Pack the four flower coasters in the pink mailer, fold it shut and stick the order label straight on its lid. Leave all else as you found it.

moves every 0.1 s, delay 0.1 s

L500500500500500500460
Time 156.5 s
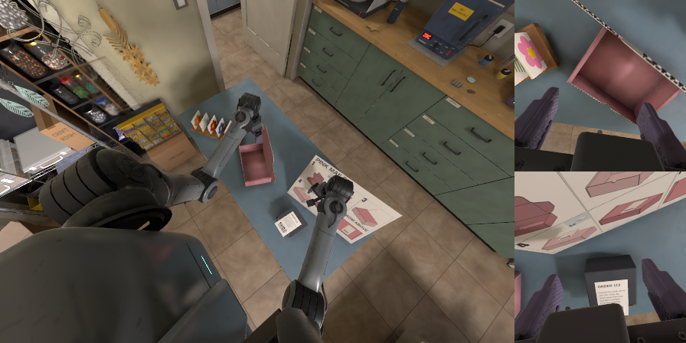C568 R570694292500600500558500419094e530639210 L495686375500600500558500419094e452646296

L496509507500504500460
L490523517500511500460
L488540520500518500500
L491554517500522500460
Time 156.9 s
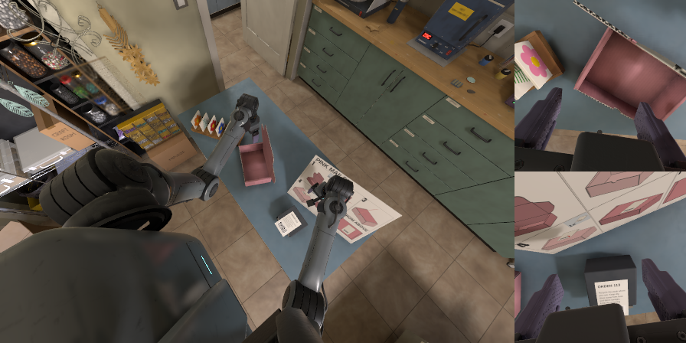C568 R570694292500600500558500419094e530639210 L492693379500600500548500413080e452645298

L495557509500522500463
L498550504501519500500
L499534501501513499500
L500515499
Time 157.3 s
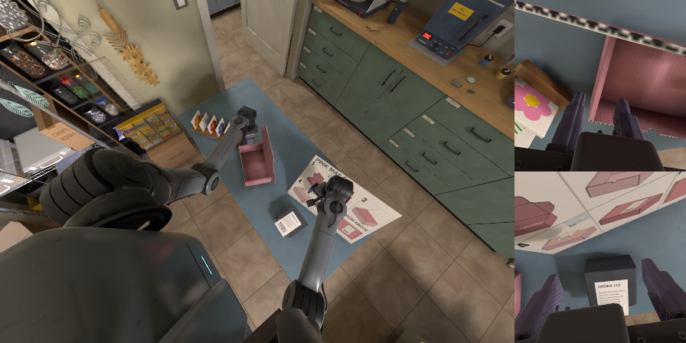C568 R570694292500600500558500419094e530639210 L490717383500600499519499402036e453643303

hold
hold
L500502500
L500513501
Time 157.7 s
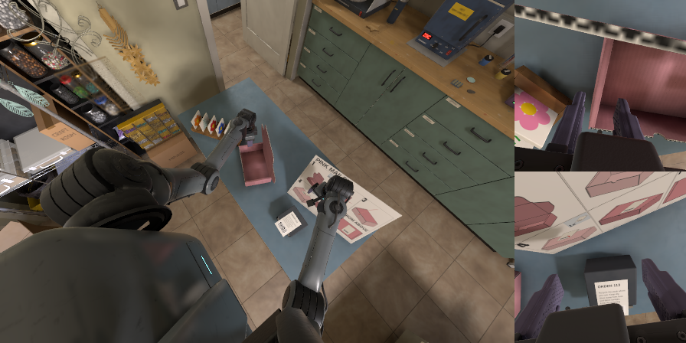C568 R570694292500600500558500419094e530639210 L490718383500600500518500402036e453643303

L500524501500500500464
L500527500
L500524500
L500514500
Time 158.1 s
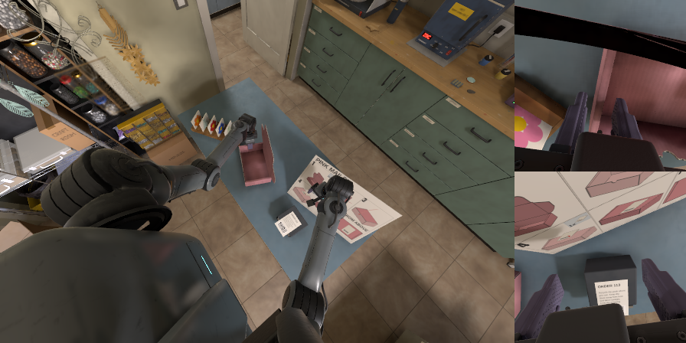C568 R570694292500600500558500419094e530639210 L490729383500600500518500402017e454641307

L500504500
hold
hold
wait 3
L492500489500495500500
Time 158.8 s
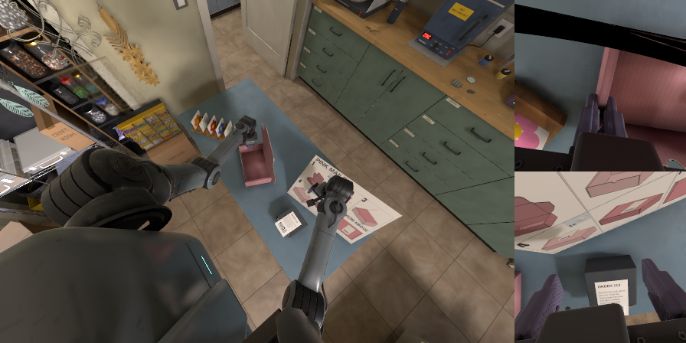C568 R570694292500600500558500419094e530639210 L490730383500600500518500402009e454641307

L484500478500489500500
L481501472500487500500
L482500474500487500500
L483500474500487500500
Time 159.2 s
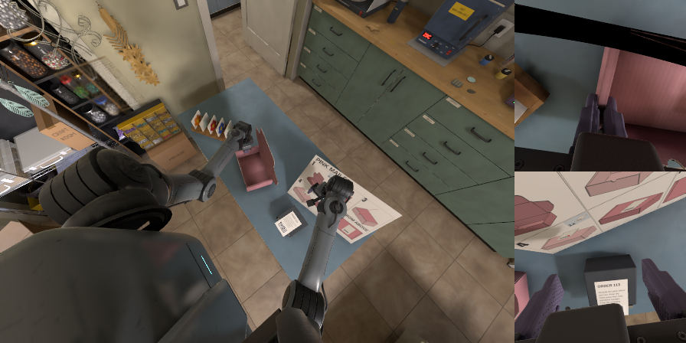C568 R570694292500600500558500419094e530639210 L484729374500600500533500406009e450646297

L483500473500487500500
L483500472500487500500
L484500472500487500500
L485501473500488500500
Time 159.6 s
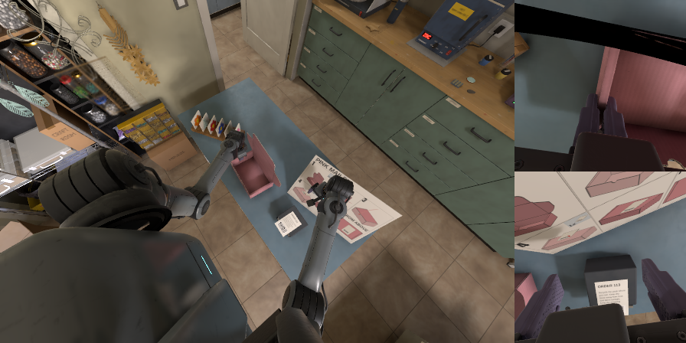C568 R570694292500600500558500419094e530639210 L475729360500600500554500416009e444650279

L486502475500489500500
L492501485500493500500
L498501495500498500528
hold
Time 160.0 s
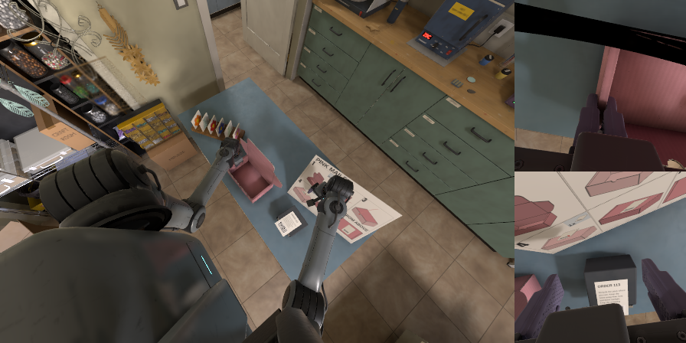C568 R570694292500600500558500419094e530639210 L471730353500600500563500422009e442650271

hold
hold
hold
hold
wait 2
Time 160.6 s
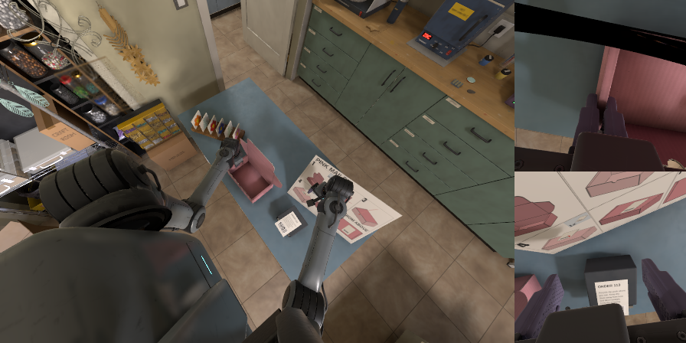C568 R570694292500600500558500419094e530639210 L471730353500600500563500422023e442650271

hold
hold
L500498500
L500486500
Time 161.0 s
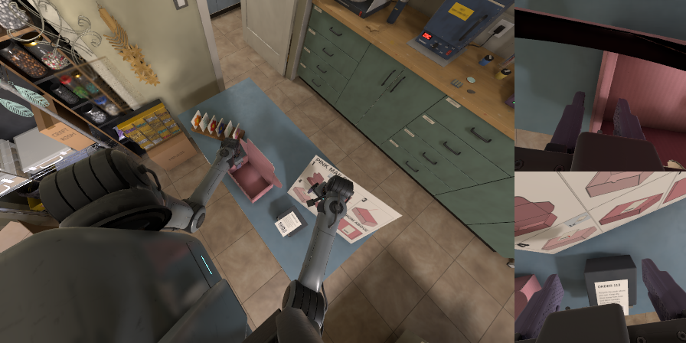C568 R570694292500600500558500419094e530639210 L471730353500600500562500422037e442650271

L500473500
L500467500
L500469500
L500481500
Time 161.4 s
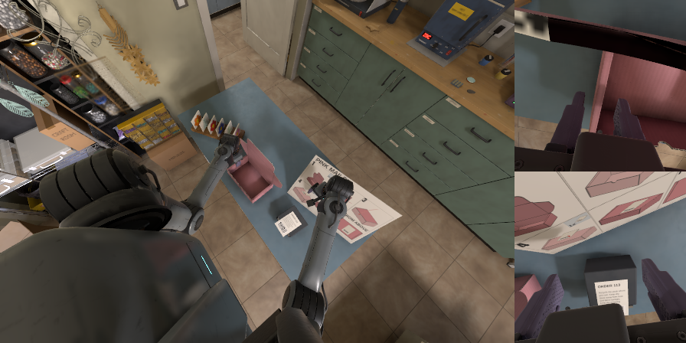C568 R570694292500600500558500419094e530639210 L471718353500600500562500422037e439650269

hold
hold
L500500500
B500501501
B502508511
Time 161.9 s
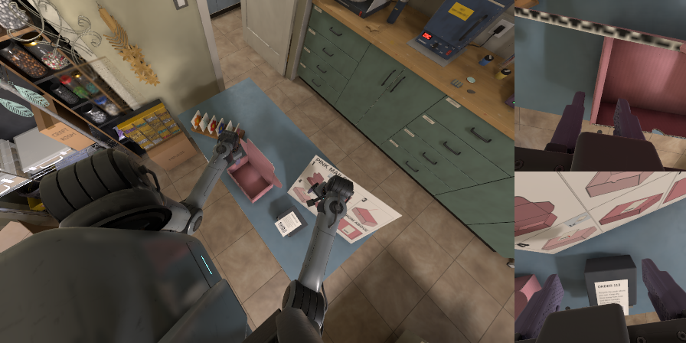C568 R570694292500600500558500419094e530639210 L471715353500600500562500422037e439650269

B504519528
B506531544
B507538553
B506538553
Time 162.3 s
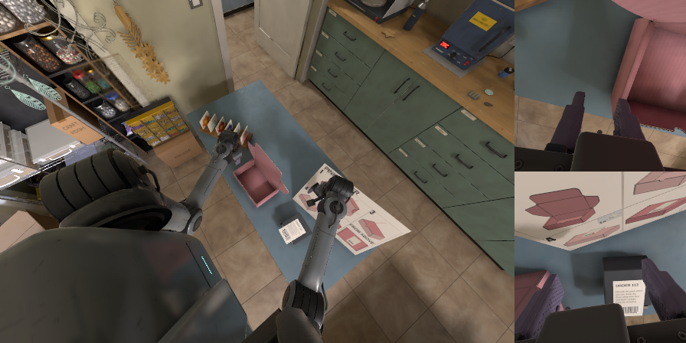C568 R570694292500600500558500419094e530639210 L471715353500600500562500422037e439650269

B505530544
B504518527
hold
hold
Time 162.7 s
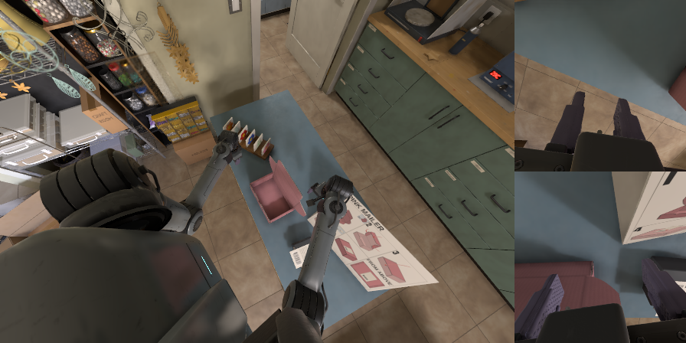C568 R570694292500600500558500419094e531639210 L471715354500600500562500422037e440650269

hold
hold
hold
hold
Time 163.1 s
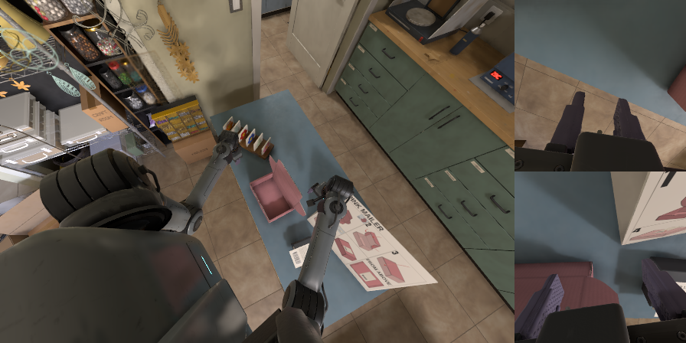C568 R570694292500600500558500419094e530639210 L471715353500600500562500422037e439650269

L500500500
hold
hold
hold
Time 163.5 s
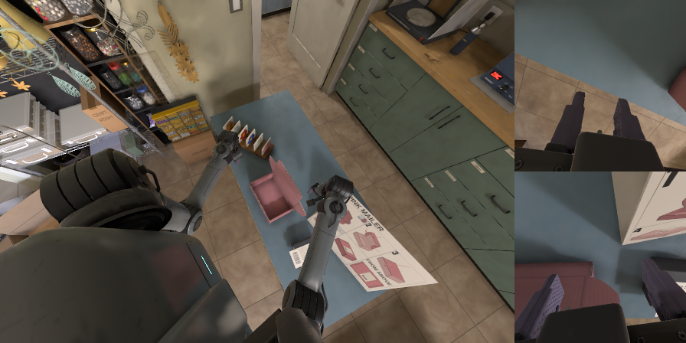C568 R570694292500600500558500419094e530639210 L471715353500600500562500422037e439650269

hold
L503499503501500500500
L508497508503500500500
L514494514504499499500
L521491519506499499500
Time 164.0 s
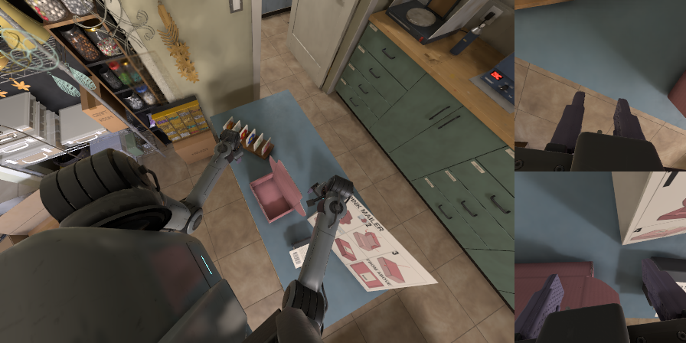C568 R570694292500600500558500419094e530639210 L475713357501600504563502422037e440650272

L528488524508499498500
L533486527510499497500e498499522
L538483529511499496500e496498526
L541480529511499495500e498497528
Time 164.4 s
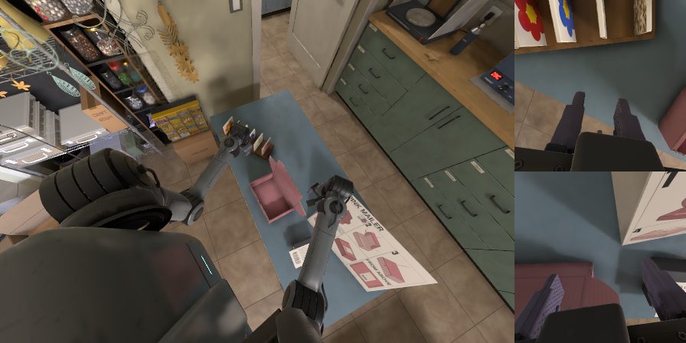C568 R570694292500600500558500419094e530639210 L487708367504599516564510424037e440650278

L546478527511499494500e500495530
L548477524511498492500e499493532
L547479520510499491500e499492533
L545480516508499491500e499490534
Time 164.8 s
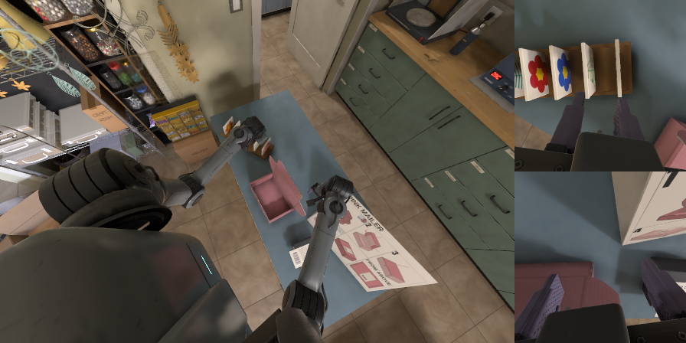C568 R570694292500600500558500419094e530639210 L510698379514593534567516428037e439647296

L541483511506499491500e498488534
L535486507504499491500e497486534
L528491503501499491500e496484533
L521495501499499493500e496483532
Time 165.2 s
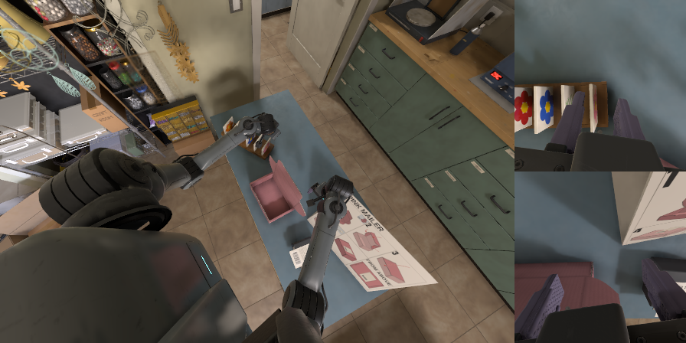C568 R570694292500600500558500419094e530639210 L524692382524588540570513430037e438642308

L512499499497498495500e495482530
L503503498495496496500e494482528
L496506499494495498500e494481526
L490507500494495500500e494481523
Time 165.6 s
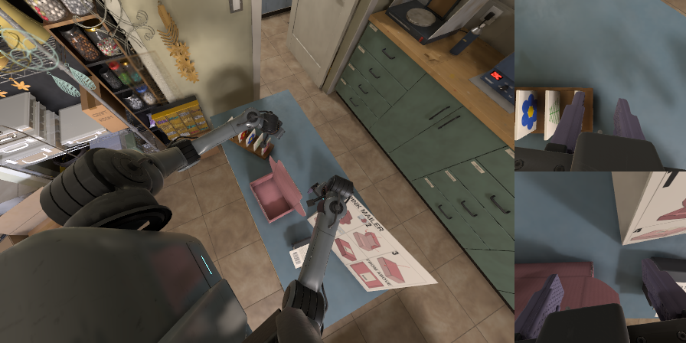C568 R570694292500600500558500419094e530639210 L528692382528589537575504434037e436632324

L485507500494495501500e494482520
L482507501494494501500e494484517
L482506502494494502500e496486514
L483505502495494502500e497488512
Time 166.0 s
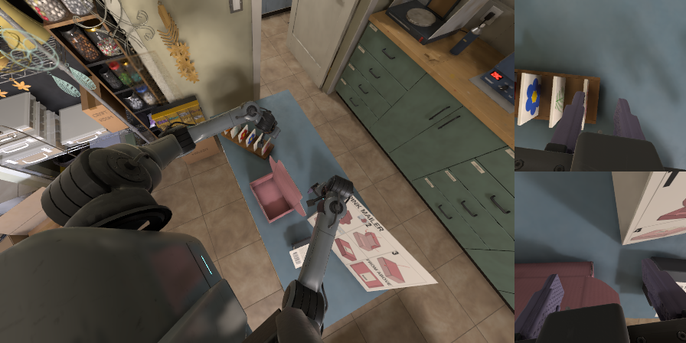C568 R570694292500600500558500419094e530639210 L521696382523592531581500441037e433625332

L486504502496495502500e497491509
L489503501498496502500e498494506
L494501500499498501500e499496503
L498500500
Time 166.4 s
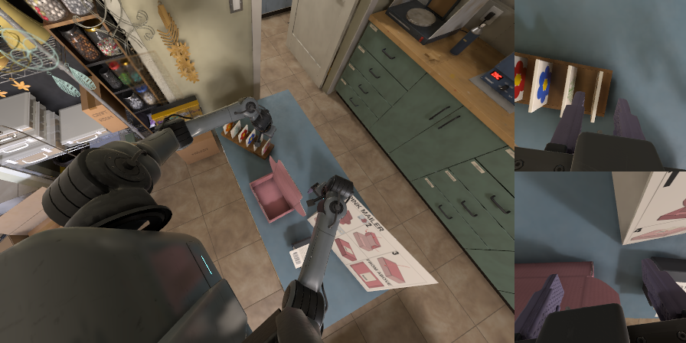C568 R570694292500600500558500419094e530639210 L516697383519594529584500446037e432622335

hold
hold
L500513499
L501526499
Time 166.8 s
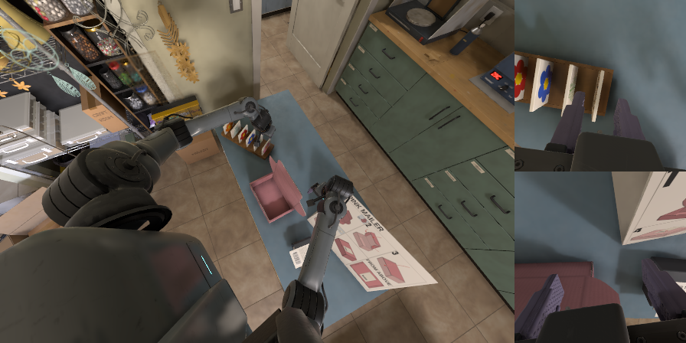C568 R570694292500600500558500419094e530639210 L516697383519594529584500446037e432622335

L501532498
L501531499500500500500
L500530499
L500527499500500500464
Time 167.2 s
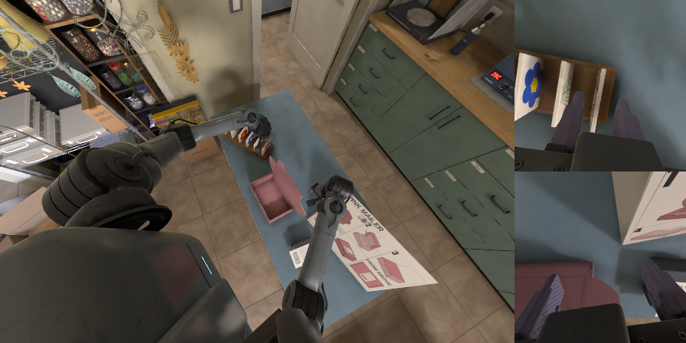C568 R570694292500600500558500419094e530639210 L516713382519594528584500446037e436626332

L500525499
L500522500
L499513500
L500504500
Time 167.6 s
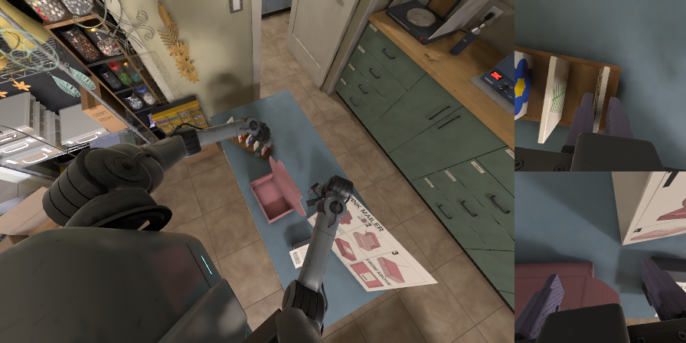C568 R570694292500600500558500419094e530639210 L516722382519594528584500445007e439627330

hold
hold
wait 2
L500488500
L500475500
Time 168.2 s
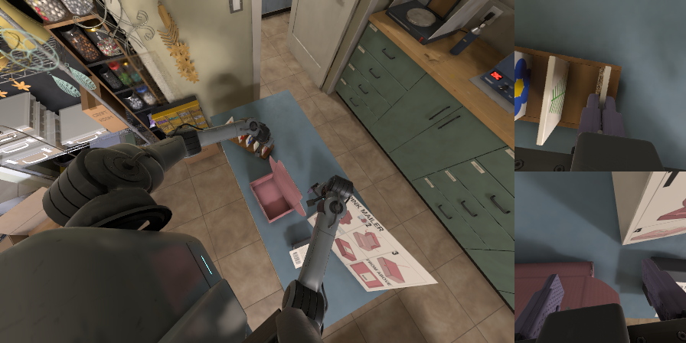C568 R570694292500600500558500419094e530639210 L516721382518594528584500445006e439627330

L500468500
L497469497499501499500e486492507
L487472484496503497500e472491505
L476477470493506494500
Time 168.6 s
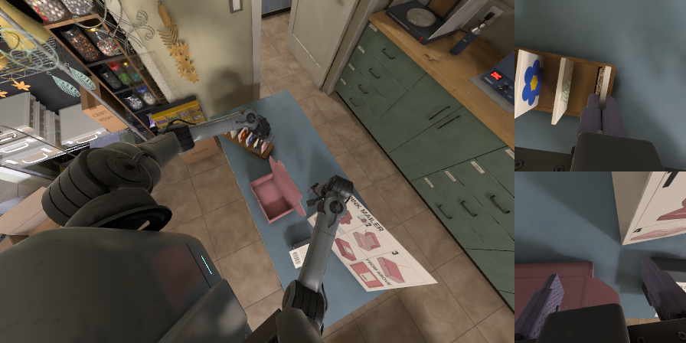C568 R570694292500600500558500419094e530639210 L515708380520594527583498445006e433625332

L468484459491508492500
L465488454490508491500
L466490451489508491500
L469492449489509490500
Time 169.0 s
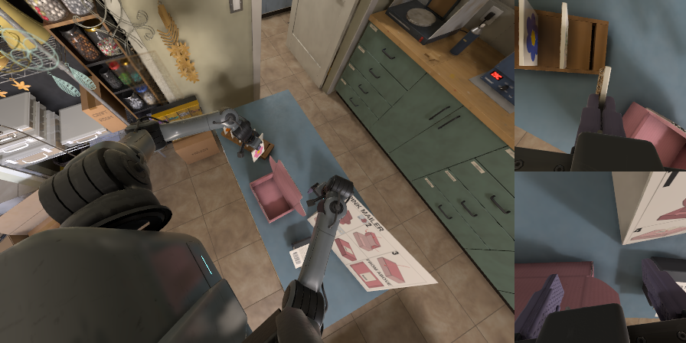C568 R570694292500600500558500419094e530639210 L501701362533594512576481437006e411619331

L479495444489509490500
L491498440489509490500
L508502441490509490500
L522506443490509490500
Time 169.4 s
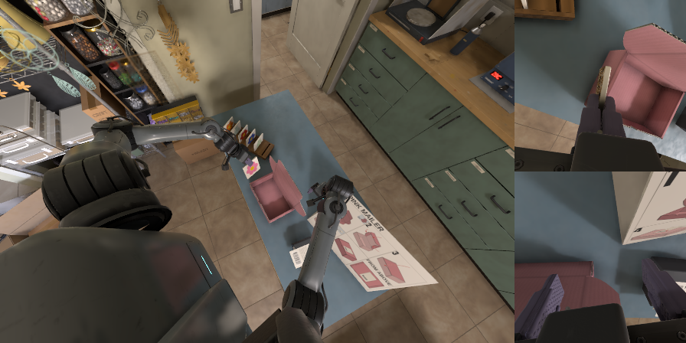C568 R570694292500600500558500419094e530639210 L493699338546588491562461432006e394612326

L534508448489509491500
L540509454489508491500
L544509458490508490500
L544510460490508491500
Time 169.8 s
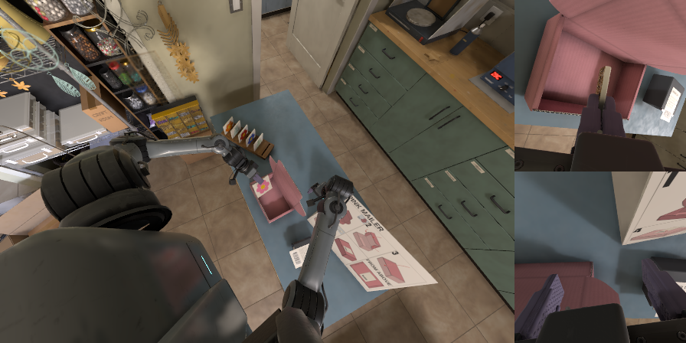C568 R570694292500600500558500419094e530639210 L511704313557576469544440434006e403626318

L541509465491508492500
L534506472493506493500
L518503484496503496500
hold
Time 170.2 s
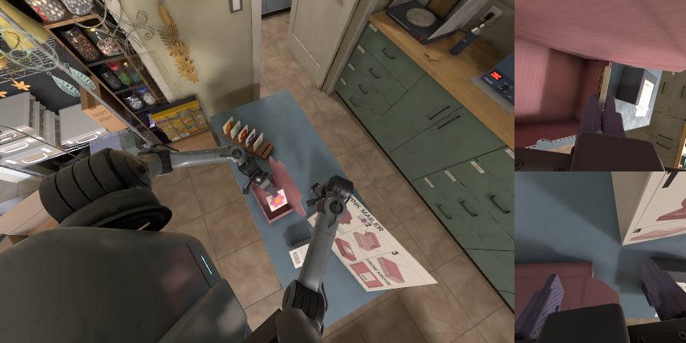C568 R570694292500600500558500419094e530639210 L525707300561566456532429437006e415634315

hold
hold
L500516500
L499532500
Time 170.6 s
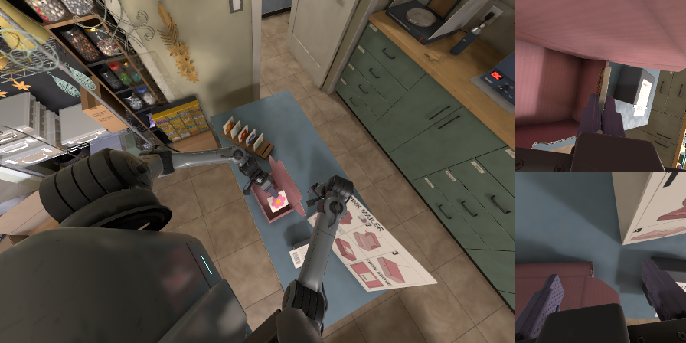C568 R570694292500600500558500419094e530639210 L525709301561566456532429437006e416635314

L499538499
L500536500
L500530500
L500522500500500500534
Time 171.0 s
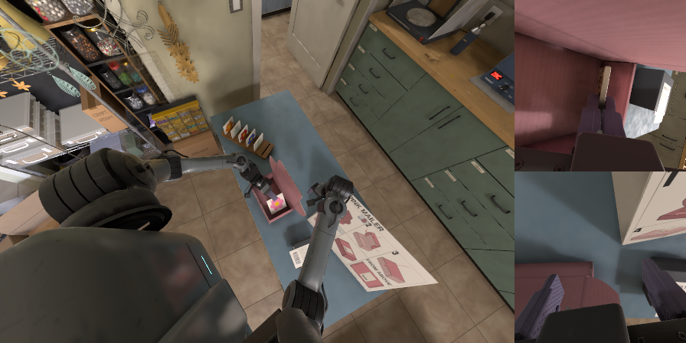C568 R570694292500600500558500419094e530639210 L525725300561566456532429437006e423639311

L500511500
hold
hold
L499500500
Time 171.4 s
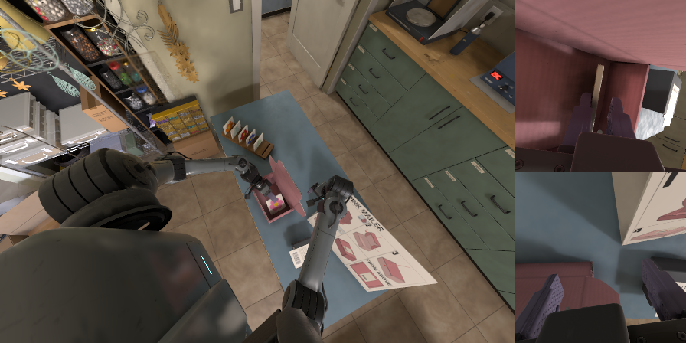C568 R570694292500600500558500419094e530639210 L525728300561566456532429437029e425639310

hold
L500500500500500500540
L500501500500500500540
L500501500500500500540
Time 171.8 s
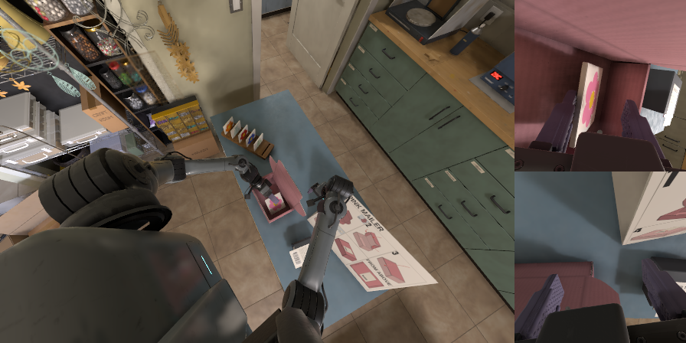C568 R570694292500600500558500419094e530639210 L525728300561566456532429437069e425639310

L500501500
hold
hold
hold
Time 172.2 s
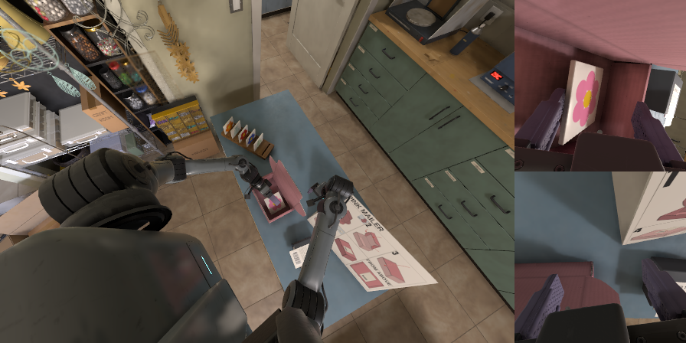C568 R570694292500600500558500419094e530639210 L525728301561566456532429437082e425639310

hold
hold
L500503500501500501500
L500506500502501501500
L500507500505501502500
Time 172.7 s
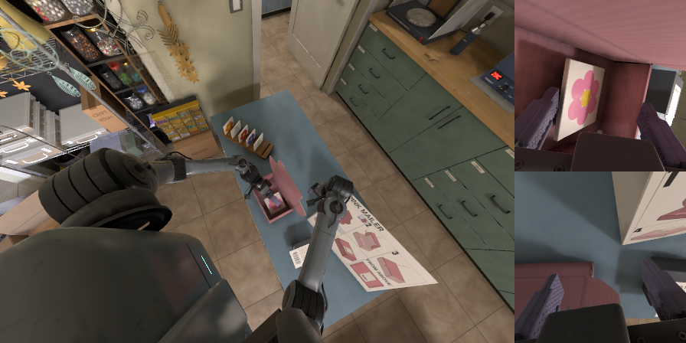C568 R570694292500600500558500419094e530639210 L525729300560567457533430437094e426640310

L499507502508500504500
L498507504511499506500
L498506505513500507500
L498502504514500507500
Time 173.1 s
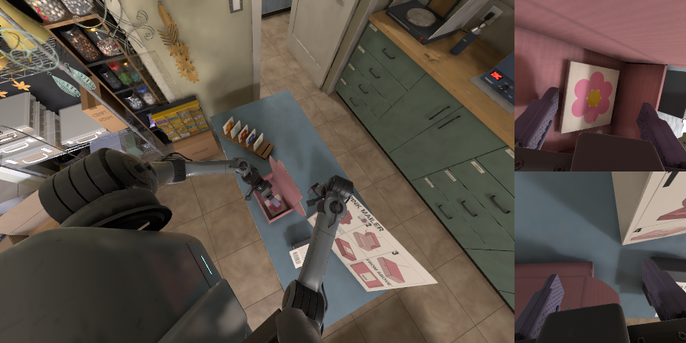C568 R570694292500600500558500419094e530639210 L524732301556575464536439429094e425640310

L498495503513500507500
L497480503508500504500
L496465506503499502460e483489513
L486458518503496503460
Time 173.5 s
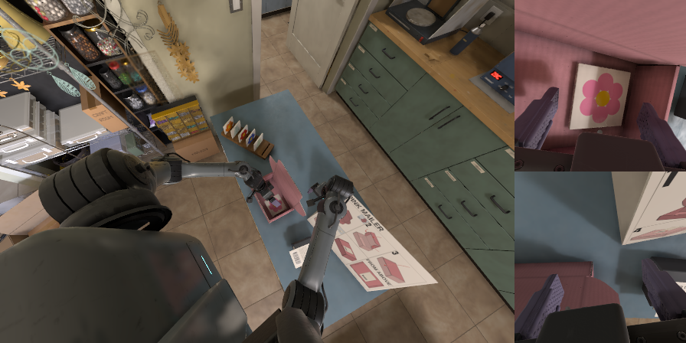C568 R570694292500600500558500419094e530639210 L524729303549584478540456420094e421639310

L476459530504494504460
L467467538505492505500
L464475544505491505460
L463481547505492505461
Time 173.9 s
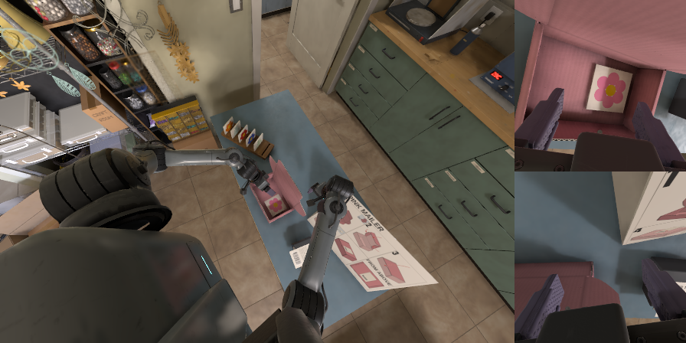C568 R570694292500600500558500419094e530639210 L514711315546588488550463421075e409629318

L464484550505492505500
L469487553506491505500
L474491557506491505500
L480494560506491506500
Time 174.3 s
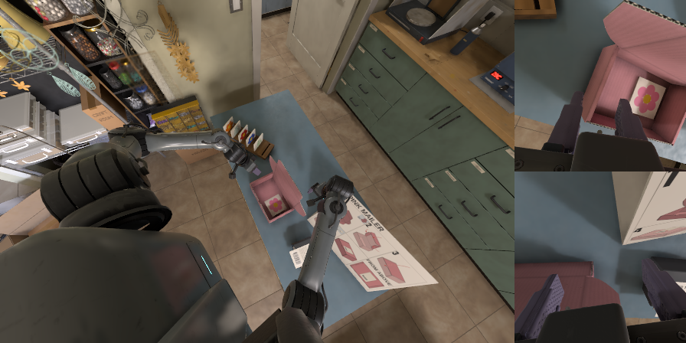C568 R570694292500600500558500419094e530639210 L497703340539592503564476427036e399615327

L485496561506492506500
L491499562506492505500
L494501563506491505500
L498503563506491506500
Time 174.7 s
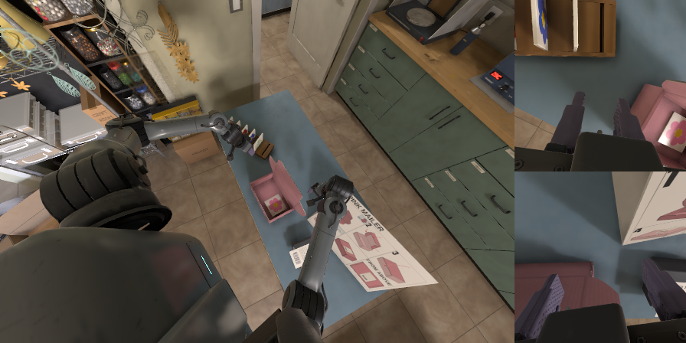C568 R570694292500600500558500419094e530639210 L492702368530594516574487434036e405614332

L501504561505491506500
L503504555505492505500
L503504545505494504500
L502503525
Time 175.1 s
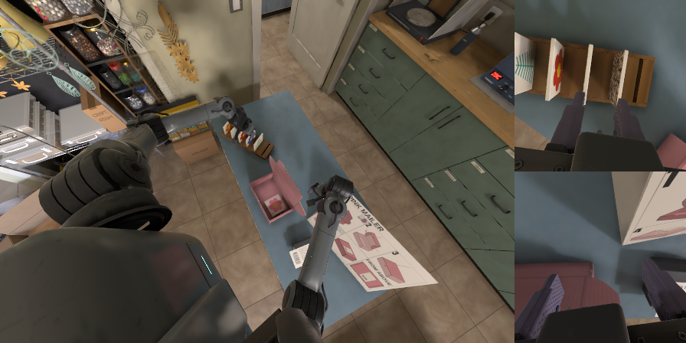C568 R570694292500600500558500419094e530639210 L492704393520594526583498444036e419617336

L500501507501499501500
hold
hold
L501500500
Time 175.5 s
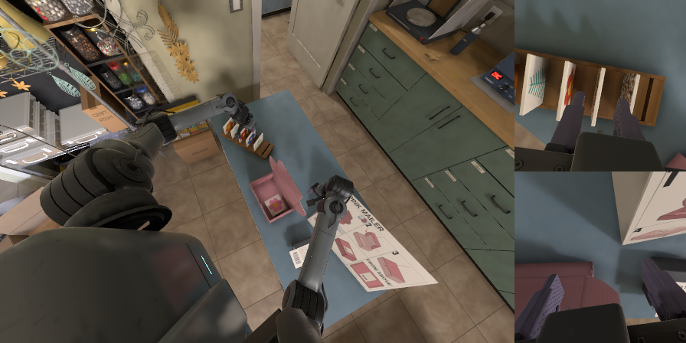C568 R570694292500600500558500419094e530639210 L493704397518594528584500445036e420617336

hold
L501507500
L501519500
L500527499
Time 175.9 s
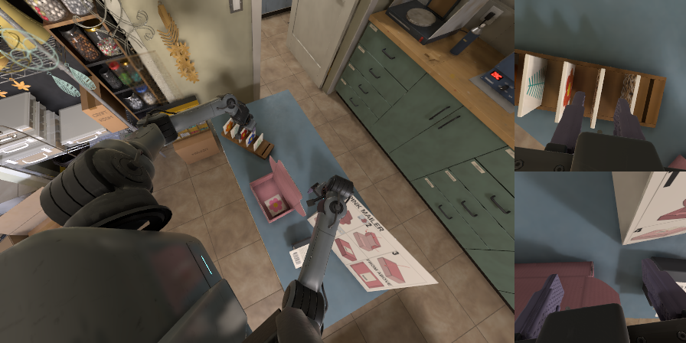C568 R570694292500600500558500419094e530639210 L493708397519594528584500445036e422619335

L500527499
L500525500501500500464
L500524500
L500518499
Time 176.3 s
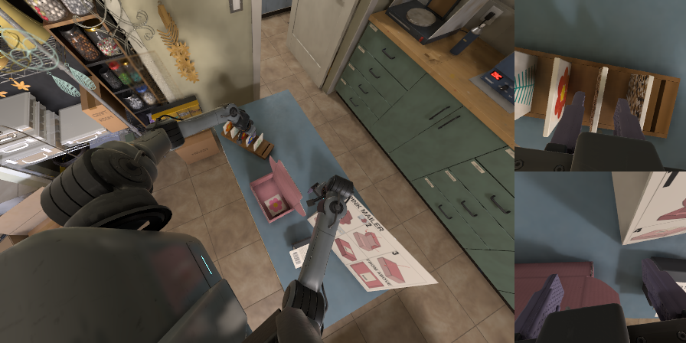C568 R570694292500600500558500419094e530639210 L493720397518594528584500445036e427623333

hold
hold
L499500501
hold
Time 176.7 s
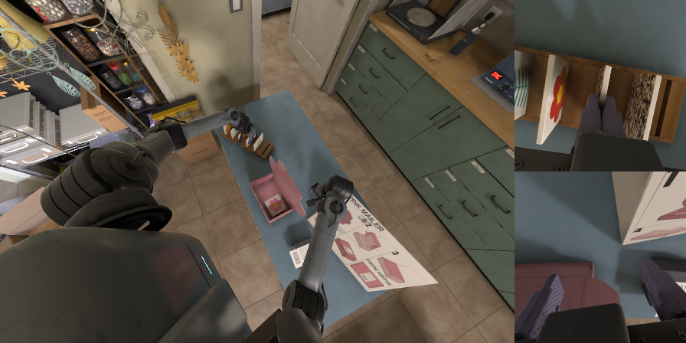C568 R570694292500600500558500419094e530639210 L493722397518594529584500445006e428623333

hold
hold
L500487500
L500474500e487489507
L501468501
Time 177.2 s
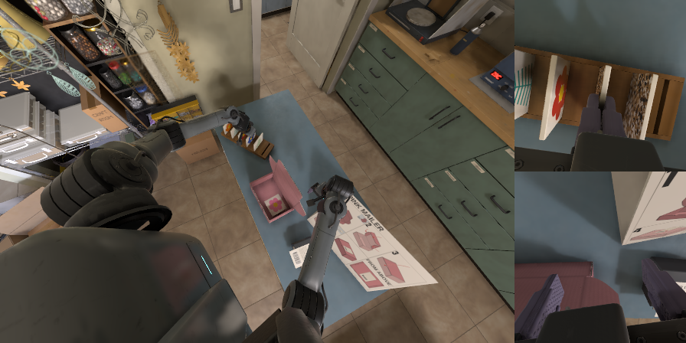C568 R570694292500600500558500419094e530639210 L493716397518594529584500445006e424621334

L501466500499501499500
L501460492496503497500
L500455482494505495500
L499458467492506493500
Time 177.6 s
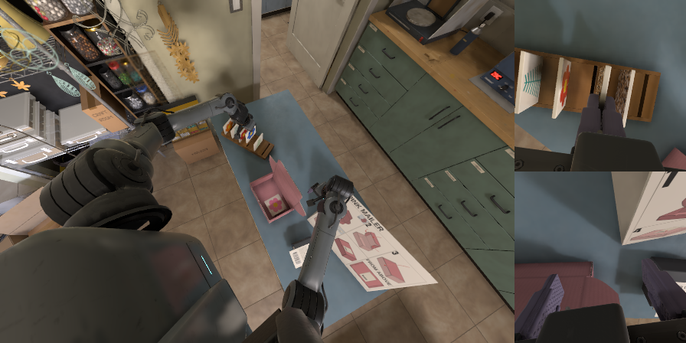C568 R570694292500600500558500419094e530639210 L493699393523594524581494442006e416615337

L498466452491507492500
L498474443490508492500
L499479440490508491500
L502484438490508491500
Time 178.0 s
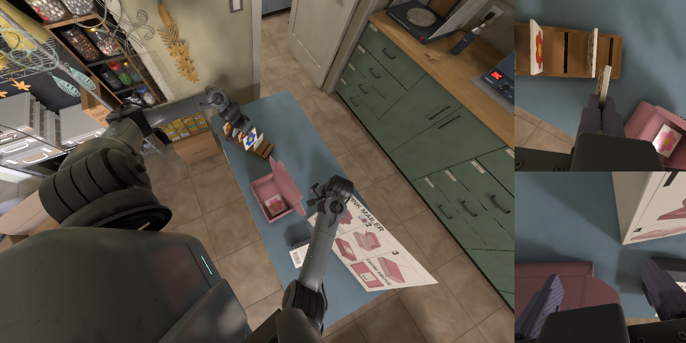C568 R570694292500600500558500419094e530639210 L492687373535593510574479436006e404609335

L506490436490508492500e478492490
L513497437490508491500
L519504439490508491500
L524511442491507491500
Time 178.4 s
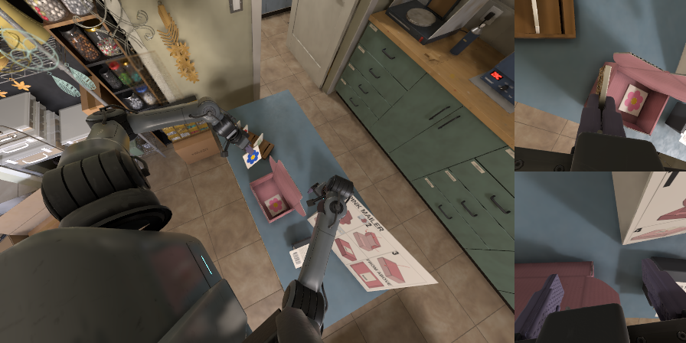C568 R570694292500600500558500419094e530639210 L495684346546588492562461432006e395606331

L528516445491507491500
L532521449491508491500
L534524453491508492500
L535525455491507492500
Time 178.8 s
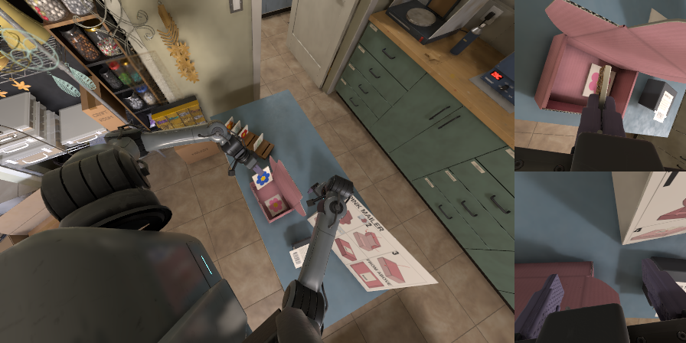C568 R570694292500600500558500419094e530639210 L508692322555579474548444432006e398619323

L535525458491507492500
L531523462492507493500
L525519469494505494500
L513511483496503496500
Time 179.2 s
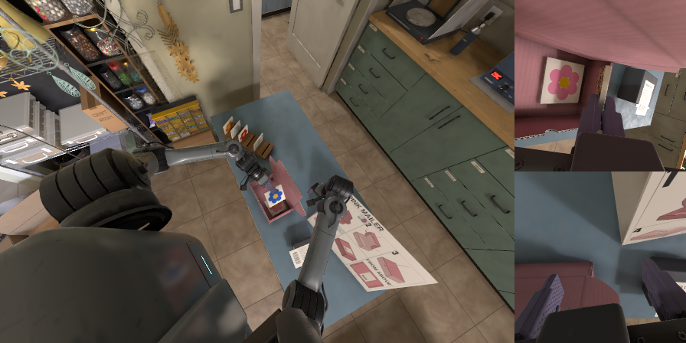C568 R570694292500600500558500419094e530639210 L522703304560569458534431436006e411632316

L504503495
hold
hold
L499516500
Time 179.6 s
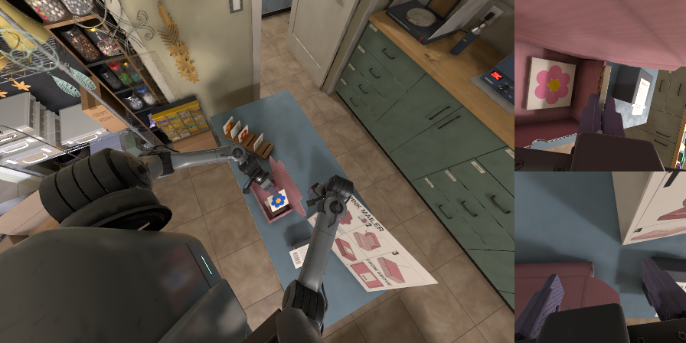C568 R570694292500600500558500419094e530639210 L525705301560566456532429437006e415635314

L499532500
L500538500
L500536500
L500530500
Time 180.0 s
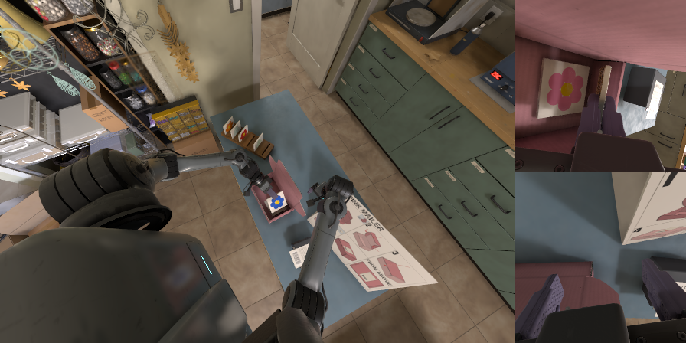C568 R570694292500600500558500419094e530639210 L525720301561566455531429437006e421638311

L500522500501500501534
L500511500
L500503501500500500500
hold
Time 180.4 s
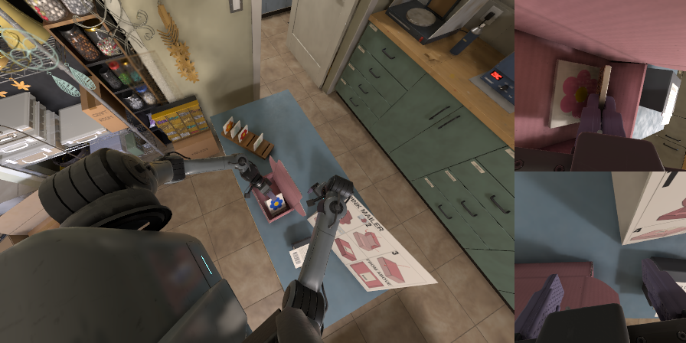C568 R570694292500600500558500419094e530639210 L525726301560567456532429437010e424639310

hold
hold
L499500500500500500540
L499501500500500500540
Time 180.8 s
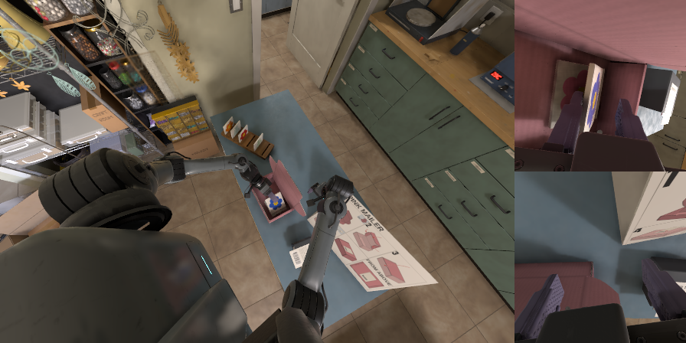C568 R570694292500600500558500419094e530639210 L525726301560566456532429437054e424639310

L500501500500500500540
hold
hold
hold
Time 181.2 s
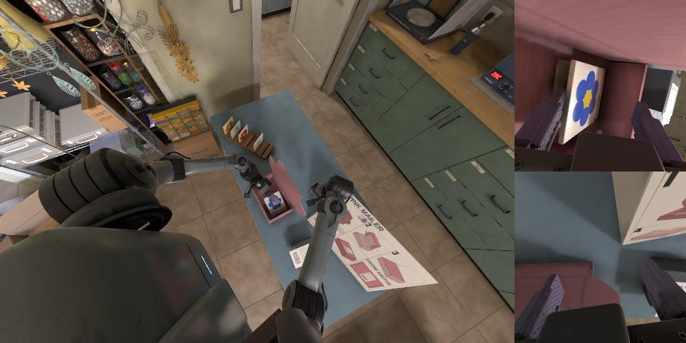C568 R570694292500600500558500419094e530639210 L525726301560566456532429437083e424639310

hold
hold
hold
L500504500501500500500
L500507500502500501500
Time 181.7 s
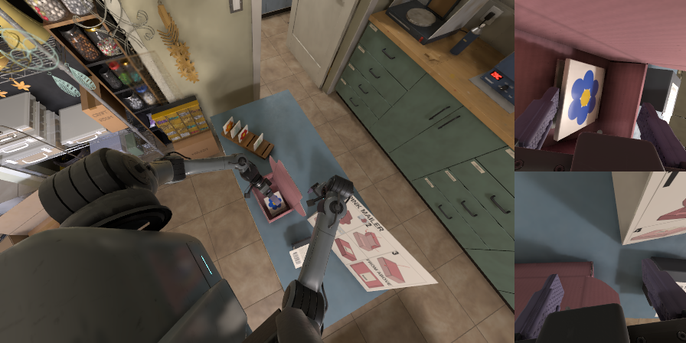C568 R570694292500600500558500419094e530639210 L525726301560566456532429437094e424639310

L500507500504500503500
L499506502507500504500
L497507504511500505500
L497506505514500507500
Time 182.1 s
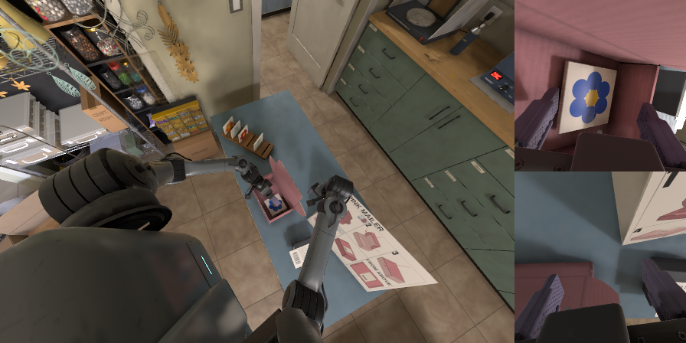C568 R570694292500600500558500419094e530639210 L524730302557573462535436431094e424640310

L498502504514500507500
L499496503513500507500
L498479503508499505500
L497462508503499502460
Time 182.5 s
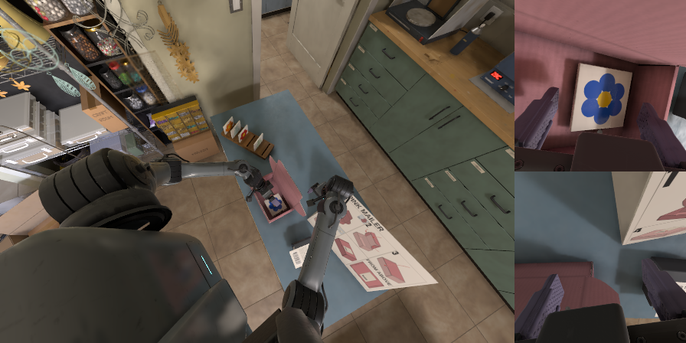C568 R570694292500600500558500419094e530639210 L523729303549584477540455420094e421639309

L490457524503496502460
L484460539504493504460
L479468550505492505500
L477476556506492505460
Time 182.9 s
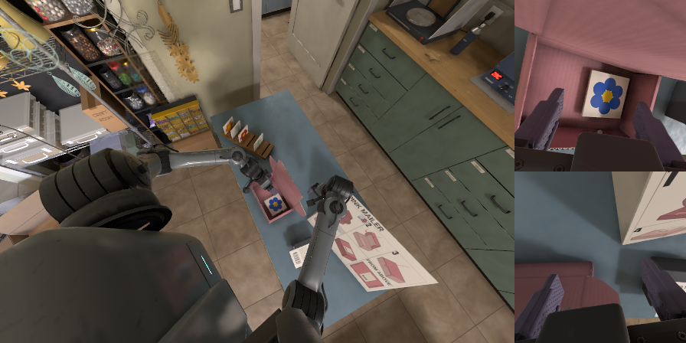C568 R570694292500600500558500419094e530639210 L517710319546588488550463422068e412631317

L475482558505492505468
L475486560505491506500
L475489561506491506500
L475492560506492505500
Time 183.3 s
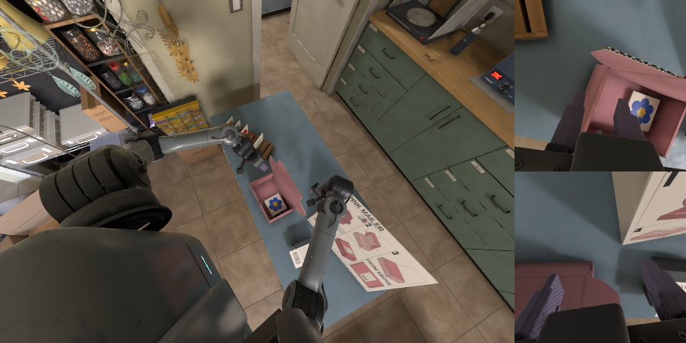C568 R570694292500600500558500419094e530639210 L508703342540592500561473426036e409625324

L474495561506492505500e497483516
L474498561506491505500e500485515
L474500561506491505500
L473502560506491506500
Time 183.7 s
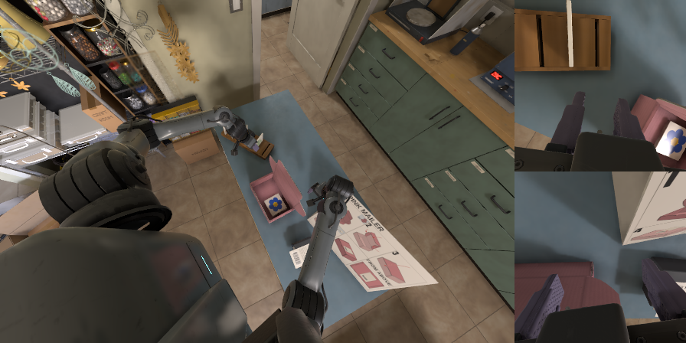C568 R570694292500600500558500419094e530639210 L495701373532594514573486433036e408616332

L473504560506491506500
L474505559506492505500
L476505553505493505500
L481505544504493504500
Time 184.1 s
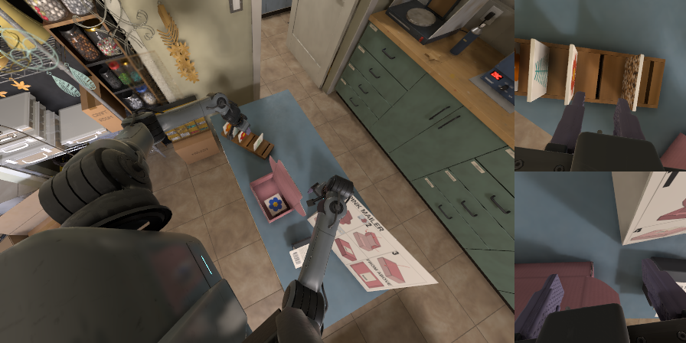C568 R570694292500600500558500419094e530639210 L485703396523594524581496441036e411615335

L490503525503496502500
hold
L499501499
hold
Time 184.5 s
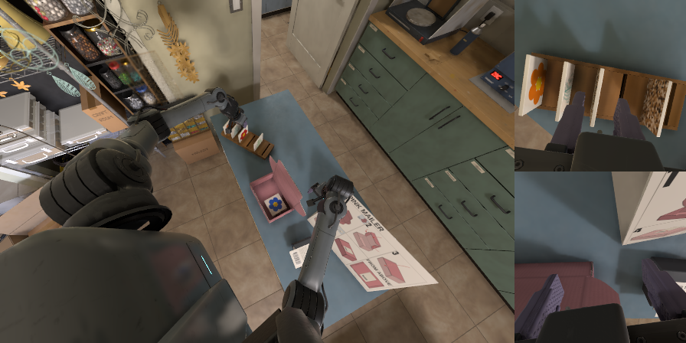C568 R570694292500600500558500419094e530639210 L481704405519594528584499445036e416615337

L500502500
L501513500
L501524499
L501528499
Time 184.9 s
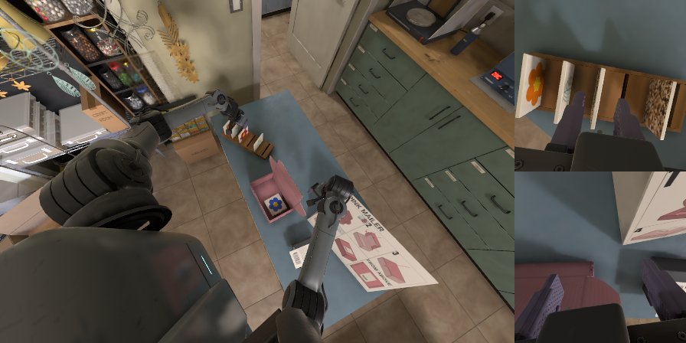C568 R570694292500600500558500419094e530639210 L481710405519594528584500445036e418617336

L500526500500500500464
L500524500
L500521500
L500513500
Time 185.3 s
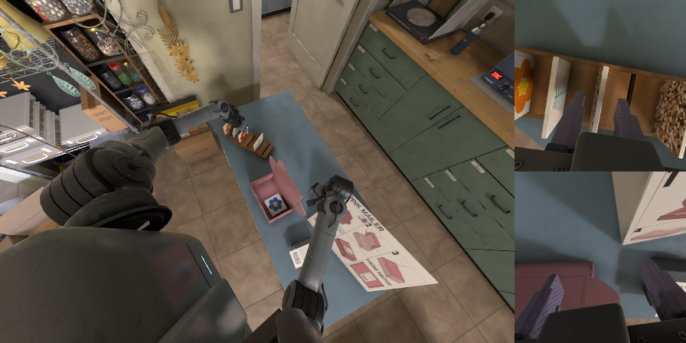C568 R570694292500600500558500419094e530639210 L481719405519594528584499445034e423620334

hold
L500500500
hold
hold
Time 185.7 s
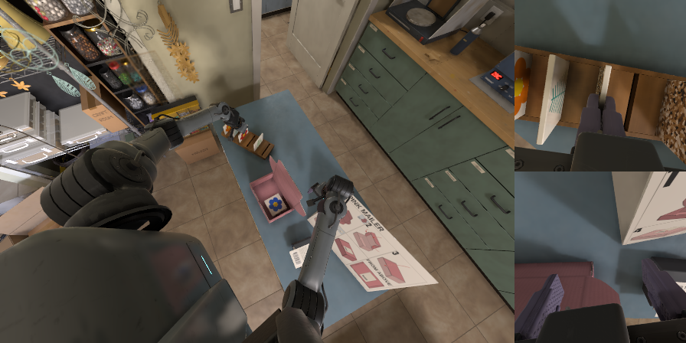C568 R570694292500600500558500419094e530639210 L481722405519594528584500445006e425621334

hold
L500487500
L500473500
L501467500
L501468496499501499500
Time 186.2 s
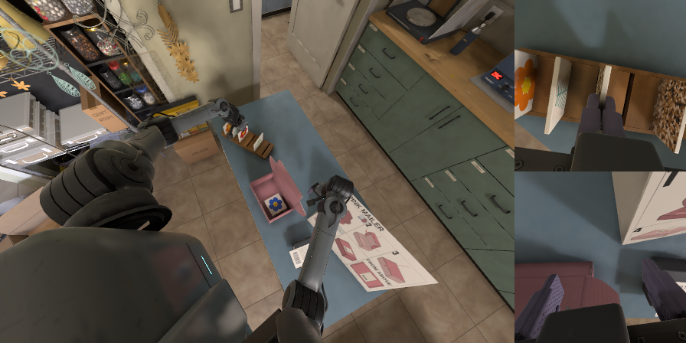C568 R570694292500600500558500419094e530639210 L481714405519594528584500445006e421619335

L501468479497503497500
L502468461494505495500e467482499
L504472449492507493500
L505475444491507492500
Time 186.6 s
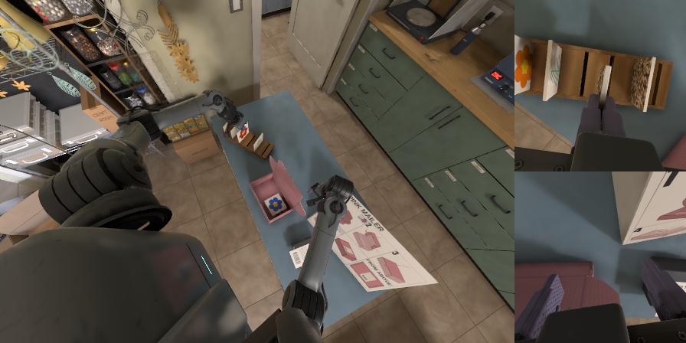C568 R570694292500600500558500419094e530639210 L482700393525594522580492441006e409613335

L505478440490507492500
L507479440490508491500
L511483439490508491500
L515488438490508492500
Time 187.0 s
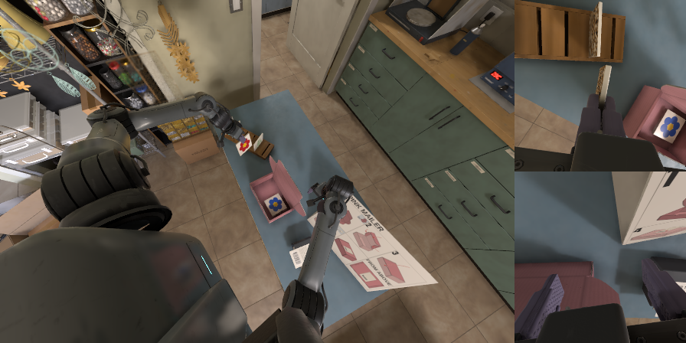C568 R570694292500600500558500419094e530639210 L485690363540592503570472434006e393605331

L521494439490508491500
L526499442491508491500
L531505444491507491500
L534510447491507491500
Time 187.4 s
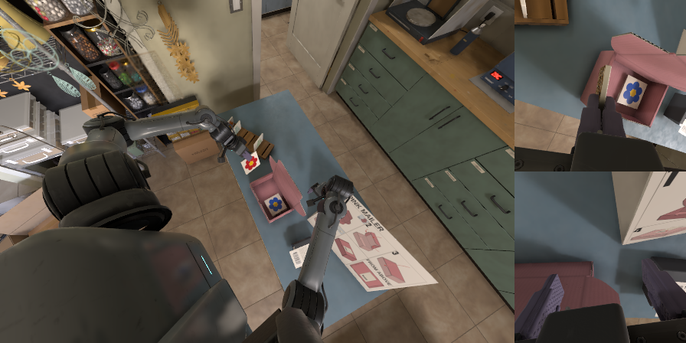C568 R570694292500600500558500419094e530639210 L496689337550585485557454432006e393612325

L536515450491508492500
L538517454491508492500
L540518455491507492500
L539519457491507492500
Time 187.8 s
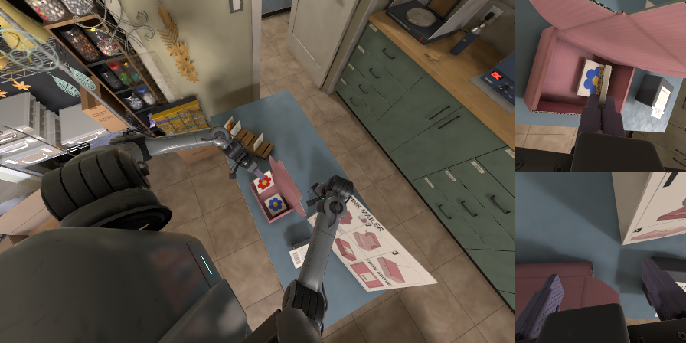C568 R570694292500600500558500419094e530639210 L512697316557575468543439434006e403626319

L535518462492506492500
L528514469493505494500
L515508482496503497500
hold
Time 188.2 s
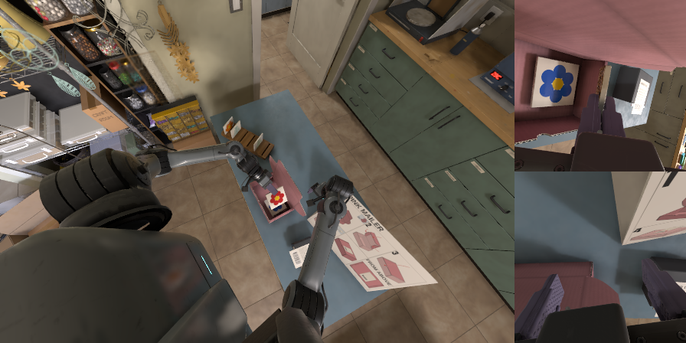C568 R570694292500600500558500419094e530639210 L524703302560567456533429437006e413634314

L499500501
hold
L500503500
L500516500
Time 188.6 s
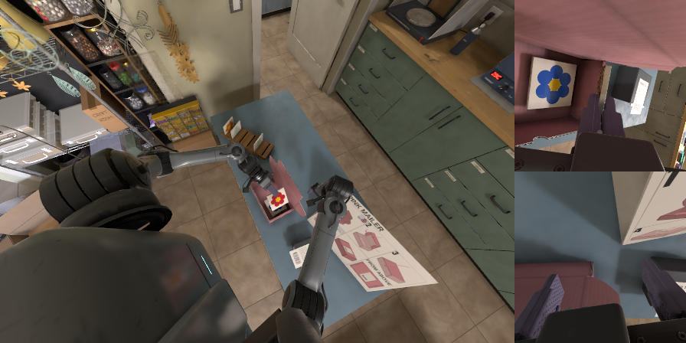C568 R570694292500600500558500419094e530639210 L524703302560566456532429437006e414634314

L499530500
L499537500
L500536500
L500530500
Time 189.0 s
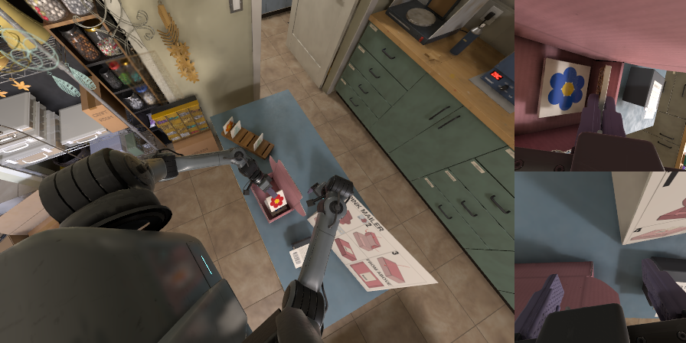C568 R570694292500600500558500419094e530639210 L524716302561566456532429437006e418637312

L500522500500500500534
L500511500
hold
hold
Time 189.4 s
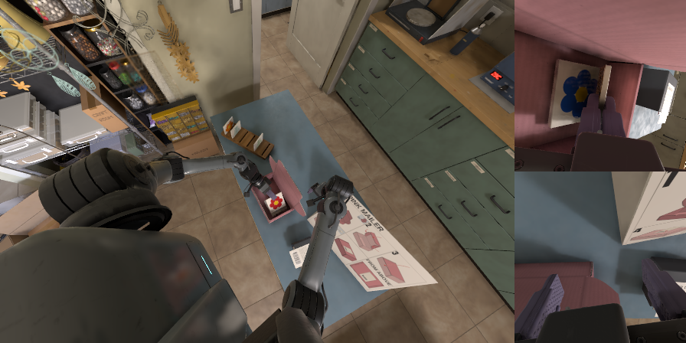C568 R570694292500600500558500419094e530639210 L524724302561566456532429437006e423639310

hold
hold
hold
hold
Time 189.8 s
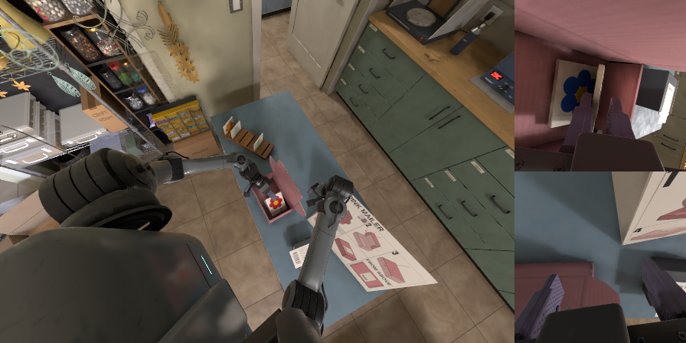C568 R570694292500600500558500419094e530639210 L524724302561566456532429437028e423639310

hold
hold
L500500500500500500540
L500501500500500500540
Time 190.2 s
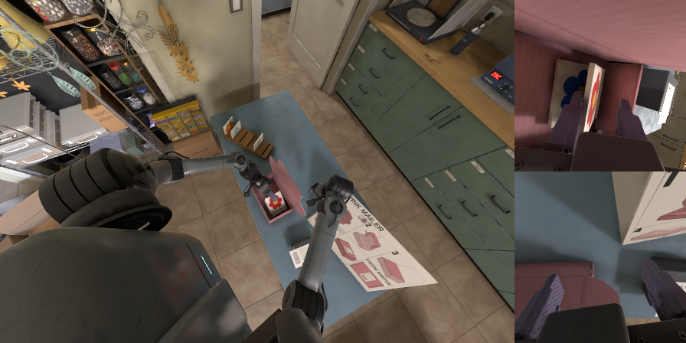C568 R570694292500600500558500419094e530639210 L524724302560566456532429437054e423639310

L500502500500500500540
hold
hold
hold
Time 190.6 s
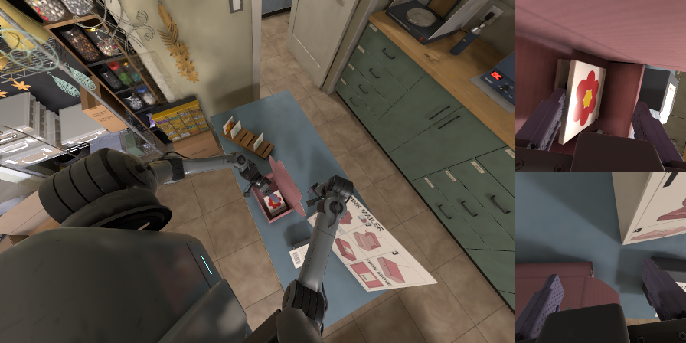C568 R570694292500600500558500419094e530639210 L524725302560566456532429438086e423639310

hold
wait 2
L500503500501500500500
L500506500503500501500
L500507501505500503500
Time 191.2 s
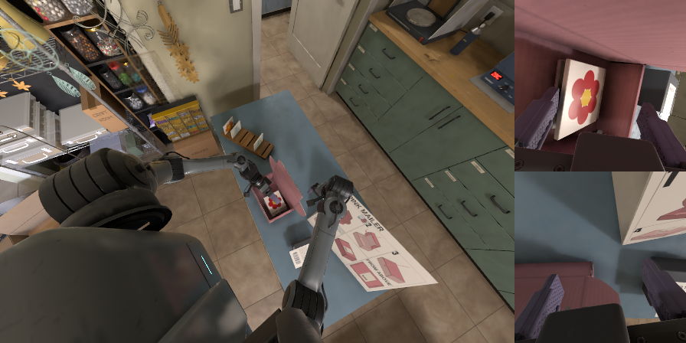C568 R570694292500600500558500419094e530639210 L524726302560567457532430437094e423639310

L499507502507500504500
L498507504510500505500
L497506505513500507500
L497503504514500508500
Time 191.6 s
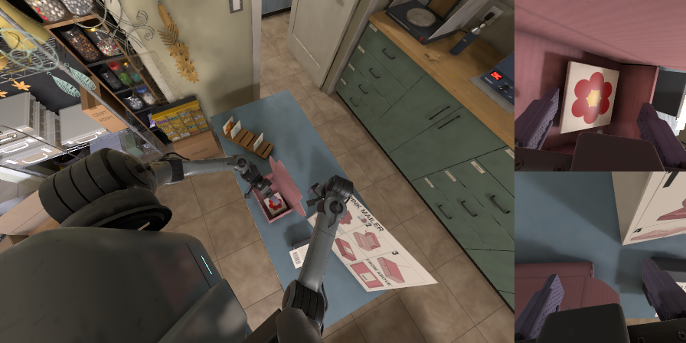C568 R570694292500600500558500419094e530639210 L524728303556574464536439430094e422639309

L498496503513500507500
L498480504508500504500
L496466507504500502460
L488464522503497502460
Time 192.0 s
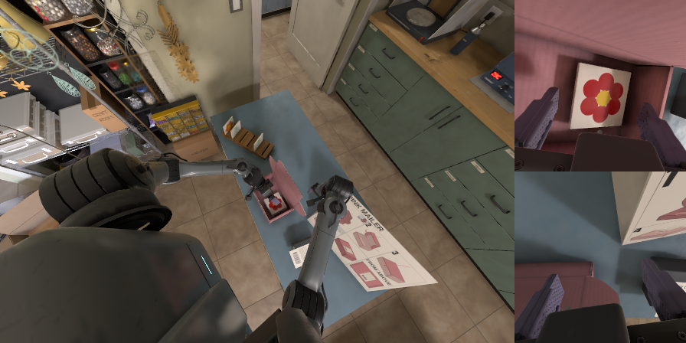C568 R570694292500600500558500419094e530639210 L523725305549584478541455420094e419638310

L479469538503495503460
L473478548503494504500
L471487552504493504500
L470493553505493504460
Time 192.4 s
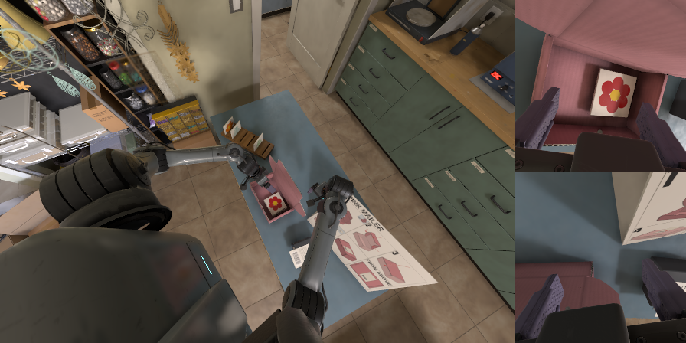C568 R570694292500600500558500419094e530639210 L513711323546588487549462421078e409629319

L469496553504493504465
L469496554504493504500
L469497555505493504500
L469497554505493504500e493481515
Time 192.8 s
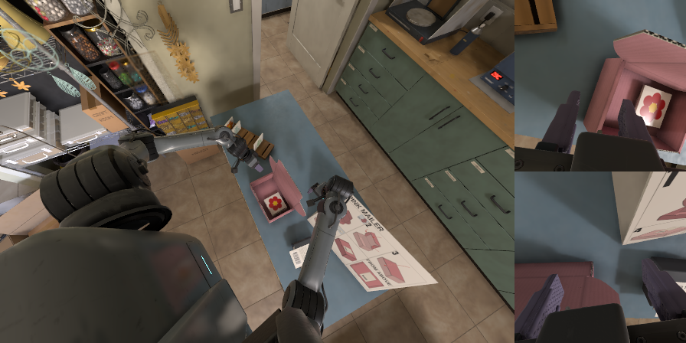C568 R570694292500600500558500419094e530639210 L500709347542591498559471425036e403621325

L469497554505493505500
L469497555505493505500
L469497553504493504500
L469496553504493504500
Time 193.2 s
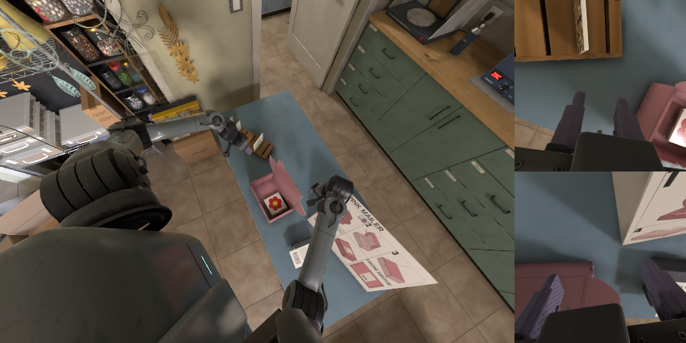C568 R570694292500600500558500419094e530639210 L488708368536593507568480429036e402615329

L469496554505493504500
L469497554505494504500
L468497553505493505500
L468496553505493505500
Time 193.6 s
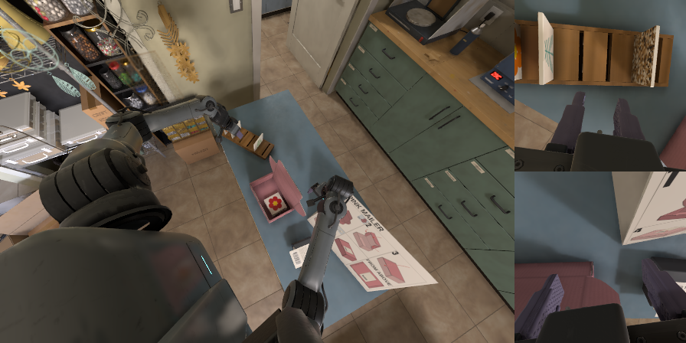C568 R570694292500600500558500419094e530639210 L472706395528594518576489436036e405611335

L469496553505493504500
L473497547504494504500
L478498538504495504500
L487499521
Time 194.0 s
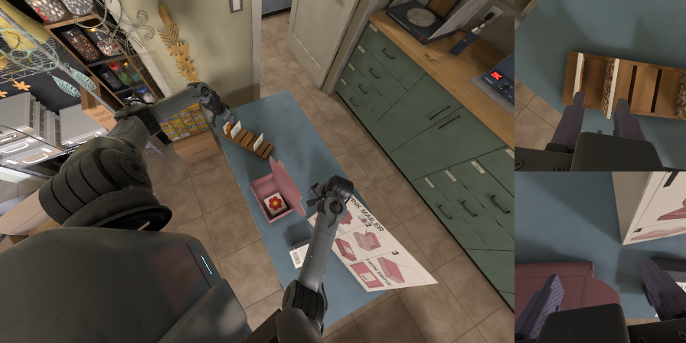C568 R570694292500600500558500419094e530639210 L460705417520594526583498444036e413609339

L496500506
hold
hold
hold
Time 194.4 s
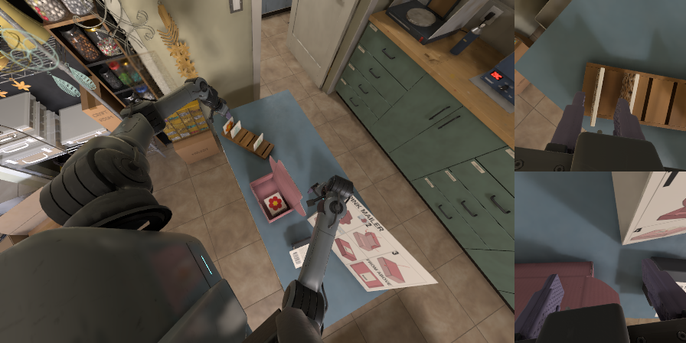C568 R570694292500600500558500419094e530639210 L458704420519594528583500445036e414609340

hold
L500513500
L500525500
L501529499
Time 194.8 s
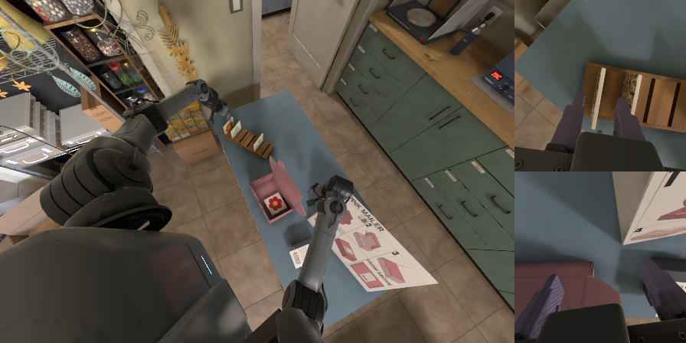C568 R570694292500600500558500419094e530639210 L458708420519594528583500445036e415610340

L501526501500500500464
L500524501
L500522500
L500513500
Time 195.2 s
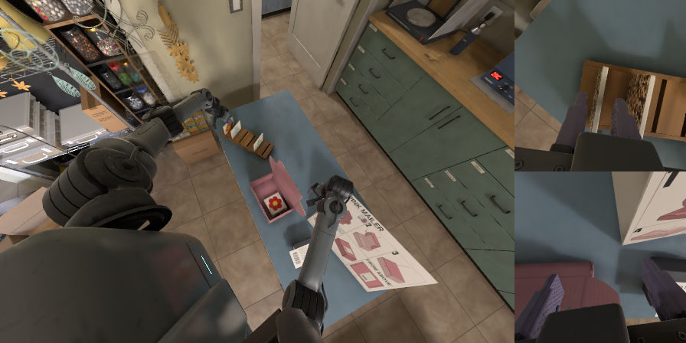C568 R570694292500600500558500419094e530639210 L458721420519594528583500445016e429615340

L500504500
hold
hold
hold
hold
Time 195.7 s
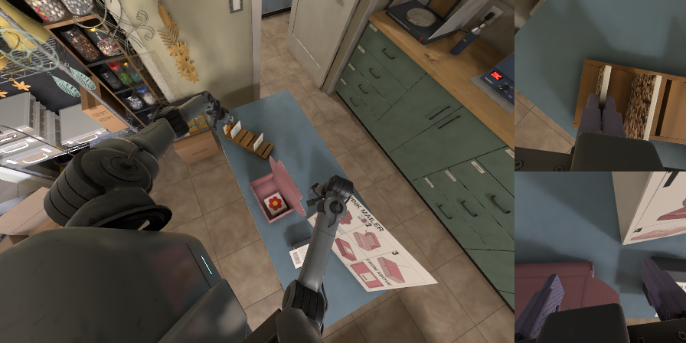C568 R570694292500600500558500419094e530639210 L458722420519594528583500445006e431615340

L500487500
L500473500
L500466500
L501464500
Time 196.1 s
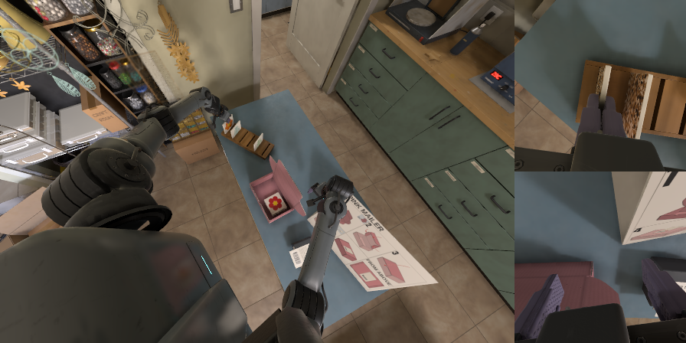C568 R570694292500600500558500419094e530639210 L458712420518594528583500445006e419613339

L502456498497502497500
L503448494495504495500
L506451478493505494500e467472501
L511462458492506493500
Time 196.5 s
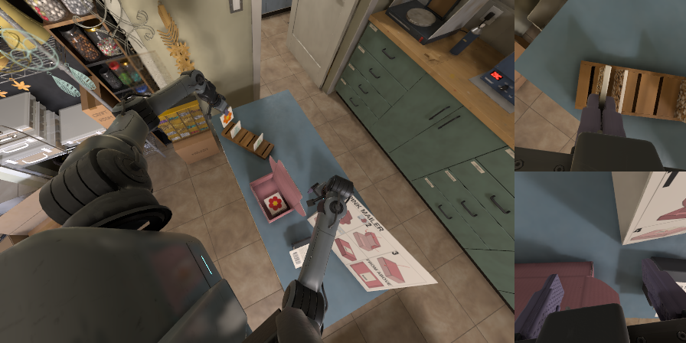C568 R570694292500600500558500419094e530639210 L459692416525594521581492441006e406603340

L514479443492507493500
L515493437492507493500
L516502436492506492500
L517507437492506492500
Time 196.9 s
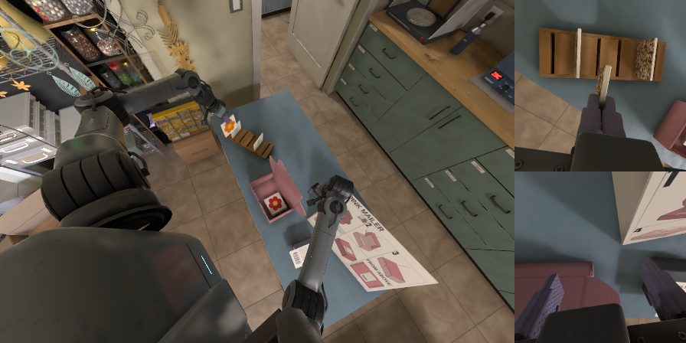C568 R570694292500600500558500419094e530639210 L465686393534593510574479436006e394596336

L519509437492506493500
L522509439492506493500
L525509441492506493500
L529509442492506493500
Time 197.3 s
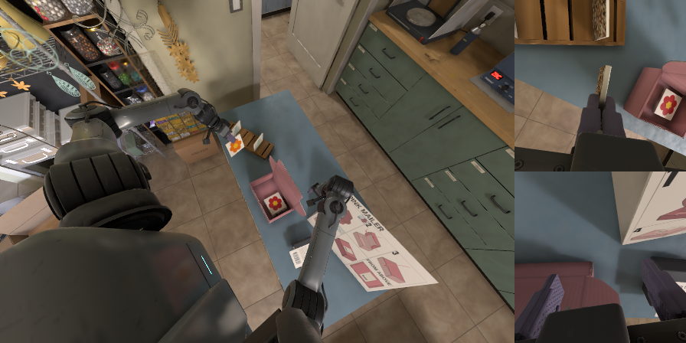C568 R570694292500600500558500419094e530639210 L473690365544590495565464433006e387601328

L532509443493506493500
L535509446493506493500
L539509449493506493500
L542508451492507493500
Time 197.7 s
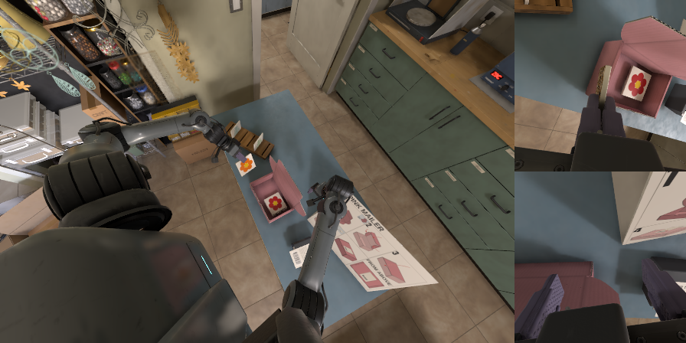C568 R570694292500600500558500419094e530639210 L490695338553583480553449432006e390613321

L544508453492507493500
L545508455493506493500
L546508455493506493500
L545508457493506494500
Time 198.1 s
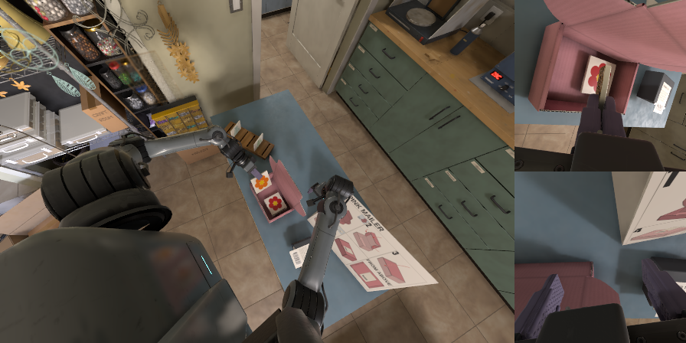C568 R570694292500600500558500419094e530639210 L510699317558574465540437434006e403627317

L540506462494505494500
L533505468495504495500
L518503481497502497500
L506500495
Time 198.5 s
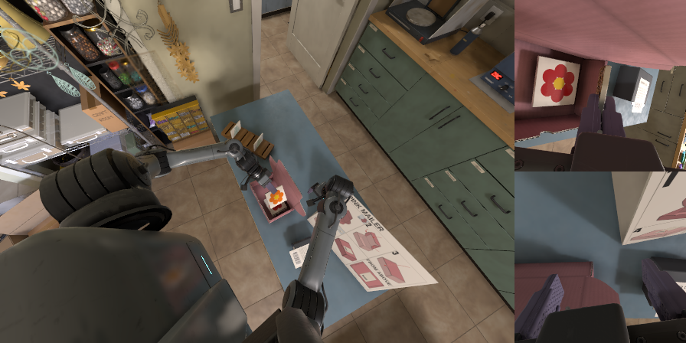C568 R570694292500600500558500419094e530639210 L524701303560567456532429437006e413635313

hold
hold
L500516500
L499532500
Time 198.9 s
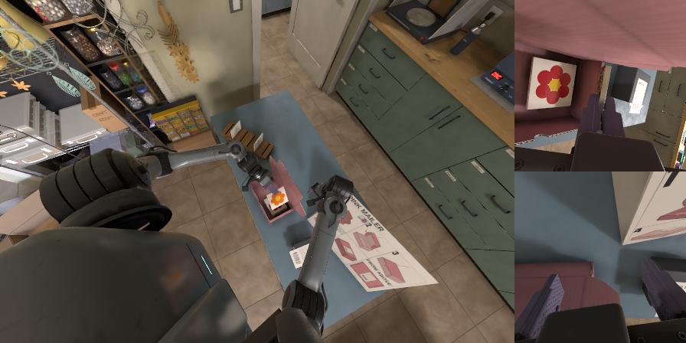C568 R570694292500600500558500419094e530639210 L524704303560567456532429437006e414635313

L499538500499500500500
L500537500
L500530500
L500521500501500500534
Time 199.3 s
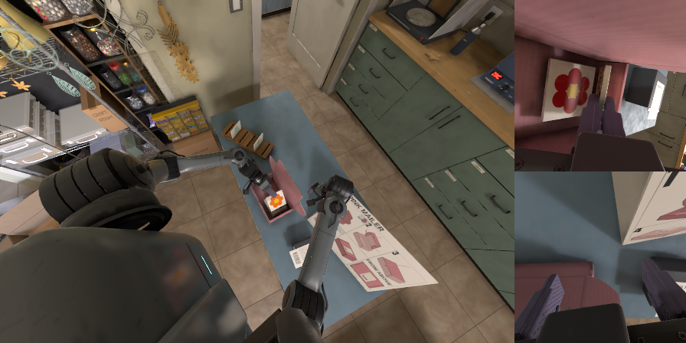C568 R570694292500600500558500419094e530639210 L524718303560566455532429438006e419638311

L500511500
hold
L499500501
hold
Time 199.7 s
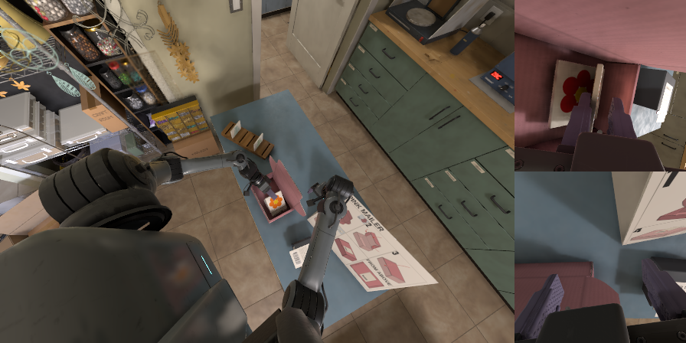C568 R570694292500600500558500419094e530639210 L524722303561566456532429437038e422639310

hold
L500500500500500500540
L500501500500500500540
L500502500500500500540
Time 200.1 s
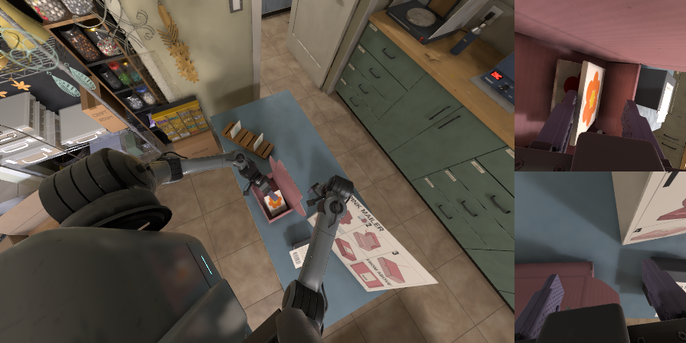C568 R570694292500600500558500419094e530639210 L523722303561566456532429437069e422639310

hold
hold
hold
L500503500500500501500
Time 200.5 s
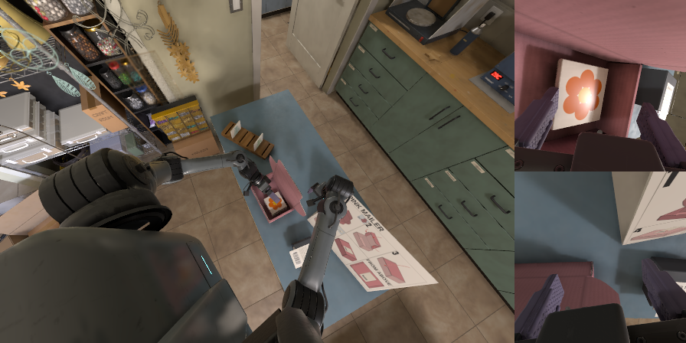C568 R570694292500600500558500419094e530639210 L524723303561566456532429437094e422639310

L500506499502500502500
L500507500505500502500
L499507502507500503500
L498507504510500506500
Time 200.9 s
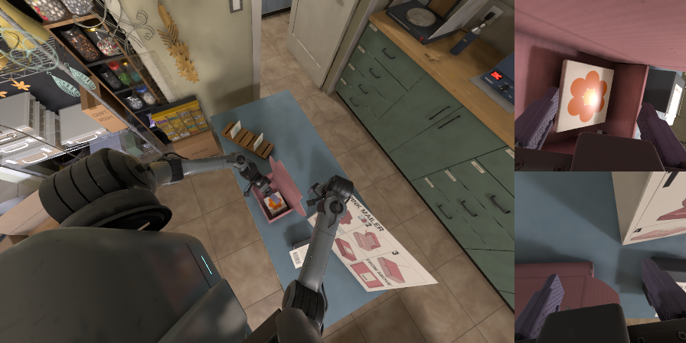C568 R570694292500600500558500419094e530639210 L523725303559570459534433434094e422639309

L498506505513500507500
L498502504514500507500
L498497503513500507500
L499486502508500504500
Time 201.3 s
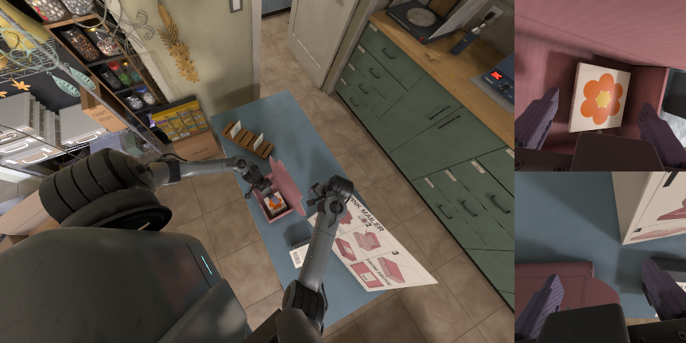C568 R570694292500600500558500419094e530639210 L523726305550583476540453421094e420639308

L499475501503500501500
L500465501
L500460500
L500463500
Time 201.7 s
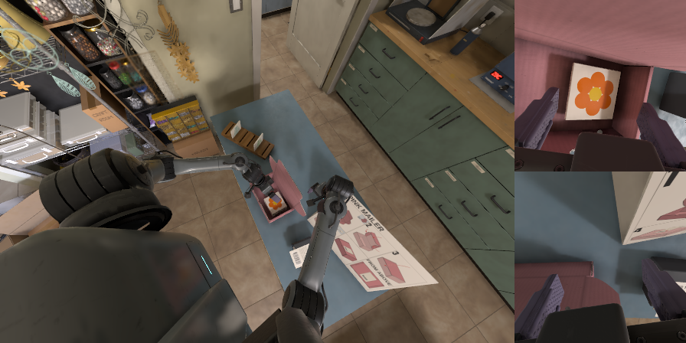C568 R570694292500600500558500419094e530639210 L522712306549584478540456420094e415636311

L500471500
L501484500
L501495500
hold
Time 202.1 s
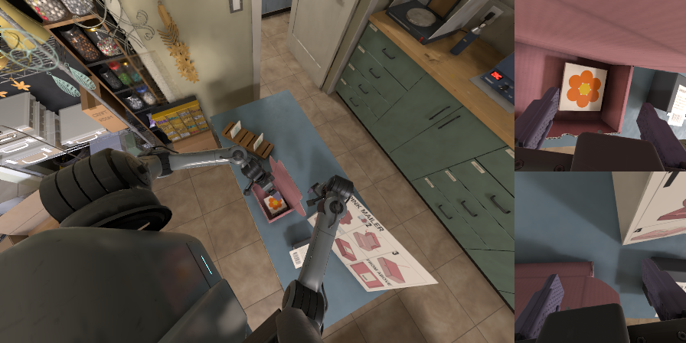C568 R570694292500600500558500419094e530639210 L522704306549584478540456420094e414635313

hold
R504495495504498494500
R508489489507495488500
R509486483510492484500
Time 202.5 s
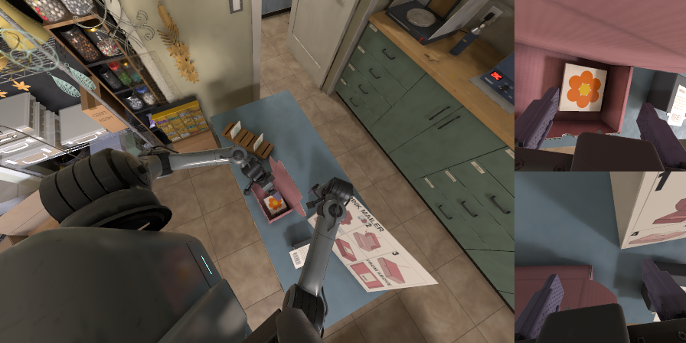C568 R571692290506600504560499420094e530640207 L523704306549584478540456420094e414635313

R511482483512491482500
R511480482513490480500
R511479482513490479500
R510479482513490480500
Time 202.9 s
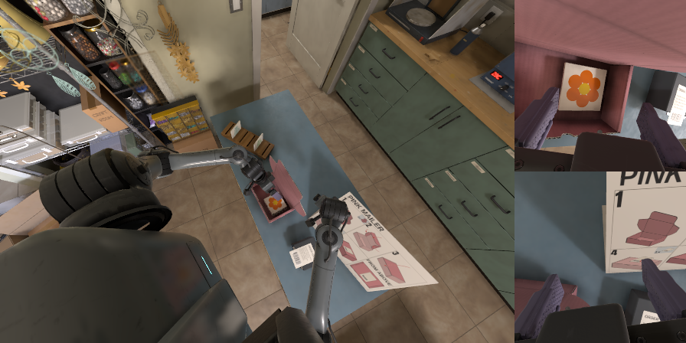C568 R576683281536590526571492430094e539645179 L522704306549584478540455420094e414635314

R510478483514490480500
R509477483514490480500
R509478481513490480500e555459465
R509478480513490480500e538464475
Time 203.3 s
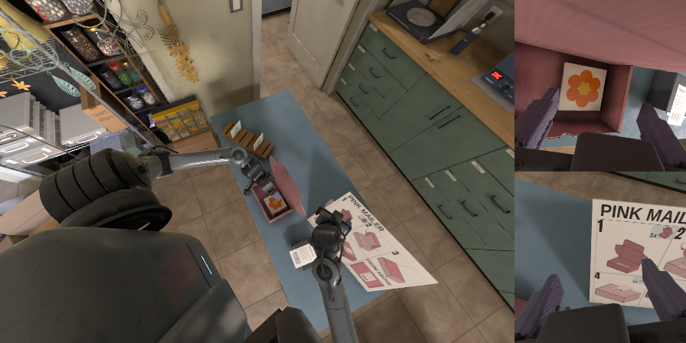C568 R580674275553571547576484438094e558636162 L523704306549584478540455420094e414635314

R508479480513490480500e524474479
R509477480513491480500e512483479
R508477481513491480500e503489477
R506480484511492482500e499491480
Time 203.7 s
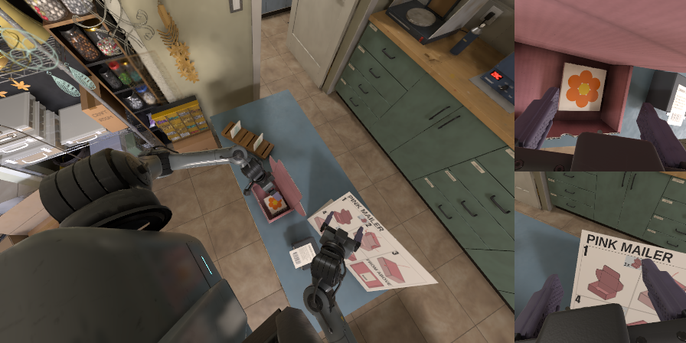C568 R584664265562542567579472445094e570623150 L522704306549584478540455420094e414635313

R504484488509494486500e499494485
R502491494506497492500
R500498499502499497500
hold
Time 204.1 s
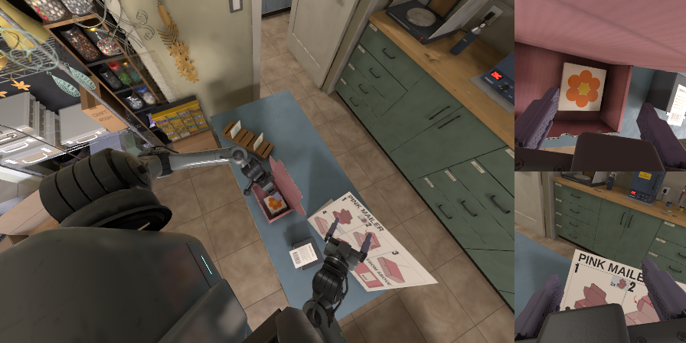C568 R585658261562524575577464447094e570620143 L522704306549584478540456420094e414635313

hold
B500500501
B501500510
B503499527
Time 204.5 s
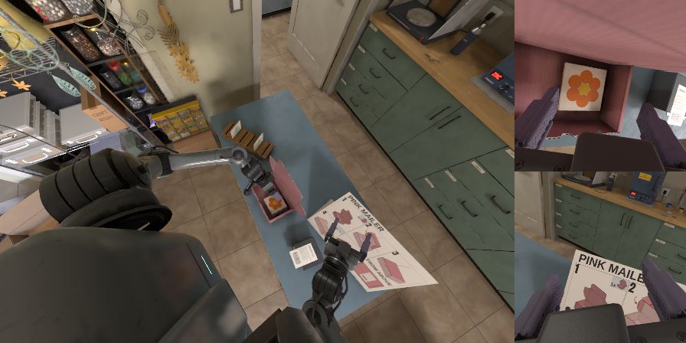C568 R585658261562524575577464447094e570620143 L522704306549584478540456420094e414635314

B504499544
B505499555
B506499559
B505498556
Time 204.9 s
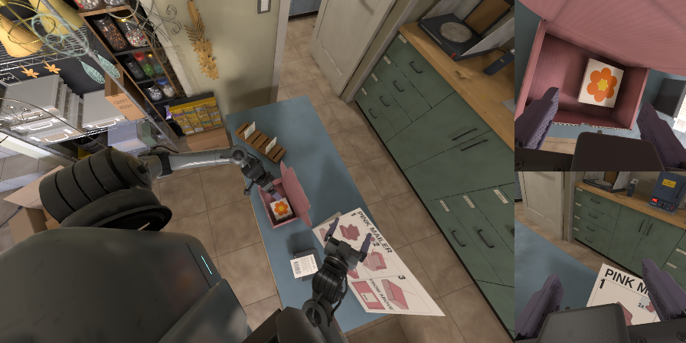C568 R585658261562523575577464447094e570620143 L522704306549584478540456420094e414635313

B504499546
R500500499 B503499530
hold
hold
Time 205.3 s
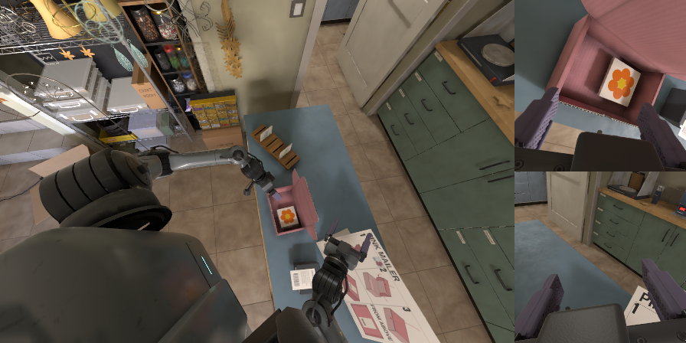C568 R585658261562523575577464447094e570620143 L522704306549584478540456420094e414635313

hold
hold
hold
hold
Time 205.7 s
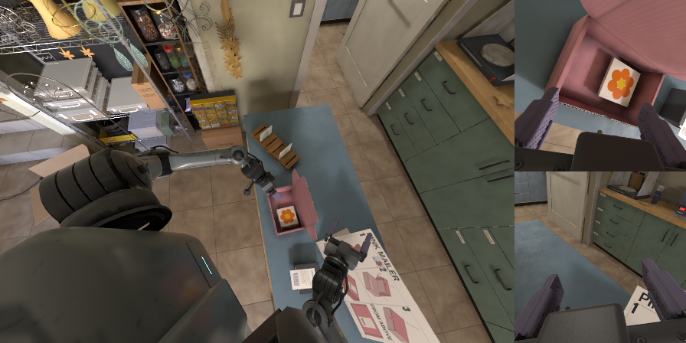C568 R585658261562524575577464447094e570620143 L522704306549584478540456420094e414635313

R494497496499495497500 L500498503504509498460
R487494492499489493500 L500497507509520496460
R483492489498485490500 L501496510512526495460
R481492488497482488460 L501495511513529495500
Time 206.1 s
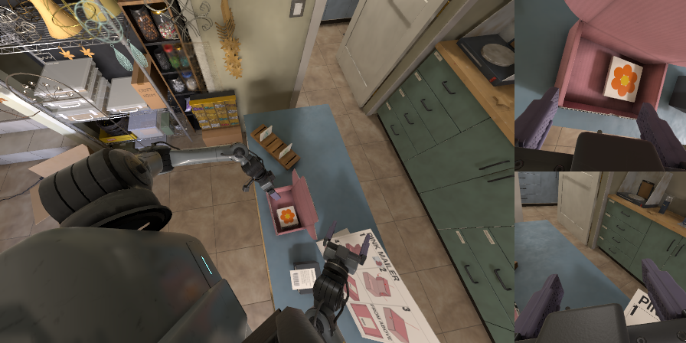C568 R581657259555521581580458456094e571617140 L523703308548584476522462410094e415633316

R481493489496481487460 L500495511513530495460
R482495490494481486460 L500495511513531494460
R483497492492481486460 L500495512512531493469
R485499493491481487460 L501495512512531493500
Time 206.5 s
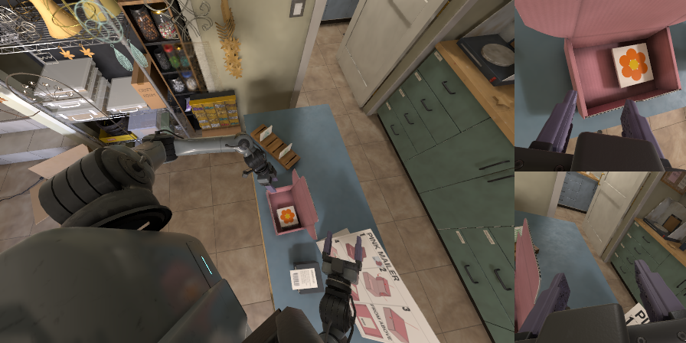C568 R572654254532519593577437487064e574604128 L523701313543585471469484406054e420627327

R487500495490482487466 L501495512513531494500
R489501495490482488500 L501495511513531494500
R490503496489481488500 L501495511512531493500
R491504496489481488500 L501495511511531493500
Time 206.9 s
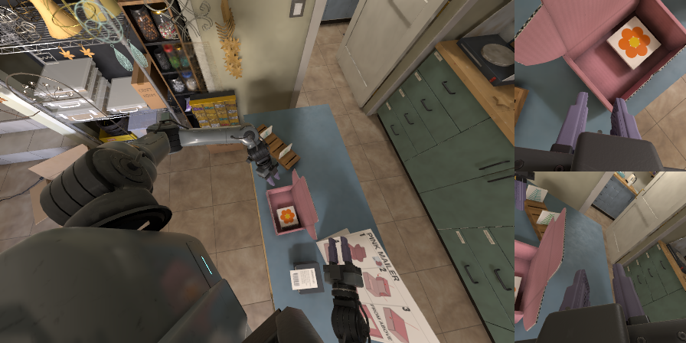C568 R567654252513529595565425514030e575596124 L523699318538587468432503427030e424624332

R492505497490481488500 L502494512511531493500
R492505498490481488500e508484503 L503494511511531492500
R493505498490481489500 L503495510511531492500
R494506498491480489500 L504494510511531493500
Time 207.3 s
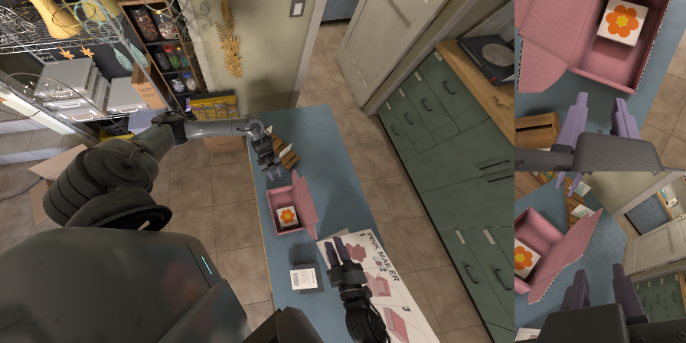C568 R564656250493543590542419542030e578587123 L524696322533588466408522468030e430619337

R495507499492480488500 L504493510511532493500
R495507500492480488500 L505493509510532492500
R496508500492480488500 L506494509510532492500
R496508500493480487500 L508494507510532493500
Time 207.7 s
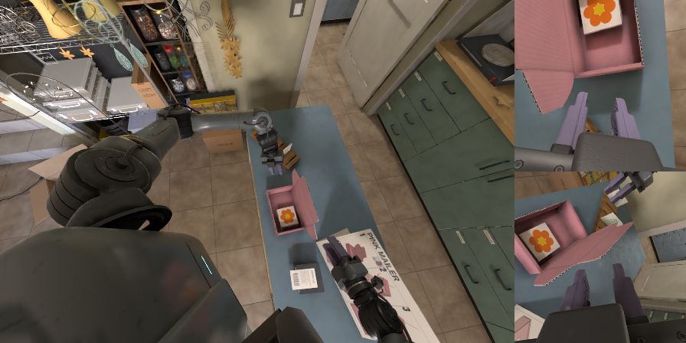C568 R561659250476557579512421560030e581584127 L526693327527590466408535519030e436615341

R497508500494480487500 L509493506509532493500
R498508500495480487500 L508494505509532493500
R498509501495480487500 L509494504509532492500
R499510501496480487500 L510494503508532493500
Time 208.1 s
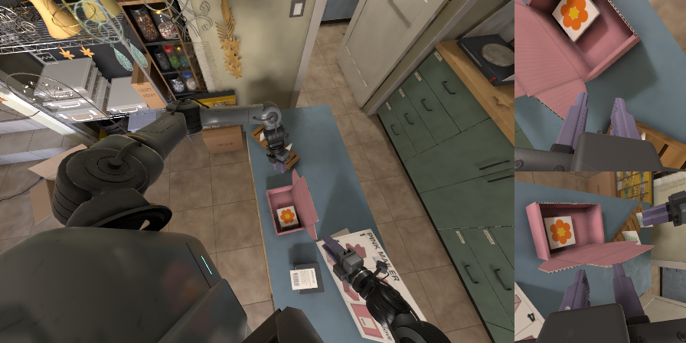C568 R560663250465570562472429565030e588583138 L530690329520592467438538569030e446611344

R500509501496481486500e511494526 L511494502508532493500e520486506
R500509501496481486500e511492527 L511494501508532493500e519485506
R501510503497481485500 L511494501508532493500
R501511503497481485500 L511495500508532493500
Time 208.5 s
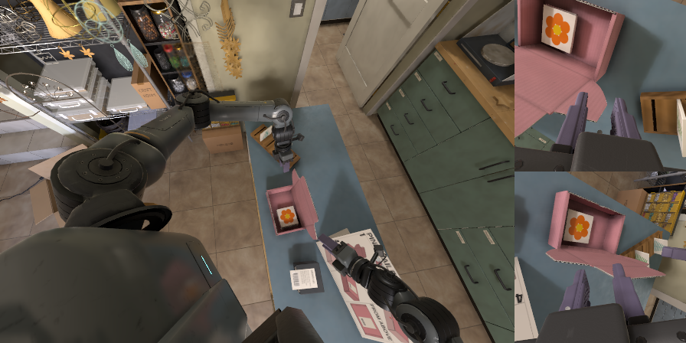C568 R560668251466581548440442555030e592581149 L535688330515594470483532593030e455605345

R501512503497481485500 L511495499508533493500e518488502
R503513503497481485500 L511495499507533494500e520484503
R503514503497481485500 L511495500507533494500e519485502
R503515503497482485500 L511496498507533494500
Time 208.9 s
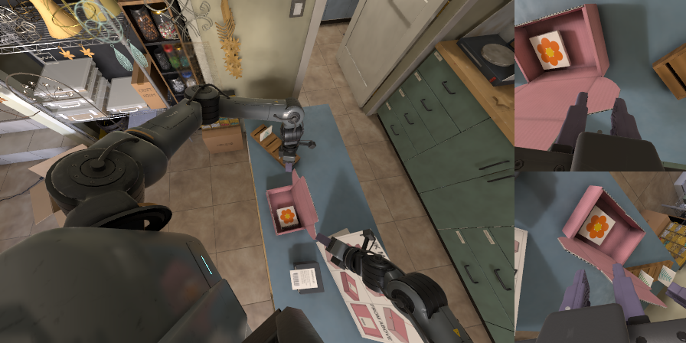C568 R561674252473590535415461535030e595579162 L540686330510596474534521592030e463600346

R503516503497482484500 L512496498506533494500
R504516503497482484500 L512497499506533494500
R504516504496482484500 L512498500507533495500
R504516504495483485500 L511500498506532495500e518490497
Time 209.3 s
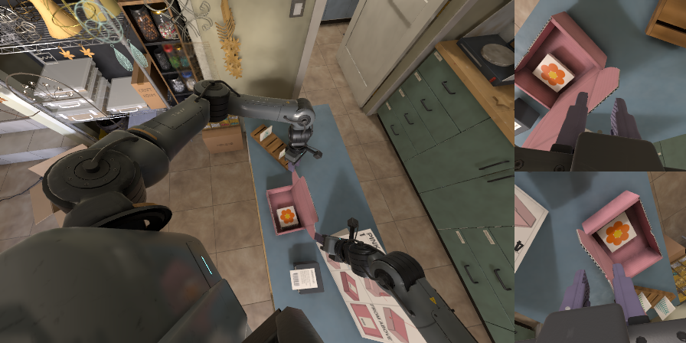C568 R563681253488596524402485511030e595579175 L545685329507598480576508564030e471596345

R504515504496485487500 L510502499505529495500e516486499
R502512503497489490500 L508504500505524496500
R501506501498494494500 L504503500503514498500
R500501500499498498500 L501501499
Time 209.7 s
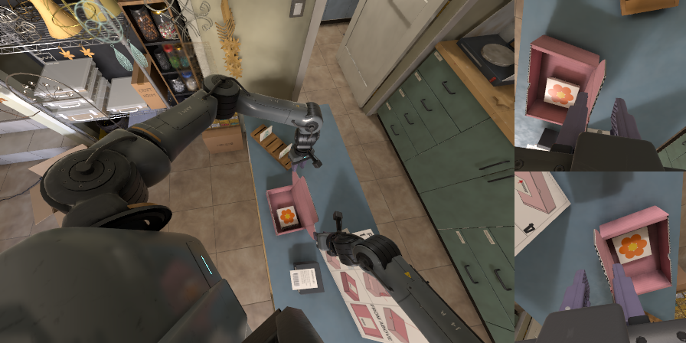C568 R564686255499598518400500494030e594580185 L549686328506598484594500534030e476592344

R500500500
hold
R500502500 L500502500
R500511499 L500511500
R499521499 L500521499
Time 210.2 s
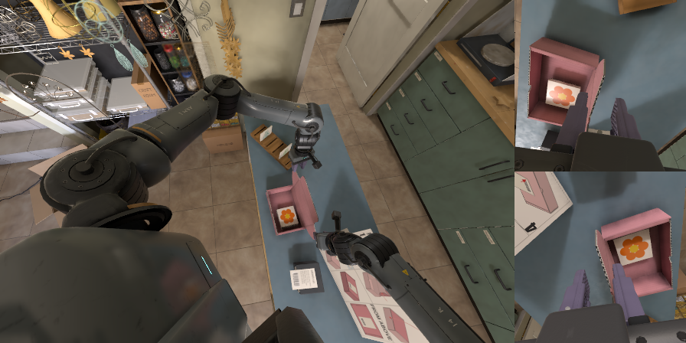C568 R564687255499598518400500494030e594581185 L549687329506598484594500534030e477593344

R499526499 L499527499
R500527500500500500480 L499527500500500500479
R499521500500503500500 L499521500500497500500
R497513499500507500500e497508504 L498514498500493500500
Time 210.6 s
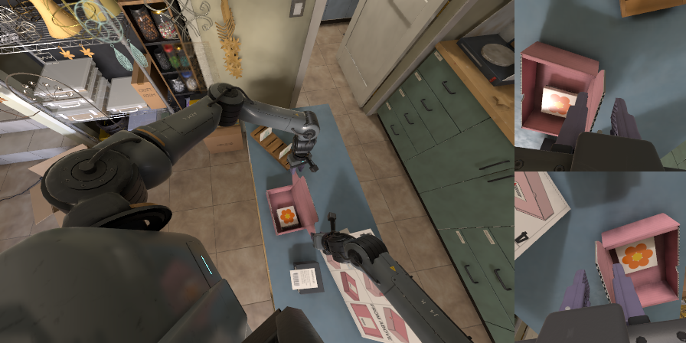C568 R564697254499599517400500494030e593586187 L549697328506598483594500534030e478597341

R494506499500514500500 L495506498500486500500
R491502500500522500500 L491502497500478500500
R488500501500529500500 L489500495500472500500
R487500502500532500500 L489500493500468500500
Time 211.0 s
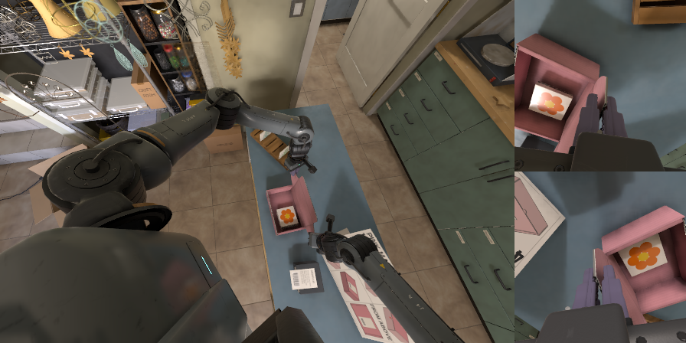C568 R562700254502599517401500515010e591590188 L546700327509598485585500553009e474600342

R486500505500534500497 L490500491500465500500
R486500507500536500508 L491500489500464500500
R489500508500537499500 L492500488500463500500
R490500509500537499500 L494500487500463500500
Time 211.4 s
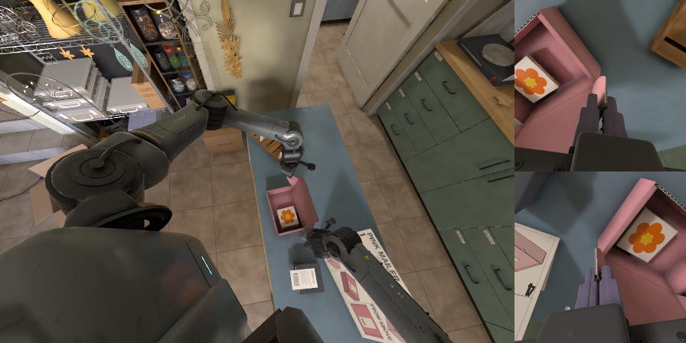C568 R556700256510599513422500562006e588598192 L542700324515599492547500588009e464604343

R491500511500537500500e485513522 L496500486500464500500
R492500512500537500500e485511522 L498500485500464499500
R493500513500536500500e486505525 L501500485500465499500
R494500513500534500500e488494530 L502500486500466500500
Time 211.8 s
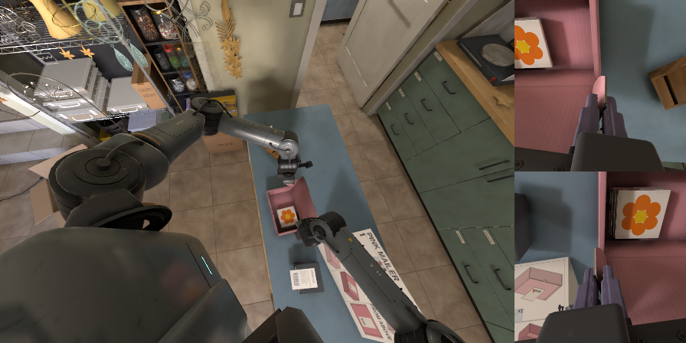C568 R552700260516599506467500594009e581604201 L540700318518598501493500600009e461610341

R497500513500532500500e490486532 L504500487500467500500
R499500513500530500500e491482530 L505500489500470500500
R500499510500524500500e493485523 L504500491500476500500
R501499507500517500500e495489516 L504500494500483500500
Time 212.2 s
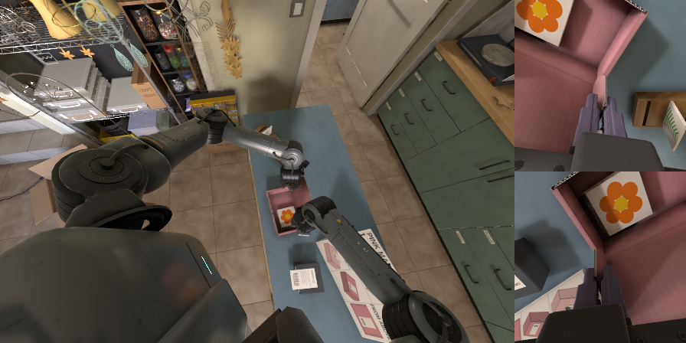C568 R550701266517599497520500598009e576598217 L541700312515598510443500582008e466616335

R500500503500509500500 L502501496499491500500
R500500501500500500521 L500501499500500500522
R500500495500484500500 L497500504500516501500
R500500489500468500500 L496500510500532500500
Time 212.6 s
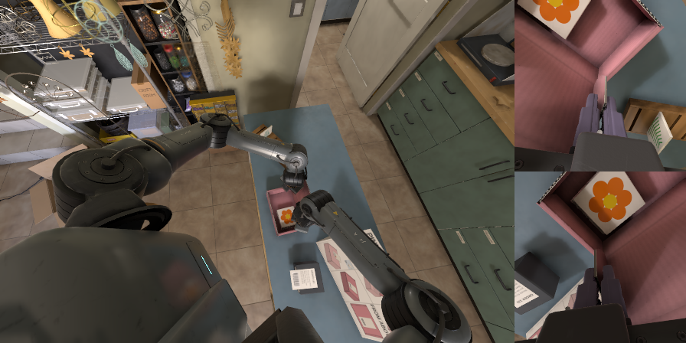C568 R550700267517599495527500596009e576596218 L541700311514598511438500578008e466616335

R502500486500459500500 L496500514500542500500
R504499485500455500500e517481485 L496499516500545500500
R506494485500455500500e518476484 L499494516499544500500
R507487487500459500500e518475482 L501487515499541500500
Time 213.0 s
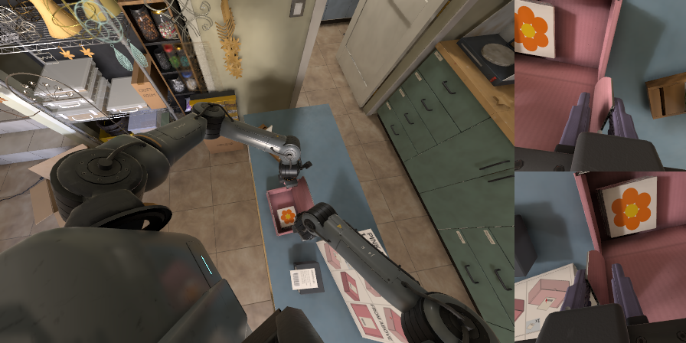C568 R551700261517598506464500593030e583588212 L540700317517598501495500600030e461608342

R507479490500468500500e516473484 L502479511500533500500
R505472494500477501500e513471487 L502472508500523500500
R503470497500485501500e510472490 L502470505500515500500
R503470498500492501470 L501473505500507500530
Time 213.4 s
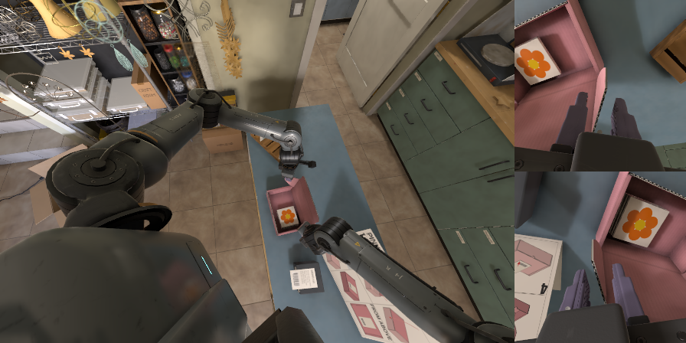C568 R554690257512598513428500569030e589576206 L541690322516598493539500592030e462601346

R501467501497503505500 L500485507498496502500
R501462506494514510500 L500496512496485504500
R505459520491521513500 L501501517495477506500
R509460534490524515500 L500501520494473507500e509497499
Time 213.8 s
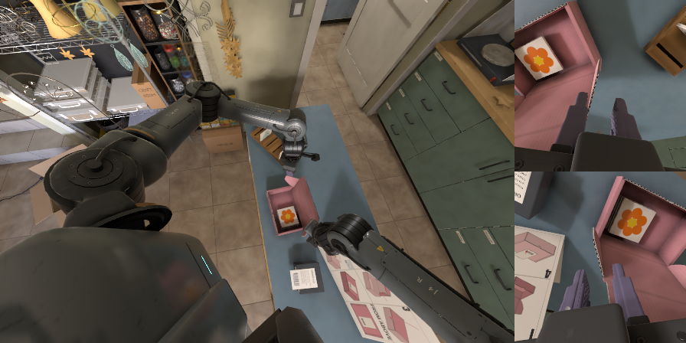C568 R555674259503600507435497576017e590567204 L541684326513599491528505596042e463599347

R512471546490525516500 L501500521494471506500e509493501
R513486552490525517500 L503501520494471506500e510495499
R511501548491522515500 L508502513494471507500e516499495
R509508539493517511500 L513502504494471507500e521498493
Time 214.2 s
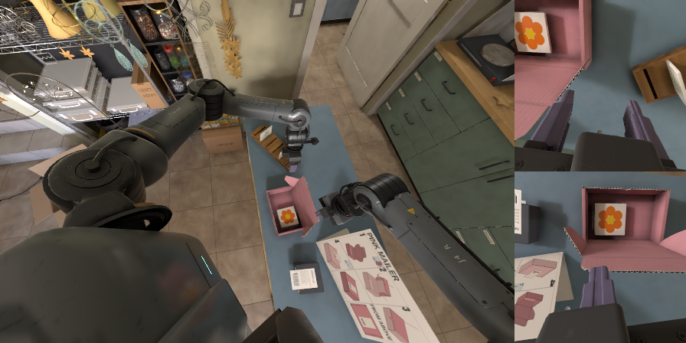C568 R560664279478597495468497595000e583568217 L542685334508599486484515597060e468597346

R505507522496510506500 L515502494494472506500e521497493
L514502487494472506500e519498493
L514501482494472507500e516500492
L512500481495472507500e514503492
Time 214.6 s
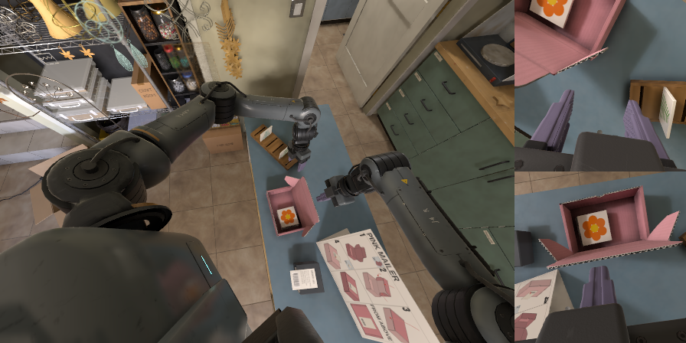C568 R562666287470595493480500598000e579571223 L548686331505598479442520579060e476596342

L510500484495475506500e510500494
L508501487496480504500e508499496
L505501493498489502500
hold
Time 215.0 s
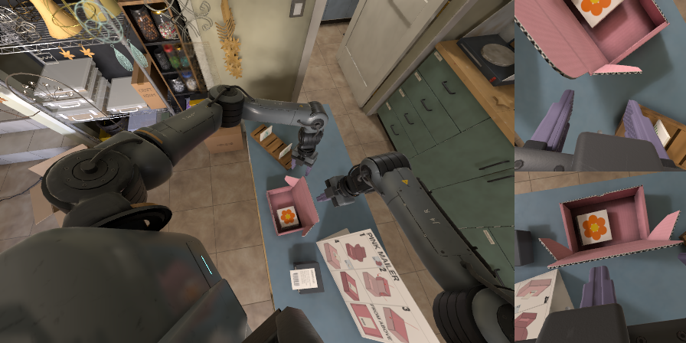C568 R562666287470595494480500598000e579571223 L553686324505597475418518554060e480597340

L500500500
L500499500500500500500
hold
R500502500 L500500500
R498509499
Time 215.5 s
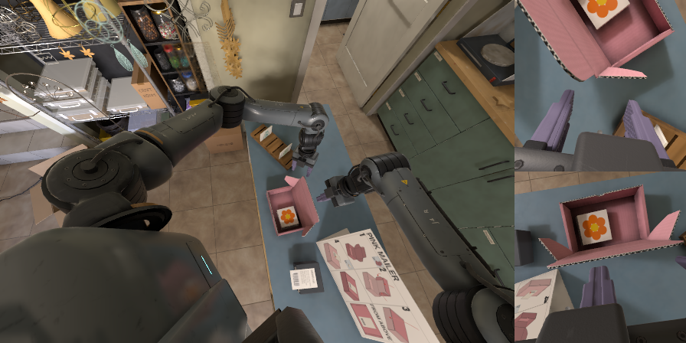C568 R562666287470595494480500598000e579571223 L553686324505597475417518553060e480597340

R495516498500499500500
R489515497
R484509497
R481505496
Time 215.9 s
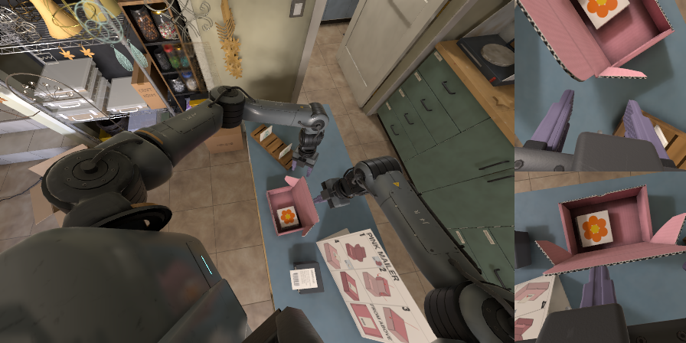C568 R560672287470595493479500598000e579574224 L553686324505597475417518553060e480597340

R480504495
R479508495
R478512495
R479518495
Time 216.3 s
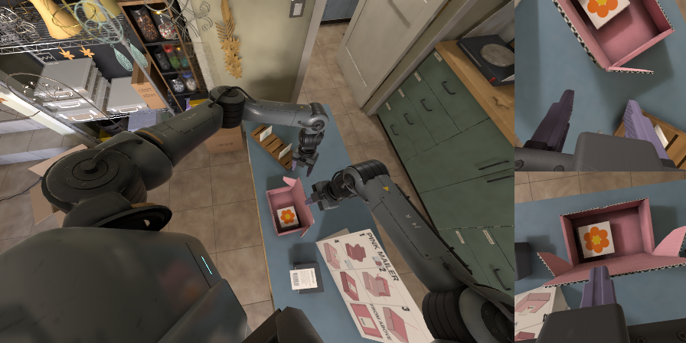C568 R550673285470595494479500598000e579577222 L553686324505597475417518553060e480597340

R481524495
R485530496500500500500
R488528497
R494524498
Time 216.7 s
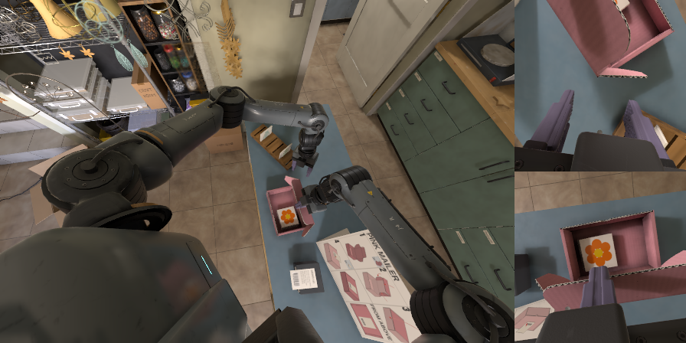C568 R542682283469595493479500598000e577583223 L553686324505597475417518553060e480597340

R498523499
R501522500
R502521500
R504520501
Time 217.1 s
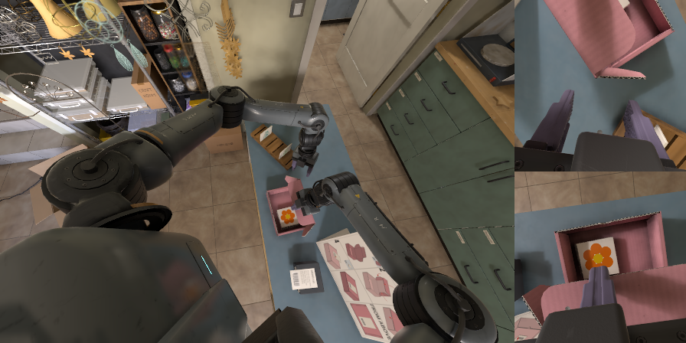C568 R541690283469595493479500598000e575588224 L553686324505597475417518553060e480597340

R505517501
R504510500
R501501500500500499540
R496484499501502499540e509488496
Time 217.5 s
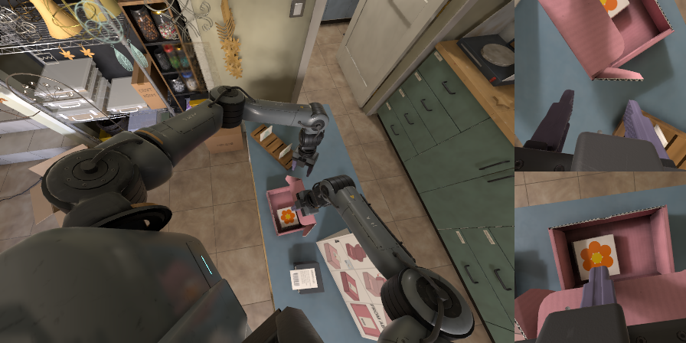C568 R542696283469595493479500598000e573591225 L553686324505597475417518553060e480597340

R492467497501506499540
R498455492503514497540
R506453485504523495540
R523467476505527495540
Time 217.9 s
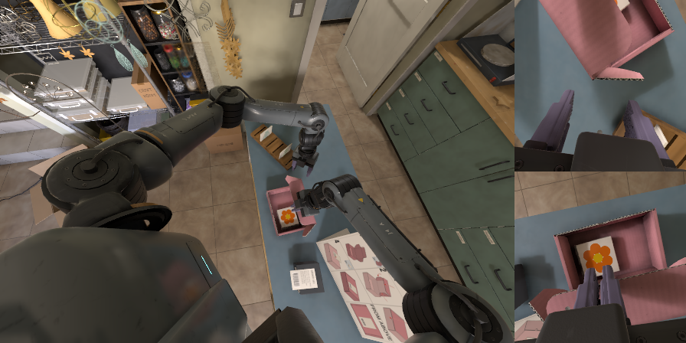C568 R541681280473596501494497600022e584582213 L553686324505597475417518553060e480597340

R537486470506527495531
R544506467505527495500
R542521468505527496500e513511445
R535526473505524496500e507512454
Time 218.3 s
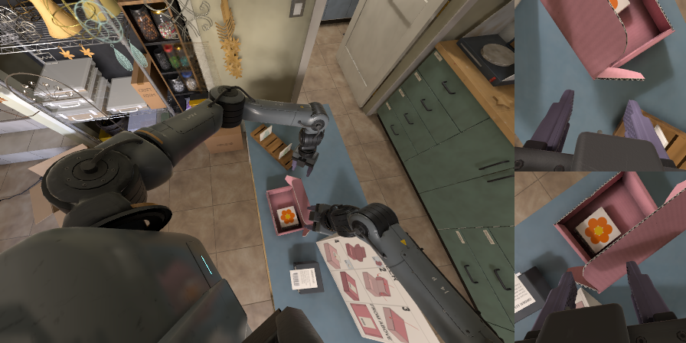C568 R555676269483597516530489595060e592582194 L553686324505597475417518553060e480597340

R529524478504519496500e503510465
R517515489502511497500e501507481
R505505496
hold
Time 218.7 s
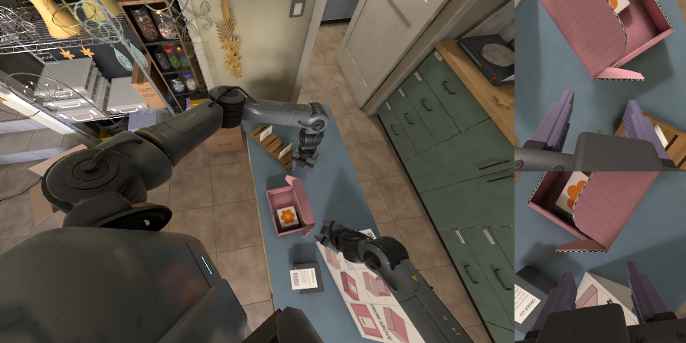C568 R567686259494597525555482582060e594587179 L553686324505597475417518553060e480597340

hold
R499510500 L500510499
R499520500 L500520499500499500500
R499525499 L499525499
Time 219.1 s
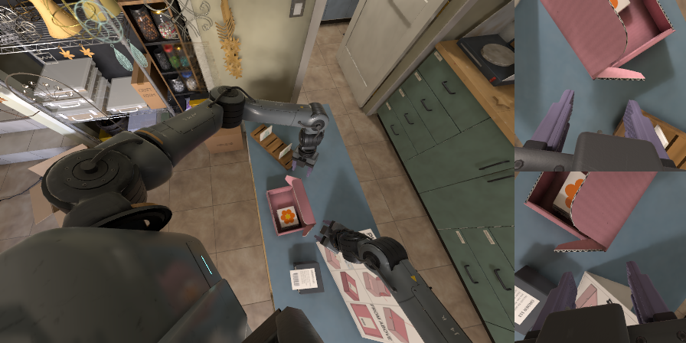C568 R567687260495597525555482582060e593588179 L553687324505597475417518553060e480597340

R498524500 L498524499
R491516501 L492516496
R483506502 L486507491
R485502508 L491501487
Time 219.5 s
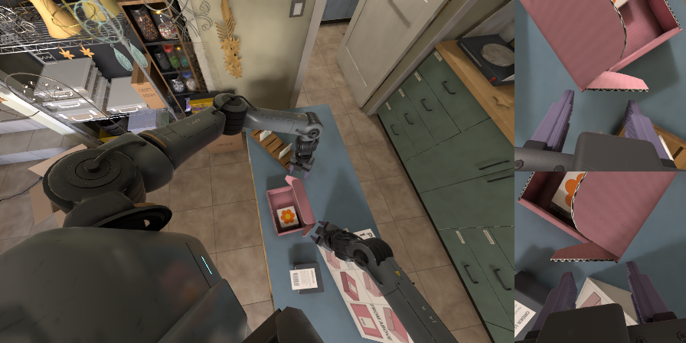C568 R565697260495597525555482582060e591594181 L551697323505597475417518552060e480602338

R492501514 L499501484
R496501516 L503501484
R494502514 L501502485
R491504511e497501512 L497504486
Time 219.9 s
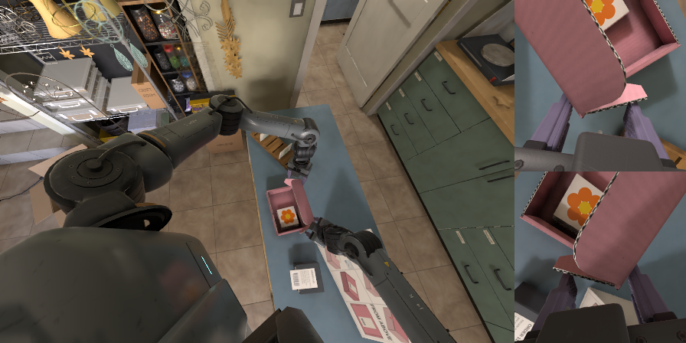C568 R560698265495597525555482582061e589596187 L549697316506597475417518552060e477604338

R488505508 L493506487
R484508503 L486509490
R480513498 L481513493
R480516496 L480517494
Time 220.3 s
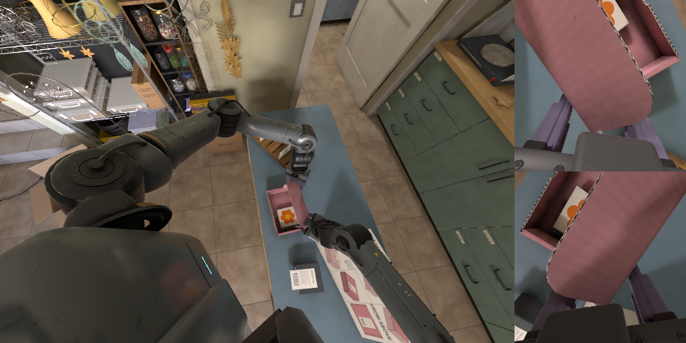C568 R555700268495597525555482582061e588598191 L546700312505597475417518552060e475606338

R483518495 L482519496
R486520495 L485520498
R488520495 L486521498
R488517496498500500500 L487518498503500501500
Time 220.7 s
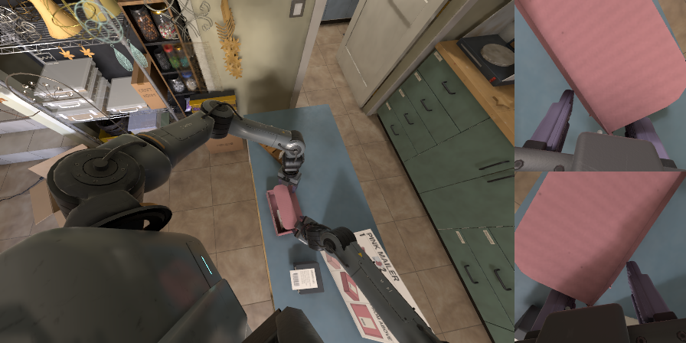C568 R548707266495597525555482582061e585603192 L538707310506597475417519552061e469609339

R487515496495500499500 L487515498506500502500
R488513497492500498497 L488514497508500502497
R488512497491500498509 L488513497508500502509
R490512498492500499500 L490513498508500502500
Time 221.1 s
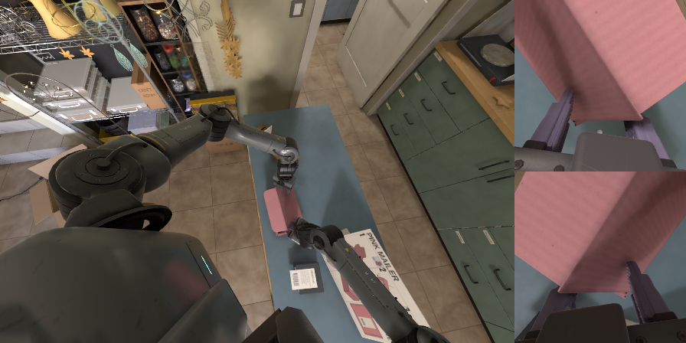C568 R542715264497599517554487583061e579609199 L532715309504599483416513553061e466612338

R493511499493500500500 L493512498507500502500
R496507499495500500500 L496508499
R499501500 L499502499
R506490500502501501500e509491495 L505490502498500501500
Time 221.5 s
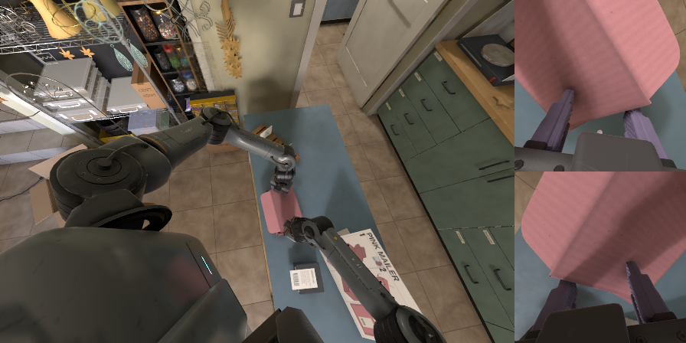C568 R540718264499600509554493584060e576611204 L530718309503600491416508554060e466614337

R514479500505501502500 L513479506495500500500
R525475500507500502500 L523475511493499498500
R531476499508499502500 L526474514492499498510
R531475500506494502500 L516467512496495501500
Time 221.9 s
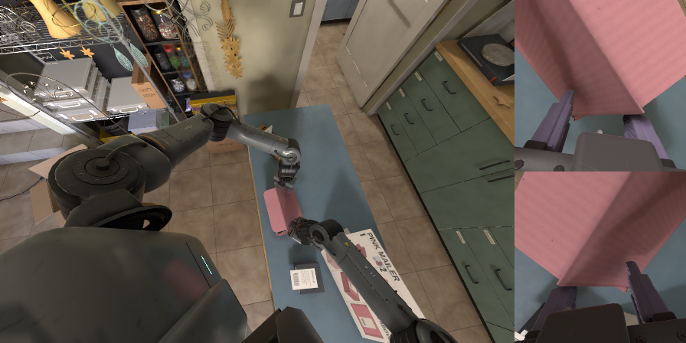C568 R547710264496598517554488583060e585603194 L537710312504598483416513553060e469609338

R530475504503487503500 L505457507501488504500
R531487517503478503500 L498450496505479508500e509474511
R533504528503471504500 L494451480507472512500e521465508
R527523528503468504500 L490468462508470513500e533469498
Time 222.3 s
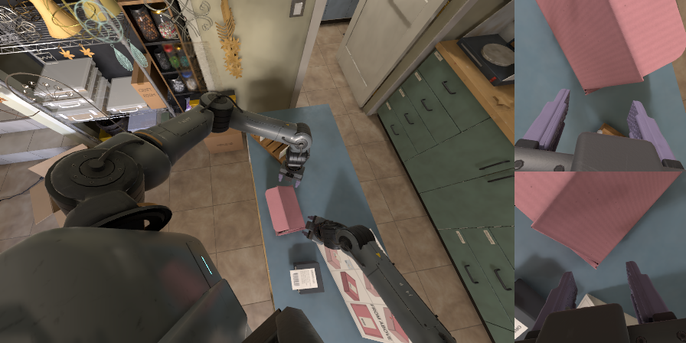C568 R561703268487597521532484594060e588595195 L539690312500599486405505531070e474598343

R520538522503469504500 L486489450508470513500e540480487
R511545511503471504500 L485507449508472512500e541488480
R505541506503475503500 L488517458507476510500e538493476
R502526502502484501500 L494513475504485506500e524496483
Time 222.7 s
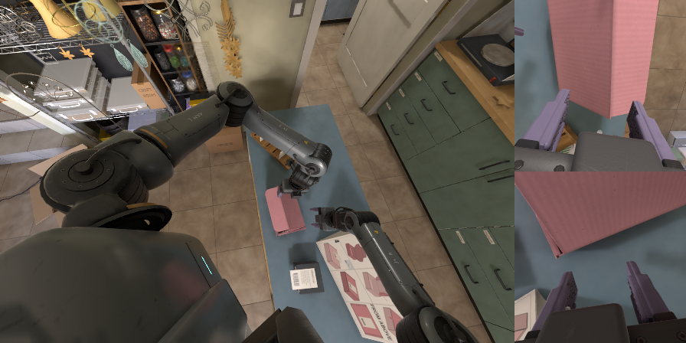C568 R569716276473595516493481598060e580601209 L534686295488599495401488492070e487593338

hold
L500501500
R500500500
hold
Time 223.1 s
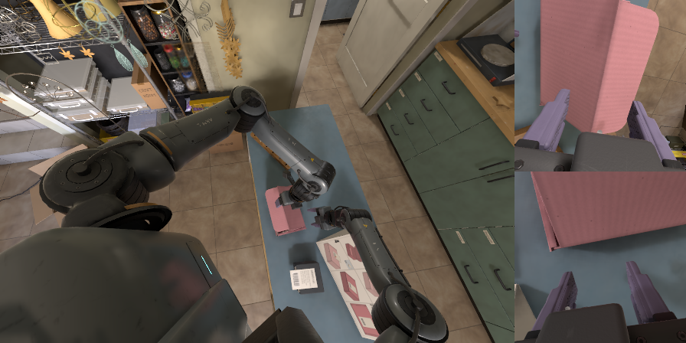C568 R570723277470594514479479596060e574605214 L532690288483599496404483479070e493592333

hold
R492511498 L494514498e502500499
R485521496 L488527497e501505497
R483522496 L488529497e499510496
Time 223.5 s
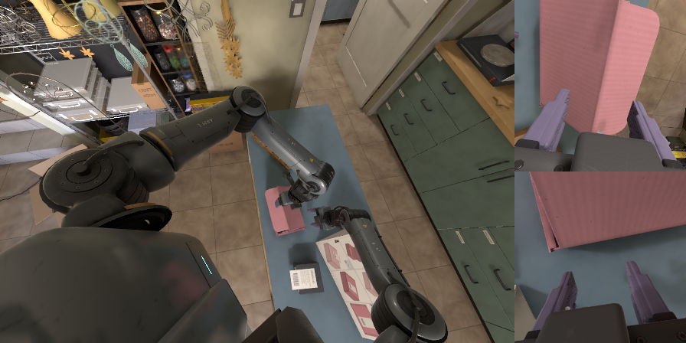C568 R568725277470594514479479596060e573606214 L531692288483599496404483479070e493592333

R490516498 L494524499500500499500
R496510499 L499520500502500494500
R497506499 L499517500503500488500e481513509
L499515500503500486500
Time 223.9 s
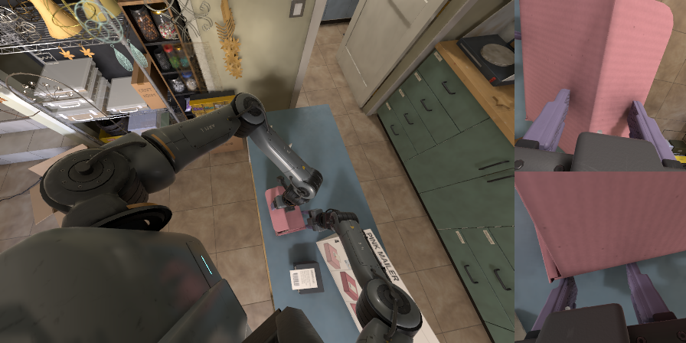C568 R563733275470594514479479596060e568612216 L528705287489599498403489479070e489598333

L501514501503500487500
L505514501502500488500
L505514501502500491500
L507515502502500493500
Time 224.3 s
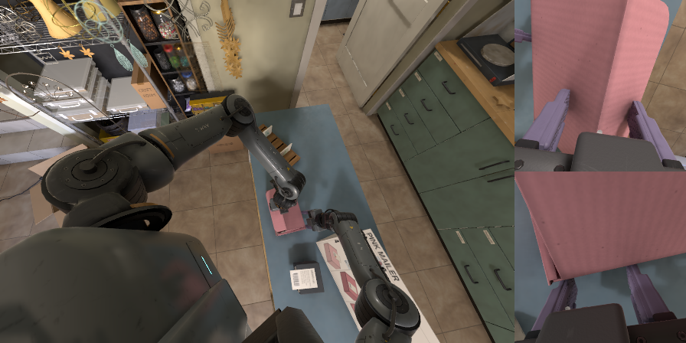C568 R563733275471595514479479596060e568612215 L528710288506600501402506479070e484601335

L507516502501500493500
L505514501501500493500
L502511500502500492500
L499509500503500490500
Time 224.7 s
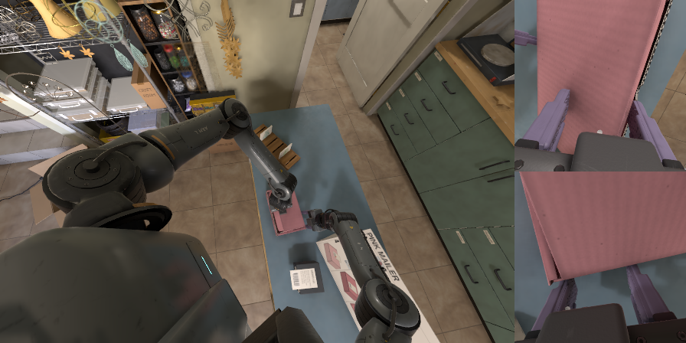C568 R563733275471595514479479596060e568612215 L531716288516599503404516479070e481605335

L497508499502500491500
L495507499499500502500
L493507498496500515500
R500500500 L493508498496500518500
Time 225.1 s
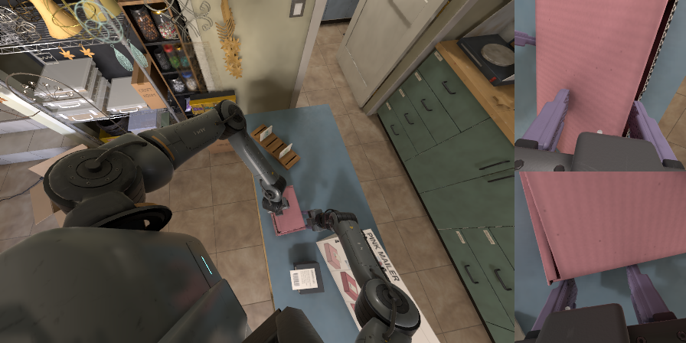C568 R563733275470595514479479596060e568612215 L529720288520598504404521479071e480607335

L493509498497500516500
L494509498497500515500
L495508499497500513500
L497507499497500510500
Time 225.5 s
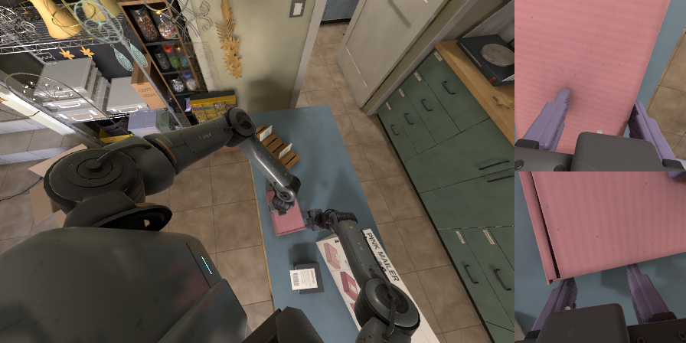C568 R563733275470594514479479596060e568612215 L528722287501600500402501479070e485608330

L497506499498499507500
L498504499
R500499500 L498500499500500502500
R505491501 L498490499
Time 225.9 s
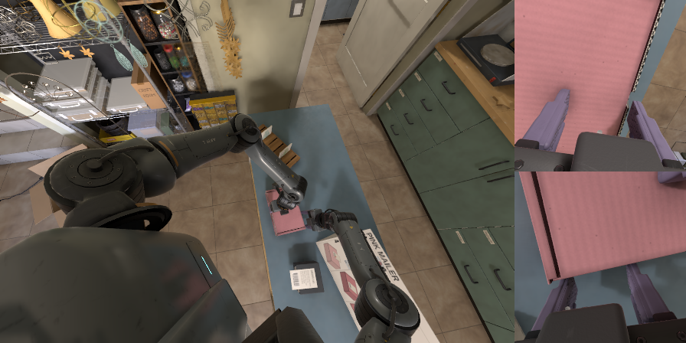C568 R563733275470594514479479596060e568612215 L527724287491600498403491478070e488610326

R511481502 L499477500e502486509
R518469505 L501462501e501478515
R520464505 L501456501
R514476503 L500472500
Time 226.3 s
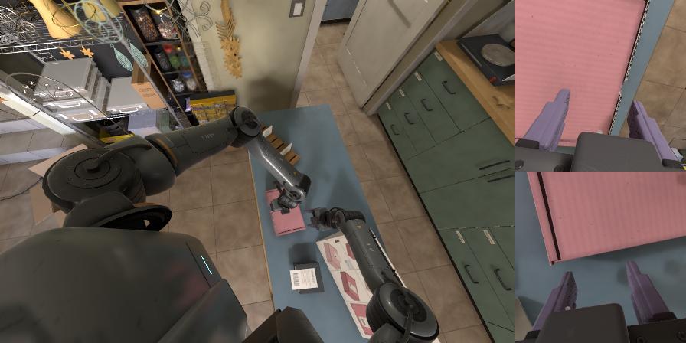C568 R569723277471595514479479596060e576603213 L527712287490600498403490479070e488602332

L499491499
hold
hold
hold
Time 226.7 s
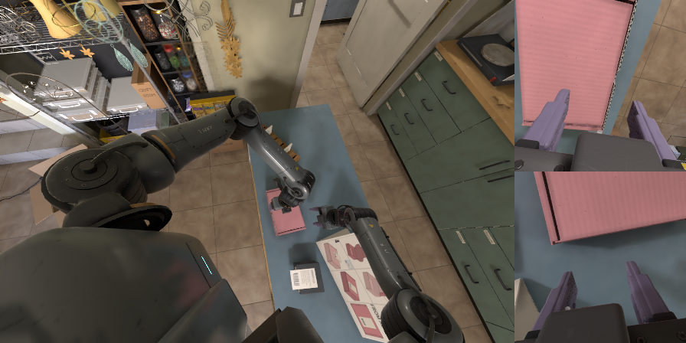C568 R571719277470594514479479596060e576602213 L527707287490599498403490479070e488601332

hold
R499497501500500500460 L500495488495491499480
R499493502499500499460 L500490476490482498500
R500492503498500499460 L500492469486476498500
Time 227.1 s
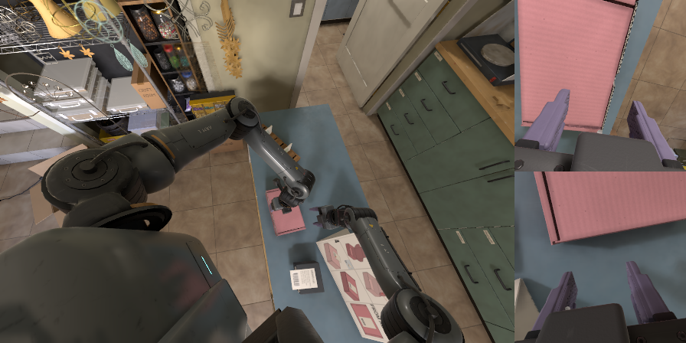C568 R571718277470594514479479596060e577602213 L527706285491599494404490474070e487601333

R500492504 L501497465484472498500
R499491504498500499460 L501499464483471498500
R499489503498500499460 L502499464483470497500e467519505
R499487505498500499472 L502499465483470497500e465520503
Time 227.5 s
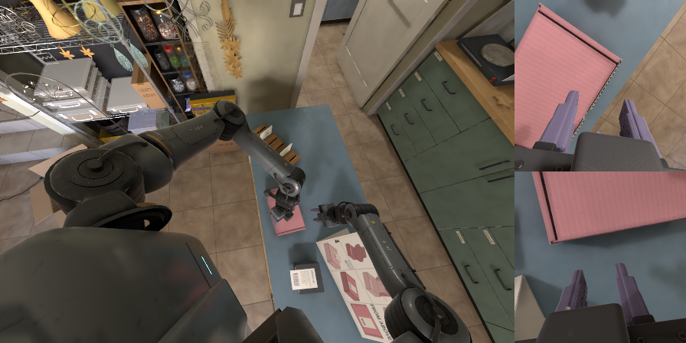C568 R571714279472595511479482596028e577599215 L527704270501595470421482441050e476608336

R500487504498500499500 L502499465483470497500e463522499
R499486505497500499500 L503499465483470497500e462523495
R499486505497500499500 L503499466483470496500e461524491
R499485506498500499500 L503499467483470496500e461525487
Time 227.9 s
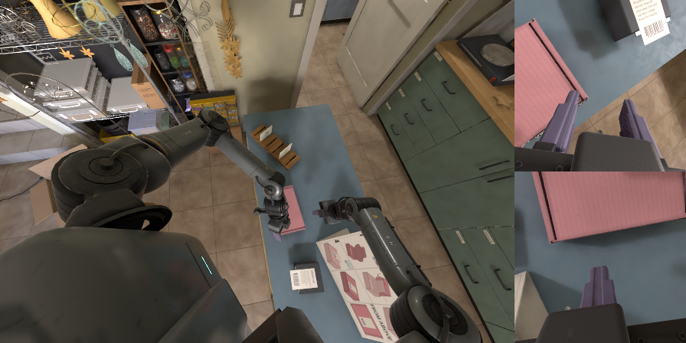C568 R570708281474596508479487597000e577594218 L528704253526583451458463417050e457620335

R498485505497500499500 L503499467483470497500e463526482
R500485505497500498500 L503499467483470497500e465527477
R500486505497500498500 L503499469483470496500e466527471
R499486504497500499500 L502499469483470496500e468528465
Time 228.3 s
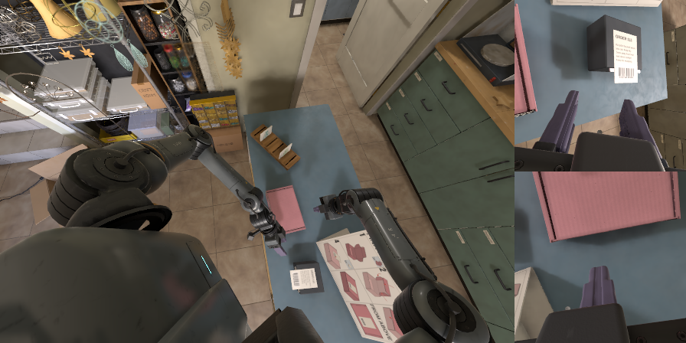C568 R570702283475597504479490597000e577591220 L529703240549570448491445417050e445629328

R498485505497500499500 L502499470483470497500e471528458
R499486505497500499500 L502499471484469497500e474528450
R500486505498500499500 L502499471484469497500e477526443
R499488504498500499500 L501500471484470497500e481523437
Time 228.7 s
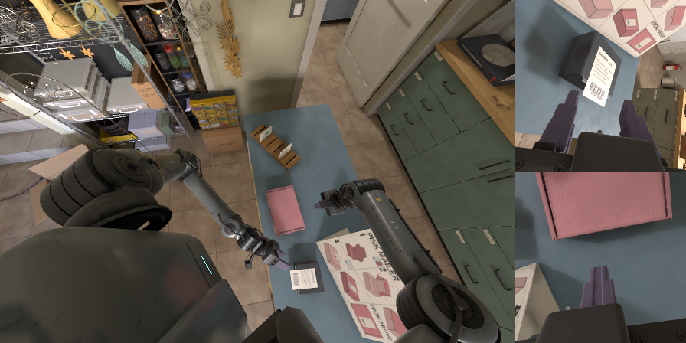C568 R570695286477597500479495598000e576586224 L530702226575554463526424441050e430643305

R499488504498500499500 L501500471484470496500e484518431
R500490504498500499500 L500500472484469497500e488512425
R500492503498500499500 L499500472484470497500e492506423
R500492502 L499500475485473497500e496500427
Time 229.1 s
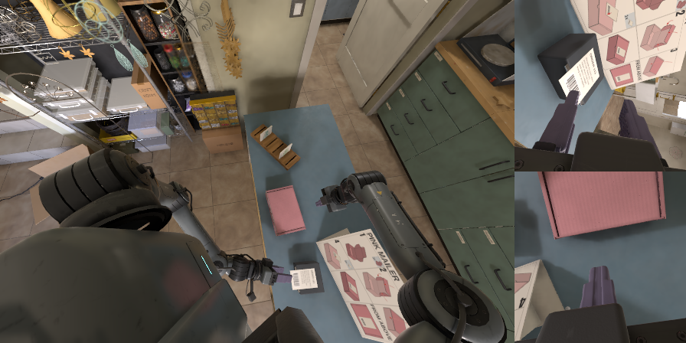C568 R569690287479598498479498598000e575583226 L531703215588545485541413473050e425648282

R500493502499500500500 L499500479488477498500e500496437
R500496502 L499500487494486499500
hold
hold
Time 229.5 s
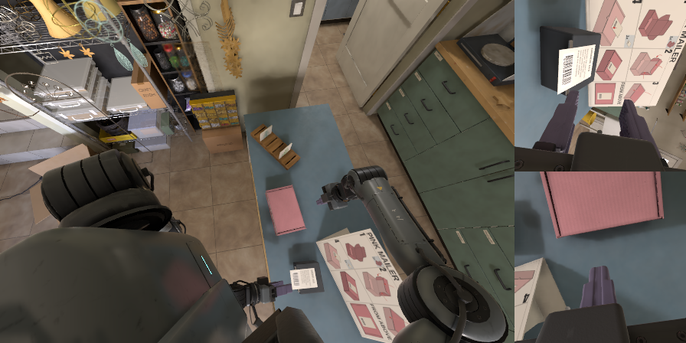C568 R569687288479598496479500598000e574582227 L530703207591542507542409503050e424647257

hold
hold
R500500500
R500502500 L500502500499500500500
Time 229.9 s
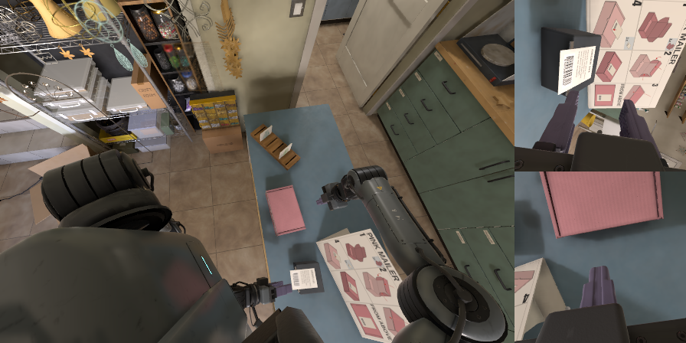C568 R569688288479598496479500598000e574582227 L530703207591542507542409503050e424647256

R500508500e500505501 L500508500e500509501
R500517500e500514501 L500517500e500518501
R500523500e499522501 L500523500e501522500
R500525500e498524501 L500525500e501521499
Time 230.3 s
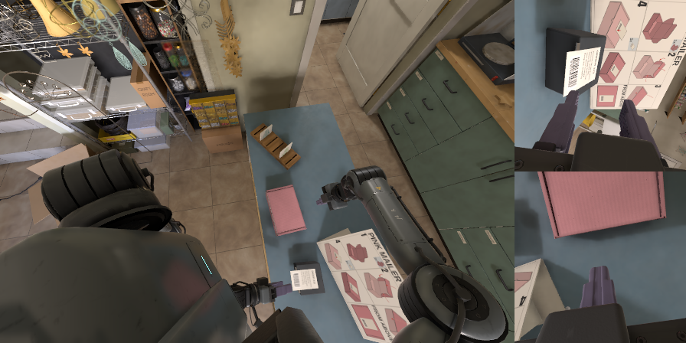C568 R569688288479598496479500598000e574583228 L530703207591542507542409503050e425648257

R500524500e499523501 L501523500e501520499
R499520500e500520500 L500520500e500520500
R500513500e502516499 L500514500e498520502
Le498512502
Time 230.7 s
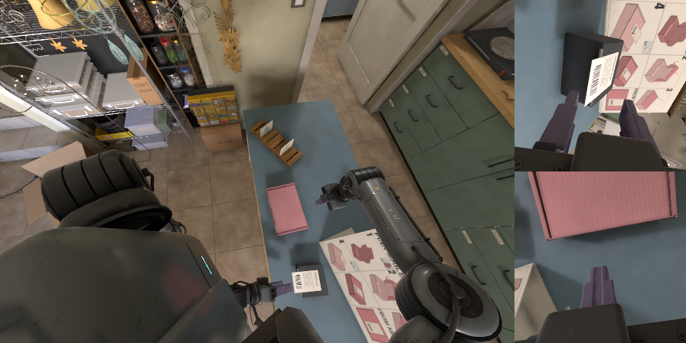C568 R569689288479598496479500598000e574583228 L530704207591542507542409503050e425648257

R500501500
hold
R500501500
hold
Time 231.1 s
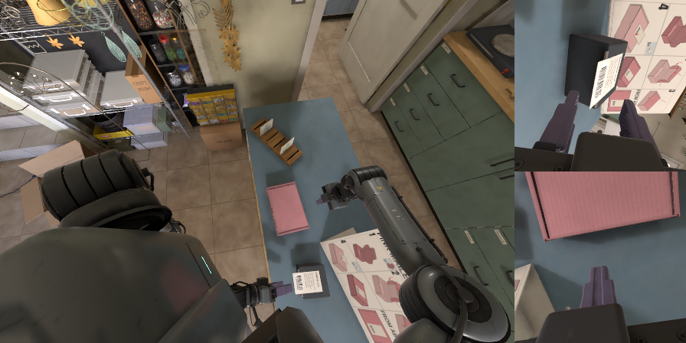C568 R569687288479598496479500598000e574581227 L530702207591542507542409503050e424647257

L503502500
L513507501
L524510503501500500460
L528507503501500500460
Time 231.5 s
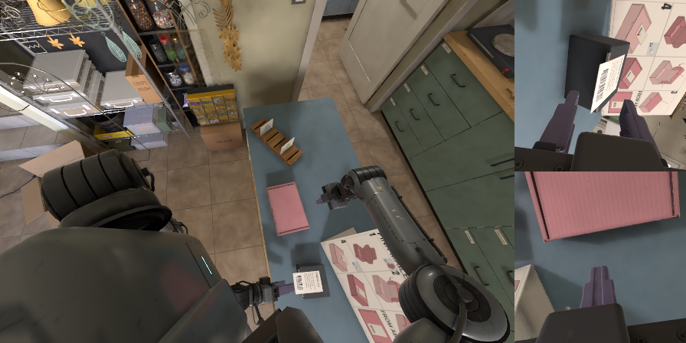C568 R569687288479598496479500598000e574581227 L536705207591542507542409503050e429648255

L523503502500500501460
L513500501
hold
L500500500500500500461
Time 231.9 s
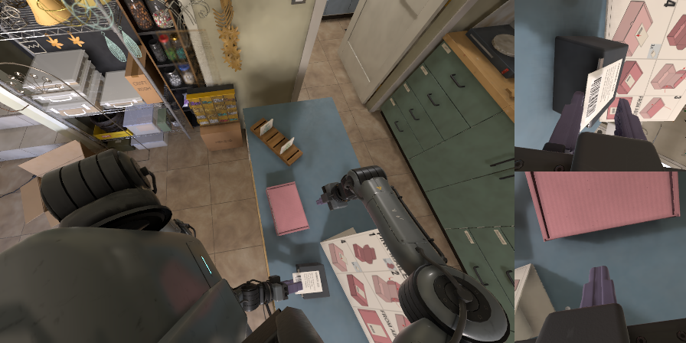C568 R569687288479598496479500598000e574581227 L542706208590543507543410503032e433648254

hold
L500500500
hold
hold
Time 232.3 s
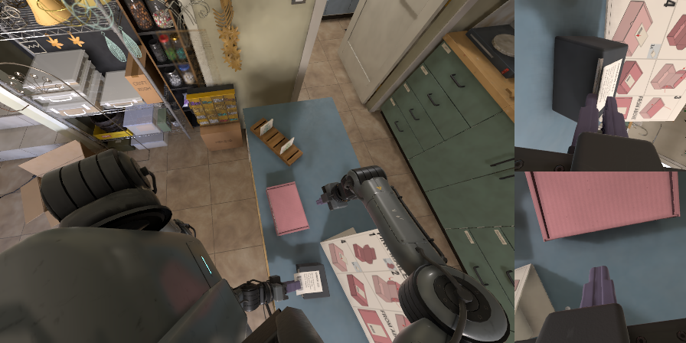C568 R569687288479598496479500598000e574581227 L542706208590542507542409503001e433648254

hold
hold
L500499500
L500492500
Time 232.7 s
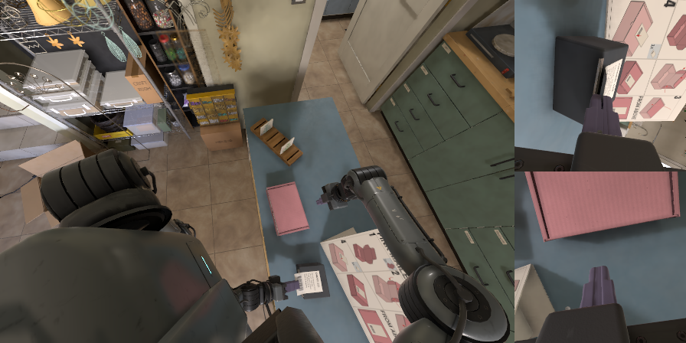C568 R569687288479598496479500598000e574581227 L542706208590543507542409503000e433648254

L499484500
L498481500e495501507
L497480500e496501507
L497476500
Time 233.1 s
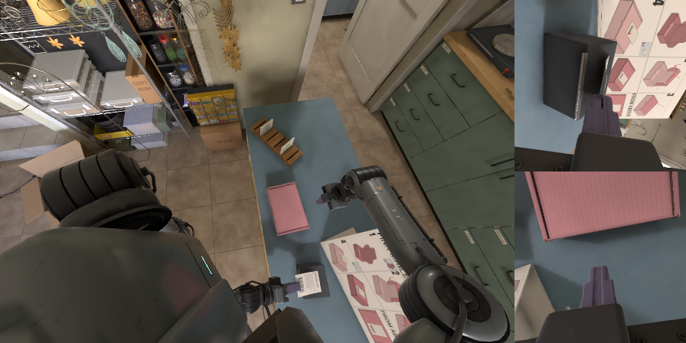C568 R569687288479598496479500598000e574581227 L541698208590543507543410503000e431648256

L495472499
L493470498
L493471499
L496482500
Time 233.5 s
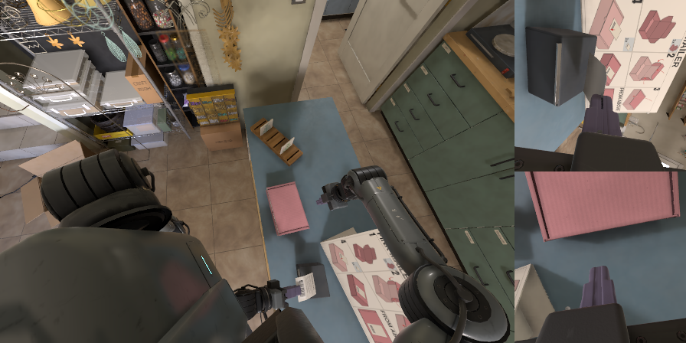C568 R569687288479598496479500598000e574581227 L539686207590543507543410503000e427648257

L499494500
hold
hold
R498501500 L500498520500499501500e498502516
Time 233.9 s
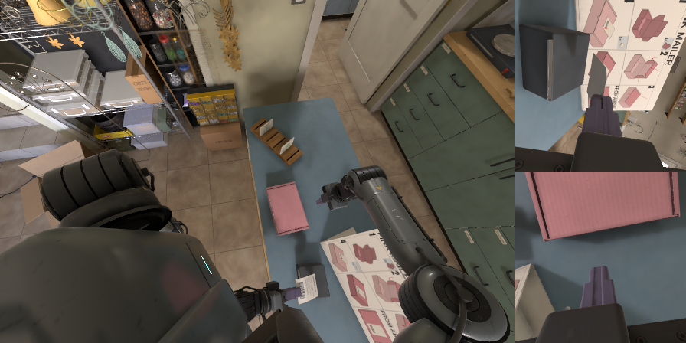C568 R569687288479598496479500598000e574581227 L538683207590543507542410503000e426648257

R495501499500500499500 L499495541499498503500e493503530
R493501501 L498493556499497505500e489502537
R492502499 L498492560499497505500e488500539
R492503498 L498492562500497505500e489497540
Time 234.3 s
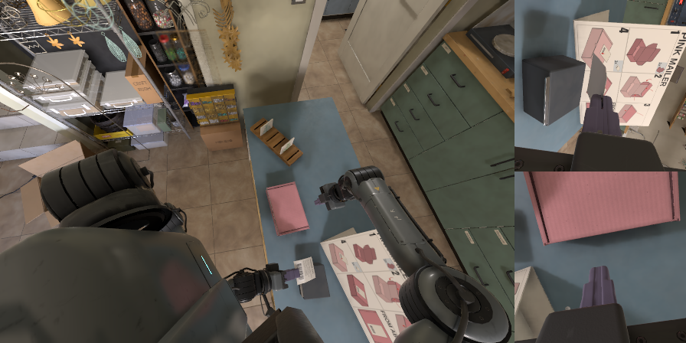C568 R567688288480598496479500598000e574581227 L538681226587548509547412505000e423648268

R493504499 L498492564500496505500e490495541
R494506499 L498492564499496506500e491492541
R494507499 L498493564499496506500e491490543
R496507499 L498495563499497505500e491487545
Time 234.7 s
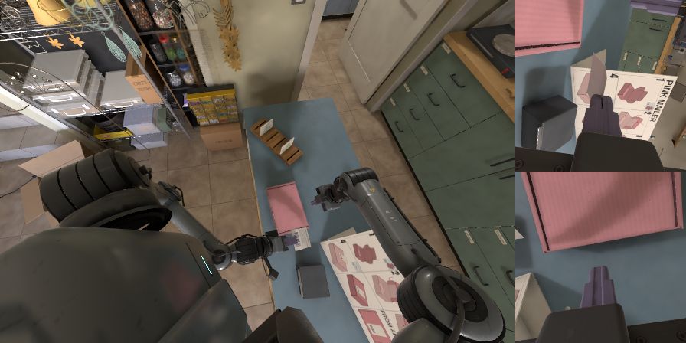C568 R563691287480598496479500598000e574583227 L537677258582556514555417509000e418645291

R499507500 L498499561499497505500e491484545
R500507500 L498508551500497504500e493484537
R500506500 L498516537500498503500
R499504499 L499513519499499502500
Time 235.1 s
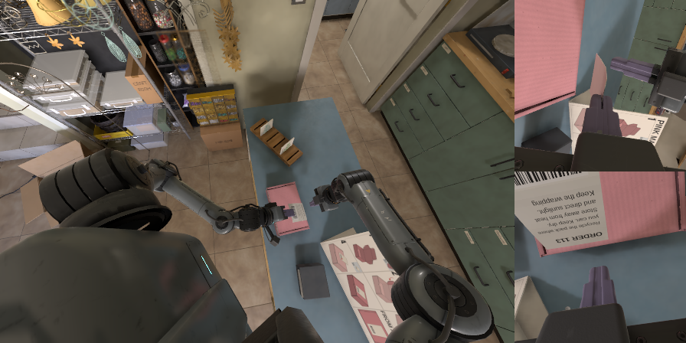C568 R563693287480598496479500598000e573584227 L537679278578560516559420512000e415640305

hold
L500500500
hold
R500501500 L500501500
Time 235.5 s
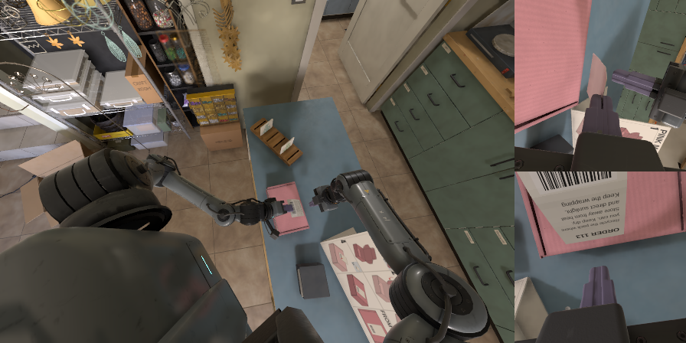C568 R563694287480598496479500598000e573585228 L536681281577562516560421513000e414638308

R498504500 L500508500
R494507499 L500516500
R490508498 L500520500
R488509497 L499520499
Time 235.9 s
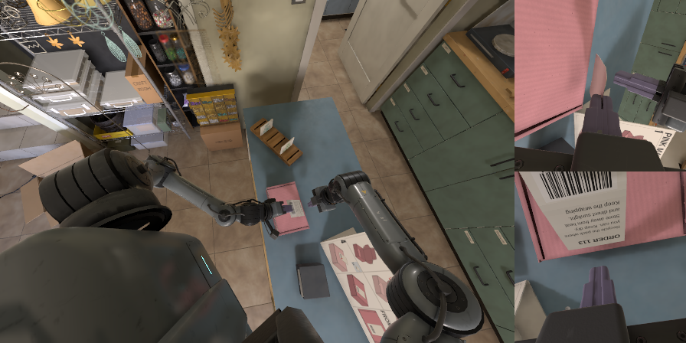C568 R560696287480598496479500598000e572587228 L537687282577562516560421513000e415638307

R486509496 L493519498
R483509496 L487519497
R481509496 L486520497e495498498
R481509496 L488522498e497500498
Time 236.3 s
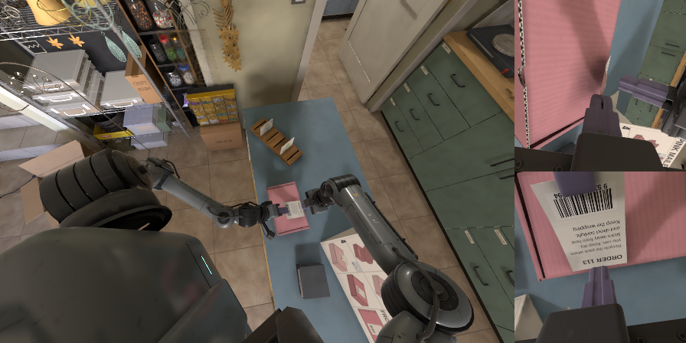C568 R553700285480598496479500598000e571590227 L532696281577562516560421513000e412638306

R480509495 L492524499e499502496
R479509495 L495522499e501503495
R487511497 L498513499e502501497
R496513499 Le501500499
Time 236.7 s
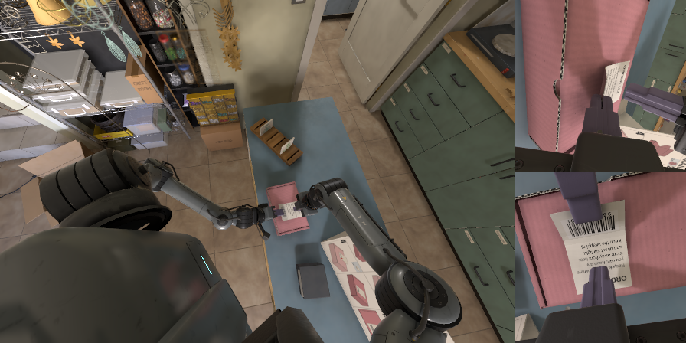C568 R546704284480598496479500598000e571592227 L530704280577561516560421513000e412639305

R501512500 L500500500
R500509500
R499505500
L500500500500500500515
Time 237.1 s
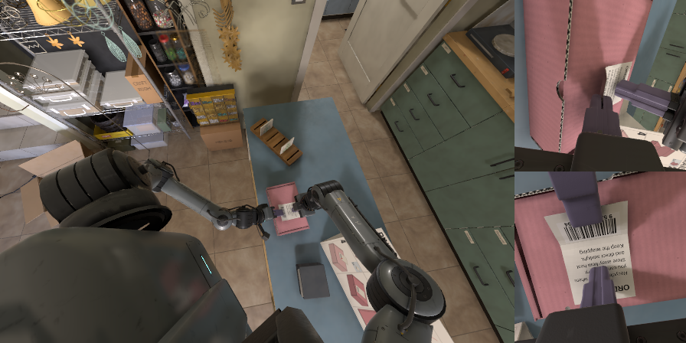C568 R545708284480598496479500598000e568595228 L530704280577562516560421513000e412639304

hold
hold
hold
hold
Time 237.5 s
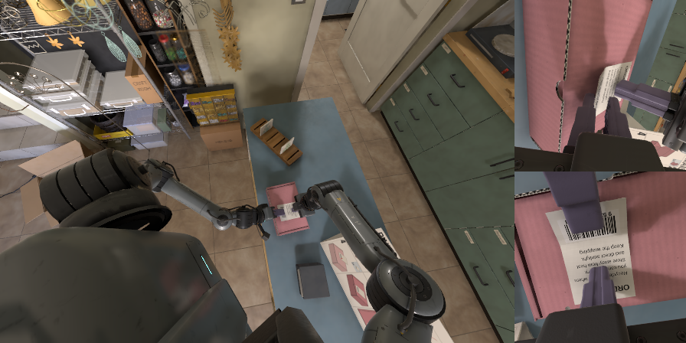C568 R545708284480598496479500598000e568595228 L530704280577561516560421513015e412639304

hold
L489496498
L479493495
L474491495
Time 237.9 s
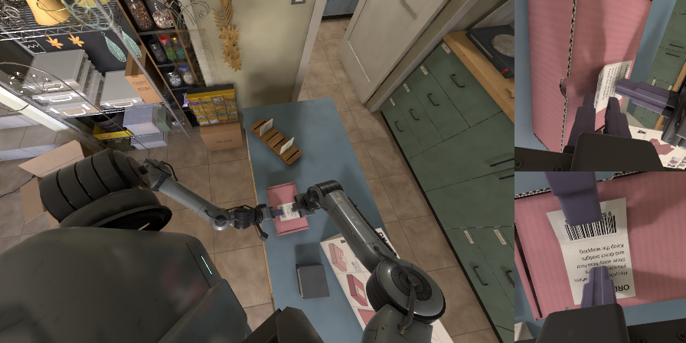C568 R545708284480598496479500598000e568595228 L525703279577562516560421513015e409637305

R500501500 L476487494500500500540
R498495500 L479477495500499500540e484489506
R494488499 L482468496500499500540
R482489496 L486461497501500500540
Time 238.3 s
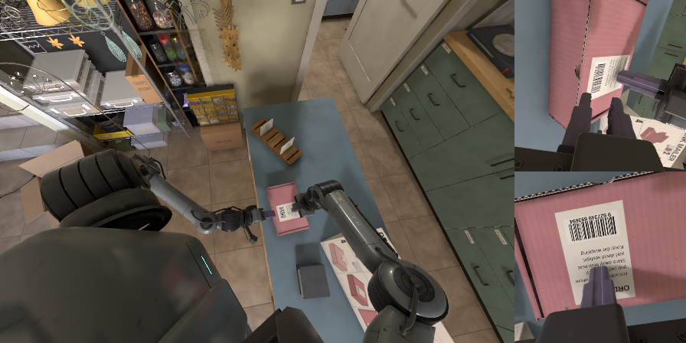C568 R545707283480598496479500598000e569595228 L517695277577562517560421513030e403633306

R472496493 L489458497501500500540
R479504494 L491461498500500500540
R493509499 L494467499500500500532
R500511501 L498480500
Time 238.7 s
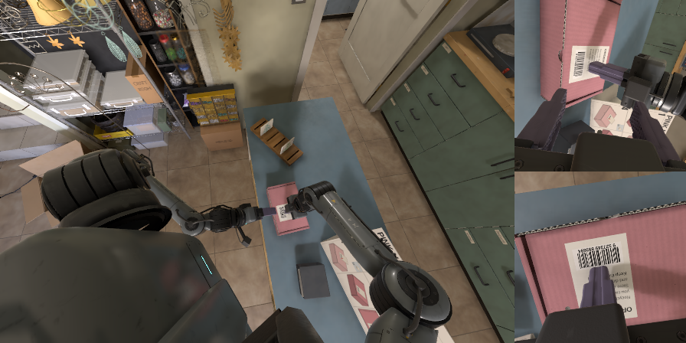C568 R536707282480598496479500598000e569596227 L511676276577562517561421513091e396628308

R500509500
R500505499
R500501500
R498495499
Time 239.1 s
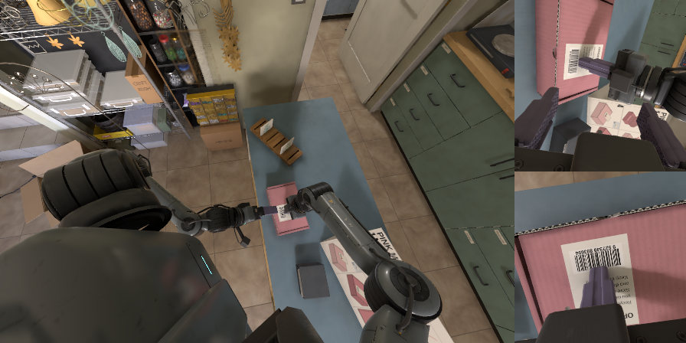C568 R536709282480598496479500598000e568597227 L511674276577562517561421513094e395628307

R494488498
R482489496
R472496494
R478504495e495502504
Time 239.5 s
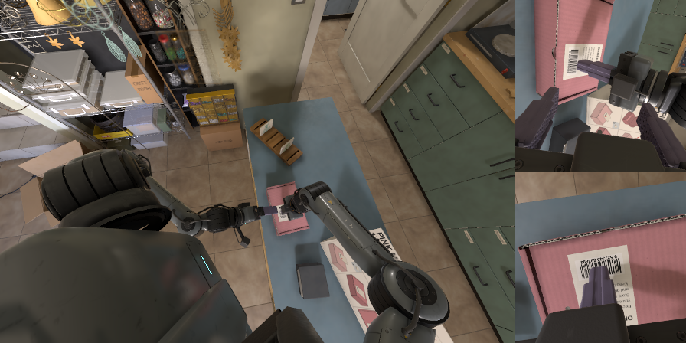C568 R531705280480598496479500598000e569596227 L511674276577562517560421513094e395628307

R492509498 L500500500
R501511500
R501510500
R500506500
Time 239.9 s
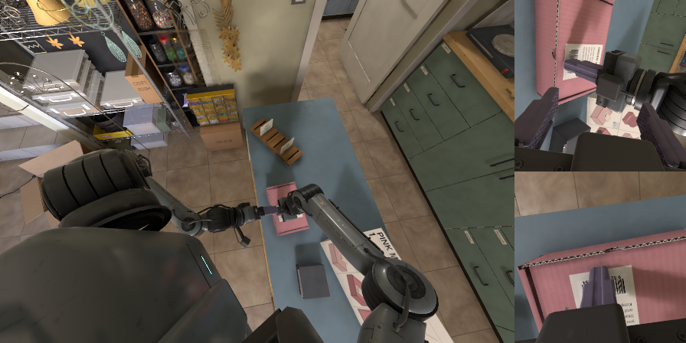C568 R527709280480598496479500598000e567598228 L511674276577562517560421513094e395628307

R499502500
R499494500
R501483500500500500540
R512471503500500500540
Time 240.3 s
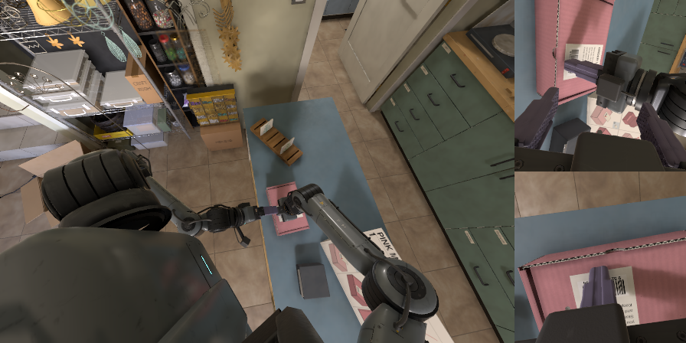C568 R527707279480598496479500598000e567597228 L511674276577562517560421513094e395628307

R523464505500500500540
R533462508500500500540
R540465510499500500540
R546470511499500500540
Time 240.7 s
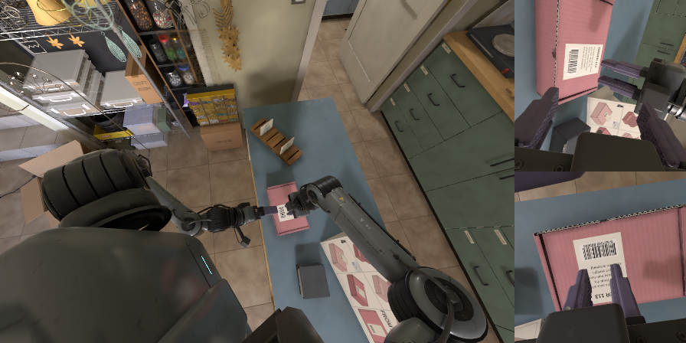C568 R541690283480598496479500598040e575585225 L511674276577562517560421513094e395628307

R545475510500500500540
R528486505500500500540
R509496502
hold
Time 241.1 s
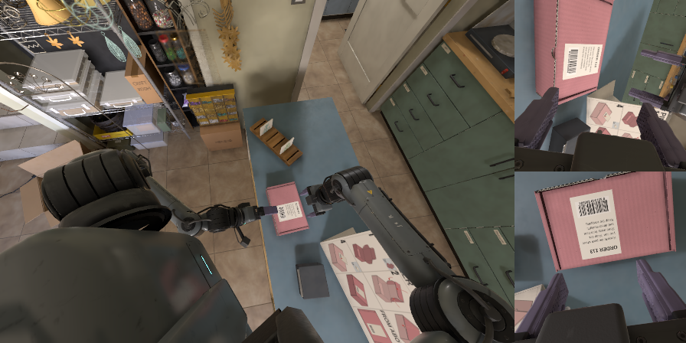C568 R553683285480598496479500598090e577580224 L512674276577562517560421513094e395628307

hold
hold
hold
hold
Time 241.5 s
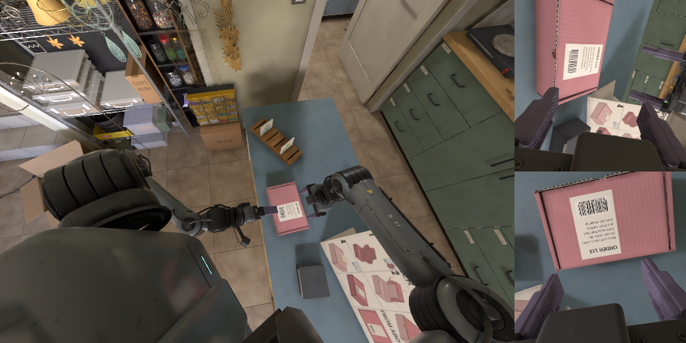C568 R553683285480598495479500598094e577580224 L511674276577562517560421513094e395628307

hold
hold
hold
hold
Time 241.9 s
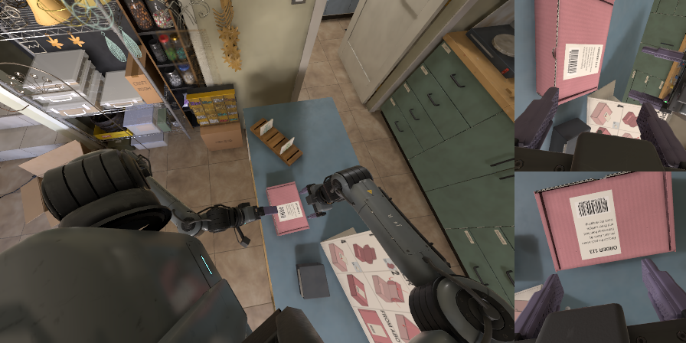C568 R553683285480598495479500598094e577580224 L511674276577562517560421513094e395628307

hold
hold
hold
hold
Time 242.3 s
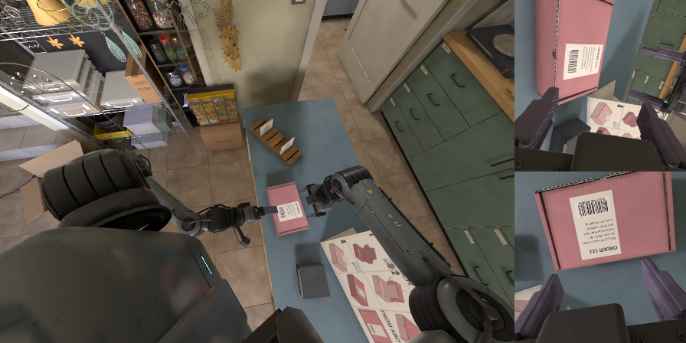C568 R553683285480598495479500598094e577580224 L511674276577562517560421513094e395628307

done
